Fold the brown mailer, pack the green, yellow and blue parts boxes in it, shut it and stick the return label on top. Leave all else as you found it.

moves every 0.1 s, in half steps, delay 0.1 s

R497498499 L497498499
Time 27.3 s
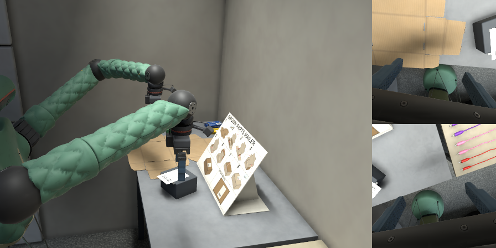C522 R501640491500600500509500400110e414603401 L471651623500600500509500400110e383615712

R497496499 L497496499
R497490499e511496509 L497490499e511496495
R497482499e511490509 L497482499e511488495
R497476499e511482509 L497476499e511482495
R497472499e511476509 L497472499e511476495
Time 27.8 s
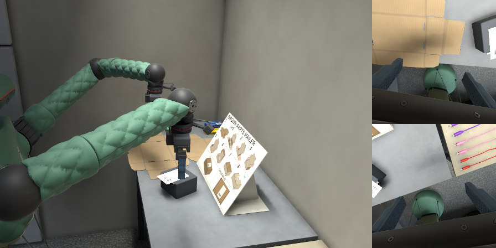C522 R501637491500600500509500400110e414602401 L471649623500600500509500400110e383613712

R497464499e511470509 L497464499e511468495
R497458499e511466509 L497458499e511464495
R497452499e511464509 L497452499e511462495
R497446499e512460511 L498446501e513460494
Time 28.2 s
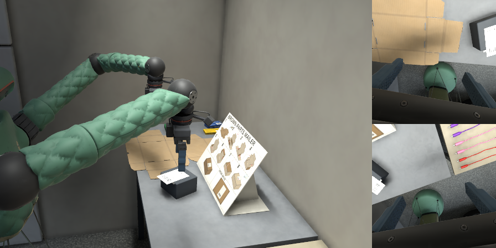C522 R501630491500600500509500400110e414595401 L471642623500600500509500400110e383607712

R497446499e512458511 L498446501e513458494
R497450499e511458509 L497450499e513458494
R497452499e511458509 L499452498e513458494
R499454498e511458509 L499454498e511458495
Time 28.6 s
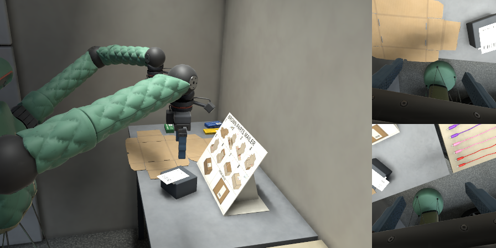C522 R501620491500600500509500400110e414586401 L471631623500600500509500400110e383597712

R499456498e511460509 L497456499e511458495
R497454499e511460509 L497454499e511458495
R497452499e512460511 L497452499e511458495
R497452499e512462511 L497454499e513460494
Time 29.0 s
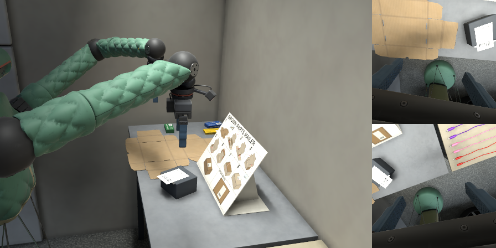C522 R501610491500600500509500400110e414576401 L471622623500600500509500400110e383588712

R497454499e512462511 L497454499e513460494
R497456499e512460511 L497456499e513460494
R497460499e511462509 L497458499e511464495
R497456499e512462511 L497456499e513462494
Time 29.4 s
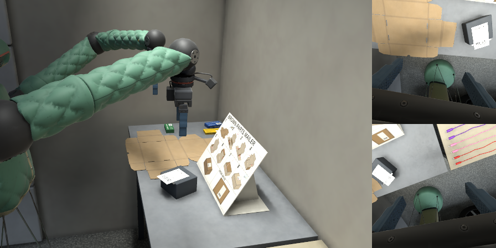C522 R501601491500600500509500400110e414568401 L471613623500600500509500400110e383579712

R497458499e514464510 L497458499e513464494
R497456499e514462510 L497456499e513462494
R497452499e512460511 L497452499e513460494
R497452499e512460511 L497452499e513460494
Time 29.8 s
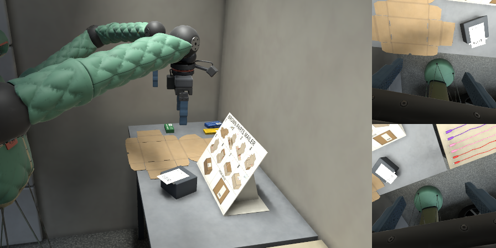C522 R501593491500600500509500400110e414559401 L471605623500600500509500400110e383571712

R497456499e512462511 L497456499e513460494
R497456499e514462510 L497456499e513460494
R497456499e514462510 L497456499e513460494
R497454499e512460511 L497454499e513460494
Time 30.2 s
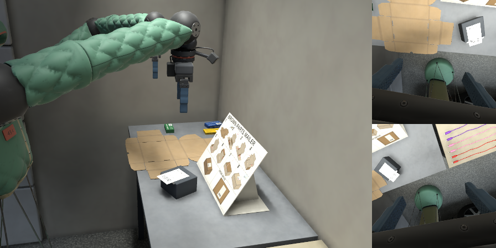C522 R501584491500600500509500400110e414550401 L471596623500600500509500400110e383561712

R497454499e512460511 L497454499e513460494
R496454501e512460511 L497454499e513460494
R496458501e514464510 L497458499e513462494
R497454499e512460511 L497454499e513460494
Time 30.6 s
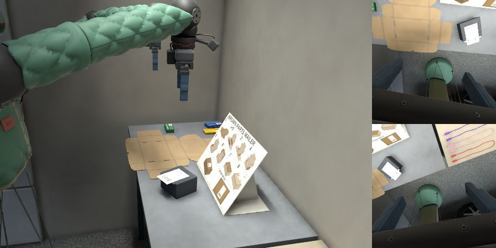C522 R501575491500600500509500400110e413541401 L471587623500600500509500400110e383553712

R497454499e512460511 L497454499e513460494
R497456499e512460511 L497456499e513460494
R497456499e514462510 L496456498e513460494
R497452499e515462511 L496454498e514460493
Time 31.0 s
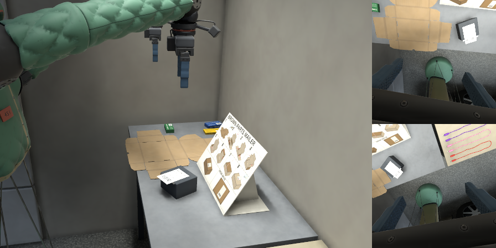C522 R501566491500600500509500400110e413532401 L471578623500600500509500400110e383544712

R497452499e514460513 L497452499e514460493
R497456499e512460511 L497456499e513460494
R497458499e512462511 L497456499e513460494
R497456499e514462510 L497456499e513460494
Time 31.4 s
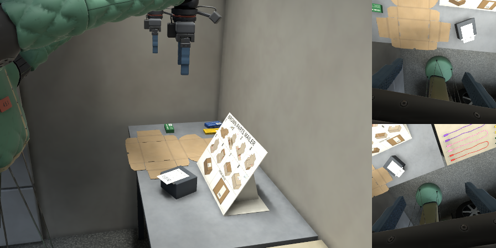C522 R501557491500600500509500400110e413523401 L471569623500600500509500400110e383535712

R496452498e514460513 L497452499e514458493
R496454498e514460513 L497454499e514460493
R497456499e514462513 L497454499e514462493
R497458499e515464511 L497458499e514464493
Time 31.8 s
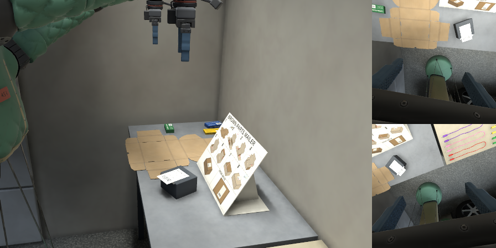C522 R501548491500600500509500400110e413514401 L471560623500600500509500400110e383526712

R497460499e515464511 L497462499e513464494
R496468501e514466510 L497468499e514466495
R496474501e514472510 L497474499e514472495
R497480499e515484511 L496482498e513482494
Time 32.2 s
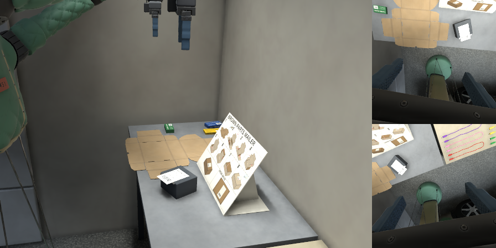C522 R501541491500600500509500400110e413506401 L471553623500600500509500400110e383518712

Re515496511 L494488499
R497494499 L497492499
hold
L497496499
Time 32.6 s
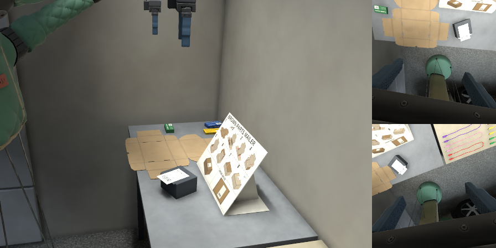C522 R502540491500600500509500400110e414504401 L471552623500600500509500400110e383515712

hold
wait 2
B503498502
B506495505
B510492508
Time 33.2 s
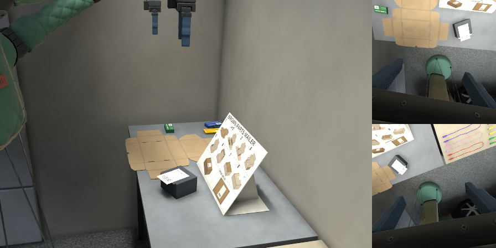C522 R502539492500600500509500400110e414504401 L471551623500600500509500400110e383515712

B513490511
B517487514
B520485516
B523483518
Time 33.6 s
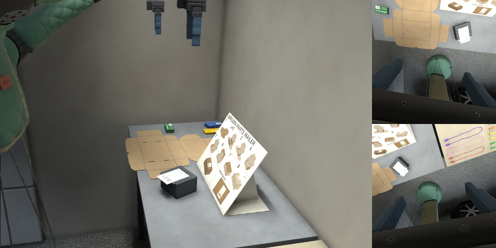C522 R509540494500600500512500401110e425504401 L474552624500600500512500401110e384515711

B525481520
B528479522
B529479523
B532477525
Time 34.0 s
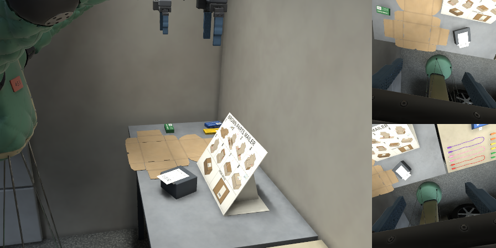C522 R523540499500600500518500402110e443504401 L481552627500600500518500402110e385515708

B532476526
B533476526
B532476526
B532476526
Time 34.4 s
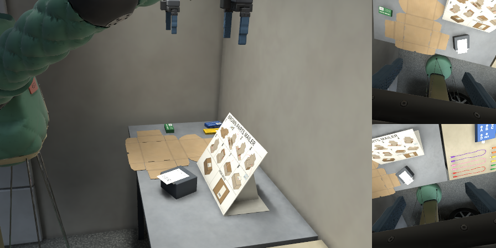C522 R538540506500600500524500403110e468504403 L487551631500600500524500403110e387515705

B532476525
B531477524
B530478524
B527480522
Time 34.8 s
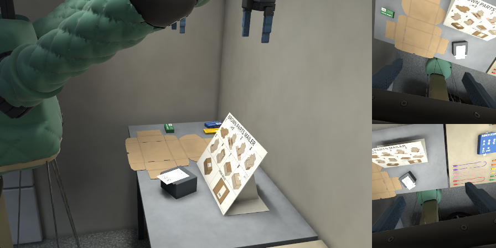C522 R556539515500600500532500405110e492504407 L495551636500600500532500405110e389515702

B525481520
B522484517
B520485516
B516487514
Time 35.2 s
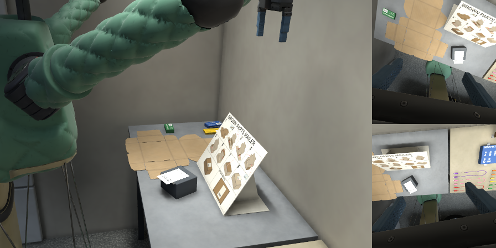C522 R569540523500600500538500407110e511504411 L501551640500600500538500407110e390515700

B513490511
B510493508
B506495505
hold
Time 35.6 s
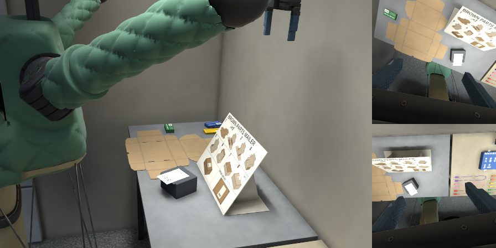C522 R576540528500600500541500409110e521503414 L504551642500600500541500409110e391515699

hold
hold
L502510479483486500500
L512522455465470502500
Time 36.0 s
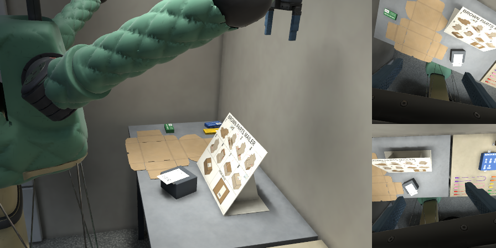C522 R576539529500600500541500409110e523504414 L504551643500600500541500409110e391515699

L521532439449458504500
L525532431442452504500e513546515
L525526431440446508500e507544514
L524514437439444511500
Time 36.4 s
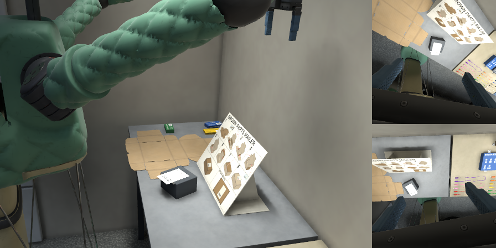C522 R576540529500600500541500409110e523504415 L507557633501596473561478424110e392522702

L526506443440442515500
L530500452442444518500
L534496462440444522500e504544512
L539494473439444525500e502540510
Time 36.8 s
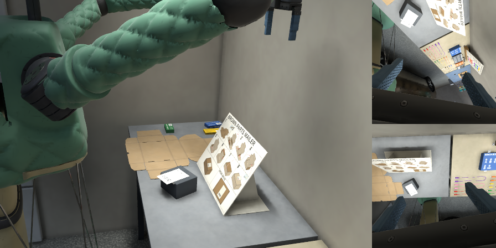C522 R576539529500600500541500409110e523504414 L514560620512575436588462473110e391531705

L541492486443444527500e500538510
L541494496444446529500e500542510
L542494505444446532500e498538508
R494500499500500500473 L544496514445448533500e500532507
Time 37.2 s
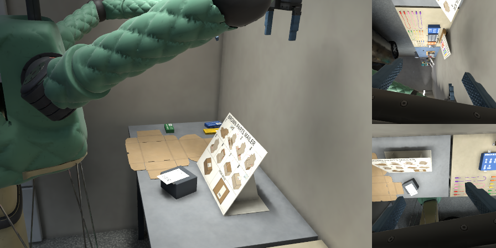C522 R576540529500600500541500409110e523504415 L523559617530549418595480523110e388538707

R487514506 L543500524445448536500e497530507
R480528516500502500460 L543506531445448536500e497530507
R477538523500502500460 L542514539445450536500e499530506
R477538526500502500460 L540516548446450538500e501528504
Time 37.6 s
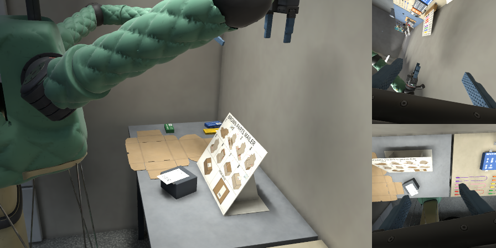C522 R574543531500600500541500409078e523504415 L532560622551527418580520557110e384544709

R474544525500502500468 L539526556445450540500e498524504
R471546528502500499468 L535532558447452539500e499516503
R463558535502502499500 L529538560447452536500e499516503
R458572544500502500494 L523548564447452539500
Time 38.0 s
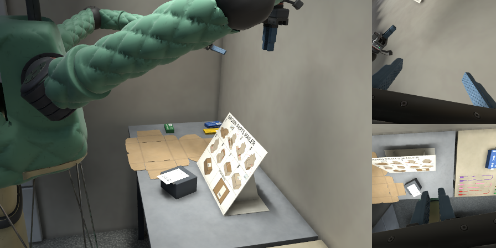C522 R569552537500600500540500408006e525506417 L541566633572515432546563563110e381547710

R450588554500502500500 L517558571445450540500
R445594560500504500500e531518559 L514562573447452539500
R443596562e530516564 L507572570449452538500
R441598563501504502500e532520570 L499580572450450540500
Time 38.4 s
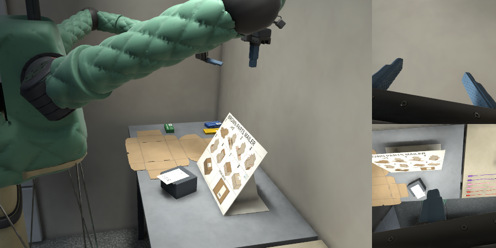C522 R561567547500600499538499408000e530508425 L545576646586515452509589545110e377549711

R443600562503504501500e534526574 L489588571450450540500
R443598559502504499500e532526578 L481590567450450540500
R442600560500504500500e533530586 L471598564451448541500
R443596559501504502500e531534590 L463600559454448539500
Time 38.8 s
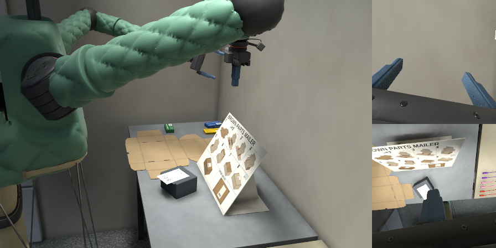C522 R548592563500600499535499406000e535511438 L544597664593530479469595499110e375548711

R443598562503504501500e529536594 L452606557452446540500
R443600562502504499500e527540598 L442610553454444542500e505526504
R445596560502504499500e525544602 L435604543458446541500
R443598562502506499500e521548604 L425610535458446541500
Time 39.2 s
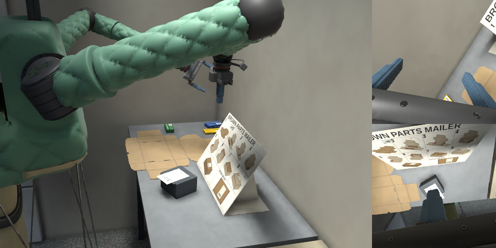C522 R536613576500600499532499405000e540517456 L535619677585553500453575453110e372550711

R445596560e518554607 L417602528462446541500
R442600560501504502500e515558609 L408600522464446542500
R442598560501504502500e510560610 L403594514466444543500
R445598560502504499500e505564609 L397592506469446543500
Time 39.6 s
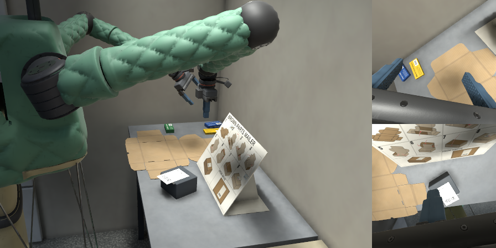C522 R525634590500600499529499404000e544525476 L518642684563577510462542418110e369554712

R445600560502504499500e500570609 L390586499470446545500
R448600558e495572605 L385578495473448545500
R450606554502504499500 L379572487474446547500
R454610549 L381568483476448546500
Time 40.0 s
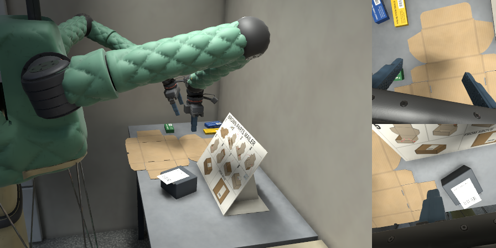C522 R515653601500600499526499404000e544537498 L498659685535593511486517402110e367557712

R458614544 L393578482479454544500
R463614538503502501500e483594580 L415590483484466533500e536524502
R470612531 L453600489491480518500e552524501
R477610523500502500500 L484602494e560536499
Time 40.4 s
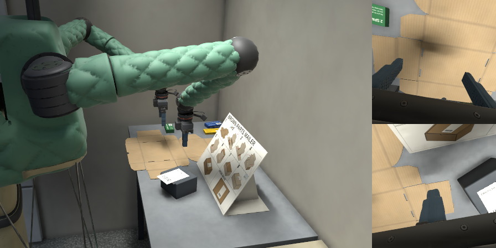C522 R505680613500600499524499403000e541553515 L473678682500600500520500402110e367561712

R488588511 L498586497e549546500
R494568502e492546520 L499564496e530550498
R501530497e495536511 L498528497e520532498
Le516514499
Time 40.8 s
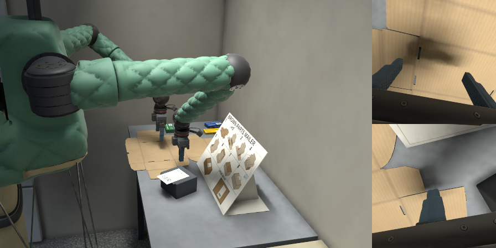C522 R502700617500600499524499403000e538566524 L472697682497600499524500403110e373569712

L498496497
hold
R499498498
hold
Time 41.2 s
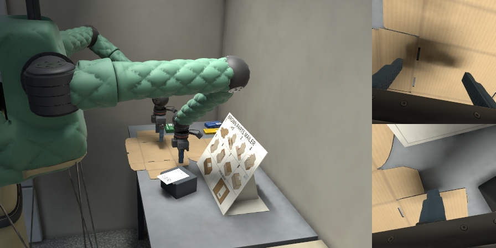C522 R502701617500600499524499403000e539568524 L471698682497600499524500403110e373570712

R499496498 L499496498
L499494496
hold
hold
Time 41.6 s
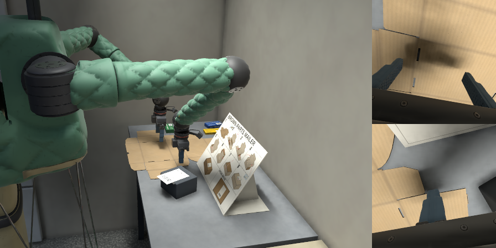C522 R502701617500600499524499403000e539568524 L471698682497600499524500403110e373570712

hold
L499496498
R502502499
R503506501503500501500
R501508502
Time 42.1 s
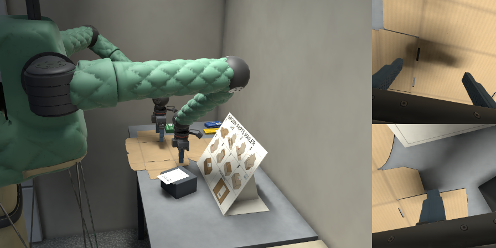C522 R502701617500600499524499403000e539568524 L471698682497600499524500403110e373570712

R499506503
R498506504
R498506504
R497506502
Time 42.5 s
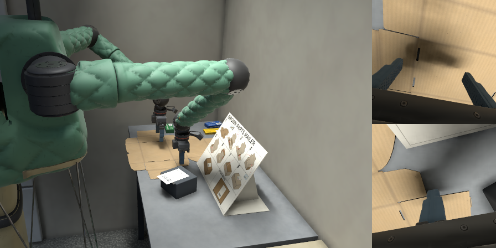C522 R502703618500600500524500403000e538570524 L471698682497600499524500403110e373570712

R498506501
R499506498
R499508498
R499508498
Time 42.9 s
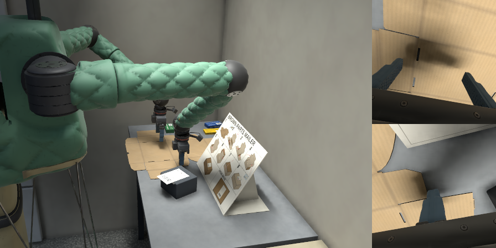C522 R502705619500600500524500403000e538572525 L471698682497600499524500403110e373570712

R498508497
R498506497
R498506497
R498506497
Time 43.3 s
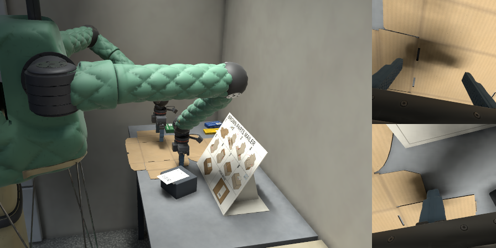C522 R502708619500600500524500403000e538574525 L471698682497600499524500403110e373570712

R498508497
R499508498
R499506498
R501506497
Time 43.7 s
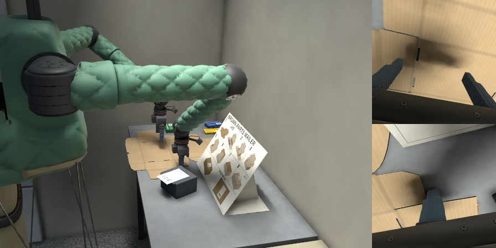C522 R502710619500600500524500403000e537575526 L471698682497600499524500403110e373570712

R499496498
hold
hold
R499498496
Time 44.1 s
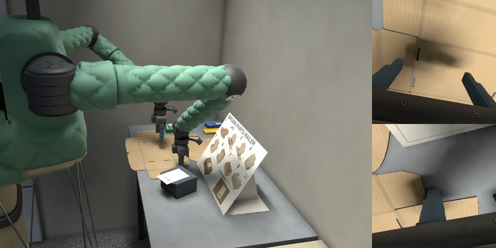C522 R502710619500600500524500403000e537576526 L471698682497600499524500403110e373570712

hold
hold
R496496512 L498520501e516522499
R494496526499498498500 L497542507e513544498
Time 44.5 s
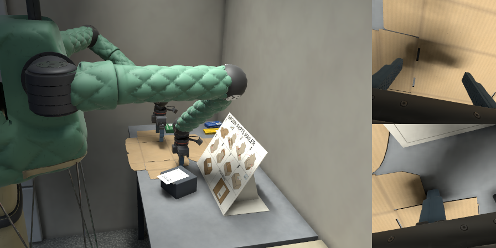C522 R502710619500600500524500403000e537575526 L471698682497600499524500403110e373570712

R495498521 L497546507e510550498
R498498504 L498534504e508544497
L497524499e512534496
L498518497e518520497
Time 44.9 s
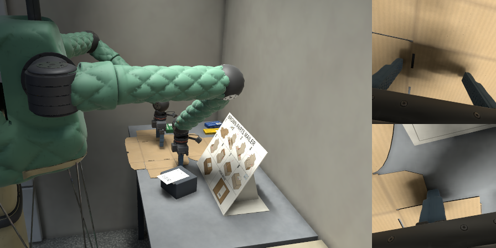C522 R501710623500600500524499403000e536576529 L471707683497600499524499403110e373578712

L499516496
L499516496
L499518496
hold
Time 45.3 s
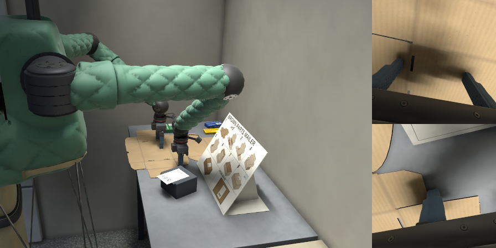C522 R501710622501600500524500403000e536576529 L471709684498600499524500403110e373580712

R500500500
hold
hold
R500498500
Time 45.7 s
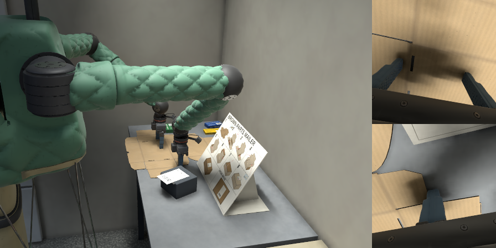C522 R501710622500600500524500403000e536577529 L471709684498600499524500403110e374580712

R499498503
R499500506
R497500507
hold
L499518496
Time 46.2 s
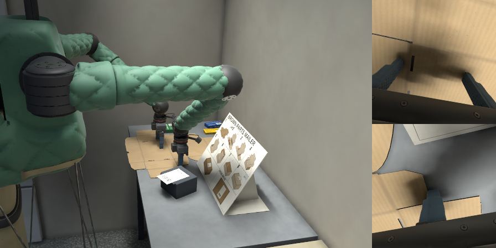C522 R501710623501600499524499403000e535577529 L471709684498600499524500403110e374580712

hold
hold
R498494504
R498486504
R498476504
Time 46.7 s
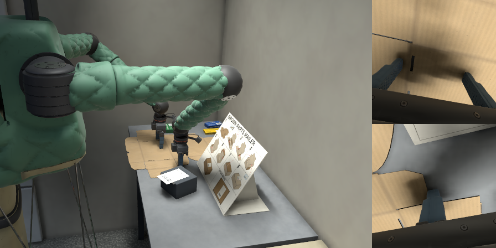C522 R501710623501600499525499403000e535577530 L471709684498600499524500403110e374580712

R496468508
R495464513
R493464517
R492466523509498503500
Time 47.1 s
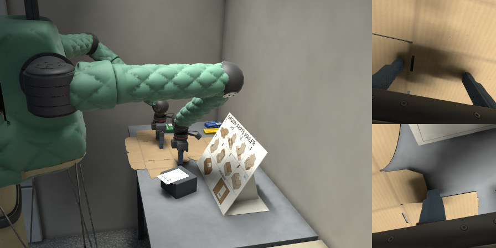C522 R501705624501600499524499403000e536574529 L471709684498600499524500403110e374580712

R490468531518498505500
R486472544526500506500
R484480557532500507500
R481498564530500508500e498534501
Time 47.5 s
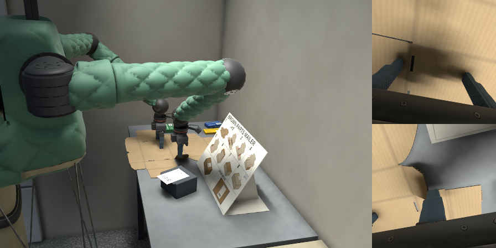C522 R500697629498600508525509403000e537571527 L471709684498600499524500403110e374580712

R481504564527500508500
R482512559521500505500
R487520551514500503500
R489528540508500502500
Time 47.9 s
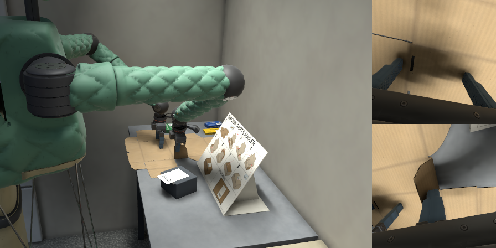C522 R496699643494596526524527407000e536577528 L471709684498600499524500403110e373581712

R488532532506500501500
R492530523
R496526515
R497514507
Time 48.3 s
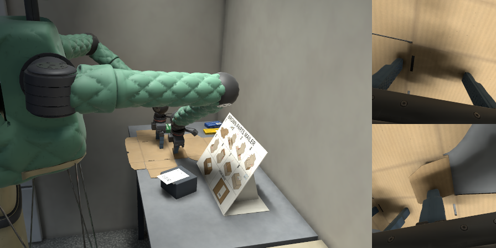C522 R494705650493595530524531408000e533585533 L471709684498600499524500403110e373580712

hold
hold
R500476490
R502454482
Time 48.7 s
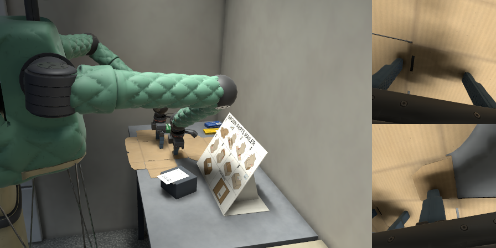C522 R494707651493595530524531408000e532587534 L471709684498600499524500403110e373580712

R507442471493500497500e508458494
R508444463485500496500e504452499
R508440463481500496500e500448507
R505444462479500495500e499452506
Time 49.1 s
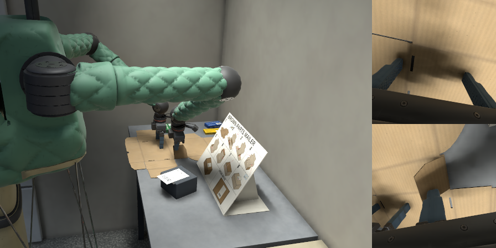C522 R495697646494597525524526406000e535577531 L471709684498600499524500403110e374580712

R497456439479500495500
R486478410482500495500
R477500387486500497500
R474508379489500498500
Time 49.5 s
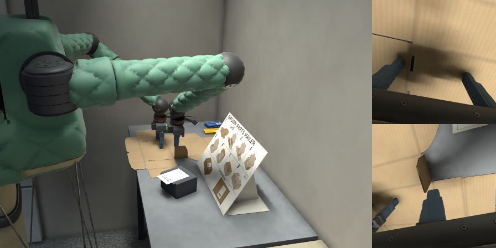C522 R495689634498599512525512404000e536566528 L471709684498600499524500403110e374580712

R472512376489500498500e517484461
R471516374489500498500e515484465
R471526381489500498500
R476538395491500497500
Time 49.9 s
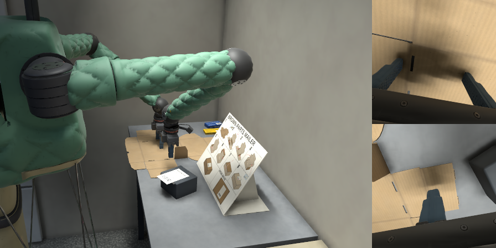C522 R489692608499600505525505403000e540561519 L471709684498600499524500403110e373580712

R481560430e509554484 Le520512498
R492568467497500499500e508590480
R498558490e504586485
R499536498
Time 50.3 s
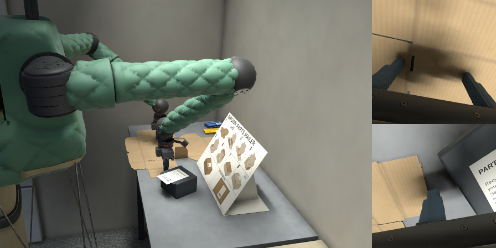C522 R485703594501600500525500403000e543570513 L471709684498600499524500403110e374580712

R498522501
R498516501
R500508500
hold
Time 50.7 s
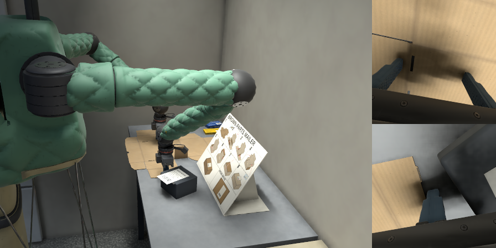C522 R485709594501600500525500403000e543577513 L471709684498600499524500403110e374580712

hold
hold
R498500501
R496500505
R495500511
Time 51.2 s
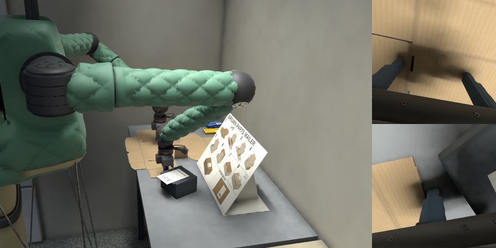C522 R485710594501600500525500403000e543577513 L471709684498600499524500403110e374580712

R497500509
R497500507
hold
hold
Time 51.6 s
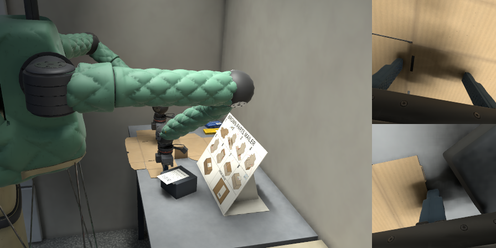C522 R485710596501600500525500403000e542578515 L471709684498600499524500403110e374580712

R498496501
R498488501
R498480504
R496474505
R496470508
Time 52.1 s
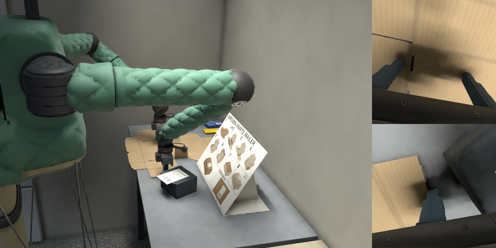C522 R485708596501600499525499403000e542577515 L471709684498600499524500403110e374580712

R495468511
R496468515
R494468519
R493468525
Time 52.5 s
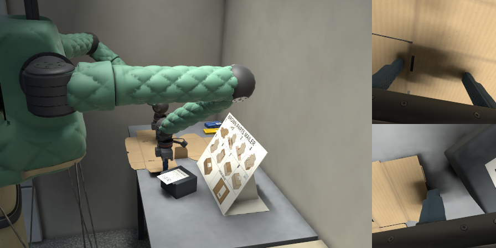C522 R484703597501600499525499403000e542573515 L471709684498600499524500403110e374580712

R492472527
R491476533e490492524
R490480538
R488484542
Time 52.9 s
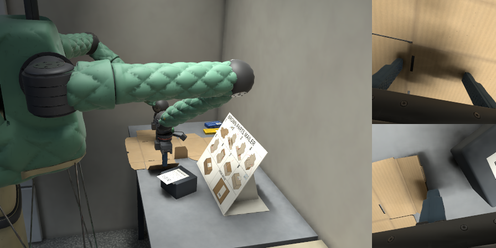C522 R483696601501600499525499403000e541569517 L471709684498600499524500403110e374580712

R489494537
R495496521
hold
hold
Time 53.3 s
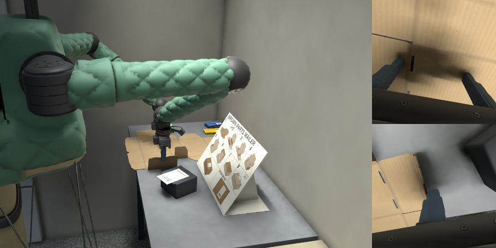C522 R481694609501600499525499403000e539569522 L471709684498600499524500403110e374579712

R499498498
hold
R501496497
R502486482
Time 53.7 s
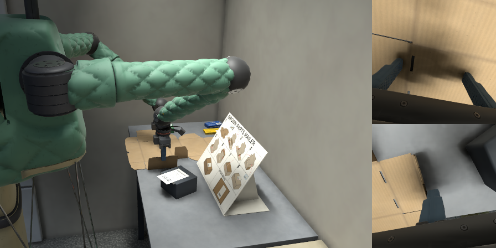C522 R481694609501600500525500403000e539568522 L471709684498600499524500403110e374579712

R501474470500502500500
R477470484500516500500
R449472511500532500500
R431486538500546500500e476518556
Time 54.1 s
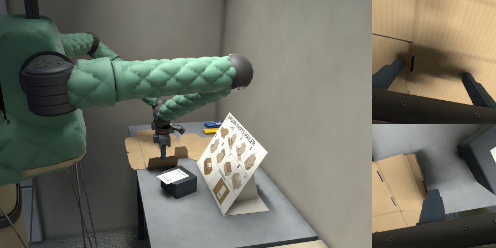C522 R480690605501600500520500402000e541566519 L471709684498600499524500403110e374579712

R429500549500556500500e466532567
R430506553500560500500e465542566
R431506555500562500500e462542565
R435506550500560500500
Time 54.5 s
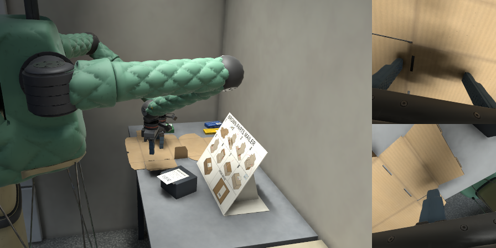C522 R466689615501600500482500402000e535570531 L471709684498600499524500403110e374580712

R432504552503562501500
R433506551503562501500
R433506551500560500500
R434506553500560500500
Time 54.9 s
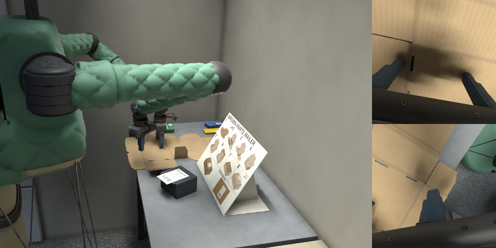C522 R452691627500600500441500419000e527578543 L471709684498600499524500403110e374580712

R432508552500560500500
R432510552502560499500
R432518552502558499500e443542554
R446542542502546499500e444546549
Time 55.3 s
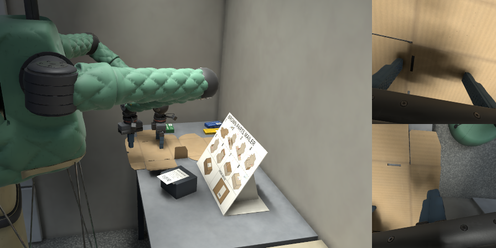C522 R440693637500600499415499447000e517587555 L471709684498600499524500403110e374580712

R463564528500532500500e452560533
R485562513e473576504
R497550502503504501500e489584484
R502532496e495568482
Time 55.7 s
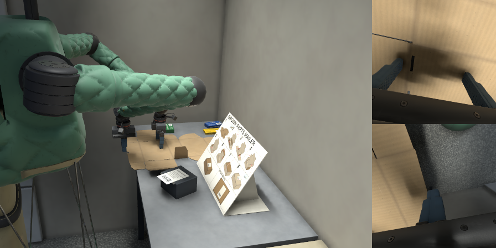C522 R429704645500600498403500475000e508598561 L471709684498600499524500403110e374580712

R501522497e493554486
R498516501e489546491
R499514498500500500500e490540492
R501510497e492528496
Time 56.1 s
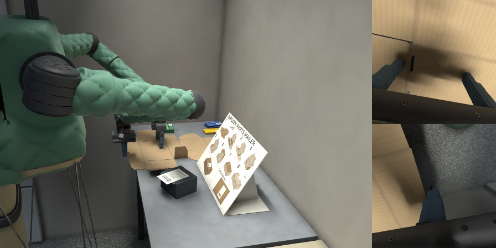C522 R430709645500600500403500475000e508609557 L471709684498600499524500403110e374580712

hold
hold
hold
R504496499
R508496502
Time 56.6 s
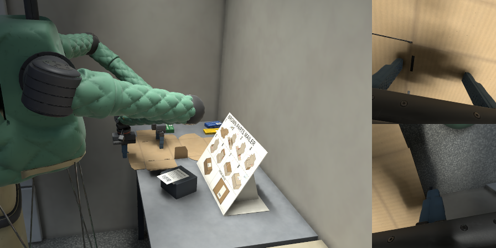C522 R430711645500600499403500475000e507612556 L471709684498600499524500403110e374580712

R510498500
R510498500
hold
hold
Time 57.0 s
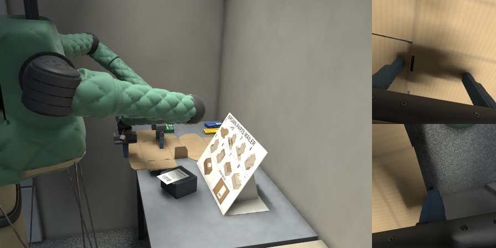C522 R431711646500600499403499475000e508612556 L471709684498600499524500403110e374580712

hold
R506494501
R506488501501500497500
R507484500503500491500
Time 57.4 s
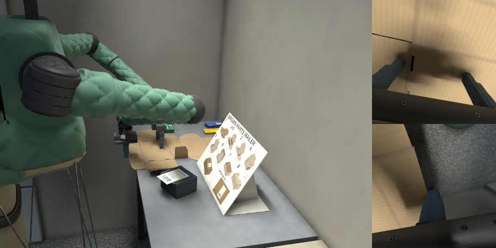C522 R432711646499600499403499475000e508612556 L471709684498600499524500403110e374580712

R508480502505500482500
R508478502508500473500e483490521
R508476502509500467500e480508516
R509476503510500462500e474516518
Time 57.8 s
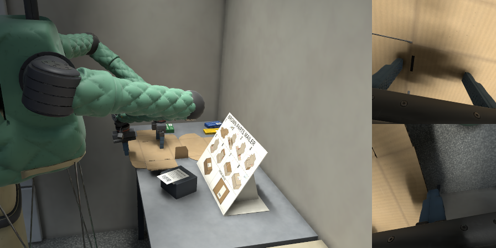C522 R433707646513599503404513475000e507608558 L472709684498600499525500403110e374580712

R511476502511500460500e472516519
R512476504511500460500e471520518
R515476504510500462500e471520518
R523474506511500463500e474498523
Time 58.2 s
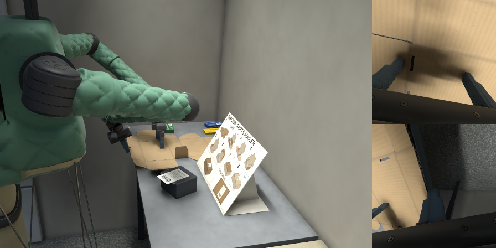C522 R434704646536593509410537476000e503612561 L472709684498600499525500403110e374580712

R535472508510500466500e483478524
R547472511507502471500
R557480512504502478500
R562488513504500485500
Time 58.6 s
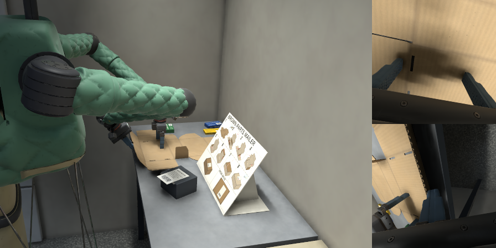C522 R441698649557581514422559480000e500609565 L472709684498600500525500403110e375580712

R565498513503500491500
R562508513
R557516512501500497500
R547522509500500500500
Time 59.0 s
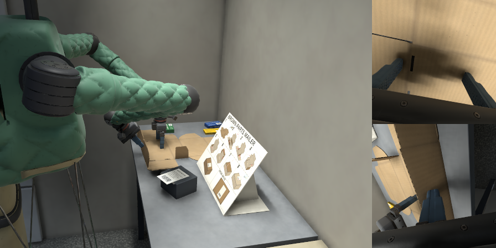C522 R452698651562577515425564481000e503605564 L472709684498600500525500403110e375580712

R535524505499500503500
R526524502497500509500
R520522501494500516500
R517522500495502521500
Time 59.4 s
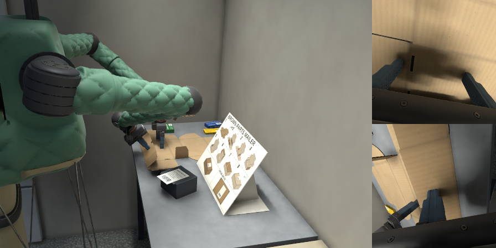C522 R460702653559580515423560480000e505605561 L472709684498600500525500403110e374580712

R519526499495502521500
R517526500496500515500
hold
hold
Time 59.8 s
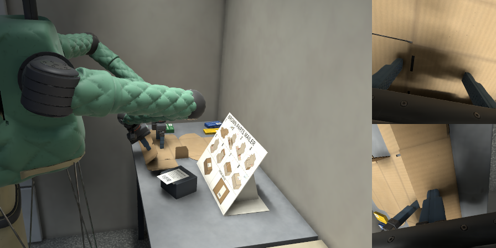C522 R461703654549586513416550478000e508607557 L472709684499600500525500403110e375580712

R513520498
hold
hold
hold
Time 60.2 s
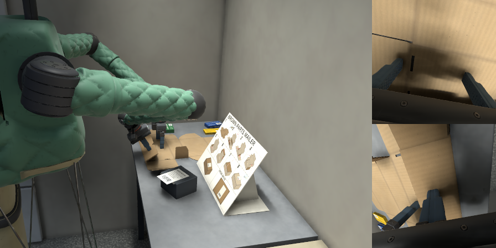C522 R461704654549586513416550478000e509608557 L472709684498600500525500403110e375580712

hold
hold
hold
hold
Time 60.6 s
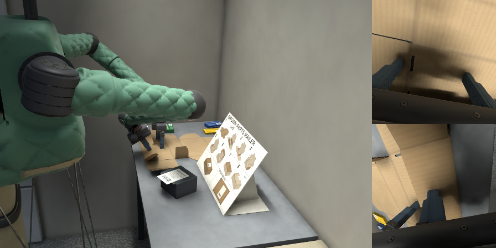C522 R461704654548587513416550478000e509608557 L472709684498600500525500403110e375580712

hold
hold
hold
hold
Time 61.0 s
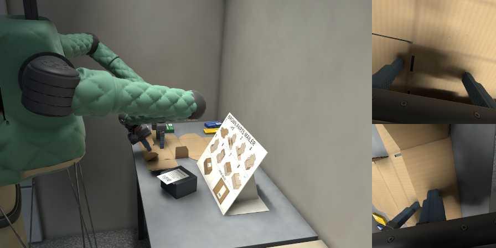C522 R461704654548587513416550478000e509608557 L472709684498600500525500403110e375580712

hold
hold
hold
hold
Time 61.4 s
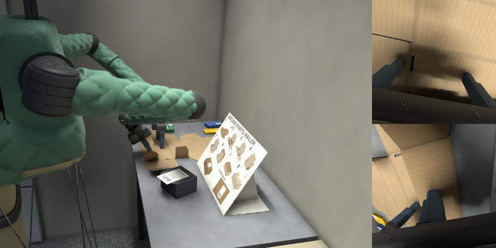C522 R462705654548587513416550478000e509608557 L472709684498600500525500403110e375580712

hold
hold
hold
hold
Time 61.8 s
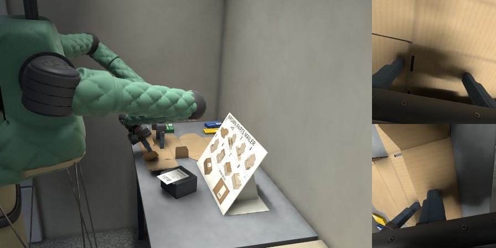C522 R462705654548587513416550478000e509608557 L472709684498600500525500403110e375580712

hold
hold
R493488493
R478468489498502501500
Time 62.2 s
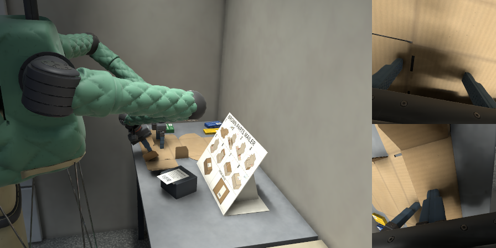C522 R462705654548587513416550478000e509608557 L472709684498600500525500403110e375580712

R463454485497502507500
R453452484496500515500
R441456482491500533500
R434462475488500545500
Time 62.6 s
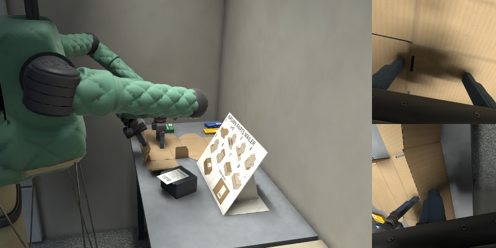C522 R454696651541591510412542478000e510606557 L472709684498600499525500403110e374580712

R441470453495498545500
R457474428505496538500
R485476401515494526500
R505482385523494516500
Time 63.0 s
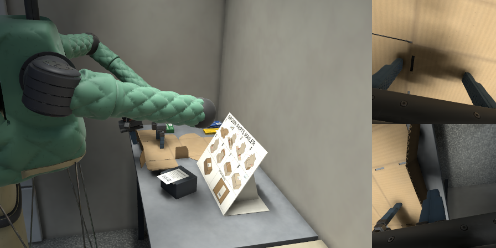C522 R443690641513599510404515475000e517611546 L472709684498600499525500403110e374580712

R516498382525492512500
R517522395523488508500
R516562435513480501500
R517590479504472495500
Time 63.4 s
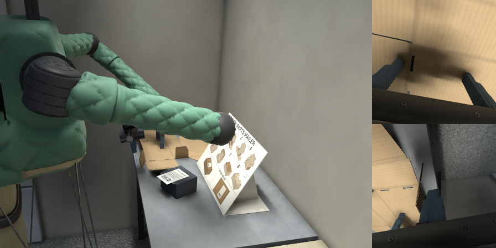C522 R447692619505596527405513470000e531615520 L472709684498600500525500403110e374580712

R531580503498460490500
R547544509497450485500e514454513
R561514507497442482500
R563498503497438482500
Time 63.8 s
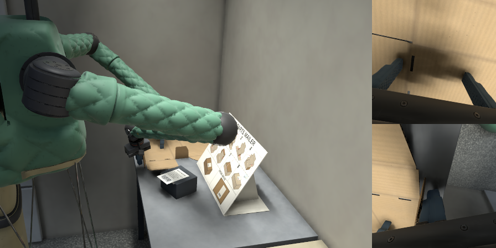C522 R453705619505596528417519447000e533614517 L472709684498600500525500403110e374580712

R560490509497440482500
R553488524497440482500
R543490541496438481500e495422549
R531492552495438482500e483432563
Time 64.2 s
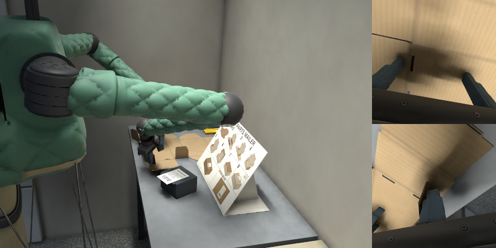C522 R466704623505596528457528414000e537597521 L472709684498600500525500403110e374580712

R515492557496440483500e475440569
R502494559497440482500e469450570
R486496556499440481500e462460572
R474498547499444484500e459472570
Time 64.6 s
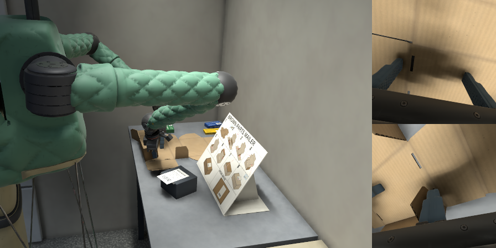C522 R469704634505596528496528404000e532584534 L472709684498600500525500403110e374580712

R470498538499460488500e462488558
R469500526500478493500e476520532
R465500517501490497500e488546508
R468502510e491546504
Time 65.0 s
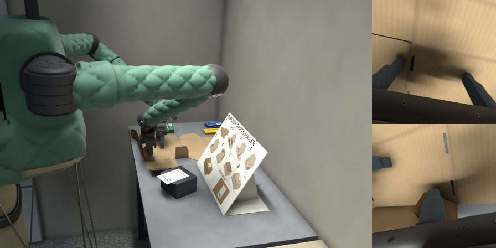C522 R463704643505596528528525407000e526580545 L472709684498600500525500403110e374580712

R479500505e492526506
hold
hold
hold
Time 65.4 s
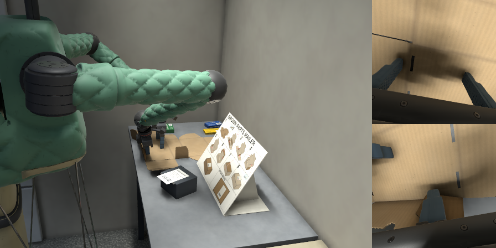C522 R459704644505596528528526408000e525586545 L472709684498600500525500403110e374580712

R519486492
R536474485
R539460475
R528450471
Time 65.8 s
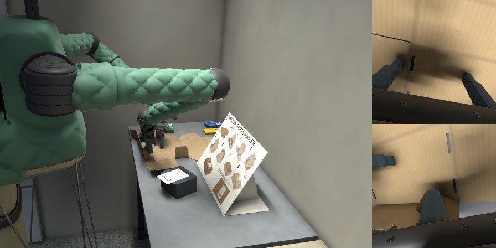C522 R464701642505596528528526408000e527583543 L472709684498600500525500403110e374580712

R521438474
R510434479497500499522
R503444483493500500500
R501462487487500502540
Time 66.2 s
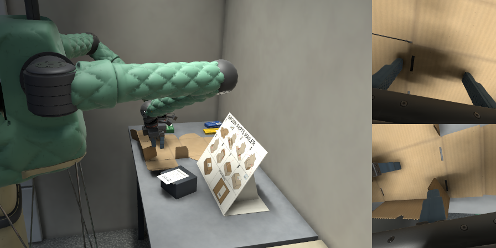C522 R468689637505596527528525407004e532574536 L472709684498600500525500403110e374580712

R502480492483502504533
R504490492481502504537 L494514495
R504498492481500504500 L495492496
R503502493481500504530 L491468501499502503479
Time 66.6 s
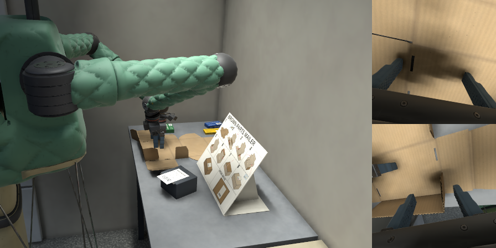C522 R469685636503599515527514405074e531569538 L472709684498600499525500403110e374580712

R504504492481502504500 L480452534
R502508489482502503512 L465448568499500498460
R499526491488500501500e484524523 L451464597501500497460
R498548494493500500500 L445478611501498497460e443490498
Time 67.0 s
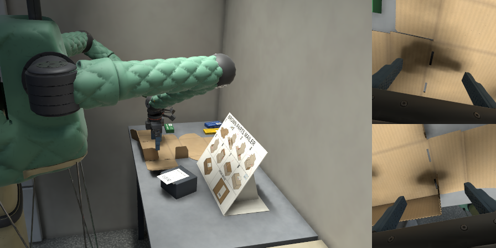C522 R470688635500600502526502403107e529570540 L467701694498600499524499403099e365577712

R501568497 L448486614502498499460e462490497
R503578498500500500503 L450486617502498499460
R501574494500500500500 L449492616502500499460
R499552498 L450496607501500497460
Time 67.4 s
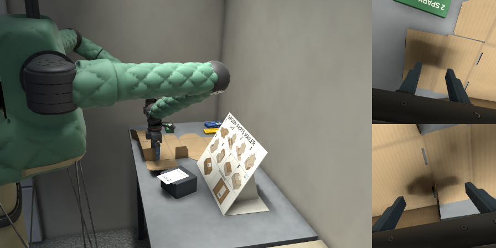C522 R470700635500600500526500403110e527577544 L457699715499600499525500403044e351574712

R499532498 L461516581501498497474
R498522497 L475540552502498499500
R499516496 L488544521e546514507
R501516497 L498536504
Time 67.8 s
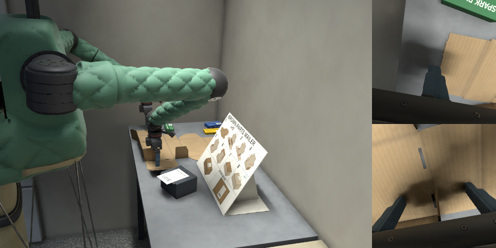C522 R470709635500600500526500403109e525583545 L449704734501600499526499403000e346576711

R499514496 L501522497
L498518494
L498510497
hold
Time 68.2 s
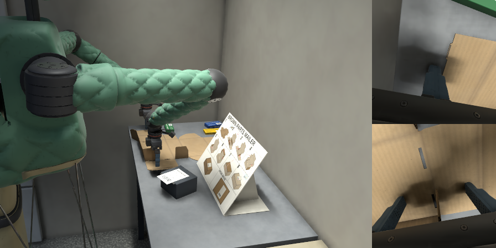C522 R470709635500600500526500403109e525584545 L449710734501600500526499403000e349577711

hold
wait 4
L499496496
hold
hold
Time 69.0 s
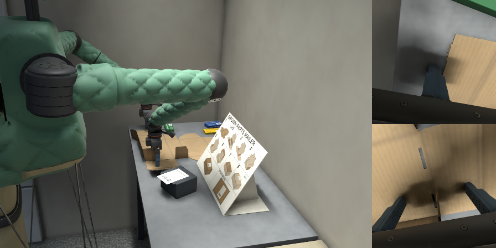C522 R470709635500600500526500403109e525584545 L449710734501600500526500403000e350577711

hold
L500496493
L501496487
L501498484
L503498486
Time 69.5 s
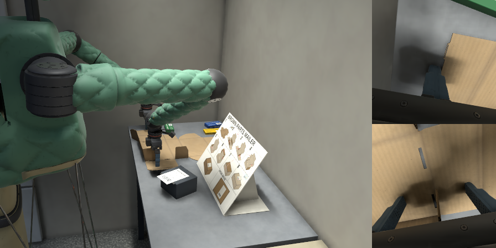C522 R470709635500600500526500403109e525584545 L449710733501600500526500403000e350577711

L500498490
hold
L500498493
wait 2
L500492493
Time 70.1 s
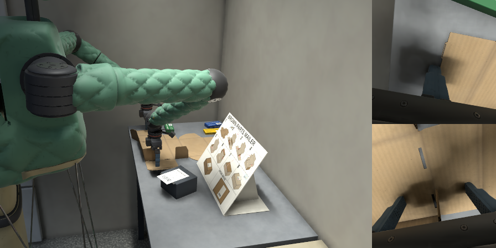C522 R470709635500600500526500403109e525584545 L449710732501600500526500403000e350577711

L500486493
L500478490
L502472489
L503470486
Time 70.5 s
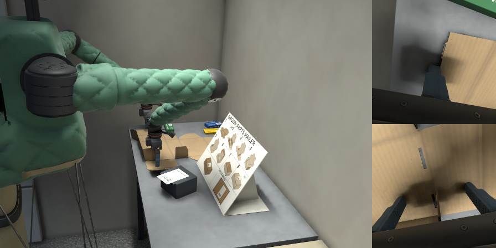C522 R470709635500600500526500403109e525584545 L449708732501600500526500403000e349577711

L503468483
L504468481
L506468477
L507470471
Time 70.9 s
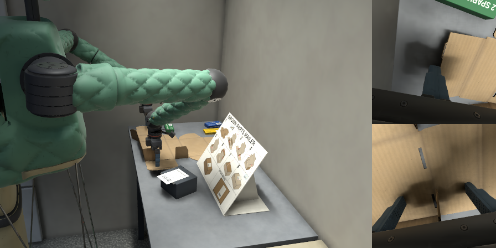C522 R470709635500600500526500403109e525584545 L450703731500600501526501403000e346576711

L507472468
L508476463
L510480459
L511486456e517494503
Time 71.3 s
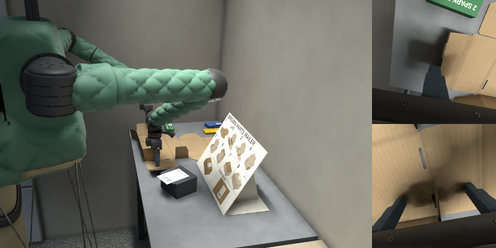C522 R470709635500600500526500403109e525584545 L451696726500600501526501403000e343574711

L510492459
L506494474
hold
L498498497
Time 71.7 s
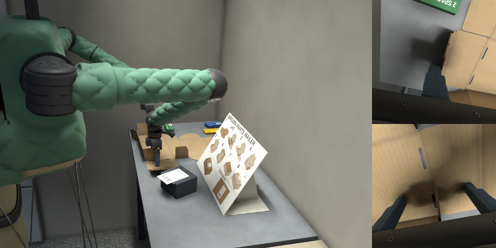C522 R470709635500600500526500403109e525584545 L453694719501600500526500403000e344573711

hold
L497496499
L493486515
L483474524
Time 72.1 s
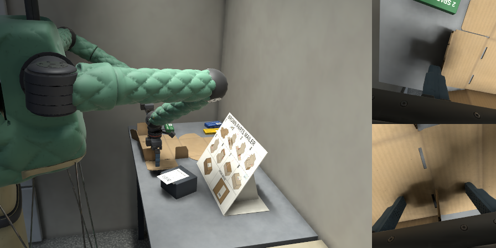C522 R470709635500600500526500403109e525584545 L453694719501600500526500403000e344573711

L462466497495502496500
L439466455489502491500
L423478420484502487500
L416488400479502483500
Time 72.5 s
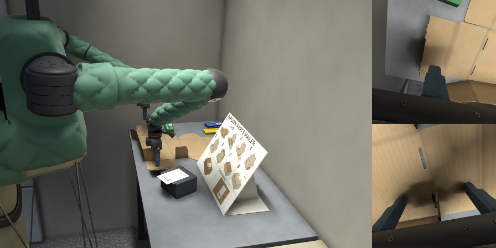C522 R470709635500600500526500403109e525584545 L446688718504600496525495403000e332573708

L418496396477502482500
L423510400479500483500
L455552431485500489500
L490592468491502494500
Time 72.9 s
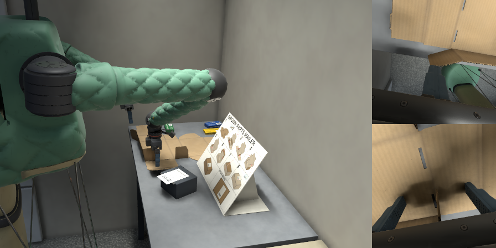C522 R470709635500600500526500403109e525584545 L429688698516597482522478405000e310573700

L523592494
L538564505
L549528517
L552506522
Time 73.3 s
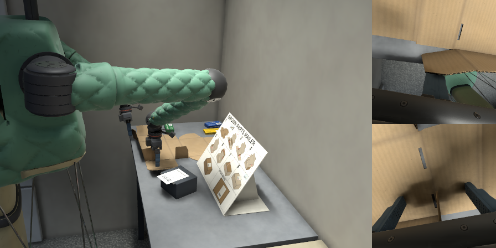C522 R470709635500600500526500403109e525584545 L431704695518596478521474406000e320575705

L558490521
L560488509
L559488491
L558488475e564506514
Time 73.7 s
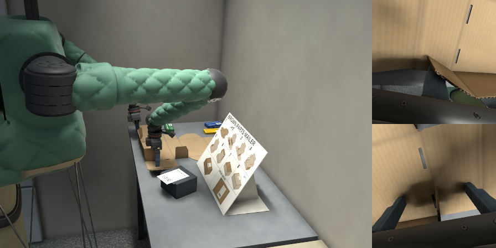C522 R470709635500600500526500403109e525584545 L441705699518596477521474406000e331577708

L549492459e555500513
L537494448
L521496439
L507496437
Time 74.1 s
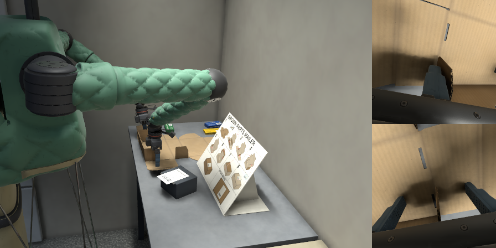C522 R470709635500600500526500403109e525584545 L453704692518596478521474406000e340577710

L495498443
L486500451
L479502463
L478502469
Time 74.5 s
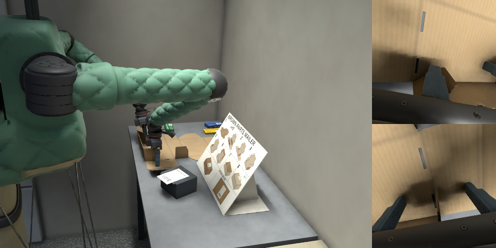C522 R470709635500600500526500403109e525584545 L453704681518596478521474406000e341578710

L486500480
hold
hold
hold
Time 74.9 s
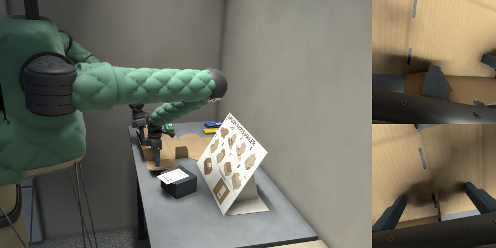C522 R470709635500600500526500403109e525584545 L450705677518596478521474406000e340578710

hold
hold
L497498499
hold
hold
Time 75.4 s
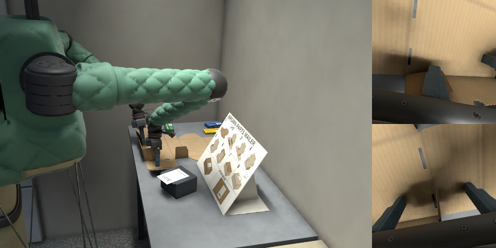C522 R470709635500600500526500403109e525584545 L450705677518596478521474406000e340578710

hold
L511486512
L521474527
L521460534
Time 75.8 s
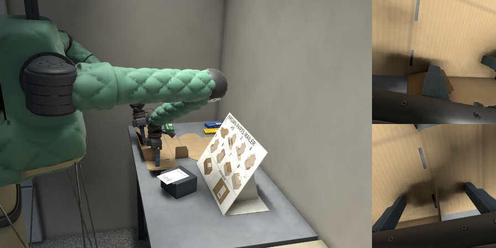C522 R470709635500600500526500403109e525584545 L452703679518596478521474406000e340578710

L514448534
L501432529
L485422517504498502500
L448438492514498510500
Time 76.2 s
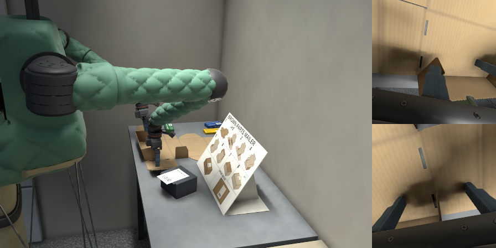C522 R470709635500600500526500403109e525584545 L453692686518596478521474406000e336576709

L412466468524498520500
L395494458527498525500
L403516458527498525500
L446544474519500516500
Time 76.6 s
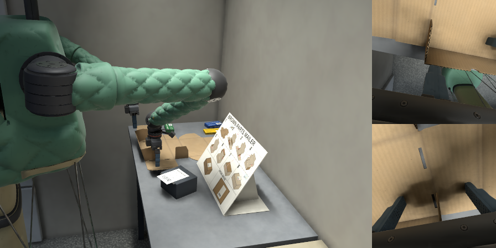C522 R470709635500600500526500403109e525584545 L436686681505600494525493403000e324574706

L494556492e553510517
L525542505e567504519
L537512508e556502514
L539496507
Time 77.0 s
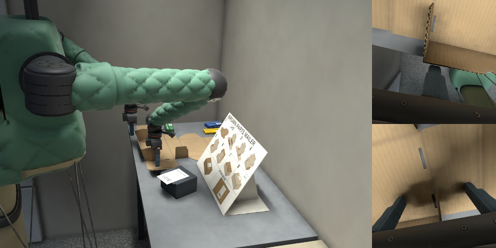C522 R470709635500600500526500403109e525584545 L435696680500600500525500403000e330575708

L536494507
L523494506
hold
hold
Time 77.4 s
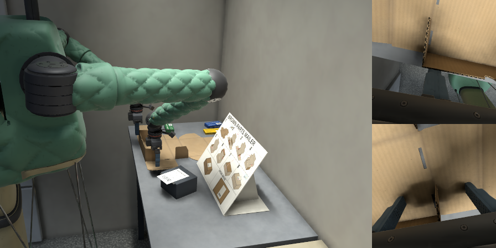C522 R470709635500600500526500403109e525584545 L441695681500600500525500403000e336575709

L498494497
L488476494
L482458495
L497446517
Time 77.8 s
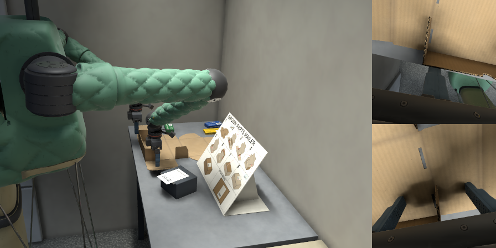C522 R470709635500600500526500403109e525584545 L441694681500600500525500403000e335575709

L524450545
L551466570
L570482583
L583498588e586498518
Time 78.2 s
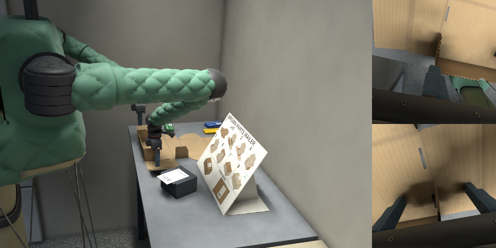C522 R470709635500600500526500403109e525584545 L446684692500600500525500403000e333573708

L585508584e597498518
L587520576e605506515
L586534572e613512512
L578552560
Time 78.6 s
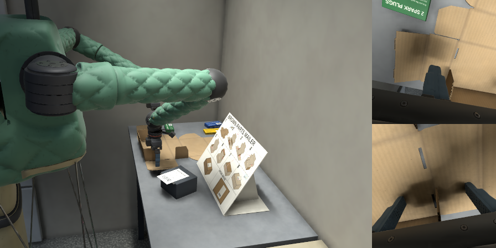C522 R470709635500600500526500403109e525584545 L465687709500600499525499403000e350573712

L570566551
L544574528
L516570509
L499554498
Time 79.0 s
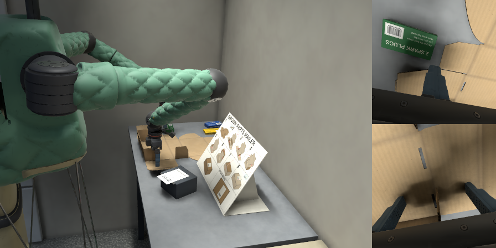C522 R470709635500600500526500403109e525584545 L477702718500600499525499403000e368578712

L497534495e532518497
L499526496e535514498
L502516496
L499508496
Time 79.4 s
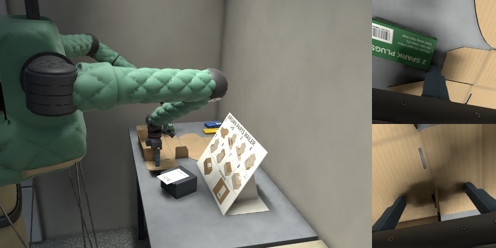C522 R470709635500600500526500403109e525584545 L477710718500600500525500403000e373581712

hold
hold
L499500491
L499500488
L501500484
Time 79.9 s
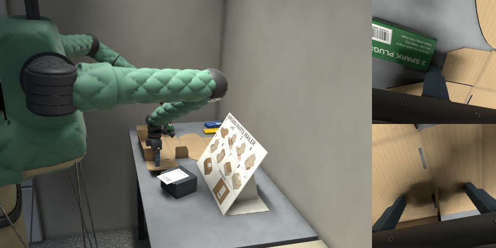C522 R470709635500600500526500403109e525584545 L477710718500600500525500403000e373581712

L501498484
L501498487
hold
hold
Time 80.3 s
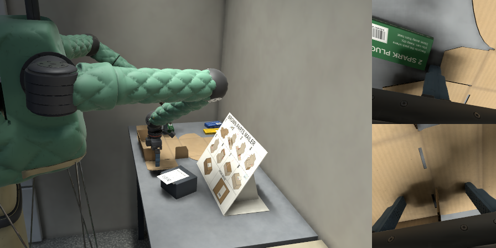C522 R470709635500600500526500403109e525584545 L478710717500600501525500403000e374581712

L499492491
L500486493
L499476491
L501468487
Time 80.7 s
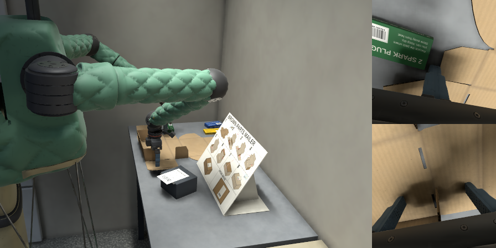C522 R470709635500600500526500403109e525584545 L478709717500600501525501403000e373581712

L503466483
L502466479497500499500
L505464472492500498500
L505468465485500496500
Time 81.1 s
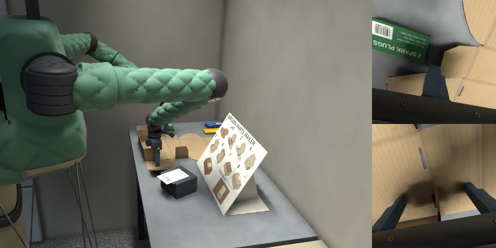C522 R470709635500600500526500403109e525584545 L478703715500600501525500403000e371579712

L510472452475500493500
L512482440470500492500e512508499
L515496431470500492500
L518502434475500493500
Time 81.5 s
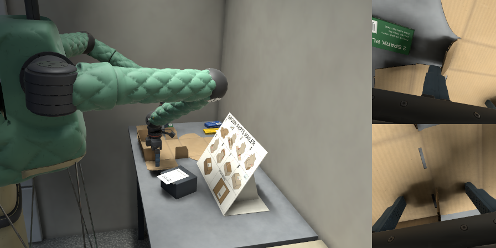C522 R470709635500600500526500403109e525584545 L480697707504599486525485404000e368578712

L514514439481500496500
L513522445486502497500
L510528452491500497500
L508530463496500498500
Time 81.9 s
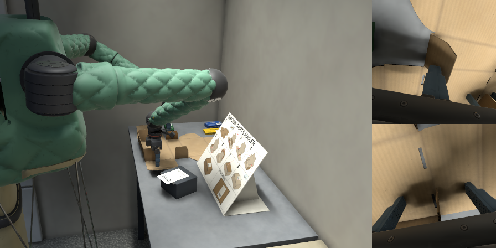C522 R470709635500600500526500403109e525584545 L483700694507596472524471407000e371582712

L505530472e537516497
L502526482
L502512492
hold
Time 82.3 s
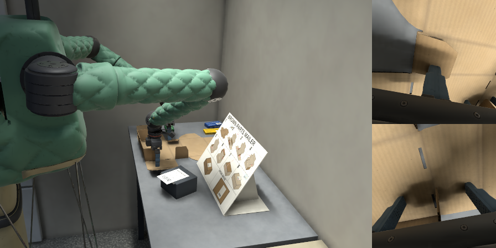C522 R470709635500600500526500403109e525584545 L485707689508595470524469408000e375584711

hold
L498476504
L495456511
L492446523507500503500
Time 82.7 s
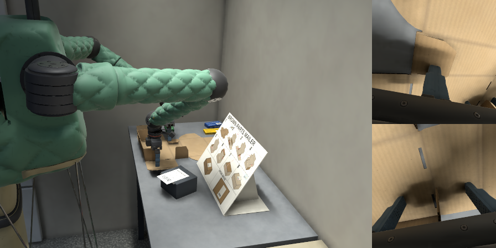C522 R470709635500600500526500403109e525584545 L485706689508595470524469408000e374584711

L489446530512500504500
L492442530518500505500
L494442526518500509510
L502450520514502527500e553476500
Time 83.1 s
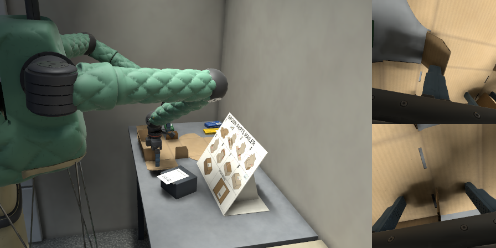C522 R470709635500600500526500403109e525584545 L483695695506597478525477406000e369579712

L511462516508504543520
L521476510502506555500
L523486506497504558510
L521492502495504559500
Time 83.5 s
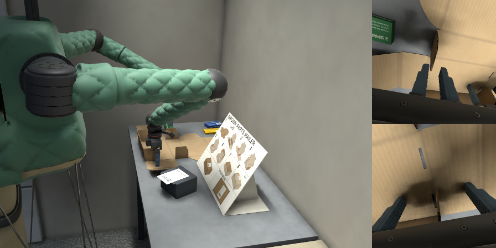C522 R470709635500600500526500403109e525584545 L485687699480597484527490404020e384575711

L518494502493504561510e658526458
L514506500494504558500e650534450
L509520499495504549500e636550447
L497536495497504531500e591552459
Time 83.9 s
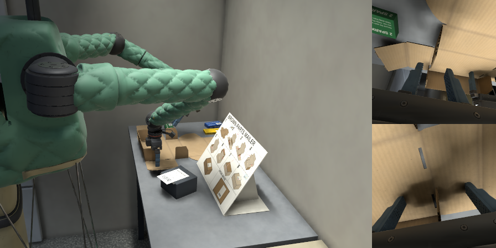C522 R470709635500600500526500403109e525584545 L489687700442579481527497404040e411578704

L485544493500502514500e548546474
L480546492501500504500e529538482
L483540493500500500480e521532485
L489524495e518526487
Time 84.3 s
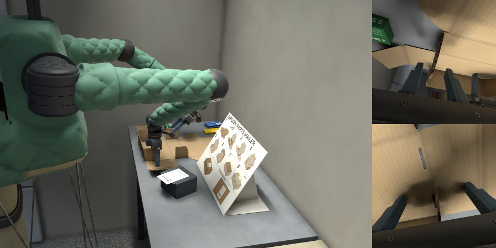C522 R470709635500600500526500403109e525584545 L488696700431569481526500403040e421585700

Le515522490
hold
L499496498500500500480
L499496498
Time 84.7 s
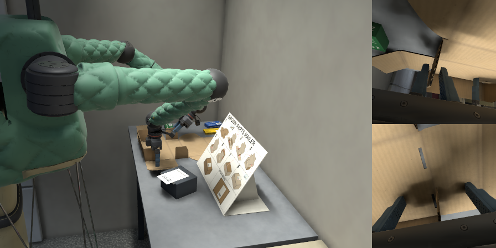C522 R470709635500600500526500403109e525584545 L487700699431570481526499403020e421587699

hold
hold
hold
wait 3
L492492498507500485500
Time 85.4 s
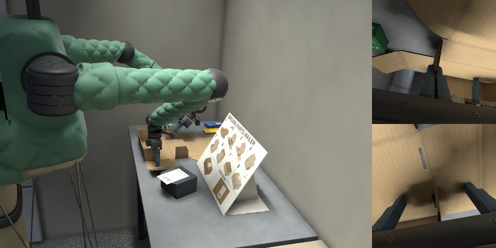C522 R470709635500600500526500403109e525584545 L487700699431570480526499403002e421587699

L485488496512500468500
L478486496514500456500
L478488496512500455500
L479490495512500458500e415478525
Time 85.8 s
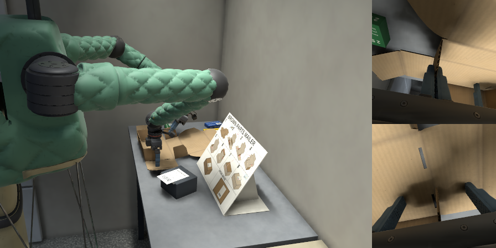C522 R470709635500600500526500404110e525584545 L484698698446583485526500403002e408581705

L478492493514500456500e413480522
L480492492512500455500e410486518
L477494492512502455500
L475496493514502456500
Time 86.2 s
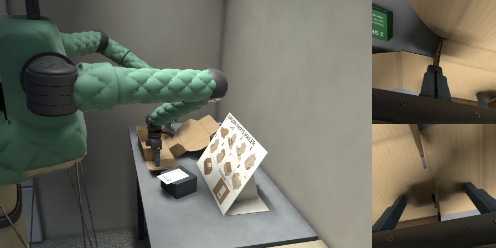C522 R469709635500600500527500404110e525584545 L480697697479598494526500403002e386576711

L475498493514500456500
L475500493511500456500
L477504492511502456500
L477506492512500458500
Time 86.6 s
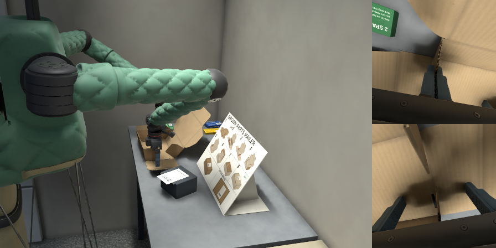C522 R469709635500600500528500404110e525584545 L476697696508600502526500404002e364576712

L477508492512500458500
L477510492511500460500
L478512493511500460500
L478514493511500463500
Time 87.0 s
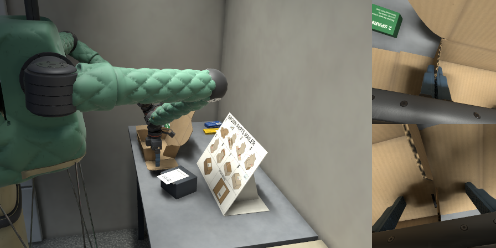C522 R469709635500600500528500404110e525584545 L472698695544589512526500403002e346579711

L481516494510500469500
L484516494507500475500
L487518495505500482500
L489514495503500493500
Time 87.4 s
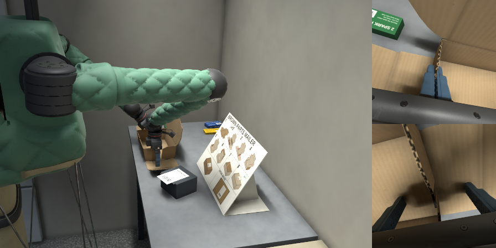C522 R470709635500600500527500404110e525584545 L469700695565574517526500403002e336582709

L492512496
hold
hold
R499488496
R499456496
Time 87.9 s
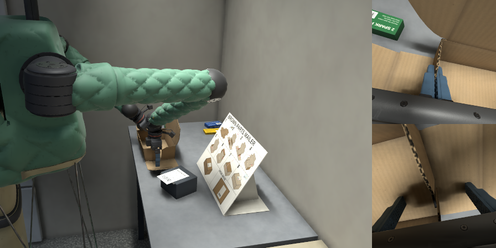C522 R470709635500600500527500404110e525584545 L469700694568571518525500403002e335583708

R498416497
R502392492501502497481
R512404472503500491500
R528424449505500482460
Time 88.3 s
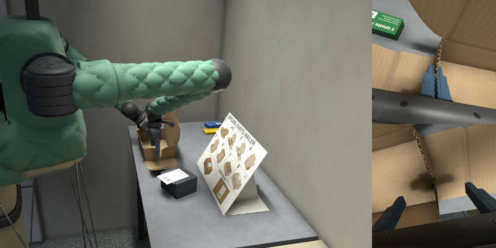C522 R470695634501600500526500403110e528575543 L469700695568571518525500403002e334583708

R541458430506500477461
R547480421506500474460e511444478
R550492417507500471474e510452479
R548494418508500470469
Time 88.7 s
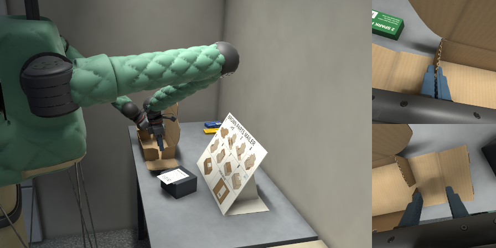C522 R479685620519598505526500403039e532559536 L469700694568571518525500403002e335583708

R548498415508500470500
R548502418507500471483
R541526433506500477500
R533552450503500483500e516556481
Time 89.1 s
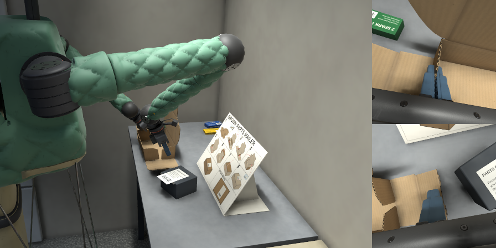C522 R489685603539591511526500404000e534552530 L469700694568571518525500403002e335583708

R523568470500500490500e520592476
R515572483e515592483
R509568492e511590480
R504558492e511588473
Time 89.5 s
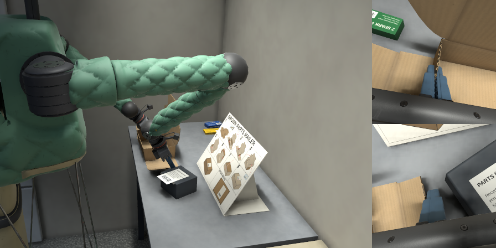C522 R494700597544589511526499403000e538566525 L469700694568571518525500403002e335583708

R503532493e506556481
Re503522491
hold
hold
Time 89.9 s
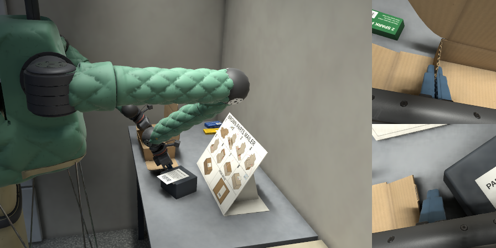C522 R494706597544589511526499403000e539578521 L469700694568571518525500403002e334583708

R495488513
R491478526
R490466531
R491458528
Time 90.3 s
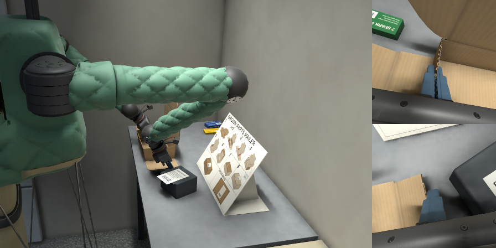C522 R494704599544589511526499404000e539577523 L469700694568571518525500403002e335583708

R491456528
R491458528
R490460531
R490462534
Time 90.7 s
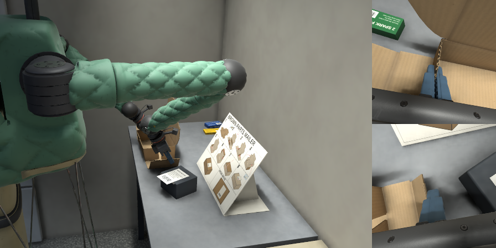C522 R492695607544589511526499403000e537572526 L469700695568571518526500403002e335583708

R489464537
R489468540502500499510
R487470541502500499508
R488472542501500502518
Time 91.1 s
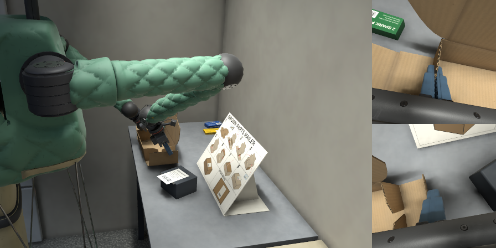C522 R489688615545589512526499403000e535568531 L469700695568571518526500403002e335583708

R488474542501500502500e483492529
R486476544506500501531e483492529
R485480545510500500500e488506521
R486486544514500503532e492514513 Le518502505
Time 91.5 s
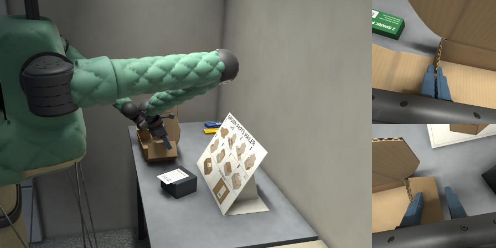C522 R487683625544589514526502403045e532565536 L469700695568571518526500403002e335583708

R489498540515500504500
R489506537518498505526
R489526527518498505500
R492538520515500504496
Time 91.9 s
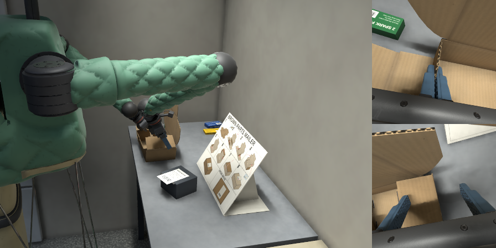C522 R485683632542588522526511404092e531568538 L469700695568571518526500403002e335583708

R494542516
R494538516500500500482
R494524516493500497500
R494510516488500496487
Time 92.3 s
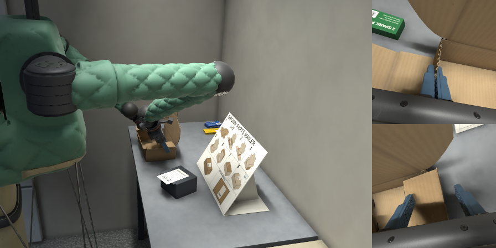C522 R483692638540587527526517405074e530576539 L469700695568571518526500403002e335583708

R496504515483500497500
R495506511481500496487
R496502512481500494500e472510537
R497504509481500494500e472524534
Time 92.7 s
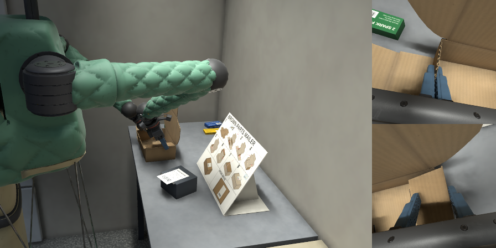C522 R482692642543589518526507404051e525576546 L469700695568571518526500403002e335583708

R498502504
R499502498494500499496
R499506496
R501512494498500501496
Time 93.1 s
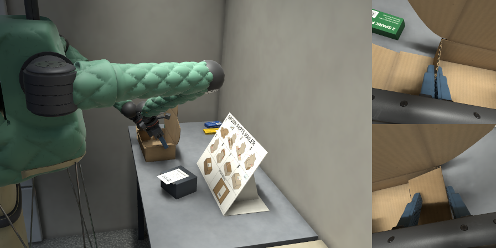C522 R482692643544589512526500404046e523578549 L469700695568571518526500403002e335583708

R501514494
R501516494500500500495
R500516493
R500516493
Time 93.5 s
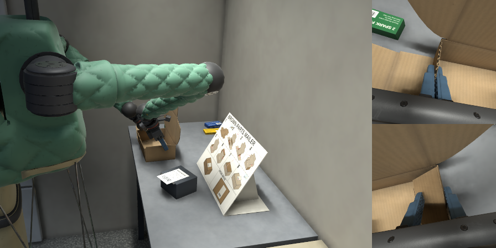C522 R482695642544589512526500404038e522579549 L469700695567572518526500403002e335583708

R501510494
hold
hold
hold
R500504493500500500490
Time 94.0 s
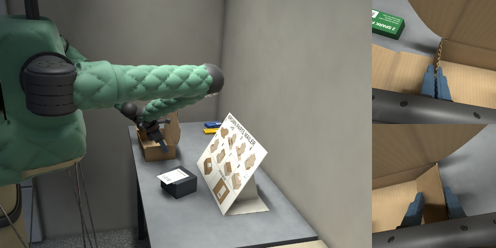C522 R482697642544589512526500404038e522581549 L469700695568571518526500403002e335583708

R500510490499500498490
R502514489499500498485
R502512489500500500500
hold
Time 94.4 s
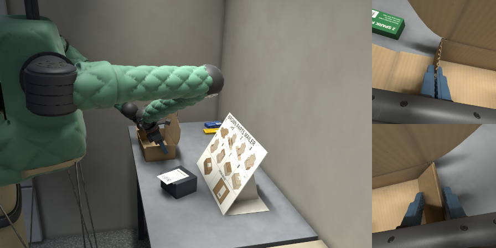C522 R482699641545589512526500404038e522582549 L469700695568571518526500403002e335583708

R500504493
R499500496500500500495
hold
hold
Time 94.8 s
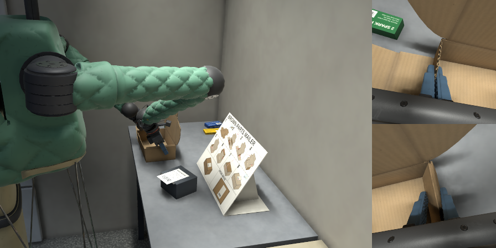C522 R483700640544589513527500404024e523583548 L469700694568572518525500403002e335583708

hold
hold
hold
hold
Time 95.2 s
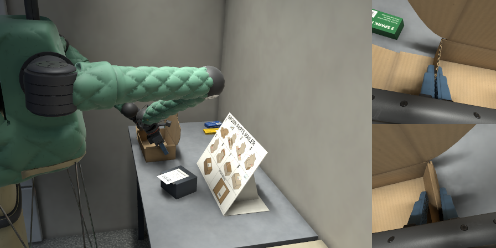C522 R483700640544589512527500404023e523583548 L469700694568572518525500403002e335583708

R497508492494500499490e492526506
R498518487489500498490e491538504
R497522482489502498490e491546501
R499524484491502497500e493546497
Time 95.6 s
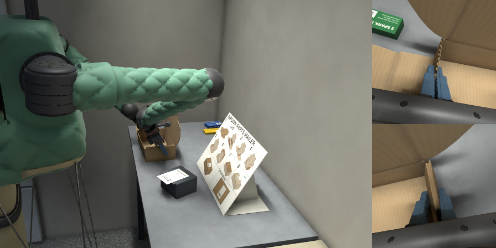C522 R483701639545589510527497404016e523585548 L469700694567572518525500403002e335583708

R499522484493502497504
R503512483496500498505
R503510483
R502510489
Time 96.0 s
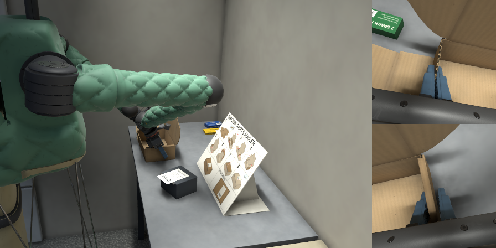C522 R482705637546589506527493404019e523590547 L469700694567572517525500403002e335583708

R502518489 L496510498499498503500
R502522489
R502526489497502499500
R504532488
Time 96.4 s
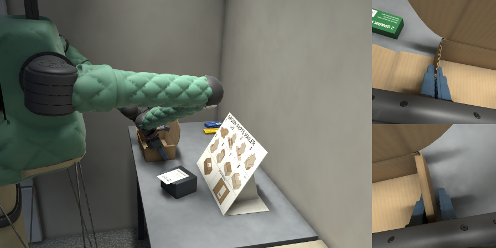C522 R482706637545589507527494404019e523591547 L468701694567572517525500403002e335583708

R505538489
R506542488 L497508499
R506540488
hold
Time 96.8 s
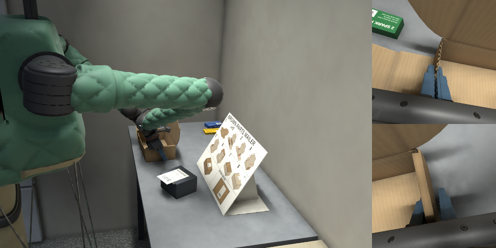C522 R482708637543590507526494404018e523593546 L468701694568572518525500403002e335583708

hold
hold
hold
R510528490
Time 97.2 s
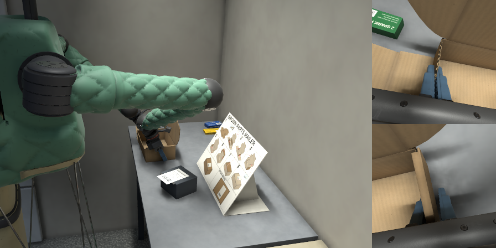C522 R482708637542591506526494404018e523593546 L468701694568572517525500403002e335583708

R509518492
R509508492
R508498494
R508490494
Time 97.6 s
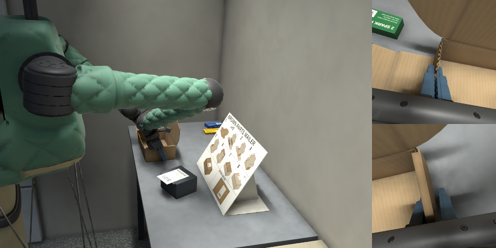C522 R482708637542591506526494404019e523593546 L468701694568571517525500403002e335583708

R507484495
R504486492
R502492489
R502498489
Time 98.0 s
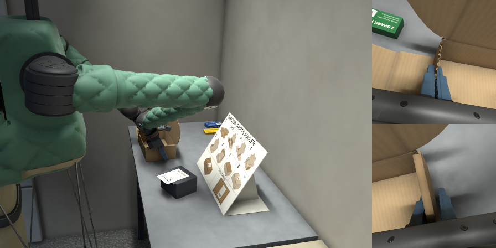C522 R483706637544590506527494404019e523591546 L468701694568572517525499403002e334583708

R502500489
R502504489
R502510489
R503516491
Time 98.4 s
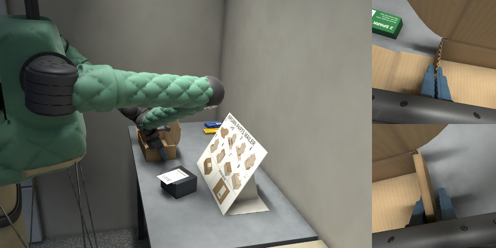C522 R483707636544589506526494404019e523591546 L469701694568572516524499403002e335583708

R503520491
R503526491
R503532491
R503538491
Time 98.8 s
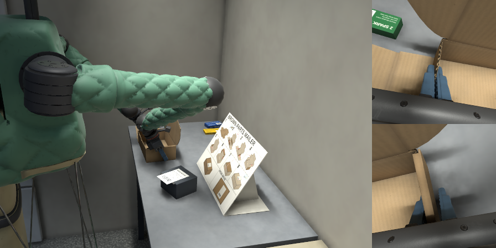C522 R483707636544589507527494404019e523592546 L469701694568572517524500403002e335583708

R505540489
R505540489
hold
hold
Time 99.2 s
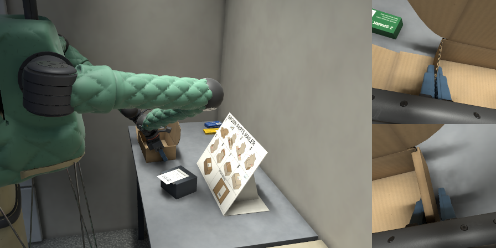C522 R482708636542591506527494404018e523593545 L469701694568572517525500403002e336583708

hold
hold
L500498500500500500500
hold
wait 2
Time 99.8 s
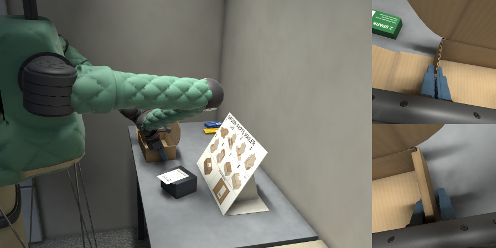C522 R482708636542591506527494404018e523593545 L469701694568571516524500403002e335583708

L499498498500500500500
hold
hold
hold
L499498498500500500500
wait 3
R505532494500500490500 L499498498500500500513
R505524497503500491500 L499498498500500500528
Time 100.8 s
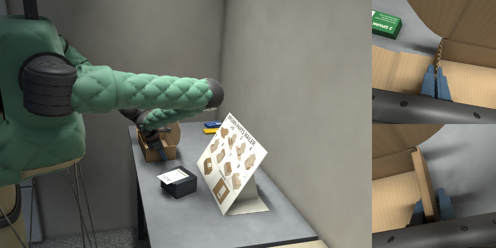C522 R482708636542591506527494404018e523593545 L469701694568571516523500403002e335583708

R504518502506500491500
R503510505508500490500 L498494497501498502500
R503504508509500492500 L479480495501494504500
R501498509507502493489 L459464494499494506495
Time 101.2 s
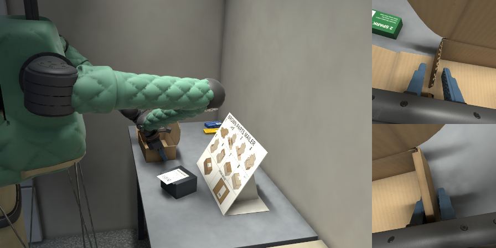C522 R482708637541590510527498404018e524593544 L468700694568572517524500403030e335583708

R501498504504502492500 L444446510497498507500
L442436533497500509485
L460448565497500514500
L482470586495500518500
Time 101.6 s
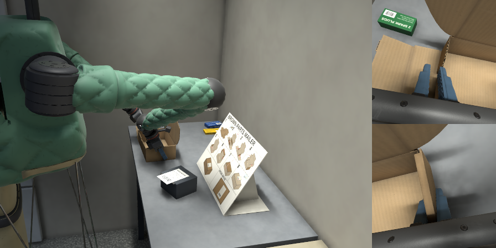C522 R482707638542590512527500404009e524592545 L458691697563575517526500403015e322576705

R503504498501500497497 L493480605495500521493
R503504498501500497497 L492482615493500522500
R502502499501500494497 L493494609495500521494
R502502499501500494497 L496522593495500518500
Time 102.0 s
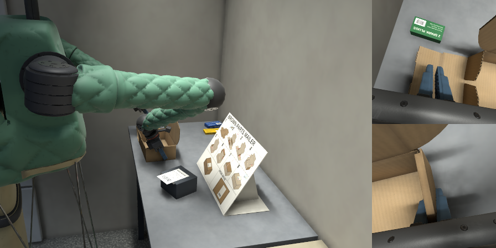C522 R482707638542590512527500404009e524593544 L455686722551585513526500403000e319574704

R502502499501500494497 L498550567496500512500
R502502499502502496497 L502568538
L503574518e567522519
L505568507e562522516
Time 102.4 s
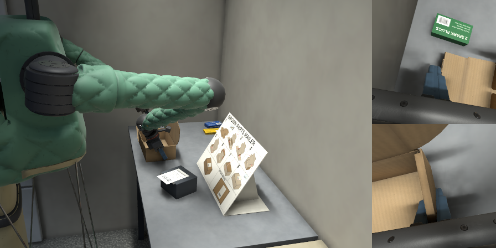C522 R482707638542590511527500404009e524592545 L456697734544589511525499403000e326576706

R502502499 L503548505
L498526497501500502500
L498504497
hold
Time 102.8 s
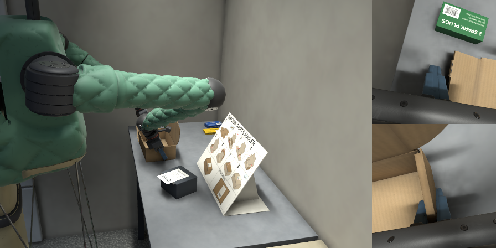C522 R482707638542590511527500404009e524592545 L456706736544589512526500403000e333579708

hold
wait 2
L501498494
hold
hold
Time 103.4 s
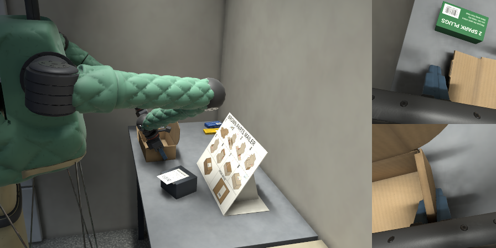C522 R482707638542590511527500404009e524593544 L456706736544589512526500403000e333579708

hold
L503486483
L506476469
L508464463
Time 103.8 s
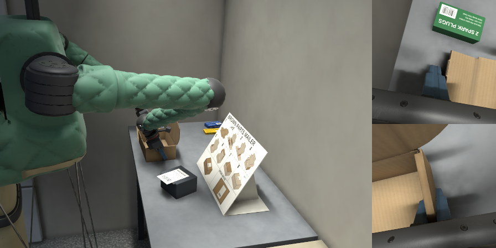C522 R482707638542590511527500404009e524593544 L457706735544589512526500403000e333579708

L508458465
L509456464
L509458464
L508460463
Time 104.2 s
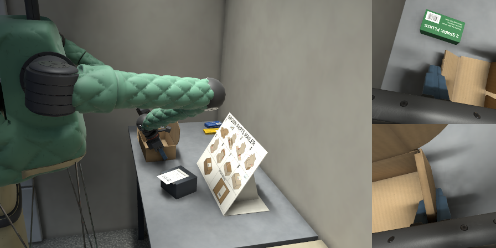C522 R482707638542590511526500404009e524593544 L459697727544589512526500403000e330577707

R502502499501500494500 L509462460
L511464456
L511466456500500500510
L511470456500500500508
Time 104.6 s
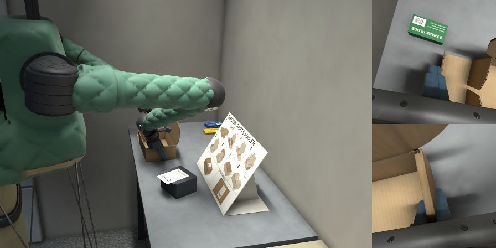C522 R482707638542590511526499404009e524593545 L461690720544589512526500403000e327576707

L511472453500500500518
L512474450497500499500
L512476448494500499537
L511480449491500497500
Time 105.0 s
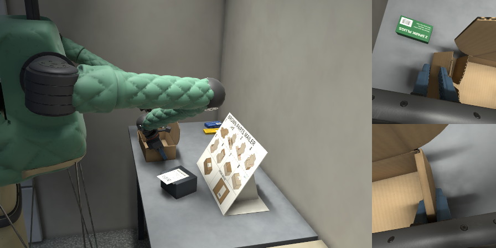C522 R482707638542590511527499404009e524593545 L463684710544589511526499403028e327575707

L512486450488500496532
L511496456485500496500
L509508457482502495526
L508524465482500495500
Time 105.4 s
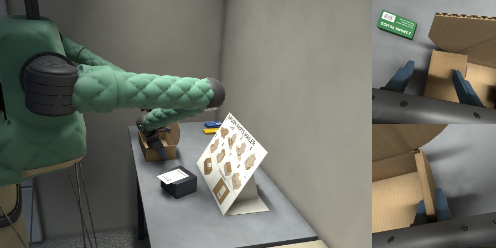C522 R482707638542590511527500404009e524593545 L466682702546589504526491404071e328576707

L506536474487500495497e536508509
L504540478e536508509
L505538479500502500483
L503526476508502504500
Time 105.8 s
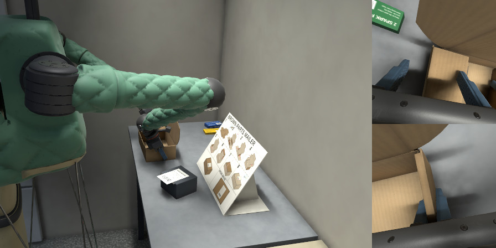C522 R482707638542590511527500404009e524592545 L467689696549587496526481405088e331577708

L504508478513500505487
L502498479515500504500
L502498482517500503500
L503496486511500502500
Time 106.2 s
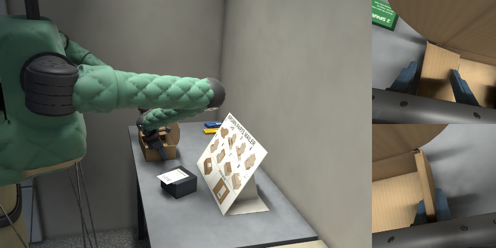C522 R482707638542590511527499404009e524592545 L468693692546589503525490404061e335578709

hold
hold
hold
L500498490507500503487
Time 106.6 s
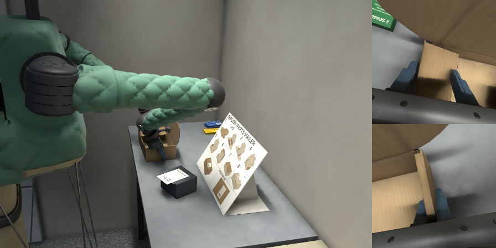C522 R482707638542590511527499404009e524593545 L468693691546589506526493404061e337579709

L503496483512500504500
L503496483511500502500
L500498493506500501493
L497508499
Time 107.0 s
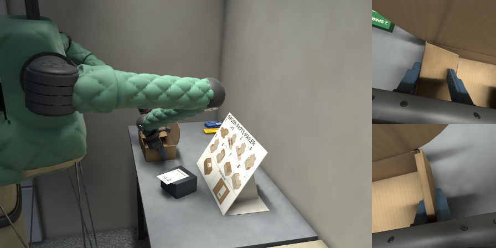C522 R482707638542590511527500404009e524593545 L469692689544589512526500403045e339580709

L497520499500500500491
L497526502
L496530501498500501486
L497528507
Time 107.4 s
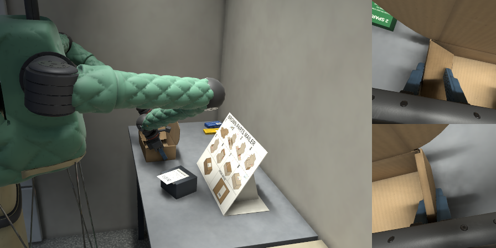C522 R482707638543590511526499404009e524593545 L469696691544589513526501404028e340581709

L497530502498502501490
L493530507504502502490
L490534507508500504500
L488534508508500504500
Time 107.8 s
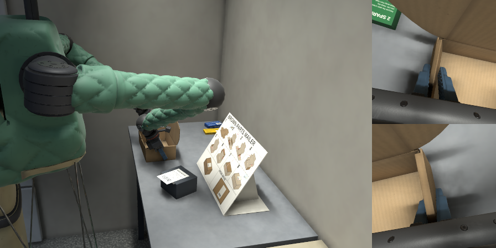C522 R482707638543590511526499404009e524593545 L468700693544589514526502403016e340582709

L491528511508500504500
L491518511
L492510513504500502503
L494508512
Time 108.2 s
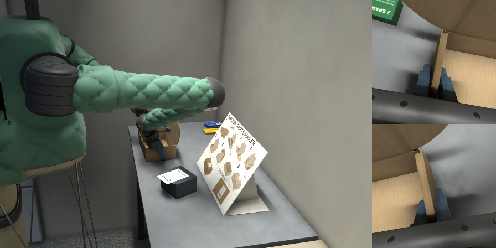C522 R482707638543590512527500404009e523593545 L467705694543589517526506404015e342584710

L494510509
L495516506
L495522506
L495528506
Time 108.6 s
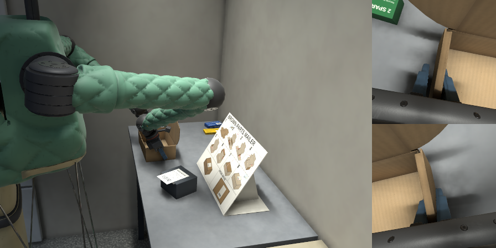C522 R482707638543590512527500404009e523593545 L467706695543589517525506403019e343584710

L495532506
L495536506
L497542507
L497542507
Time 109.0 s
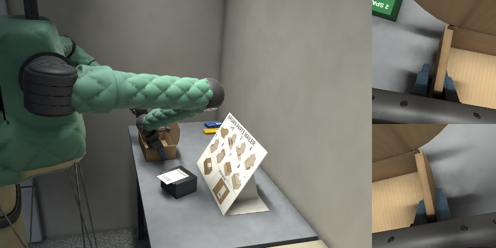C522 R482707638543590512527500404009e523593545 L466708695540590516525506403019e344585710

hold
hold
R501500497499502496518 L499528503504500492504
R501498497 L502516499504500492508e510510500
L503504493e510504500
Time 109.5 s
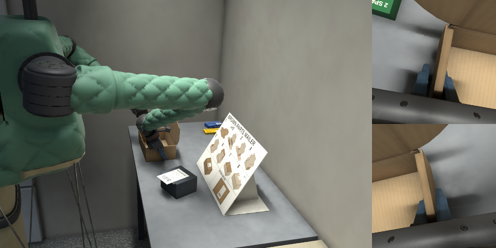C522 R482707638543590512527500404009e523593545 L466708695539591516525506403018e345585710

R501492497501500497509 L506494488
R497470495 L505494489
R493440493 L503492491504498492506
R486406490 L497472492504498495500
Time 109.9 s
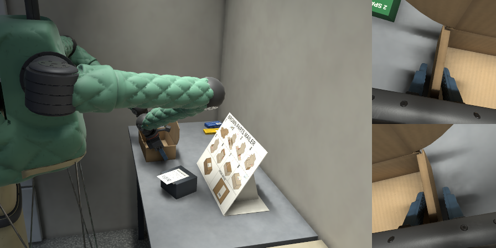C522 R482706638543589512527499404033e524591545 L467707694541590516525506403026e344584710

R481388484498500501505 L490446492
R483386461495492511500 L484416494
R489390435490484521505 L482400495499498498523
R496400413486476529500 L485406506497492499500
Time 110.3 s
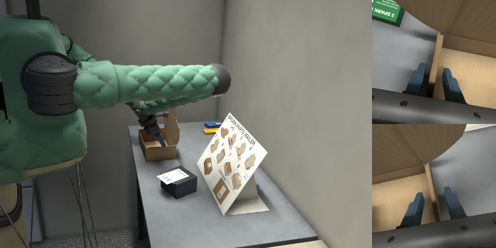C522 R479684635541590511529499404038e528577541 L465698693542589518526507404032e338581709

R499408403484474533504 L485430517495484503527
R499414401483472536500 L487454534491474504500
R499416403482474534503 L484472550489466505508
R495426416484476530500 L478480566486456507500
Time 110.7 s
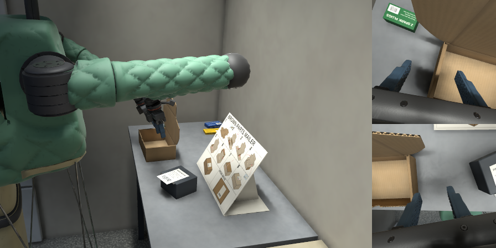C522 R478665616518598508546498411047e541565519 L462682697539590519536504407081e329576707

R494440431488482525500 L472482575483446507500
R496466459493490515500 L474484574481442508500
R499488484496496505500 L478486566481442508500
R498498497 L491488560482442510500
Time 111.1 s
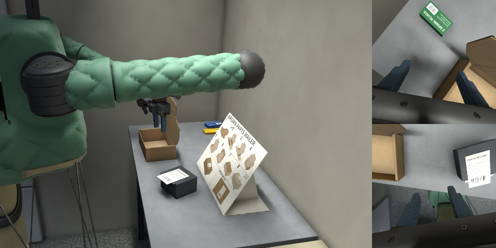C522 R478652602501600501557500418050e546560503 L457679712527594520567496426085e327574707

L501490558481440511500e549504515
L516490547480440509500e563502517
L530488540481440508500
L548488530482440510500
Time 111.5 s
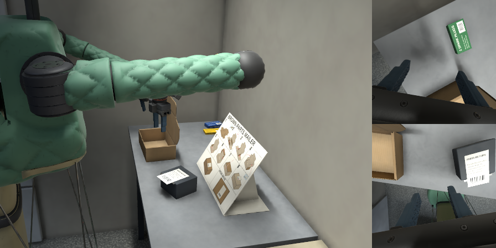C522 R477653602501600500558500418050e546560503 L457677724513598514592493462085e333574708

L565488520482442510500
L585488507486450507500
L591488495487460506500
L580490486492474503500
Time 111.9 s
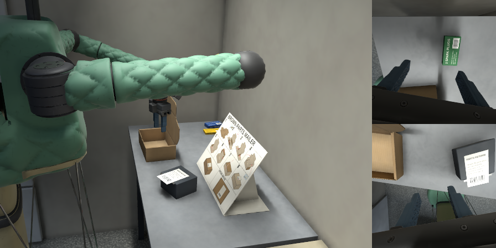C522 R478652602501600500558500418050e546560503 L471675730502600504600498503085e351576711

L557492485497486502500
L529494489
hold
hold
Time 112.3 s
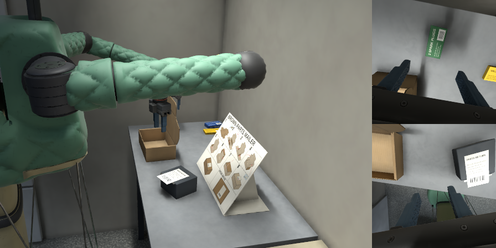C522 R478653602501600500558500418050e546560503 L484675728499600500599501516085e364578712

L498496497
L499500498500500500497
L498518504
L495540511500500500497
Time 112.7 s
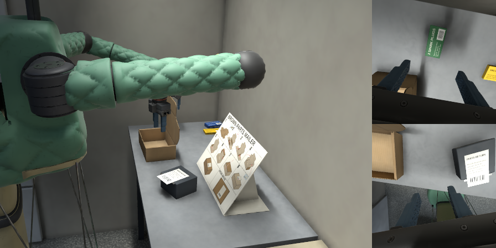C522 R477652602501600500558500418050e546560503 L484674728500600500599500516083e364578712

L490566517502500499497e530520498
L488578521502500499497
L489582520500498500497
L492580513500500500497
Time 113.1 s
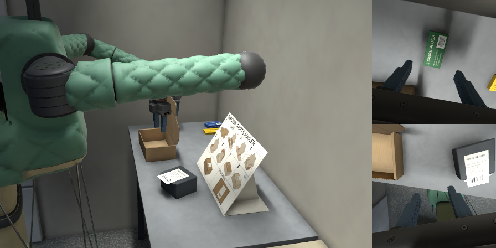C522 R478653602501600500558500418050e546560503 L483687731500600500599500516077e367581712

L495566506502500499497
L496554501502500499497
L498546497500500500497
L498538497500500500497e537522494
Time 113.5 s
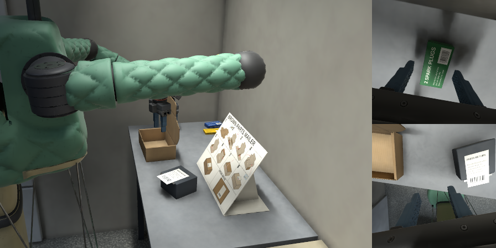C522 R478653602501600500558500418050e546560503 L482702734500600500599500517071e371587711

L499522498500500500497
hold
hold
L498494497502500499497
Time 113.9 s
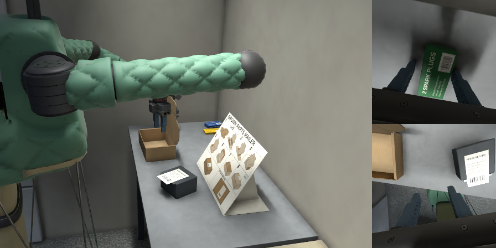C522 R478653602501600500558500418050e546560503 L482709734500600500599500516067e373589711

hold
L498496497500500500497
hold
L499496498500500500497
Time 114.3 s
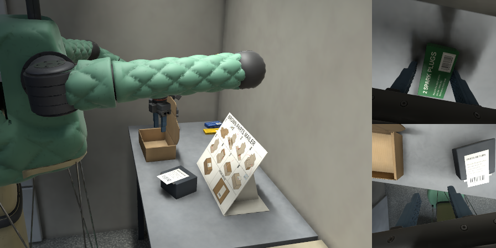C522 R477653602501600500558500418050e546560503 L481709734500600500599500516061e373589711

hold
L499496498500500500497
hold
L499496496500500500497
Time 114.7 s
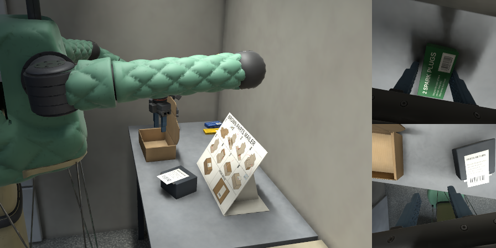C522 R478653602501600500558500418050e546560503 L481709734500600500599500516055e373589711

hold
L499496496500500500497
hold
L499496498502500499497
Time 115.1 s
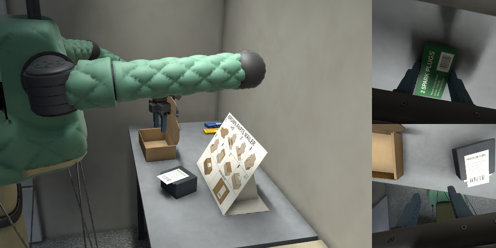C522 R478653602501600500558500418050e546560503 L482709734500600500599500516049e373589711

hold
L499496498500500500497
hold
hold
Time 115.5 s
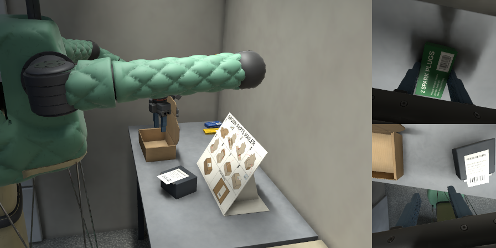C522 R478653602501600500558500418050e546560503 L482709734500600500599500516048e373589711

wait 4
L498494497
hold
hold
L499494498
hold
hold
L498468497
L498438497
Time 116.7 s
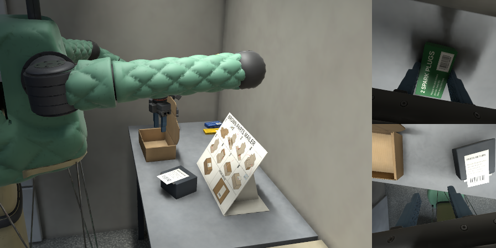C522 R478653602501600500558500418050e546560503 L481709734500600500599500516047e373589711

L490404500502498499500
L478390500500496500500e472468505
L453388496500496500500e449462504
L429400486500500500500e430466500
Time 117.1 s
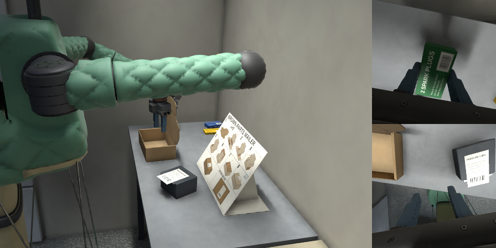C522 R478653602501600500558500418050e546560503 L479692734500600500598499518047e365583712

L412422464500522500500e416476495
L412442439498544501500e421484491
L426466422499558503500e438488492
L444480415501564502500e455496492
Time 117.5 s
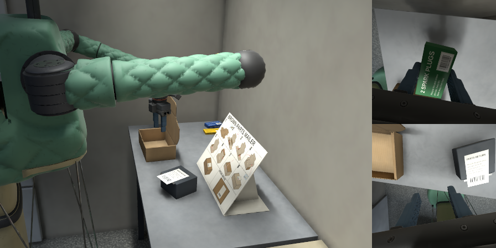C522 R477652602501600500558500418050e546559503 L466677729501600500600499508047e345576711

L463488409500564500500e475496495
L473494405498566501500
L487496400498566501500
L494498397498564501500
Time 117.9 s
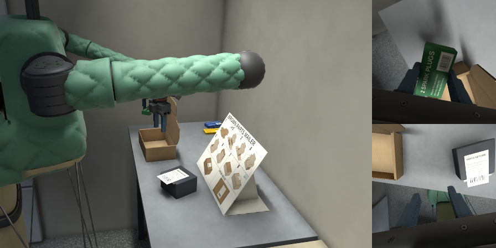C522 R478653602501600500558500418050e546560503 L454673709501600501591500458047e335574709

L508502385498564501500
L519504380500562500500
L532504378500556500500
L543506375500552500500e592516514
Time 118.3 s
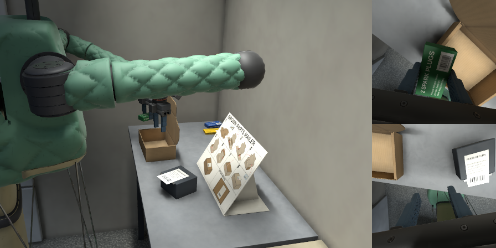C522 R477653602501600500558500418050e546560503 L456674687500600500563500422047e338576710

L552508379500542500500e608518512
L557510382500534500500e616520510
L557514392498524501500e617526504
L550520404498516501500e609526500
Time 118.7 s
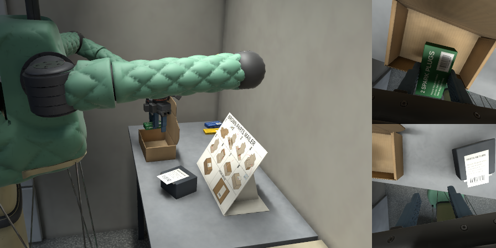C522 R478653602501600500558500418050e546560503 L464676665500600501537500407047e358579712

L535532434499508498500
L516538467499504498500
L500524490
L498506497
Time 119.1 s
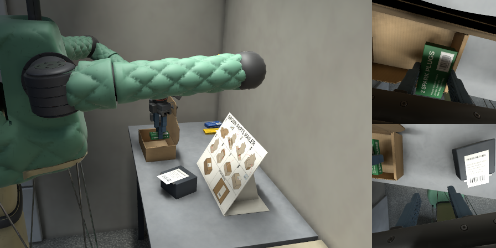C522 R478653602501600500558500418050e546560503 L474683648500600500527500404047e373584711

hold
hold
hold
hold
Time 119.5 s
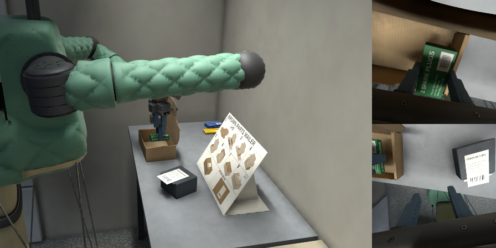C522 R477652602501600500558500418050e546560503 L474684648500600499527499404047e374584711

L499518498
L497540499
L498554497
L498556497e527524493
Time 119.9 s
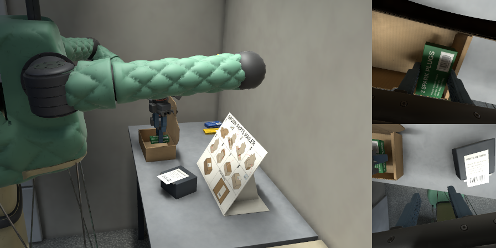C522 R478653602501600500558500418050e546560503 L474689648500600499527499404047e375586711

L498556497e525522495
L499552498e523524494
L501540497e521520495
L498530497
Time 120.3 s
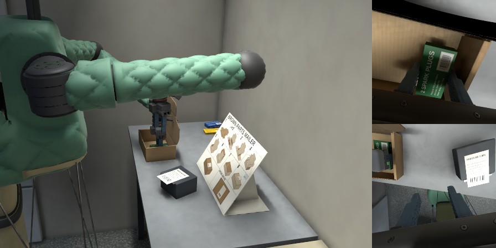C522 R478653602501600500558500418050e546560503 L474701648500600499527499404047e378591710

L498520497
L498516497502500499506
L499508498
hold
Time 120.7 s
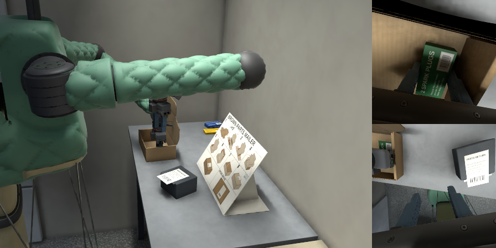C522 R478653602501600500558500418050e546560503 L474707648500600500527500404052e380593709

hold
hold
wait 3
L498470497
L498438497
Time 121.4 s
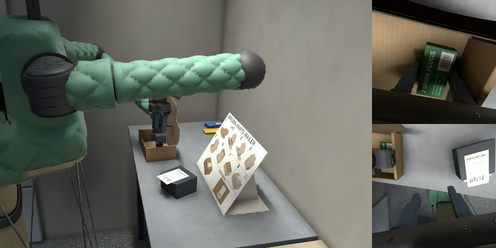C522 R478653602501600500558500418050e546560503 L474707648501600500527500404053e380594709

L499406498
L498390504500500500514e479458508
L489392530e460452509
L478406559501500497528e432452508
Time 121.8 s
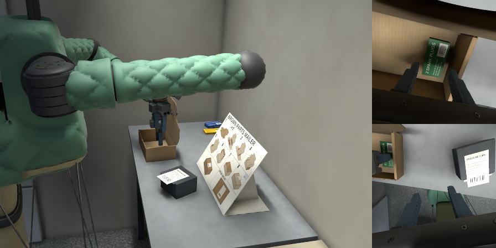C522 R477653602501600500558500418050e546560503 L474691648501600500527500404053e375587711

L468426588503502493500
L467438603503502491503
L469444607502500492500
L476440606503500493500
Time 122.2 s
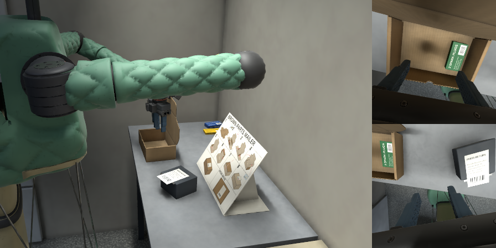C522 R477653602501600500558500418050e546560503 L467673668506600501526499403084e355578712

L485438605503502493500
L491438606503502491500
L499436610503502491500
L508438609505502489500
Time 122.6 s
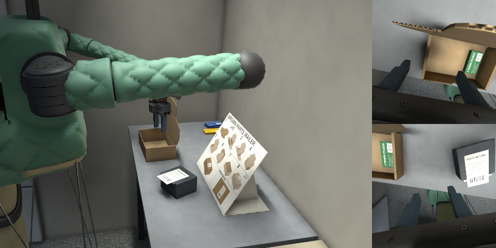C522 R478653602501600500558500418050e546560503 L465661691512599502525499403084e339574710

L524446608504502488500
L544454606505502487500e522492507
L572476589505502487500e558496513
L595496570504502485500e585504517
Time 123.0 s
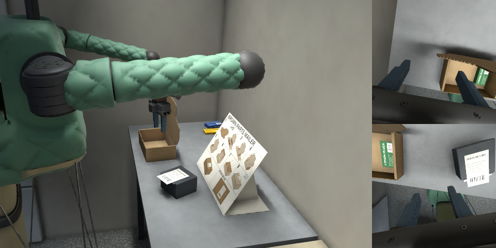C522 R477652602501600500558500418050e546560503 L472651714521598504523499403084e335571709

L608522547504502485500e602512517
L612542525505502487500
L612556507505502489500
L609562500505502489500
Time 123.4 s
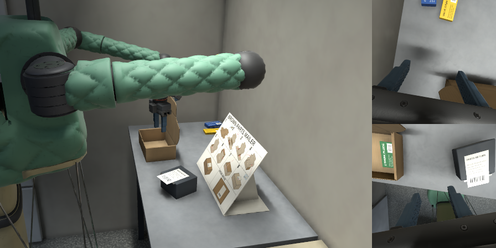C522 R478653602501600500558500418050e546560503 L494657724530595506521499402084e351573712

L606566495503500491500
L601568495503500491500e620536494
L598568498503502491500e617538490
L592562502503502491500e609540485
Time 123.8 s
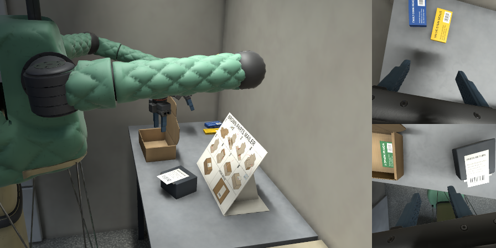C522 R477653602501600500558500418050e546560503 L516671725536593507520499402084e373579712

L573550503503500493500
L554536501
L526518499
L508504494501500497500
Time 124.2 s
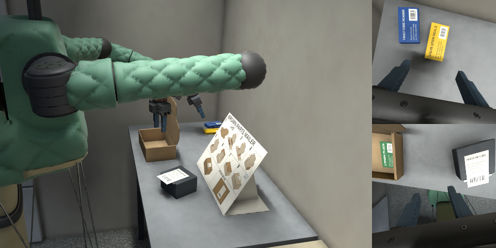C522 R478653602501600500558500418050e546560503 L531682726539592508520500402084e389585710

L499496496
hold
hold
hold
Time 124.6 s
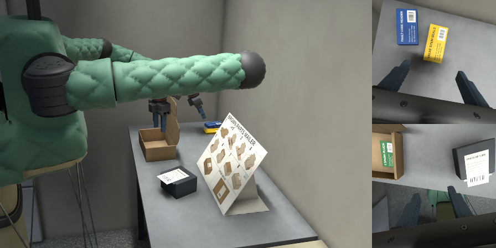C522 R477652602501600500558500418050e546560503 L531682726540591508520499402084e390585709

L516512501498500511497
L533526506497500524500
L555540506493500536500
L563548510492500542500
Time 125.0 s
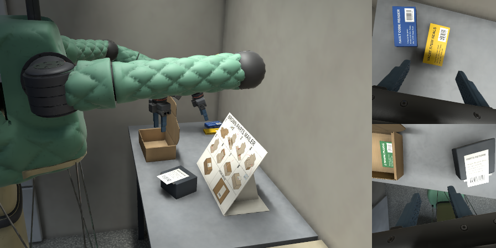C522 R477652602501600500558500418050e546560503 L536686727530595506520500402081e398587707

L561554507493500539497
L548556506495500535500e666572402
L526554502497500524497
L508552497498500511500
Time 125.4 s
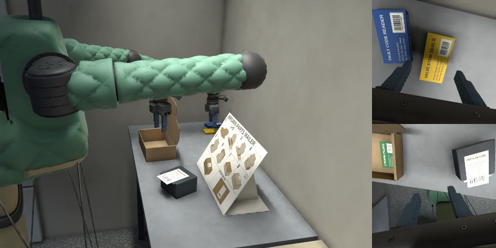C522 R478653602501600500558500418050e546560503 L548698730503600500520499402075e429596694

L497546499501498504497
L496538498
L499522496502500499497
hold
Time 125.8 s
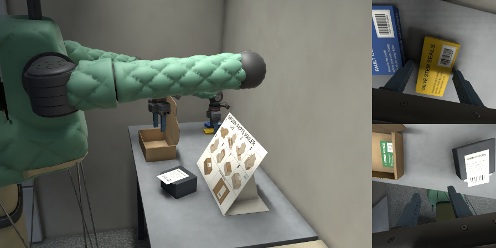C522 R477652602501600500558500419050e546559504 L548707730500600499520499402072e437604687

L498496497502500499497
L498494497
L498494497501500502497
hold
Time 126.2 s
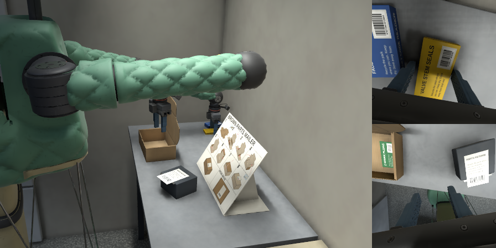C522 R478653602501600500558500418050e546559503 L549709729500600500520500402063e437605686

L498494497500500500497
hold
L498494497500500500497
hold
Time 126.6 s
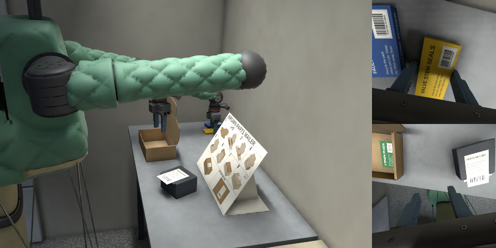C522 R478653602501600500558500418050e546559504 L549709730500600499520499402057e438605686

hold
L498494497502500499497
hold
L498494497500500500497
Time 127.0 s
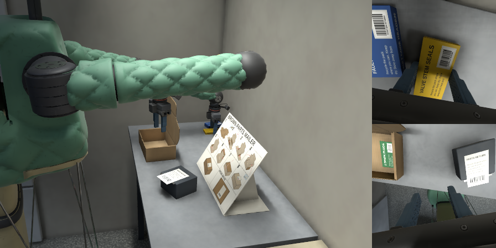C522 R478653602501600500558500418050e546559503 L549709730500600500520500402055e438605686

hold
L498496497500500500497
hold
L498494497502500499497
hold
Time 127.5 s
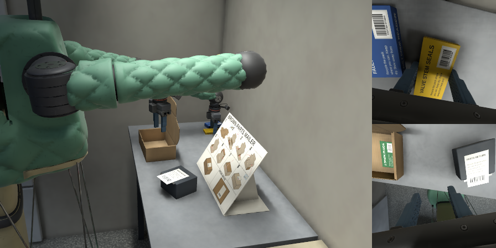C522 R478653602501600500558500418050e546559503 L549709730500600500520500402055e438605686

L498496497500500500500
hold
hold
L498470497
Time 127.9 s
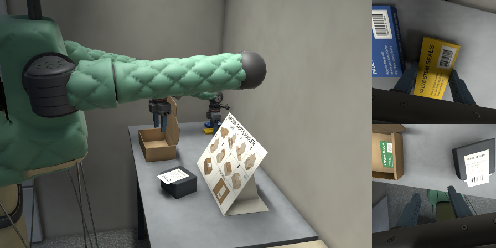C522 R478653602501600500558500418050e546559504 L549709730500600499520499402055e438605686

L495440496
L483412500e490464517
L463402499e468454532
L429410503e436458544
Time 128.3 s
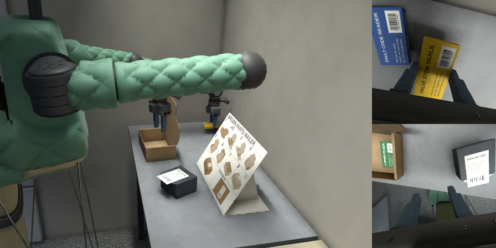C522 R478653602501600500558500418050e546559504 L546697730500600500520500402055e433599691

L399434502500498500500e408470549
L382452506e400476545
L376462508e398480539
L379464508e402480531
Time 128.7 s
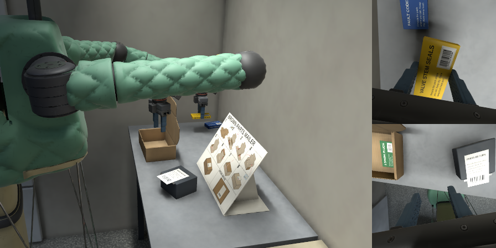C522 R477652602501600500558500418050e546560503 L526684731501600500521500402055e410588704

L376466508498498501500
L377466505
L371470504
L372470501e398482510
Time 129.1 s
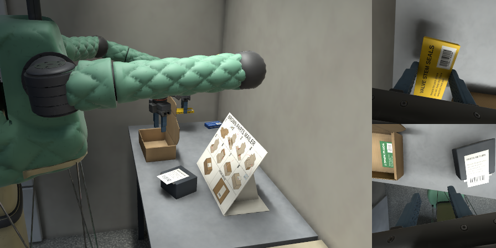C522 R478653602501600500558500418050e546560503 L501678733501600500522500402055e384583711

L370474495498498501500e399482505
L375476485e400484499
L378480475
L385484458501498502500
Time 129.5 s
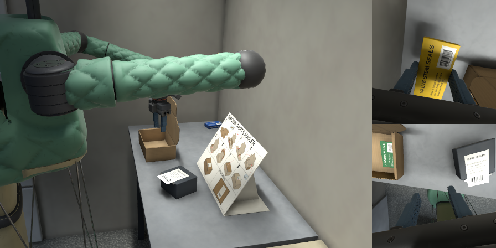C522 R477652602501600500558500418050e546559503 L474673732501600500523500403055e357578712

L391488437501496502500
L415496413
L440504393498498501500
L474510382498498501500
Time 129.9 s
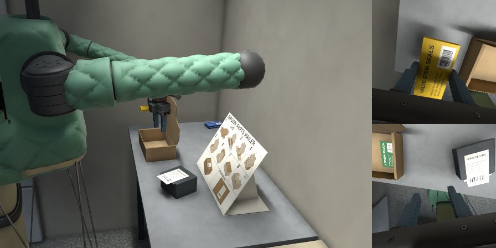C522 R477652602501600500558500418050e546560503 L454672718501600501524501403055e336575709

L500514374
L521516376498498501500e547512511
L535516378e568516514
L546510383e581520515
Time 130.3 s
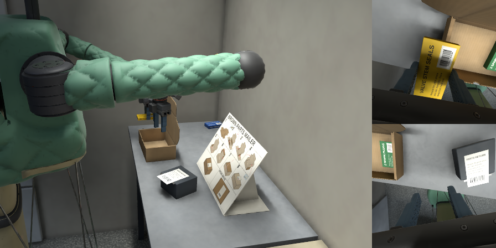C522 R478653602501600500558500418050e546560503 L455676692500600500526500403055e336576709

L551510384500498500500e590524513
L554512392e597528510
L550516407e597528506
L533528438e574526502
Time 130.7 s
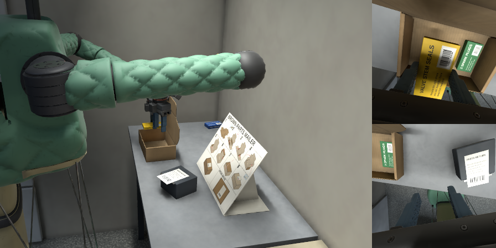C522 R478653602501600500558500418050e546560503 L466679670500600501527501404055e352580711

L516536470e544520501
L502526492
L498506497499500498500
L498496497
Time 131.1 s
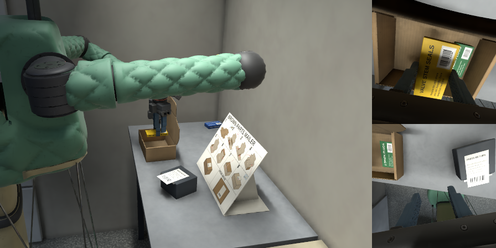C522 R478653602501600500558500418050e546560503 L469685664500600500527500404055e361584712

hold
L501500497
L501522497
L501544497
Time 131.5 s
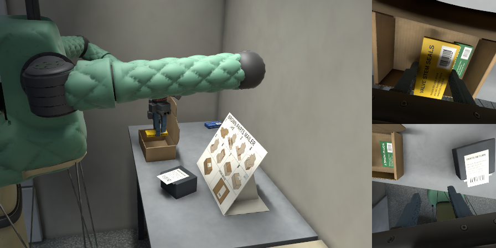C522 R477652602501600500558500418050e546560503 L469686664500600500527500404055e361584712

L499558498
L496562498
L497560499
L498554497e531524496
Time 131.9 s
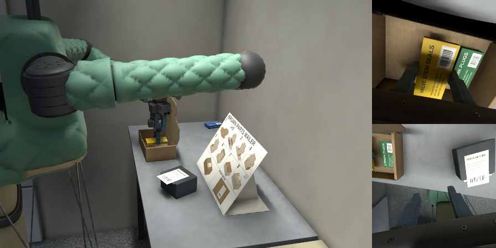C522 R478653602501600500558500418050e546560503 L469699664500600500527500404055e364588711

L499540496e529516497
L499526496
L500514493
L502510489500500500506
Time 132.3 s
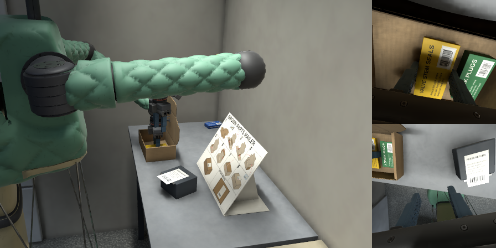C522 R478653602501600500558500418050e546560503 L469707664500600500527500404055e368591711

L502502489
L501498494
hold
hold
hold
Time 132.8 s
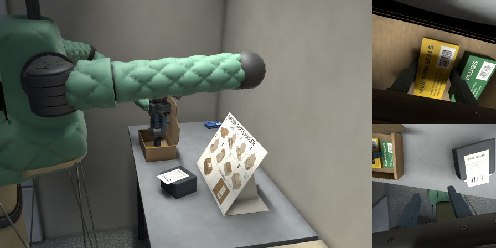C522 R477653602501600500558500418050e546560503 L470708663500600500527500404061e369592710

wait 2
L498468497
L498436497
L499404498
L496392501500500500509e479464505
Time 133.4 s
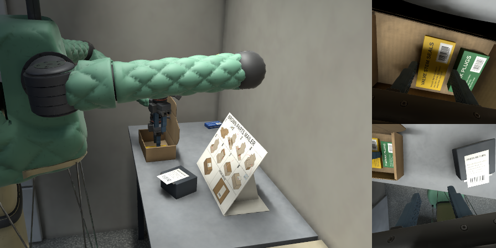C522 R478653602501600500558500418050e546560503 L470700663500600500527500404061e367590711

L490386521e465456505
L481392547502498499521e448458502
L472406573e431464499
L468416590501498497505e426466495
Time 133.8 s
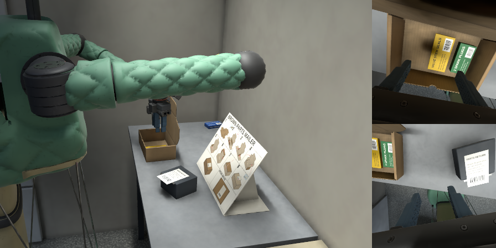C522 R478653602501600500558500418050e546560503 L467677670501600500528500404082e357581712

L472426597501496497500
L484428599502496496500
L495428605502496496500
L508434606502496496500
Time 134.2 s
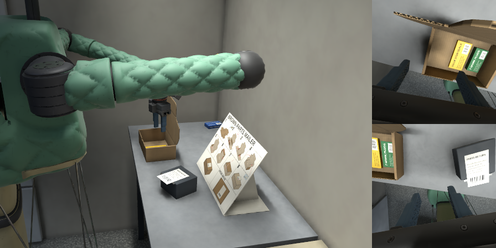C522 R477652602501600500558500418050e546560503 L462662691504600501530500405087e341575710

L524442605504496495500
L540450606504496495500
L558468598504496495500
L577484590503494493500e578498514
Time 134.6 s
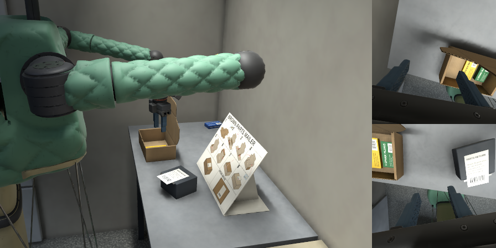C522 R478653602501600500558500418050e546560503 L469651714507600502533500406087e339573710

L591504578504494492500
L602516566505496494500
L610532550504496495500
L613540541504496495500
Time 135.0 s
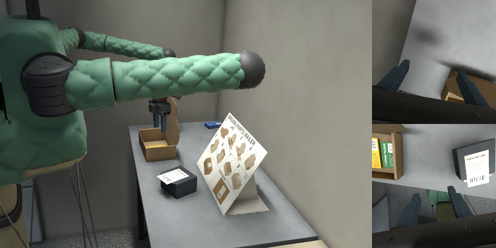C522 R478653602501600500558500418050e546560503 L489653731512599504536500407087e355573712

L610546533504496492500e631530496
L610550528504496492500e634530490
L609552527505496494500e634534483
L610554526504496495500e643546474
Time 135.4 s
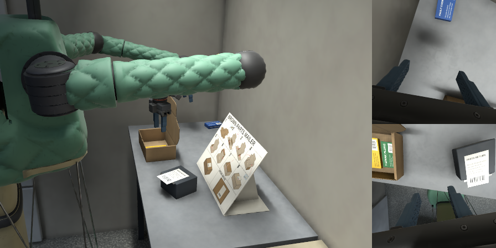C522 R478652602501600500558500418050e546559503 L512663739515599506539499408087e378578712

L605552529504496495500e638550467
L597546530504496495500e634546461
L576534525504498495500e615540462
L556524517502498496500e591534463
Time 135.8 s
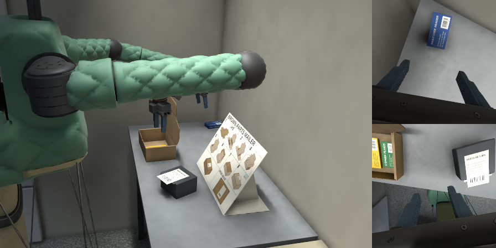C522 R478653602501600500558500418050e546560503 L531673745517598507541500409087e402585706

L527512508
hold
hold
L498496497502500499500
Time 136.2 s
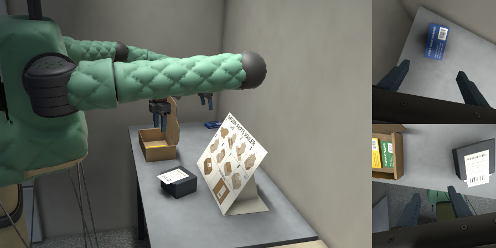C522 R477652602501600500558500418050e546559503 L539677748519598508542499409087e411588703

L502500499502500499497
L511516502
L523534506
L535554512500500500497
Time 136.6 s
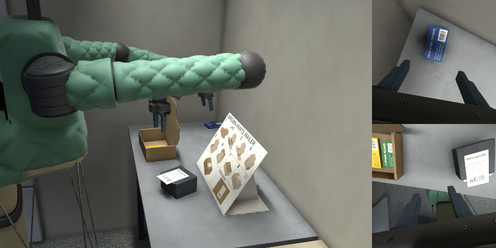C522 R477652602501600500558500418050e546560503 L540678748519598508542500409085e413589703

L539566517500500500497
L536572514500500500497
L527570511503500501497
L512560504
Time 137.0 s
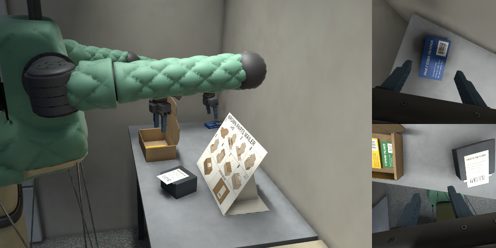C522 R478653602501600500558500418050e546560503 L549694752519598507541499409078e427598694

L503548498502500499500
L497540495
L494532495
L495518493
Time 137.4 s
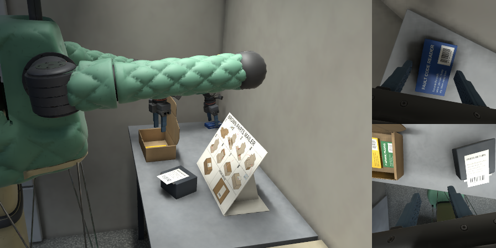C522 R477652602501600500558500418050e546559504 L550706753519598508541499409078e435607687

hold
hold
L497490495500500500497
hold
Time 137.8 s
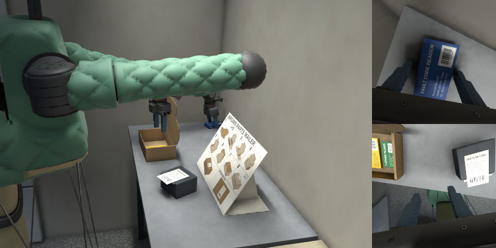C522 R478653602501600500558500418050e546560503 L550708753519598508541499409078e437609685

L495492493
L495492493503500501497
hold
L497490495502500499497
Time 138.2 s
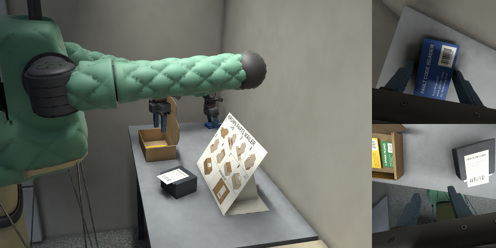C522 R478653602501600500558500418050e546560503 L550708753519598508541500409072e437609685

hold
L495492493500500500497
hold
L495492493500500500497
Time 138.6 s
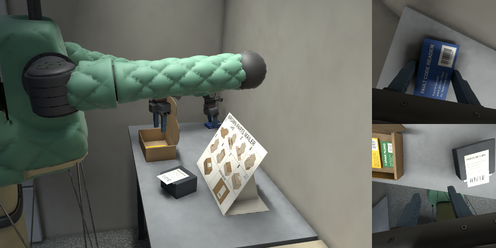C522 R478653602501600500558500418050e546560503 L550708753519598508541500409066e437609685

hold
L497492495500500500497
hold
L495492493502500499497
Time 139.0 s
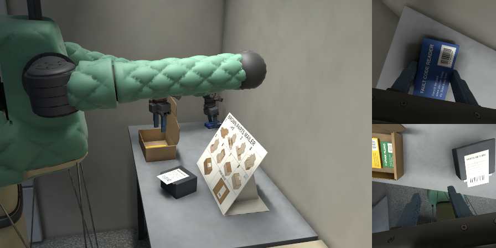C522 R478653602501600500558500418050e546560503 L550708753519598508541499409060e437609685

Le543510468
L495492496500500500497
hold
L495492493500500500497
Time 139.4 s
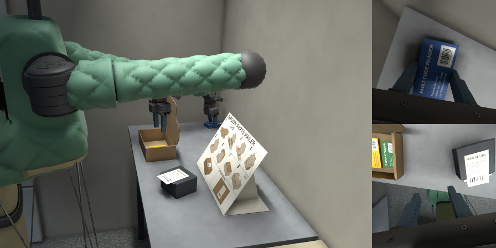C522 R477653602501600500558500418050e546559503 L550708753519598508541499409057e437608685

hold
hold
L495490493502500499497
hold
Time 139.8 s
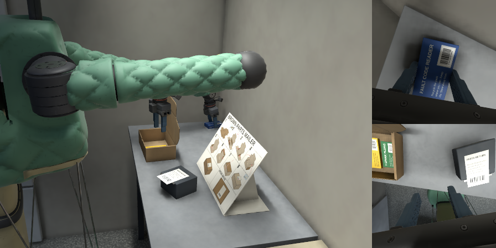C522 R478653602501600500558500418050e546559503 L550708753519598508541499409057e437608685

hold
hold
L497492495
hold
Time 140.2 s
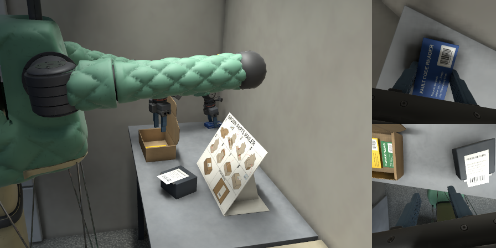C522 R478653602501600500558500418050e546559503 L550708753519598508541499409057e437607686

hold
L497466495
L494438495
L482412495
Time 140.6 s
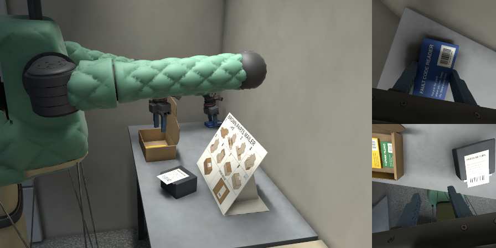C522 R478653602501600500558500418050e546559503 L550705753519598508541500409057e436607687

L464404491e461456535
L431418485500502500500e427456549
L402444475e404466552
L382466474498504501500e393478545
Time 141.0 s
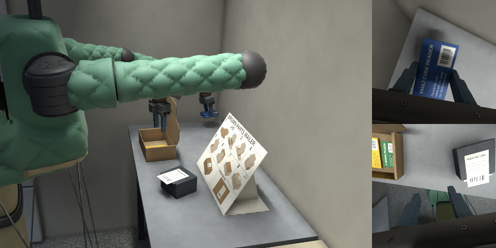C522 R477653602501600500558500418050e546559504 L540689751519598509541500409057e419595699

L379468477e391482536
L379472479498504501500e393484528
L376472479e394482522
L378474478498504501500e397482516
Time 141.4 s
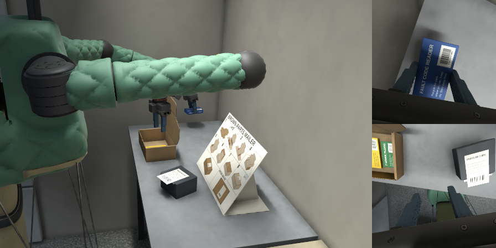C522 R477653602501600500558500418050e546560503 L518684747520598508539500408057e391587709

L375474477498504501500e396482511
L373478471500504500500e394486505
L380478467500504500500e400486499
L379482460498504501500e402482495
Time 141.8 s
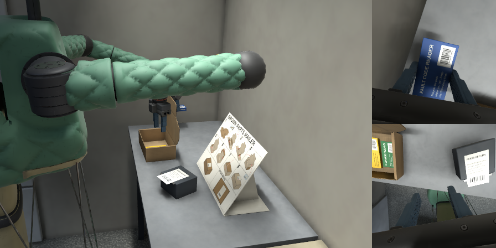C522 R477652602501600500558500418050e546560503 L490678742520598508536500407057e364582712

L381488451498504501500e404484491
L386490438498504501500e406482487
L397490428498506501500
L410496409498506501500
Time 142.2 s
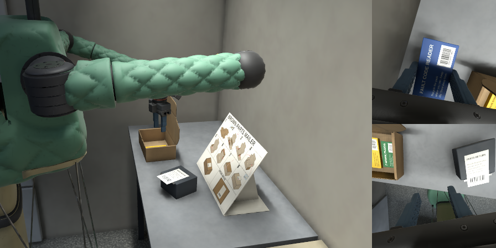C522 R477652602501600500558500418050e546560503 L466676731520598507533500406057e340577710

L431498397
L459502385498504501500
L485506377498506501500
L514504373
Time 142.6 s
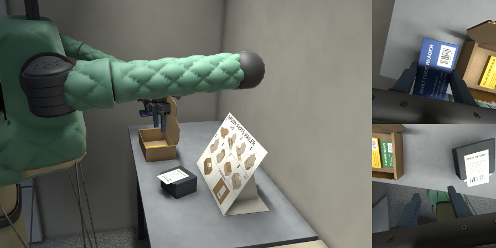C522 R477652602501600500558500418050e546560502 L454676710520598506530500405057e325574706

L534504381500504500500
L547504389500504500500
L550510400e581520519
L536522433e571518514
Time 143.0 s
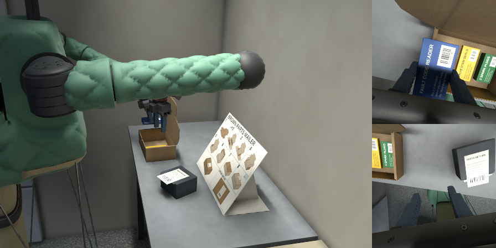C522 R478653602501600500558500418050e546560503 L460678689520598506528500404057e333577708

L516532467
L502526489
L499508496
hold
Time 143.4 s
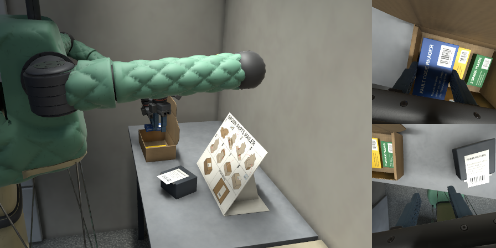C522 R478653602501600500558500418050e546560503 L465684680520598506528500404057e342580710

L498496497500502500500
hold
hold
L499522498
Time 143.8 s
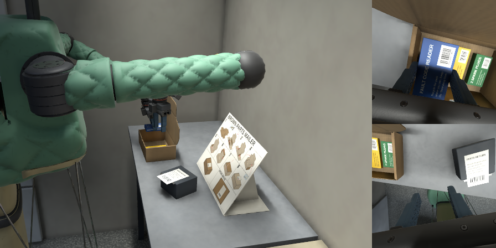C522 R478653602501600500558500418050e546560503 L465684680520598505527500404057e342580710

L499550498
L498564497
L498566497
L498560497
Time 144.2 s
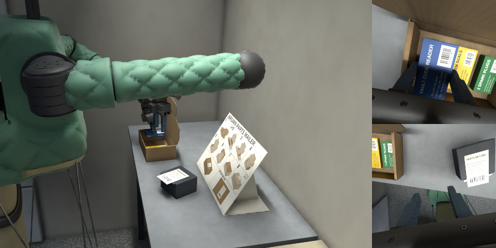C522 R478653602501600500558500418050e546560503 L465695680520598505527500404057e345583710

L498552497
L499538496
L499524496
L500512490
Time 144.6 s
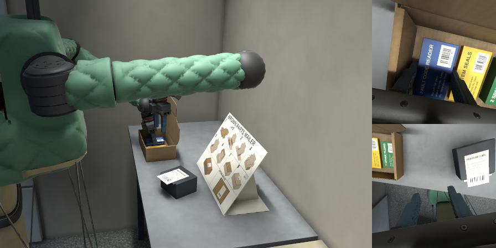C522 R478653602501600500558500418050e546560503 L465705680520598505527500404057e349588710

L502504482
L506498477e524504503
L505498479500500500506
L504498485
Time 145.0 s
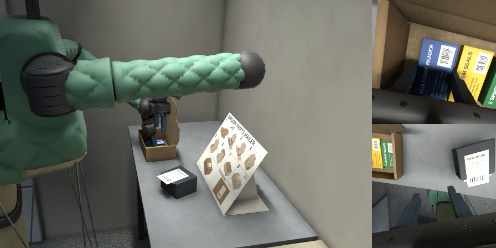C522 R477653602501600500558500418050e546560503 L466707677520598505527500404057e351589710

hold
L499496498
hold
hold
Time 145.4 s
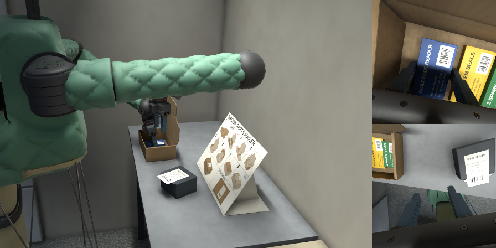C522 R478653602501600500558500418050e546560503 L466707676520598505527500404063e352589710

hold
hold
L499468496
L498436497
L499402498
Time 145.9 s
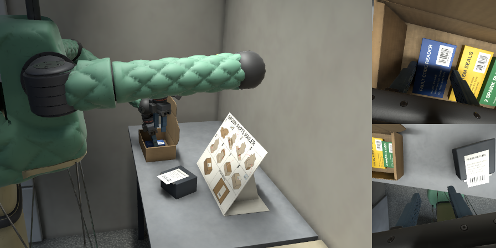C522 R478653602501600500558500418050e546560503 L466705676520598505527500404063e352589710

L499384498500500500491
L506374501499502503500
L511368505501504504495e490464502
L513368505499506506500
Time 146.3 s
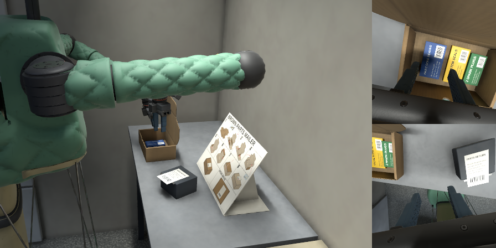C522 R477652602501600500558500418050e546560503 L466680676519598505526500403050e344582710

L512370506497506507500
L511370509498506508500
L515372511498508508500
L527376515498508508500
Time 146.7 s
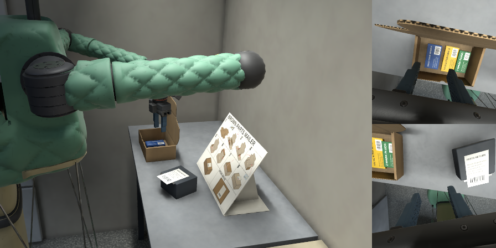C522 R478653602501600500558500418050e546560503 L469653679515599504522500402050e341575710

L546382521498508508500e558476511
L569404530500510510500
L592424541498510511500
L604454545498510511500
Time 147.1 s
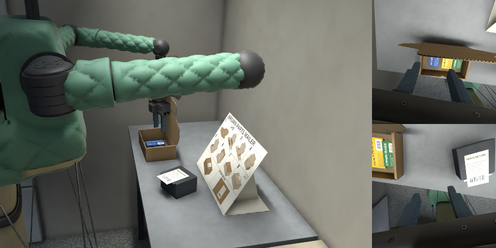C522 R477652602501600500558500418050e546560503 L478632683510599502516500401050e350570712

L611474547498508508500
L607484545500508507500e627498497
L599490541502506506500e619494493
L579492533502504503500
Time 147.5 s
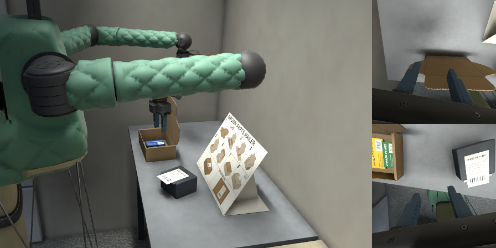C522 R478653602501600500558500418050e546560503 L504626695502600499509499400050e374569712

L555492523501502502500
L528494512
L509496503
hold
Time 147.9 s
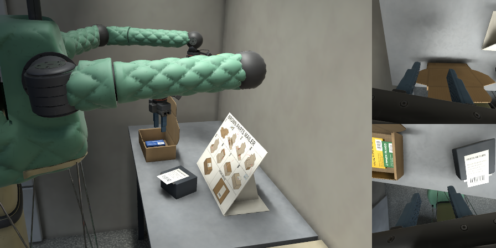C522 R478653602501600500558500418050e546559503 L514625699500600499507499400050e387568711

hold
B499500500
B493501504
B481502512
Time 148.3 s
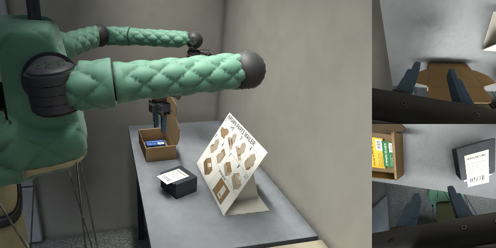C522 R477653602501600500558500418050e546560503 L514625700500600499507499400050e387568711

R492494496500500500500 B467504519
B454505526
B444507530
B438508532
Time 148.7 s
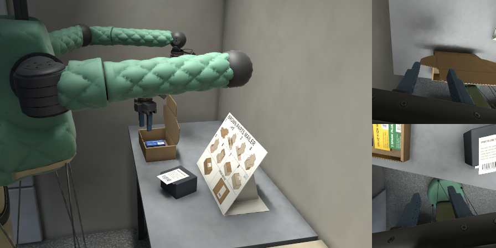C522 R457653604500600500563500423050e534559509 L487625704500600500514500401050e363568707

B436508534
B440507535
B447505532
R511504502 B456504527
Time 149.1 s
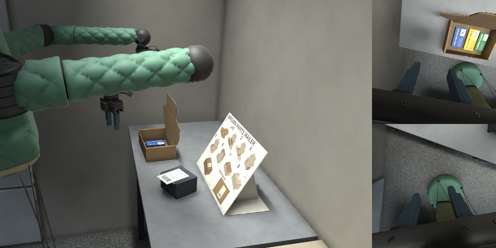C522 R423652602501600500570500429050e510559515 L443624704501600500523500403050e322568697

B469503520
B483501511
hold
hold
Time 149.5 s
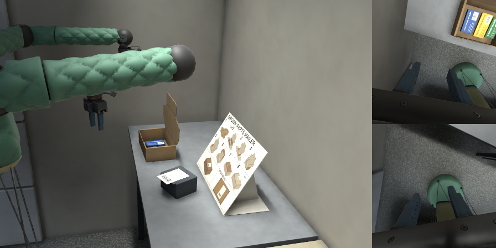C522 R409652601501600500573500432050e497560518 L425625704501600500528499404050e300569689

hold
hold
hold
hold
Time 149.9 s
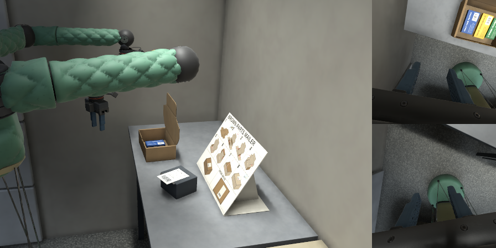C522 R410653601500600500573500432050e497560518 L426626704500600500528500404050e299568689

hold
hold
hold
hold
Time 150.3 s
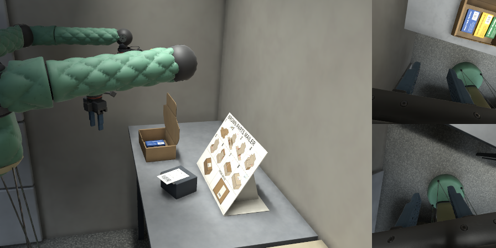C522 R409652601501600500573500432050e497560518 L425625704501600500528500404050e298568689

R524498500500512500500 L512514504500512500500
R551498503500528500500 L527532511500528500500
R583500508500544500500 L544550518500544500500
R602502510500556500500 L555560520502554499500
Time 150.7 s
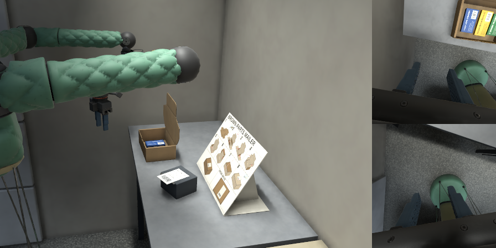C522 R417653602500600500564500423050e498560515 L429630706500600499515499401050e302570689

R607502511500562500500 L558566523502560499500e578528497
R604502510502564499500e518508459 L556564524503562501500
R601500513502564499500e513508466 L557564526503562501500
R601498513502566499500e513510466 L558564523502562499500
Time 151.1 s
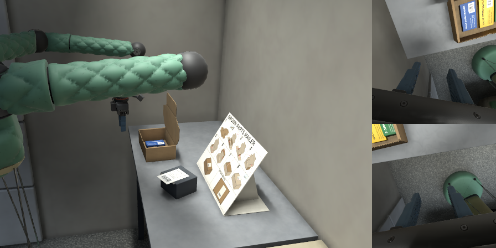C522 R439654605500600500523500403050e503561504 L442644712500600500471500404050e314574689

R597500510500564500500e511516473 L559550515497558495500
R604500510500564500500e508516477 L565534506492558491500
R604502510500562500500e506516484 L569514494489556488500
R610504511502564499500e506518481 L570506485485558486500
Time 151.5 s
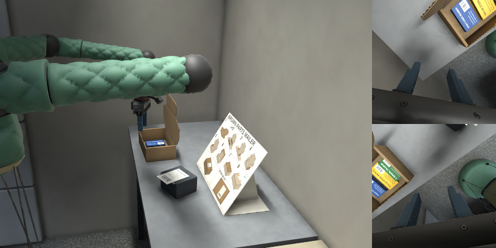C522 R461654608500600499477499403050e506562496 L455655715503600495434498425050e329579687

R601500520504562502500e503522493 L571494480483556485500
R593500528509562506500e502528496 L570494478483556485500
R578496539514562510500 L564492480484552487500
R564496543517560510500 L551496482485544489500
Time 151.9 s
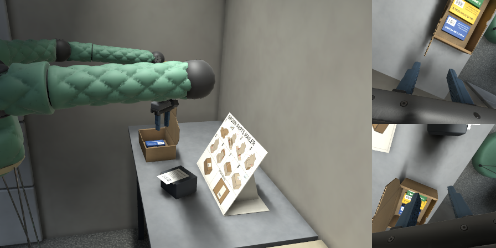C522 R482655613497600504436501423050e507564491 L470655712507598480409498458050e343584683

R553496548518560512500 L530496487492526491500
R550494551521558512500 L508494494498510497500
R546494549521554512500
R540494540517546510500 L498494497
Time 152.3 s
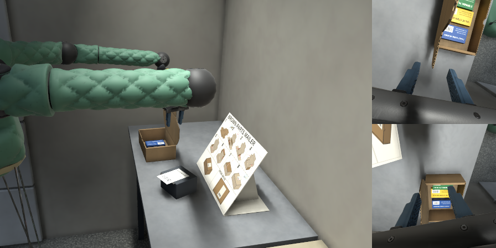C522 R494655624493598519410501457050e508570490 L475655710507596473404500473050e351586680

R526496523512528506500
hold
R501498497
hold
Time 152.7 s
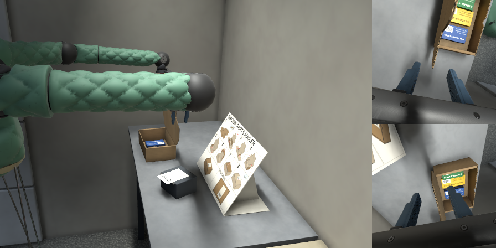C522 R498655628492596526404500473050e508573489 L475655710507596473404500473050e351586680

R498496497500500500500
hold
L498494497
L496494498
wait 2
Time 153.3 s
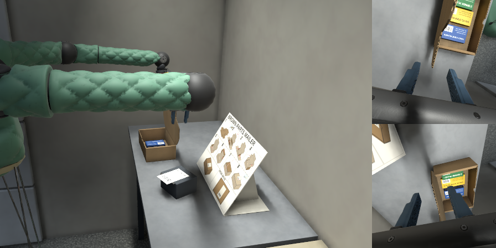C522 R498654628492596526404500473050e508573489 L475654710507596473404500473050e351586680

hold
R498514501 L502514492
R497532507500500500497e490526531 L501530487500500500497
R497542509 L501542484
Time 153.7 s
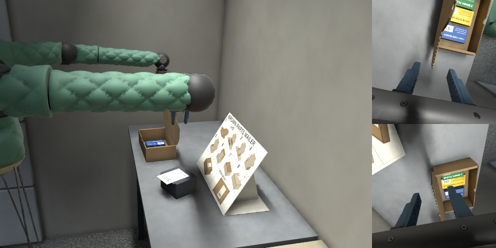C522 R498657629492596526404500473050e508573489 L475657710507596473404500473050e351586680

R495540511 L503542486
R494538509 L504538485
R496534505 L501532484
R497518502 L499518488
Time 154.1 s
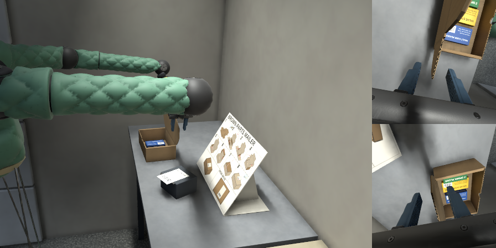C522 R497666632492596526404500473047e507578493 L476666707507596473404500473047e352592679

R496506498502500499497
L499494496502500499497
hold
R499496498500500500479
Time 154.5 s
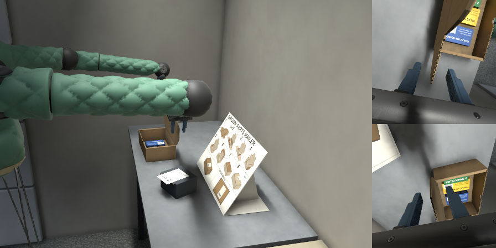C522 R497668632493596527404500473044e506579494 L476668707508596474404500473044e352593678

L499498498500500500479
hold
L501496497
R499496496
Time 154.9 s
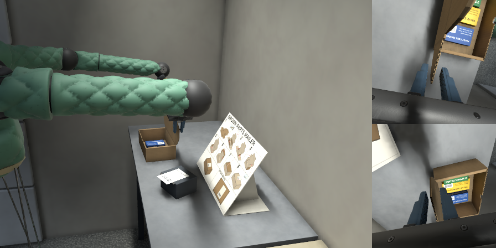C522 R497668632493596526404500473023e506579494 L476668707508596473404500473023e352593678

R499496496500500500477 L499494496500500500477
hold
hold
hold
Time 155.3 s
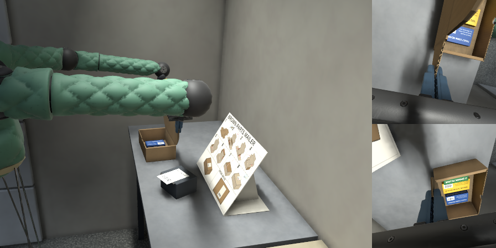C522 R497668632493596526404500473002e506579494 L476668707508596473404500473002e352593678

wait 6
R498494497 L499496496
hold
hold
hold
R489496495500520500500 L492496491500478500500e511504495
R481496494500542500500 L482496488500456500500e485500506
R473494497500554500500 L477496484500442500500
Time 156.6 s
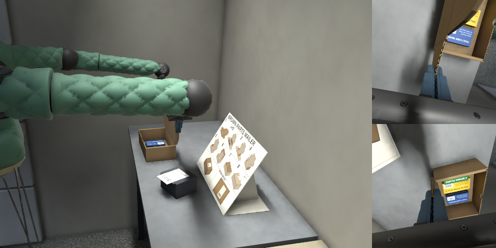C522 R497668632494596527402500478002e506579494 L475668706509596474405500468002e350593679

R472496498500560500500 L476496483500438500500
R472496502500562500500 L479496480501436502500
R473496504500564500500 L481498476501434502500
R476496507500562500500e483502549 L485498474501434502500e481502504
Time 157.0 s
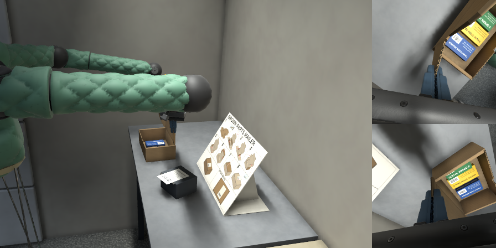C522 R491668631506596527402500519002e506576496 L471668704520596480428500430002e337592683

R477496509500562500500e480504553 L485498471501436502500e485498503
R477496513500562500500e478508556 L488498472501434502500e494498502
R479496515500562500500e477514558 L491498470501434502500e500498500
R483496517500562500500e473516563 L494498470500436500500
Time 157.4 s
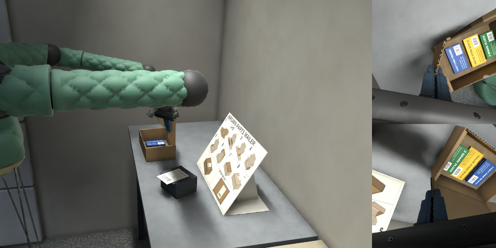C522 R486668634517596522421500561002e504574503 L468668699527596492470500405002e329590685

R484496519500562500500e472518561 L498496470500438500500
R484498519500562500500e470520562 L501498470501436502500
R486498519500560500500e469524560 L504498471501438502500
R492496520500556500500e468522559 L506496474500442500500
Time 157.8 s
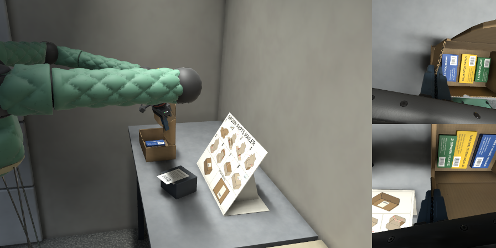C522 R483668637524596513450500587002e499576513 L467668694528596503511500401002e328588686

R494496516500546500500 L507496478500452500500
R496496508500528500500 L504498485500470500500
hold
R501496497500502500500 L499496496
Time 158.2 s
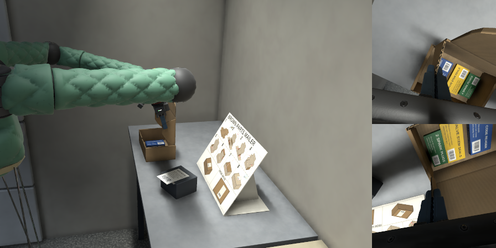C522 R482668642527596504485500599002e495577521 L469668689524596513548500412002e331588685

hold
hold
L496496505500518500521
L494496512500538500540
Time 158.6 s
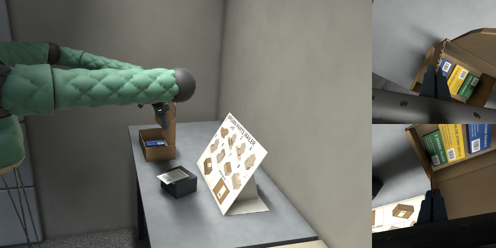C522 R482668642527596504486500599002e495577521 L469668689524596514549500413002e331588685

L489490520501552497539
L486480522501558494520
L483462524501560487500
L481448528500560483500e469498504
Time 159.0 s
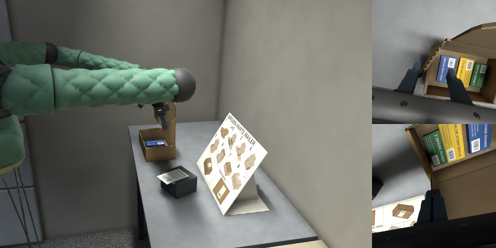C522 R482668642527596503487500599002e495577521 L467666693529596505517500402048e326588686

L483446529496560481500
L491456528495560482500
R501496497 L501480526493560483500
L514494527491562484500
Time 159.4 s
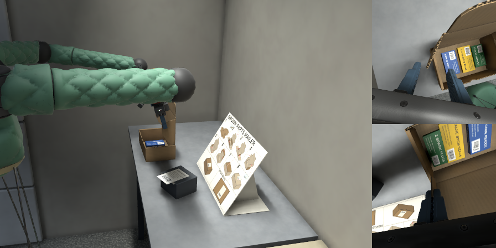C522 R482668642527596503486500599002e495578521 L464657700539591488474498403048e317588687

L521506527490562485500
L523510526488560486500e594540478
L520512525488562486500e613536473
L520510525488562486500e630532463
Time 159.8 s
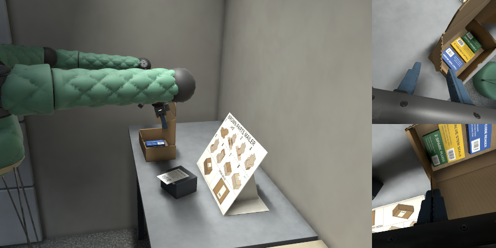C522 R482668642527596503487500599002e495578521 L468658706538585463435496424048e326595685

L518514522489558488500e645528453
L517516515486554487500
L517524493481544486500
L516532467476532487500
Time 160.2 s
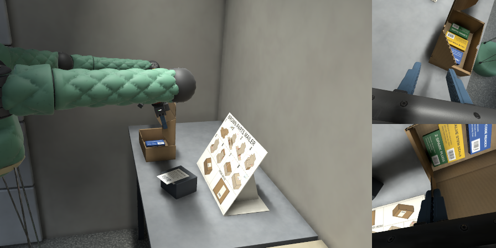C522 R482668642527596503486500599002e495577521 L472662712525577441409498458048e349599678

L513534449479518490500
L510522444483506493503
L506512445488502496500
L505502448492500498500
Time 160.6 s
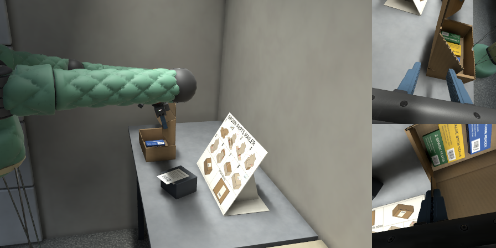C522 R482668642527596503486500599002e495577521 L475668704521565427404500473048e360607671

L508496448e526510485
L506496452499498498485
L508496455
L508498458500500500471
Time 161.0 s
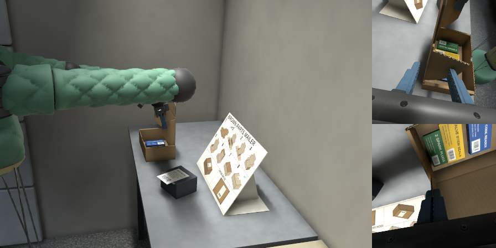C522 R482668642527596503487500599002e495577521 L477669694521562424404500473049e356609673

L511496463
L513496466500500500479
L516496477
L517496486
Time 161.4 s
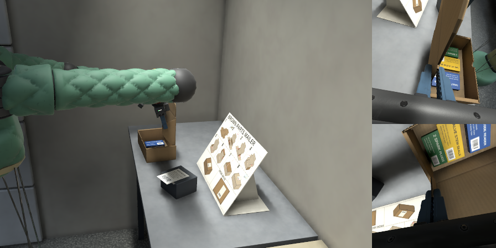C522 R482668641527596503488500599002e495577521 L479669688521562424404500473006e354611673

L516496489
hold
hold
hold
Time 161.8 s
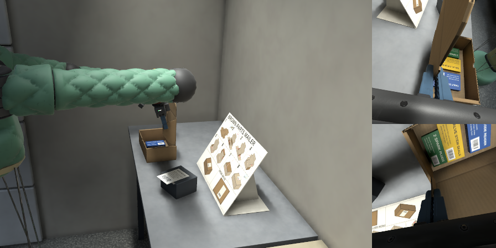C522 R482668641527596503489501599002e495577521 L481669688520562424403500474005e357611671

R483502500505496487500 L494498485504496485500
R471508496509496472500 L483500483507496471500e458522510
R462512497510494466500 L473500482509498464500
R464514498509494467500 L474502484508498465500
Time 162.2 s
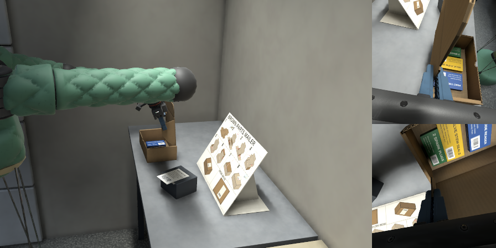C522 R480669640537593505489498599002e495576522 L479669687526562426404510474005e349612674

R471518496509494467500 L477506482508498465500
R473522497509494464500 L482508481507496464500
R473524497509496464500e467512550 L479510480508498463500
R473524497508496465500 L479510480507498464500
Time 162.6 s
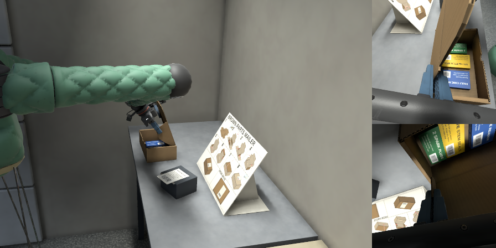C522 R475673639559580512488494599002e491576527 L474670686541559430410535476005e333618677

R474526498507496464500 L477512482505498462500e459542490
R477526499507496464500 L480512482505498462500
R480526499508494465500 L480514482507498464500
R484526499507496468500 L485512481504498468500
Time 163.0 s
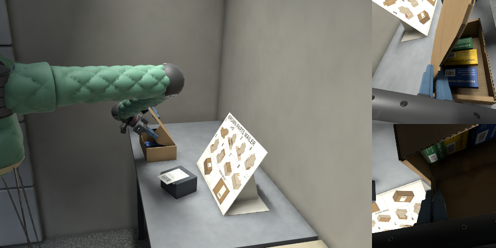C522 R471679638577562516486491599002e485579536 L469673684556551435422559480005e320624676

R487516499504496481500 L491508484501500477500
hold
hold
R497498502497496499500
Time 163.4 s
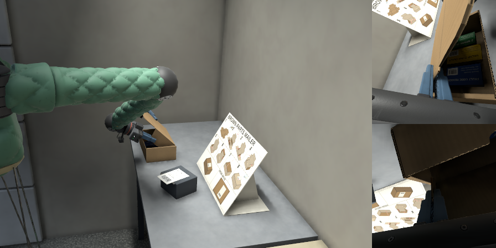C522 R469683637585549519485489598002e481582541 L466675684563545436431571482005e314629675

R495498503497496499515
hold
hold
hold
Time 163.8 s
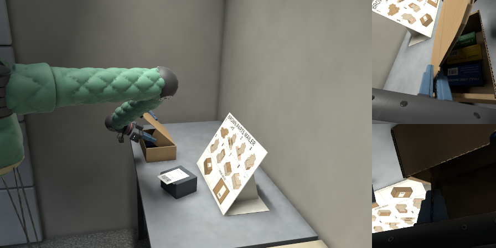C522 R469683638585549519485489598006e481583541 L466675684563545436431571482005e313629675

R499496498499498498518
hold
hold
R499498496
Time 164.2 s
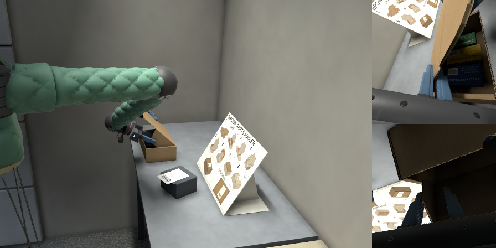C522 R469683638585548519483490598036e480582542 L466676683562545436431571483005e314629674

R497496495
R477486492
R461474486498498501503
R457466466489486505500e508470494
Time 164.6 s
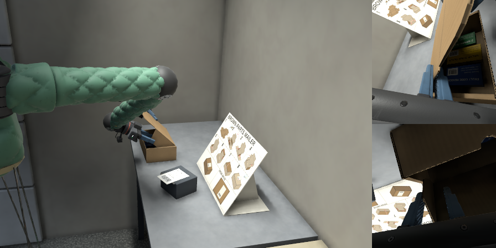C522 R468682638585548519483490598036e480582542 L466675683562545436431571482005e314629674

R468464444480472509505e530442469
R486468427470460513500
R497472419464452515509 L501496497497498499500
R504472422463450516500 L501496497
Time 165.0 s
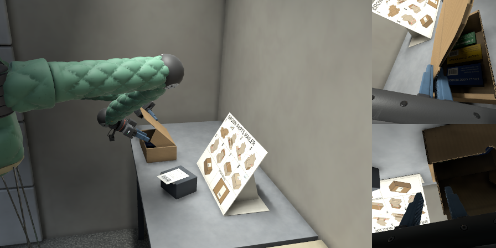C522 R461675626576558529462504592045e486571536 L466676683563544436432571482005e314629674

R504470432463450516500e536418433
R502464454461450515500e524412444
R500456476461450515504e510410459
R501452494461450515500
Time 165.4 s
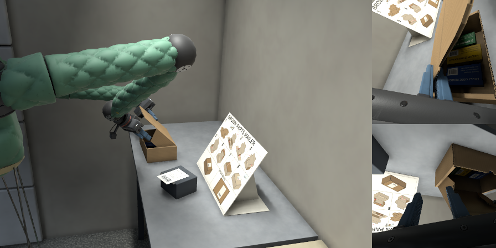C522 R461669615557574535431521569049e494552521 L467675683563545436432571482005e313629674

R502444506460448516500e499430471
R502446510460450516500e497442478
R504448509461452515503
R505444511461450515500
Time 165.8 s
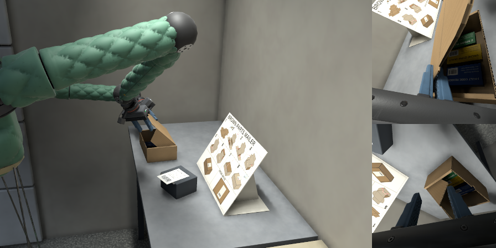C522 R461659616536589529409527532052e495535514 L466675683563544436432571481005e313629674

R502444510461450515500
R504442519461448515500
R504446531464450515500
R506460561470462513500
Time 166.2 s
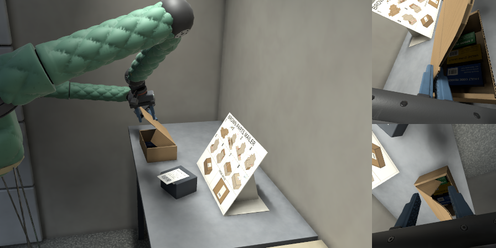C522 R463647620519597513403520491052e491524513 L466675683563544436432571481005e313629674

R505478591481476511503
R505492616490488507500
R506504620496496505500
R503518610498498504500
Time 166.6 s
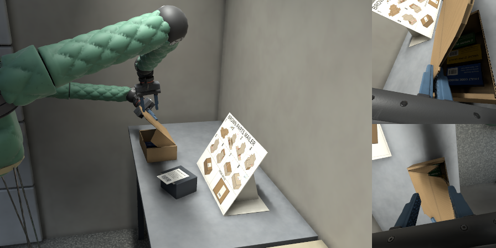C522 R464644637511599503404511474052e487531525 L466675683563544436432571481005e313629674

R504532590499500503500e456576584
R502546552
R496554515
R485548493503500498500
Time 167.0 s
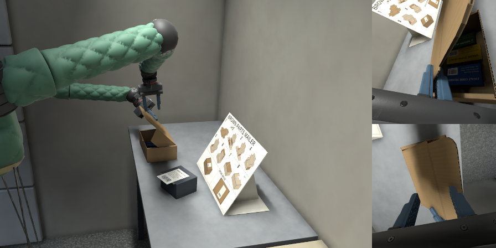C522 R464652657508600501404508473055e480543540 L466675683563544436432571481005e313629674

R476538487502500496500
R475536488504500495500
R480542492502500496500
R489546495501500494500
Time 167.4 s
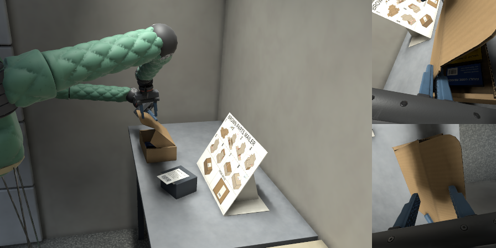C522 R461660655510599503404511473054e479547542 L466676682563544436432571483005e313629674

R499548498501500494500
R510546500503500493500
R520542501503500493500
R529534504503500493500
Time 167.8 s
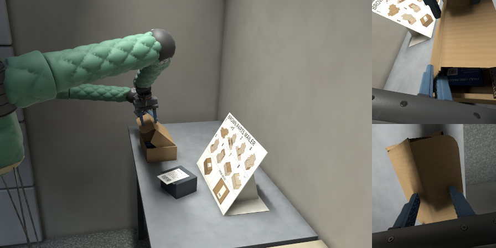C522 R461670656514599503405514473055e478551544 L466676683563545437432571482005e313629674

R532526504e488542521
R523514501502500496500
hold
hold
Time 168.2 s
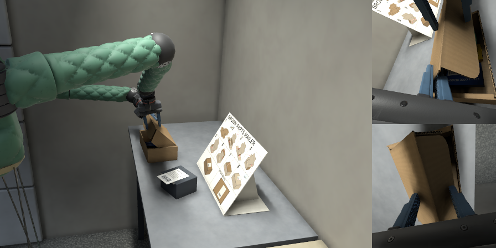C522 R466674657516599504405517473055e477554546 L467676683564545437432571482005e313629674

hold
R497510495504500488500 L493500493499502488500
R490520492507500478500e479524526 L487508492503502476500
R485526493508500473500e479534526 L483514493504502471500
R485526493508502473497e486548519 L483514493504500471500
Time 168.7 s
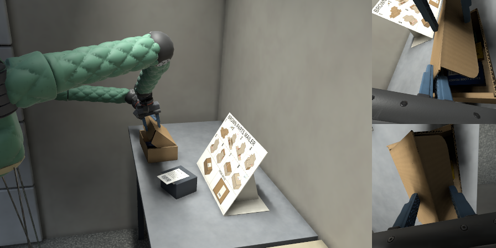C522 R465676657523597507407524473055e476554547 L466677682567541438438576483005e311632673

R489526495508502473500e486556519 L487514492504500471500
R491528494508500473500e488564518 L489516491505500472500
R493530493507500475500e487566516 L490518492506500469500e511572453
R494526495508500477500e489564515 L491516494505500472500e517578444
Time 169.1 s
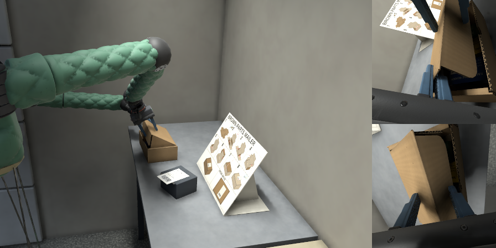C522 R462682656541590511413543475053e474560549 L463681682573530439454588488005e306640668

R497518495504500485500e489552512 L494510495502500482500e522560458
hold
L499496496
hold
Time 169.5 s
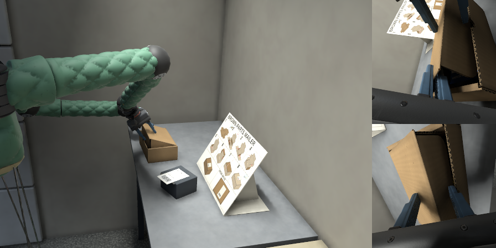C522 R462685656551585514418553477053e473566551 L462683681577523440466594492005e305650662

R498498497501500502511 L499496496497500499520
R488498494500500510500
R477496492496500519522 L494496499497500499525
R476494490493500522500 L477490513
R476494490493500522500 L457484530497500499506e498512490
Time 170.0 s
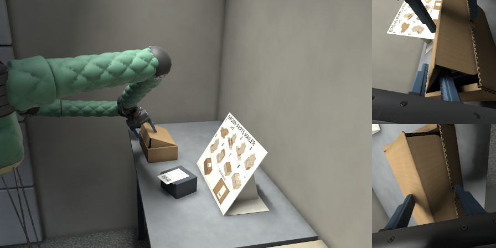C522 R460686655547587513416549477074e475567549 L462683681577522440466594491022e305650661

R483496493496500515500 L437476549498500501500e485504496
L430476553500498507496e476484512
L452468553505492525500
L479468544509486545490
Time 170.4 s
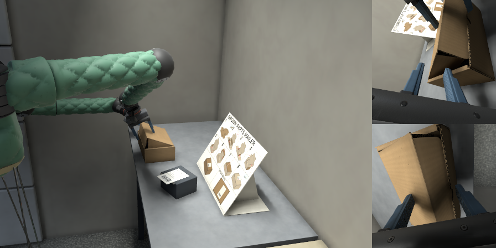C522 R456685654536593510411538475076e477568547 L450680691577523440464593490036e297649662

L508466529510484556500
L518470519511482561493
L522474514512482560500
R498500494499500503503 L519474516511482558494
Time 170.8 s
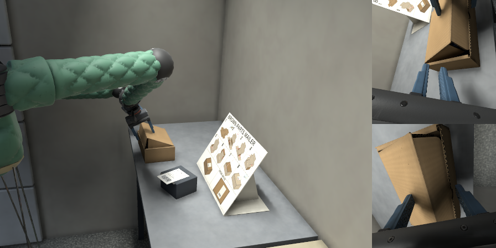C522 R456685654536593510411538475076e477568547 L450674698568554451434574490019e296631673

R491504494494500516500 L517470515512482560500
R483508493490500531503 L516470513511482561495
R482512491490500541500 L516468513512482560500e607442518
R482514491489500544500 L518466512511482561494e617444511
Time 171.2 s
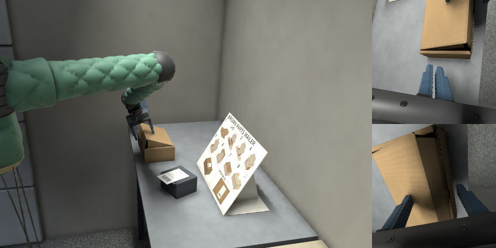C522 R455686654526596507407527474080e479571545 L453670702545582464411542484006e308617680

R489514491491500536500 L516466513511484558500
R494514495494500523500 L514468510509486552500
R495512496496500512500 L508476504506490533500
R495512496 L499490498
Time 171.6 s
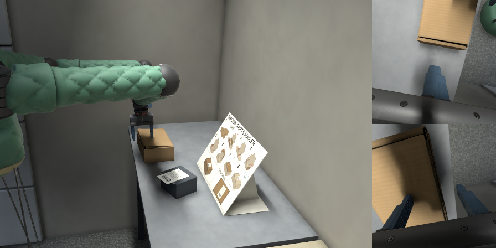C522 R452689653502600501404502473080e482581540 L457664705512596474403505475000e328606682

R496510498
R498508497
R499506496
L504496495501500502500
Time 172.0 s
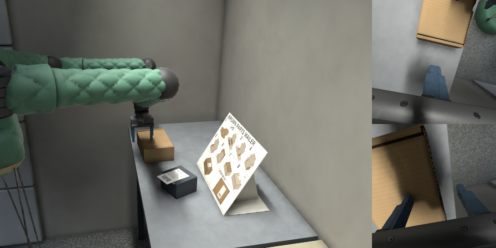C522 R452691653501600500404501473080e481583540 L457663705508596475404501473000e330605682

hold
hold
hold
hold
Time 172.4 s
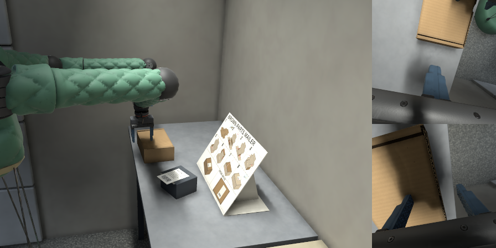C522 R452691653501600500404501473080e481583540 L458663705507597475404500473000e331605682

L498498497
L498498497
L499496498
hold
hold
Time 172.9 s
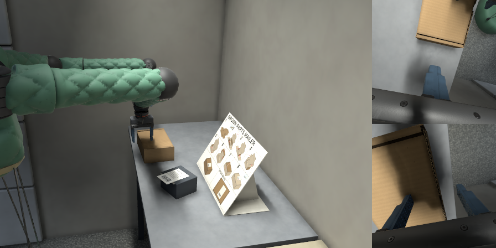C522 R452691653501600500404501473080e481583541 L457663705507597475404500473000e331605682

hold
R499476496
R495454496501502504484
R467448494509504520500
R432464489518508536476
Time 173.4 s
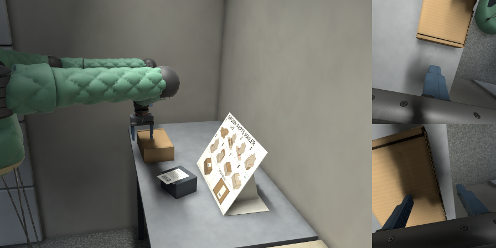C522 R452687653500600500404500473072e482581540 L457663705507597475404500473000e331605682

R412490486526510548500
R404508488532514553493
R410512489532516553500e517614433
R415502490532520556500e510618430 L499498498
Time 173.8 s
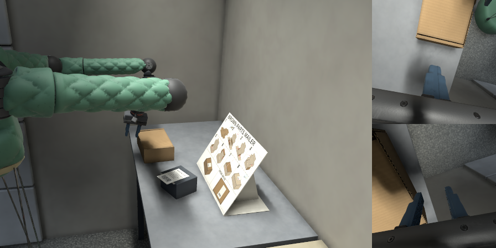C522 R436684651471594518406476478041e490591527 L457663705507597475404500473000e331605682

R428486491532524553500
R438478487531528552500
R454466486530530550500
R469462483530534550500
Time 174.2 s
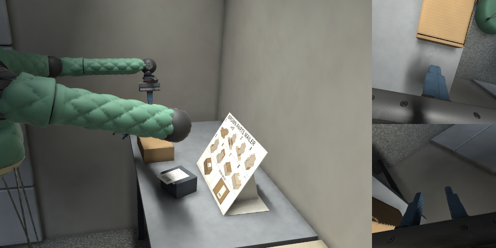C522 R420683650445571544417446484041e493611510 L457663705507597475404500473000e331605682

R485458479529538548500
R501454477526540545500 L502496492
R515454473522544543500 L514498471506500501500
R524456468521544541500 L527502447508500502500
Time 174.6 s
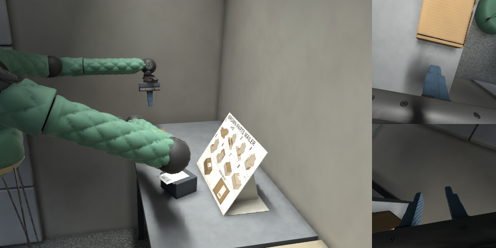C522 R417675646441541570436424490041e493629491 L457663705507597475404500473000e331605682

R523462470517536532500 L530502438508500502500
R522472472512530524500e531440496 L526502446508500502500
R527474479508528519500e532430507 L525500448507500503500
R527482476505528518500e513478486 L525502448508500504500
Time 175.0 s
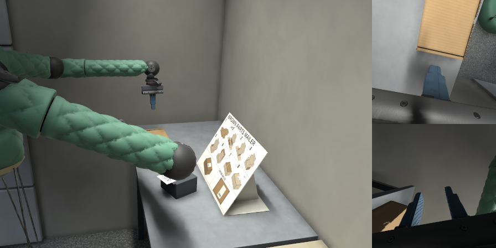C522 R423668640455519588453412495041e499621483 L463663694506598481404501473000e334606681

R541484457507534524500e506508459 L533502431512500504500
R564478438509546530500e506514435 L545498408515500504500e561502482
R578486419506554533500e503522420 L551500394515500504500e572504477
R584494410503556532500e498526416 L551500399515500504500e574506473
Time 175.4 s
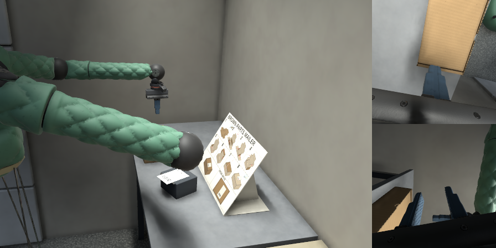C522 R433665633478509597469405501041e502616475 L470665680503599489404500473000e341606679

R584504403501556529500e497526415 L542504413514500503500
R584512396497556527500e494524414 L534504430512500504500
R578518388493556525500e493520412 L519500457
R570520383492552523500e491514416
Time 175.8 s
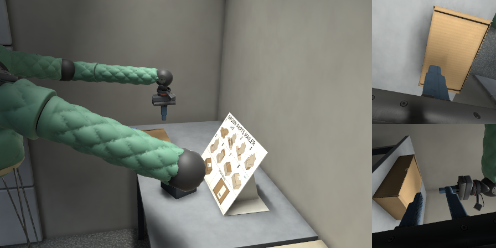C522 R450666613516508598492401510041e502620456 L479666662500600499404500473000e352607675

R563524376488552521500e489512418
R554524378485548517500e489506425
R546528370483546517500e488502426
R539526371484544516500e488498430
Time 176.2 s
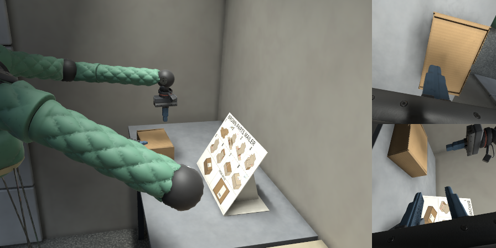C522 R464671587548522585512402518041e500622437 L480666660500600500404500473000e354607674

R532524371481542515500e487498431
R525522375482538513500e488494440
R517518395484532511500
R513512420488526508500
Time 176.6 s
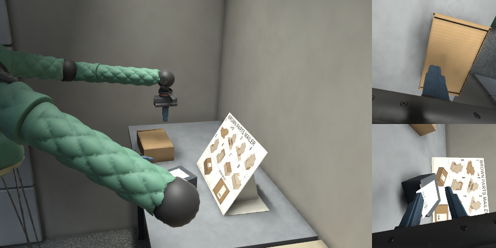C522 R471677561566538565529407525041e497621422 L480666660500600500404500473000e354607674

R506504459493514505500
R500500486
R499498498
hold
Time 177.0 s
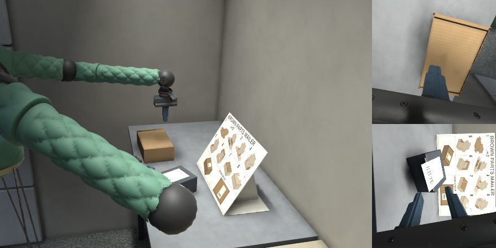C522 R473679550571544555535410527041e495620416 L480666660500600500404500473000e354607674

hold
hold
R497496502
R495498503 L496498501
hold
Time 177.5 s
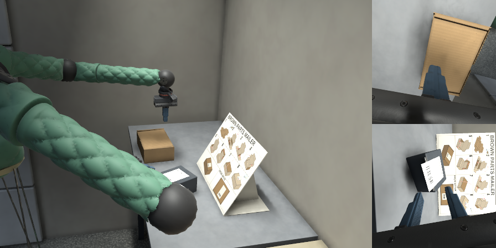C522 R473679550571544554535410526041e495621416 L480666660500600500404500473000e354607674

hold
hold
R507516510508500487493 L497496499
R518538522517502476486e491538528
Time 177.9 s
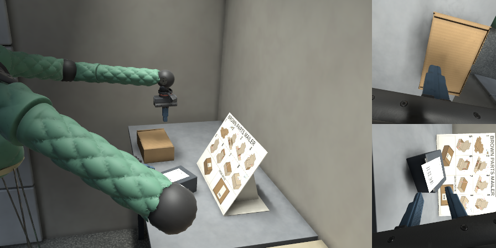C522 R473679550572543555535410526041e495621416 L480666660500600500404500473000e354607674

R523552530523500470500e486550536
R527550532524500468500e487550541
R528536529516500477500e493534536
R528514527508500490500e501512526
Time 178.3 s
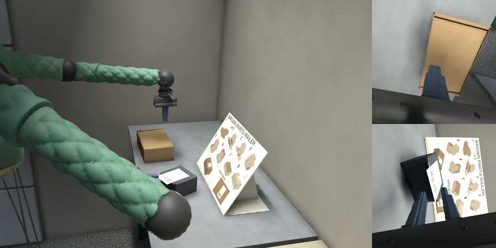C522 R479690556579519559515402511027e493630422 L480666660500600500404500473000e354607674

R528500522e505498521
R523498518500500500473
R514496513
hold
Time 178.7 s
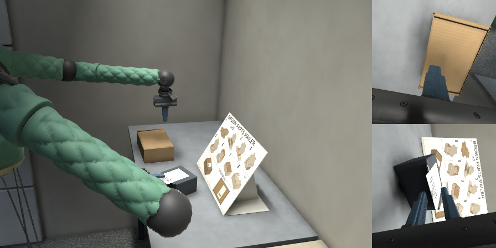C522 R484691561579516559513401509027e493631426 L480666660500600500404500473000e353607674

hold
hold
hold
hold
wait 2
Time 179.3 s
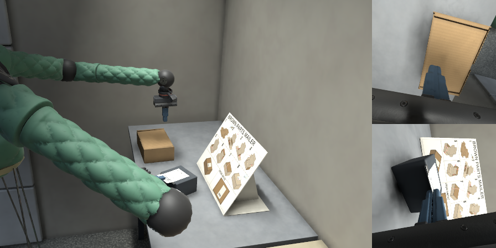C522 R485690561579515559512401509000e493631426 L480666660500600500404500473000e353607674

hold
R496482498503500498500
R493460497505500494500
R488430501506500491500e511482502
R484416511504502492500e515480514
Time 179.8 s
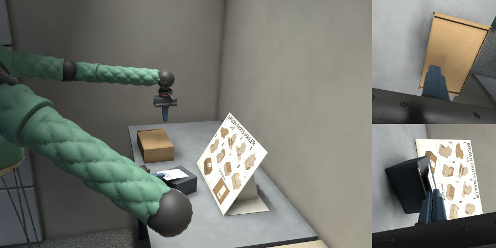C522 R484685561580512559509401507000e493631425 L480666660500600500404500473000e353607674

R475432552504506495500e509508562
R469468592502510499500e501538611
R466490619500512500500e493552641
R465498624498512501500e482552646
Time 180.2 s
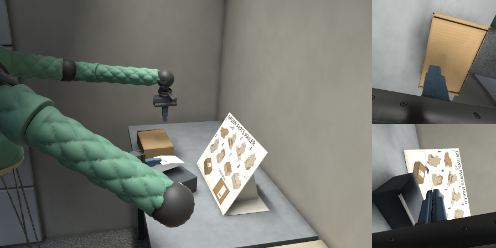C522 R479674574583508556507400504000e495632436 L480666660500600500404500473000e353607674

R464500620499514503500e474548642
R462498617499514503500e465544643
R464498613499514503500e459538638
R466498616499514503500e452534638
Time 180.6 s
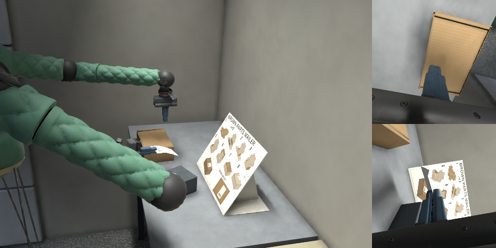C522 R473675600588510547509400504000e490642466 L480666661500600500404500473000e353607674

R466500616499514503500e447528634
R466498616498514504500e440524631
R466498616498514504500e435518630
R466500616499514503500e428512628
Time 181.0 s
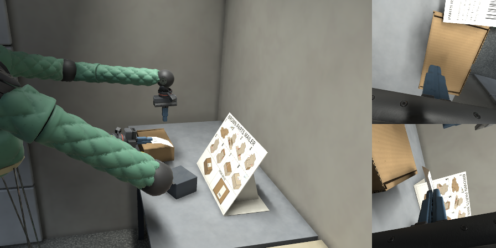C522 R466675625592512537511401504000e479648494 L480666661500600500404500473000e353607674

R467498610498512501500e426508622
R470498601498510501500e427502609
R475498580499508503500e438500587
R483496556e454496564
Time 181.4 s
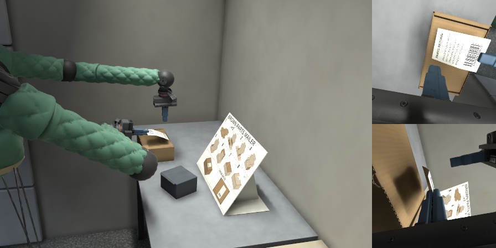C522 R460676646595513529513401504000e465650519 L480666661500600500404500473000e353607674

R492496527500502500500
R497496507
R501498497
hold
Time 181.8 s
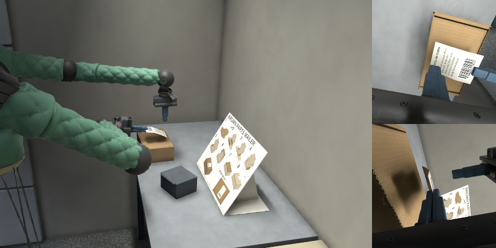C522 R458676654595514527513401504000e459649526 L480666661500600500404500473000e354607674

hold
hold
R501496497
R501496494
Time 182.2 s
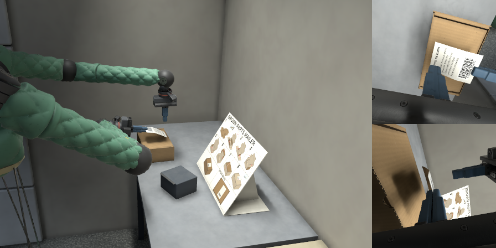C522 R458676654595514527513401504000e459649526 L480666661500600500404500473000e354607674

hold
hold
R501496497
hold
R501504497
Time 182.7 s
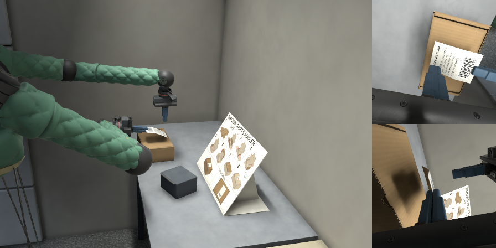C522 R458676654595514527513401504000e460649526 L480666661500600500404500473000e354607674

R499520498
R498530497
R498528497
R497522495 L501512497
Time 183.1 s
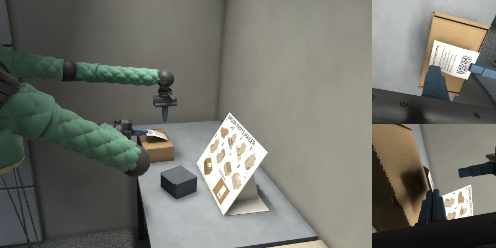C522 R458681654595514527513401504000e458651526 L480666661500600500404500473000e354607674

R497520495 L499542496
R495518496 L497570495
R496516498 L497586495
R496512498 L499574498
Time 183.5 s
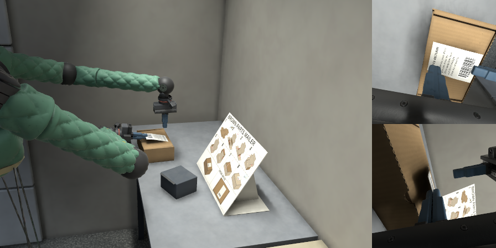C522 R458685654595514527513401504000e456653525 L480677660500600500404500473000e354611673

L498554497
L498532497
L498522497
L498518497e515508490
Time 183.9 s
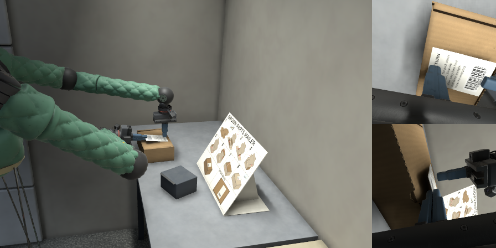C522 R457687654595514527513401504000e455654525 L479688661500600500404500473000e354617671

L501516497
L501512497
hold
R498498497
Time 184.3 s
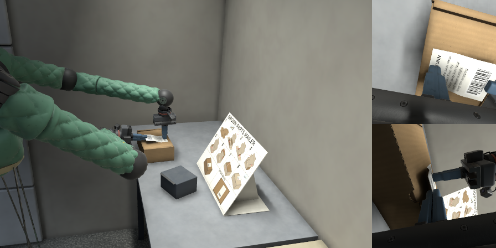C522 R458687654595514527513401504000e455653525 L479690661500600500404500473000e354617670

hold
hold
R498496497500500500510
hold
hold
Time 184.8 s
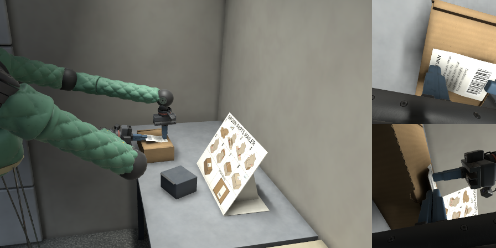C522 R458687654595514527513401504000e455654525 L479690661500600500404500473000e354617670

hold
hold
hold
hold
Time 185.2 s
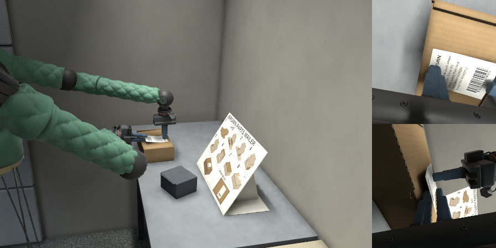C522 R457687654595514527513401504010e455654525 L480690661500600500404500473000e354617670

hold
R495496496501500502500
R485496493499500503500
R477494492499500506500
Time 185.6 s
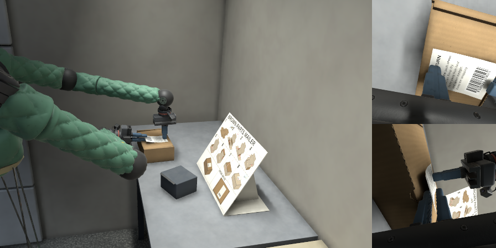C522 R457687654595514527514401504010e455654525 L480690661500600500404500473000e354617670

R473494489499500506500e491502508
R470494489497500507500
R466496487497500509500
R462502487496500515500
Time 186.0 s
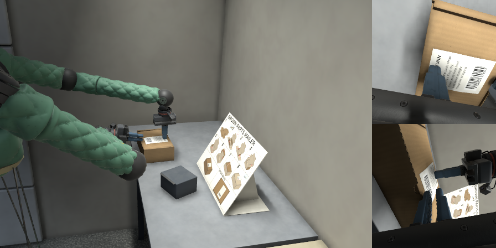C522 R452686652595518527518402505010e455654525 L480690661500600500404500473000e354617670

R465510488495500518500
R474522491495500518500
R488534494496500515500
R503534498496500512500
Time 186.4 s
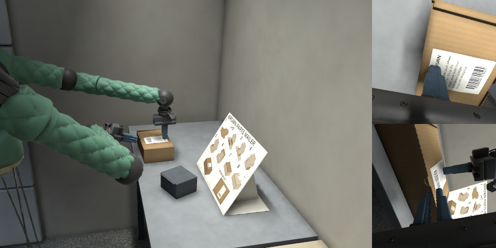C522 R445688650592529527528404508010e451658524 L480690661500600500404500473000e354617670

R513528501497500509500
R517516500e499498506
R518506502499500503500e503494508
R517498503
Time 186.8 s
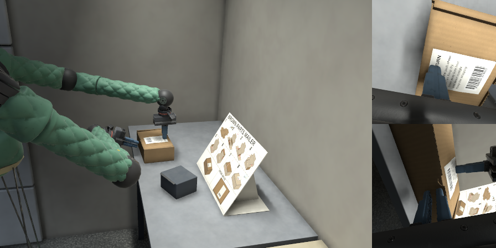C522 R446696651589537526535407511010e450660523 L480690661500600500404500473000e354617670

hold
hold
hold
L485508493
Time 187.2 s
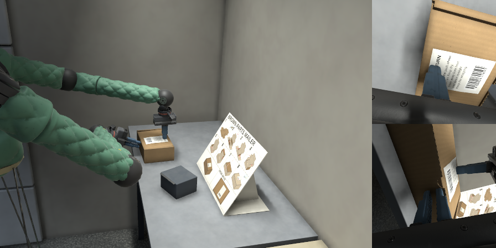C522 R448696651589538526536407511010e451660523 L480690661500600500404500473000e354617670

L473508489
L461508486
L459508487
L459508487
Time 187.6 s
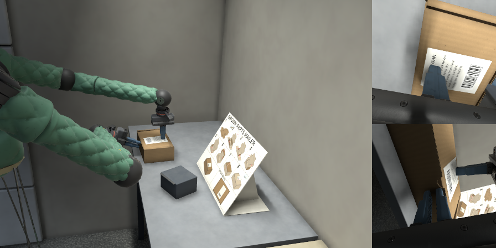C522 R448696651589538526536407511010e451660523 L477691660501600500404501473000e351618671

L461508486
L461508486
L463508485
L461508486
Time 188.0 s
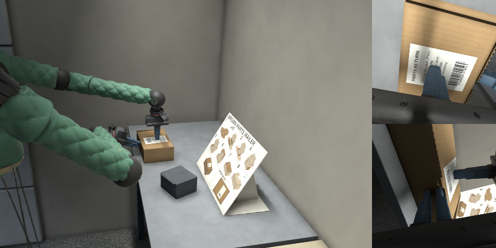C522 R448696651589538525536407511010e451660523 L470691658502600500404502473000e344618673

L459508487
L461508486
L461508486e483502504
L462508487
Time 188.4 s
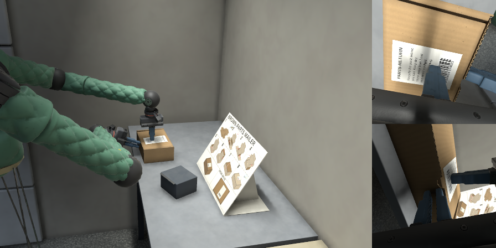C522 R448696651589538526536407511010e451660523 L464691656502600500404502473000e338619675

L465506488
L473506489
hold
hold
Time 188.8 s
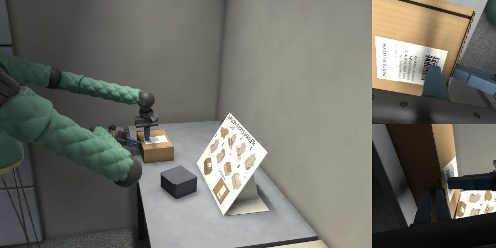C522 R448696651589538525536407511010e451660523 L458691654502600500404502473000e333618677

L495506496
L495502496
L495480496
R501494497500500500503 L496452498501500502510
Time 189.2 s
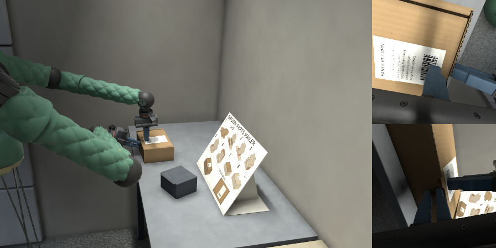C522 R448696651589538525536407511010e451660523 L457691654501600500404501473000e333618677

R485482489 L497416507500500500507
R473466475499500503519 L495396518500500500518
R491456448496500512500 L488404550
R519450421493500522520e547498441 L484420582501500502529e487458516
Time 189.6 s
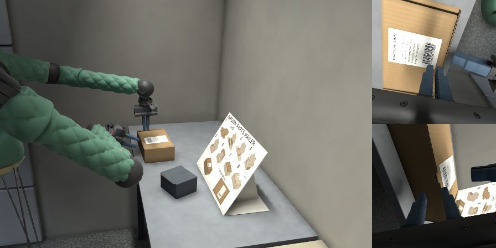C522 R446693649589539525537408511029e452660522 L456677656501600500404501473006e332612679

R540448407494500526500e558496423 L483440602e485462513
R544448402492502527519e556498420 L485450608500500500525e486468512
R544448399491502528500e550500417 L481454613
R540448404491500528512e543498422 L478452612500500500516
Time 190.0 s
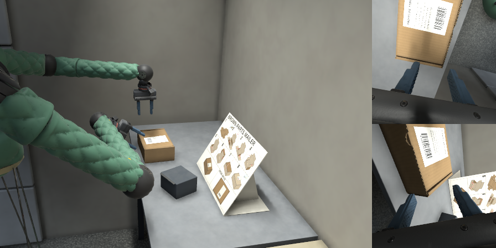C522 R453681629579557523555418516068e463660506 L453663679500600500404500473052e326603683

R535454417493500525500e534494433 L479450610
R530462431494502519500e527494447 L479452610500498500511
R516478460497502509500 L485460593
R507490483 L488468577
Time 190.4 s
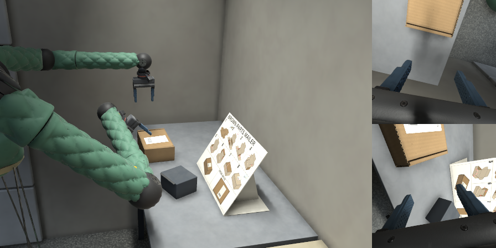C522 R459673613569570520567429519080e471659490 L448653703500600499404500472079e322597685

L492478542
R501498497500500500500 L496490512
hold
hold
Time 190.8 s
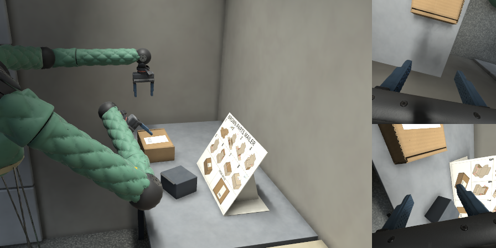C522 R460672613568571519568429519080e472659489 L447650711500600499404500472079e322595685

hold
hold
hold
L501498494
hold
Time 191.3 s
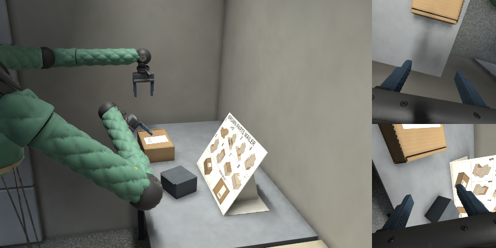C522 R460672613568571519568429519080e472659488 L447650711500600500404500472079e322595685

L501496494
hold
hold
hold
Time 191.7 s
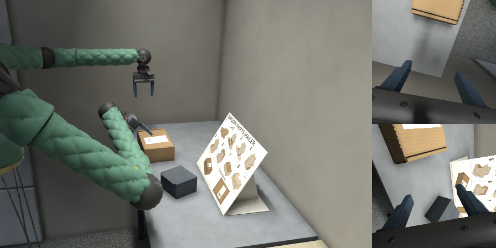C522 R460672613568571519568429520080e472659488 L448650711500600500404500472079e322595685

hold
hold
hold
hold
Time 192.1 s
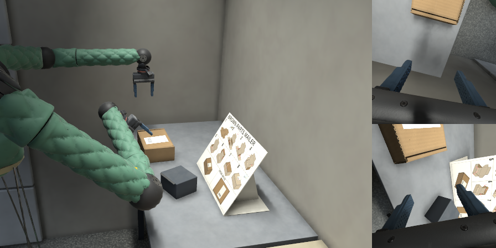C522 R460672613568571519568429520080e472659488 L448650711500600500404500472079e322595685

hold
hold
hold
hold
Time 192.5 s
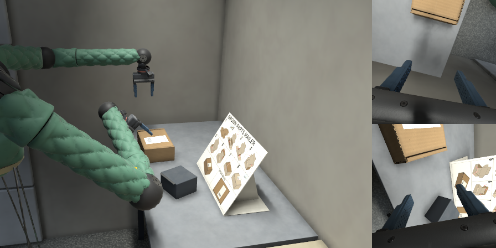C522 R460672613568571519568429520080e472659488 L448650711500600500404500472079e322595685

done
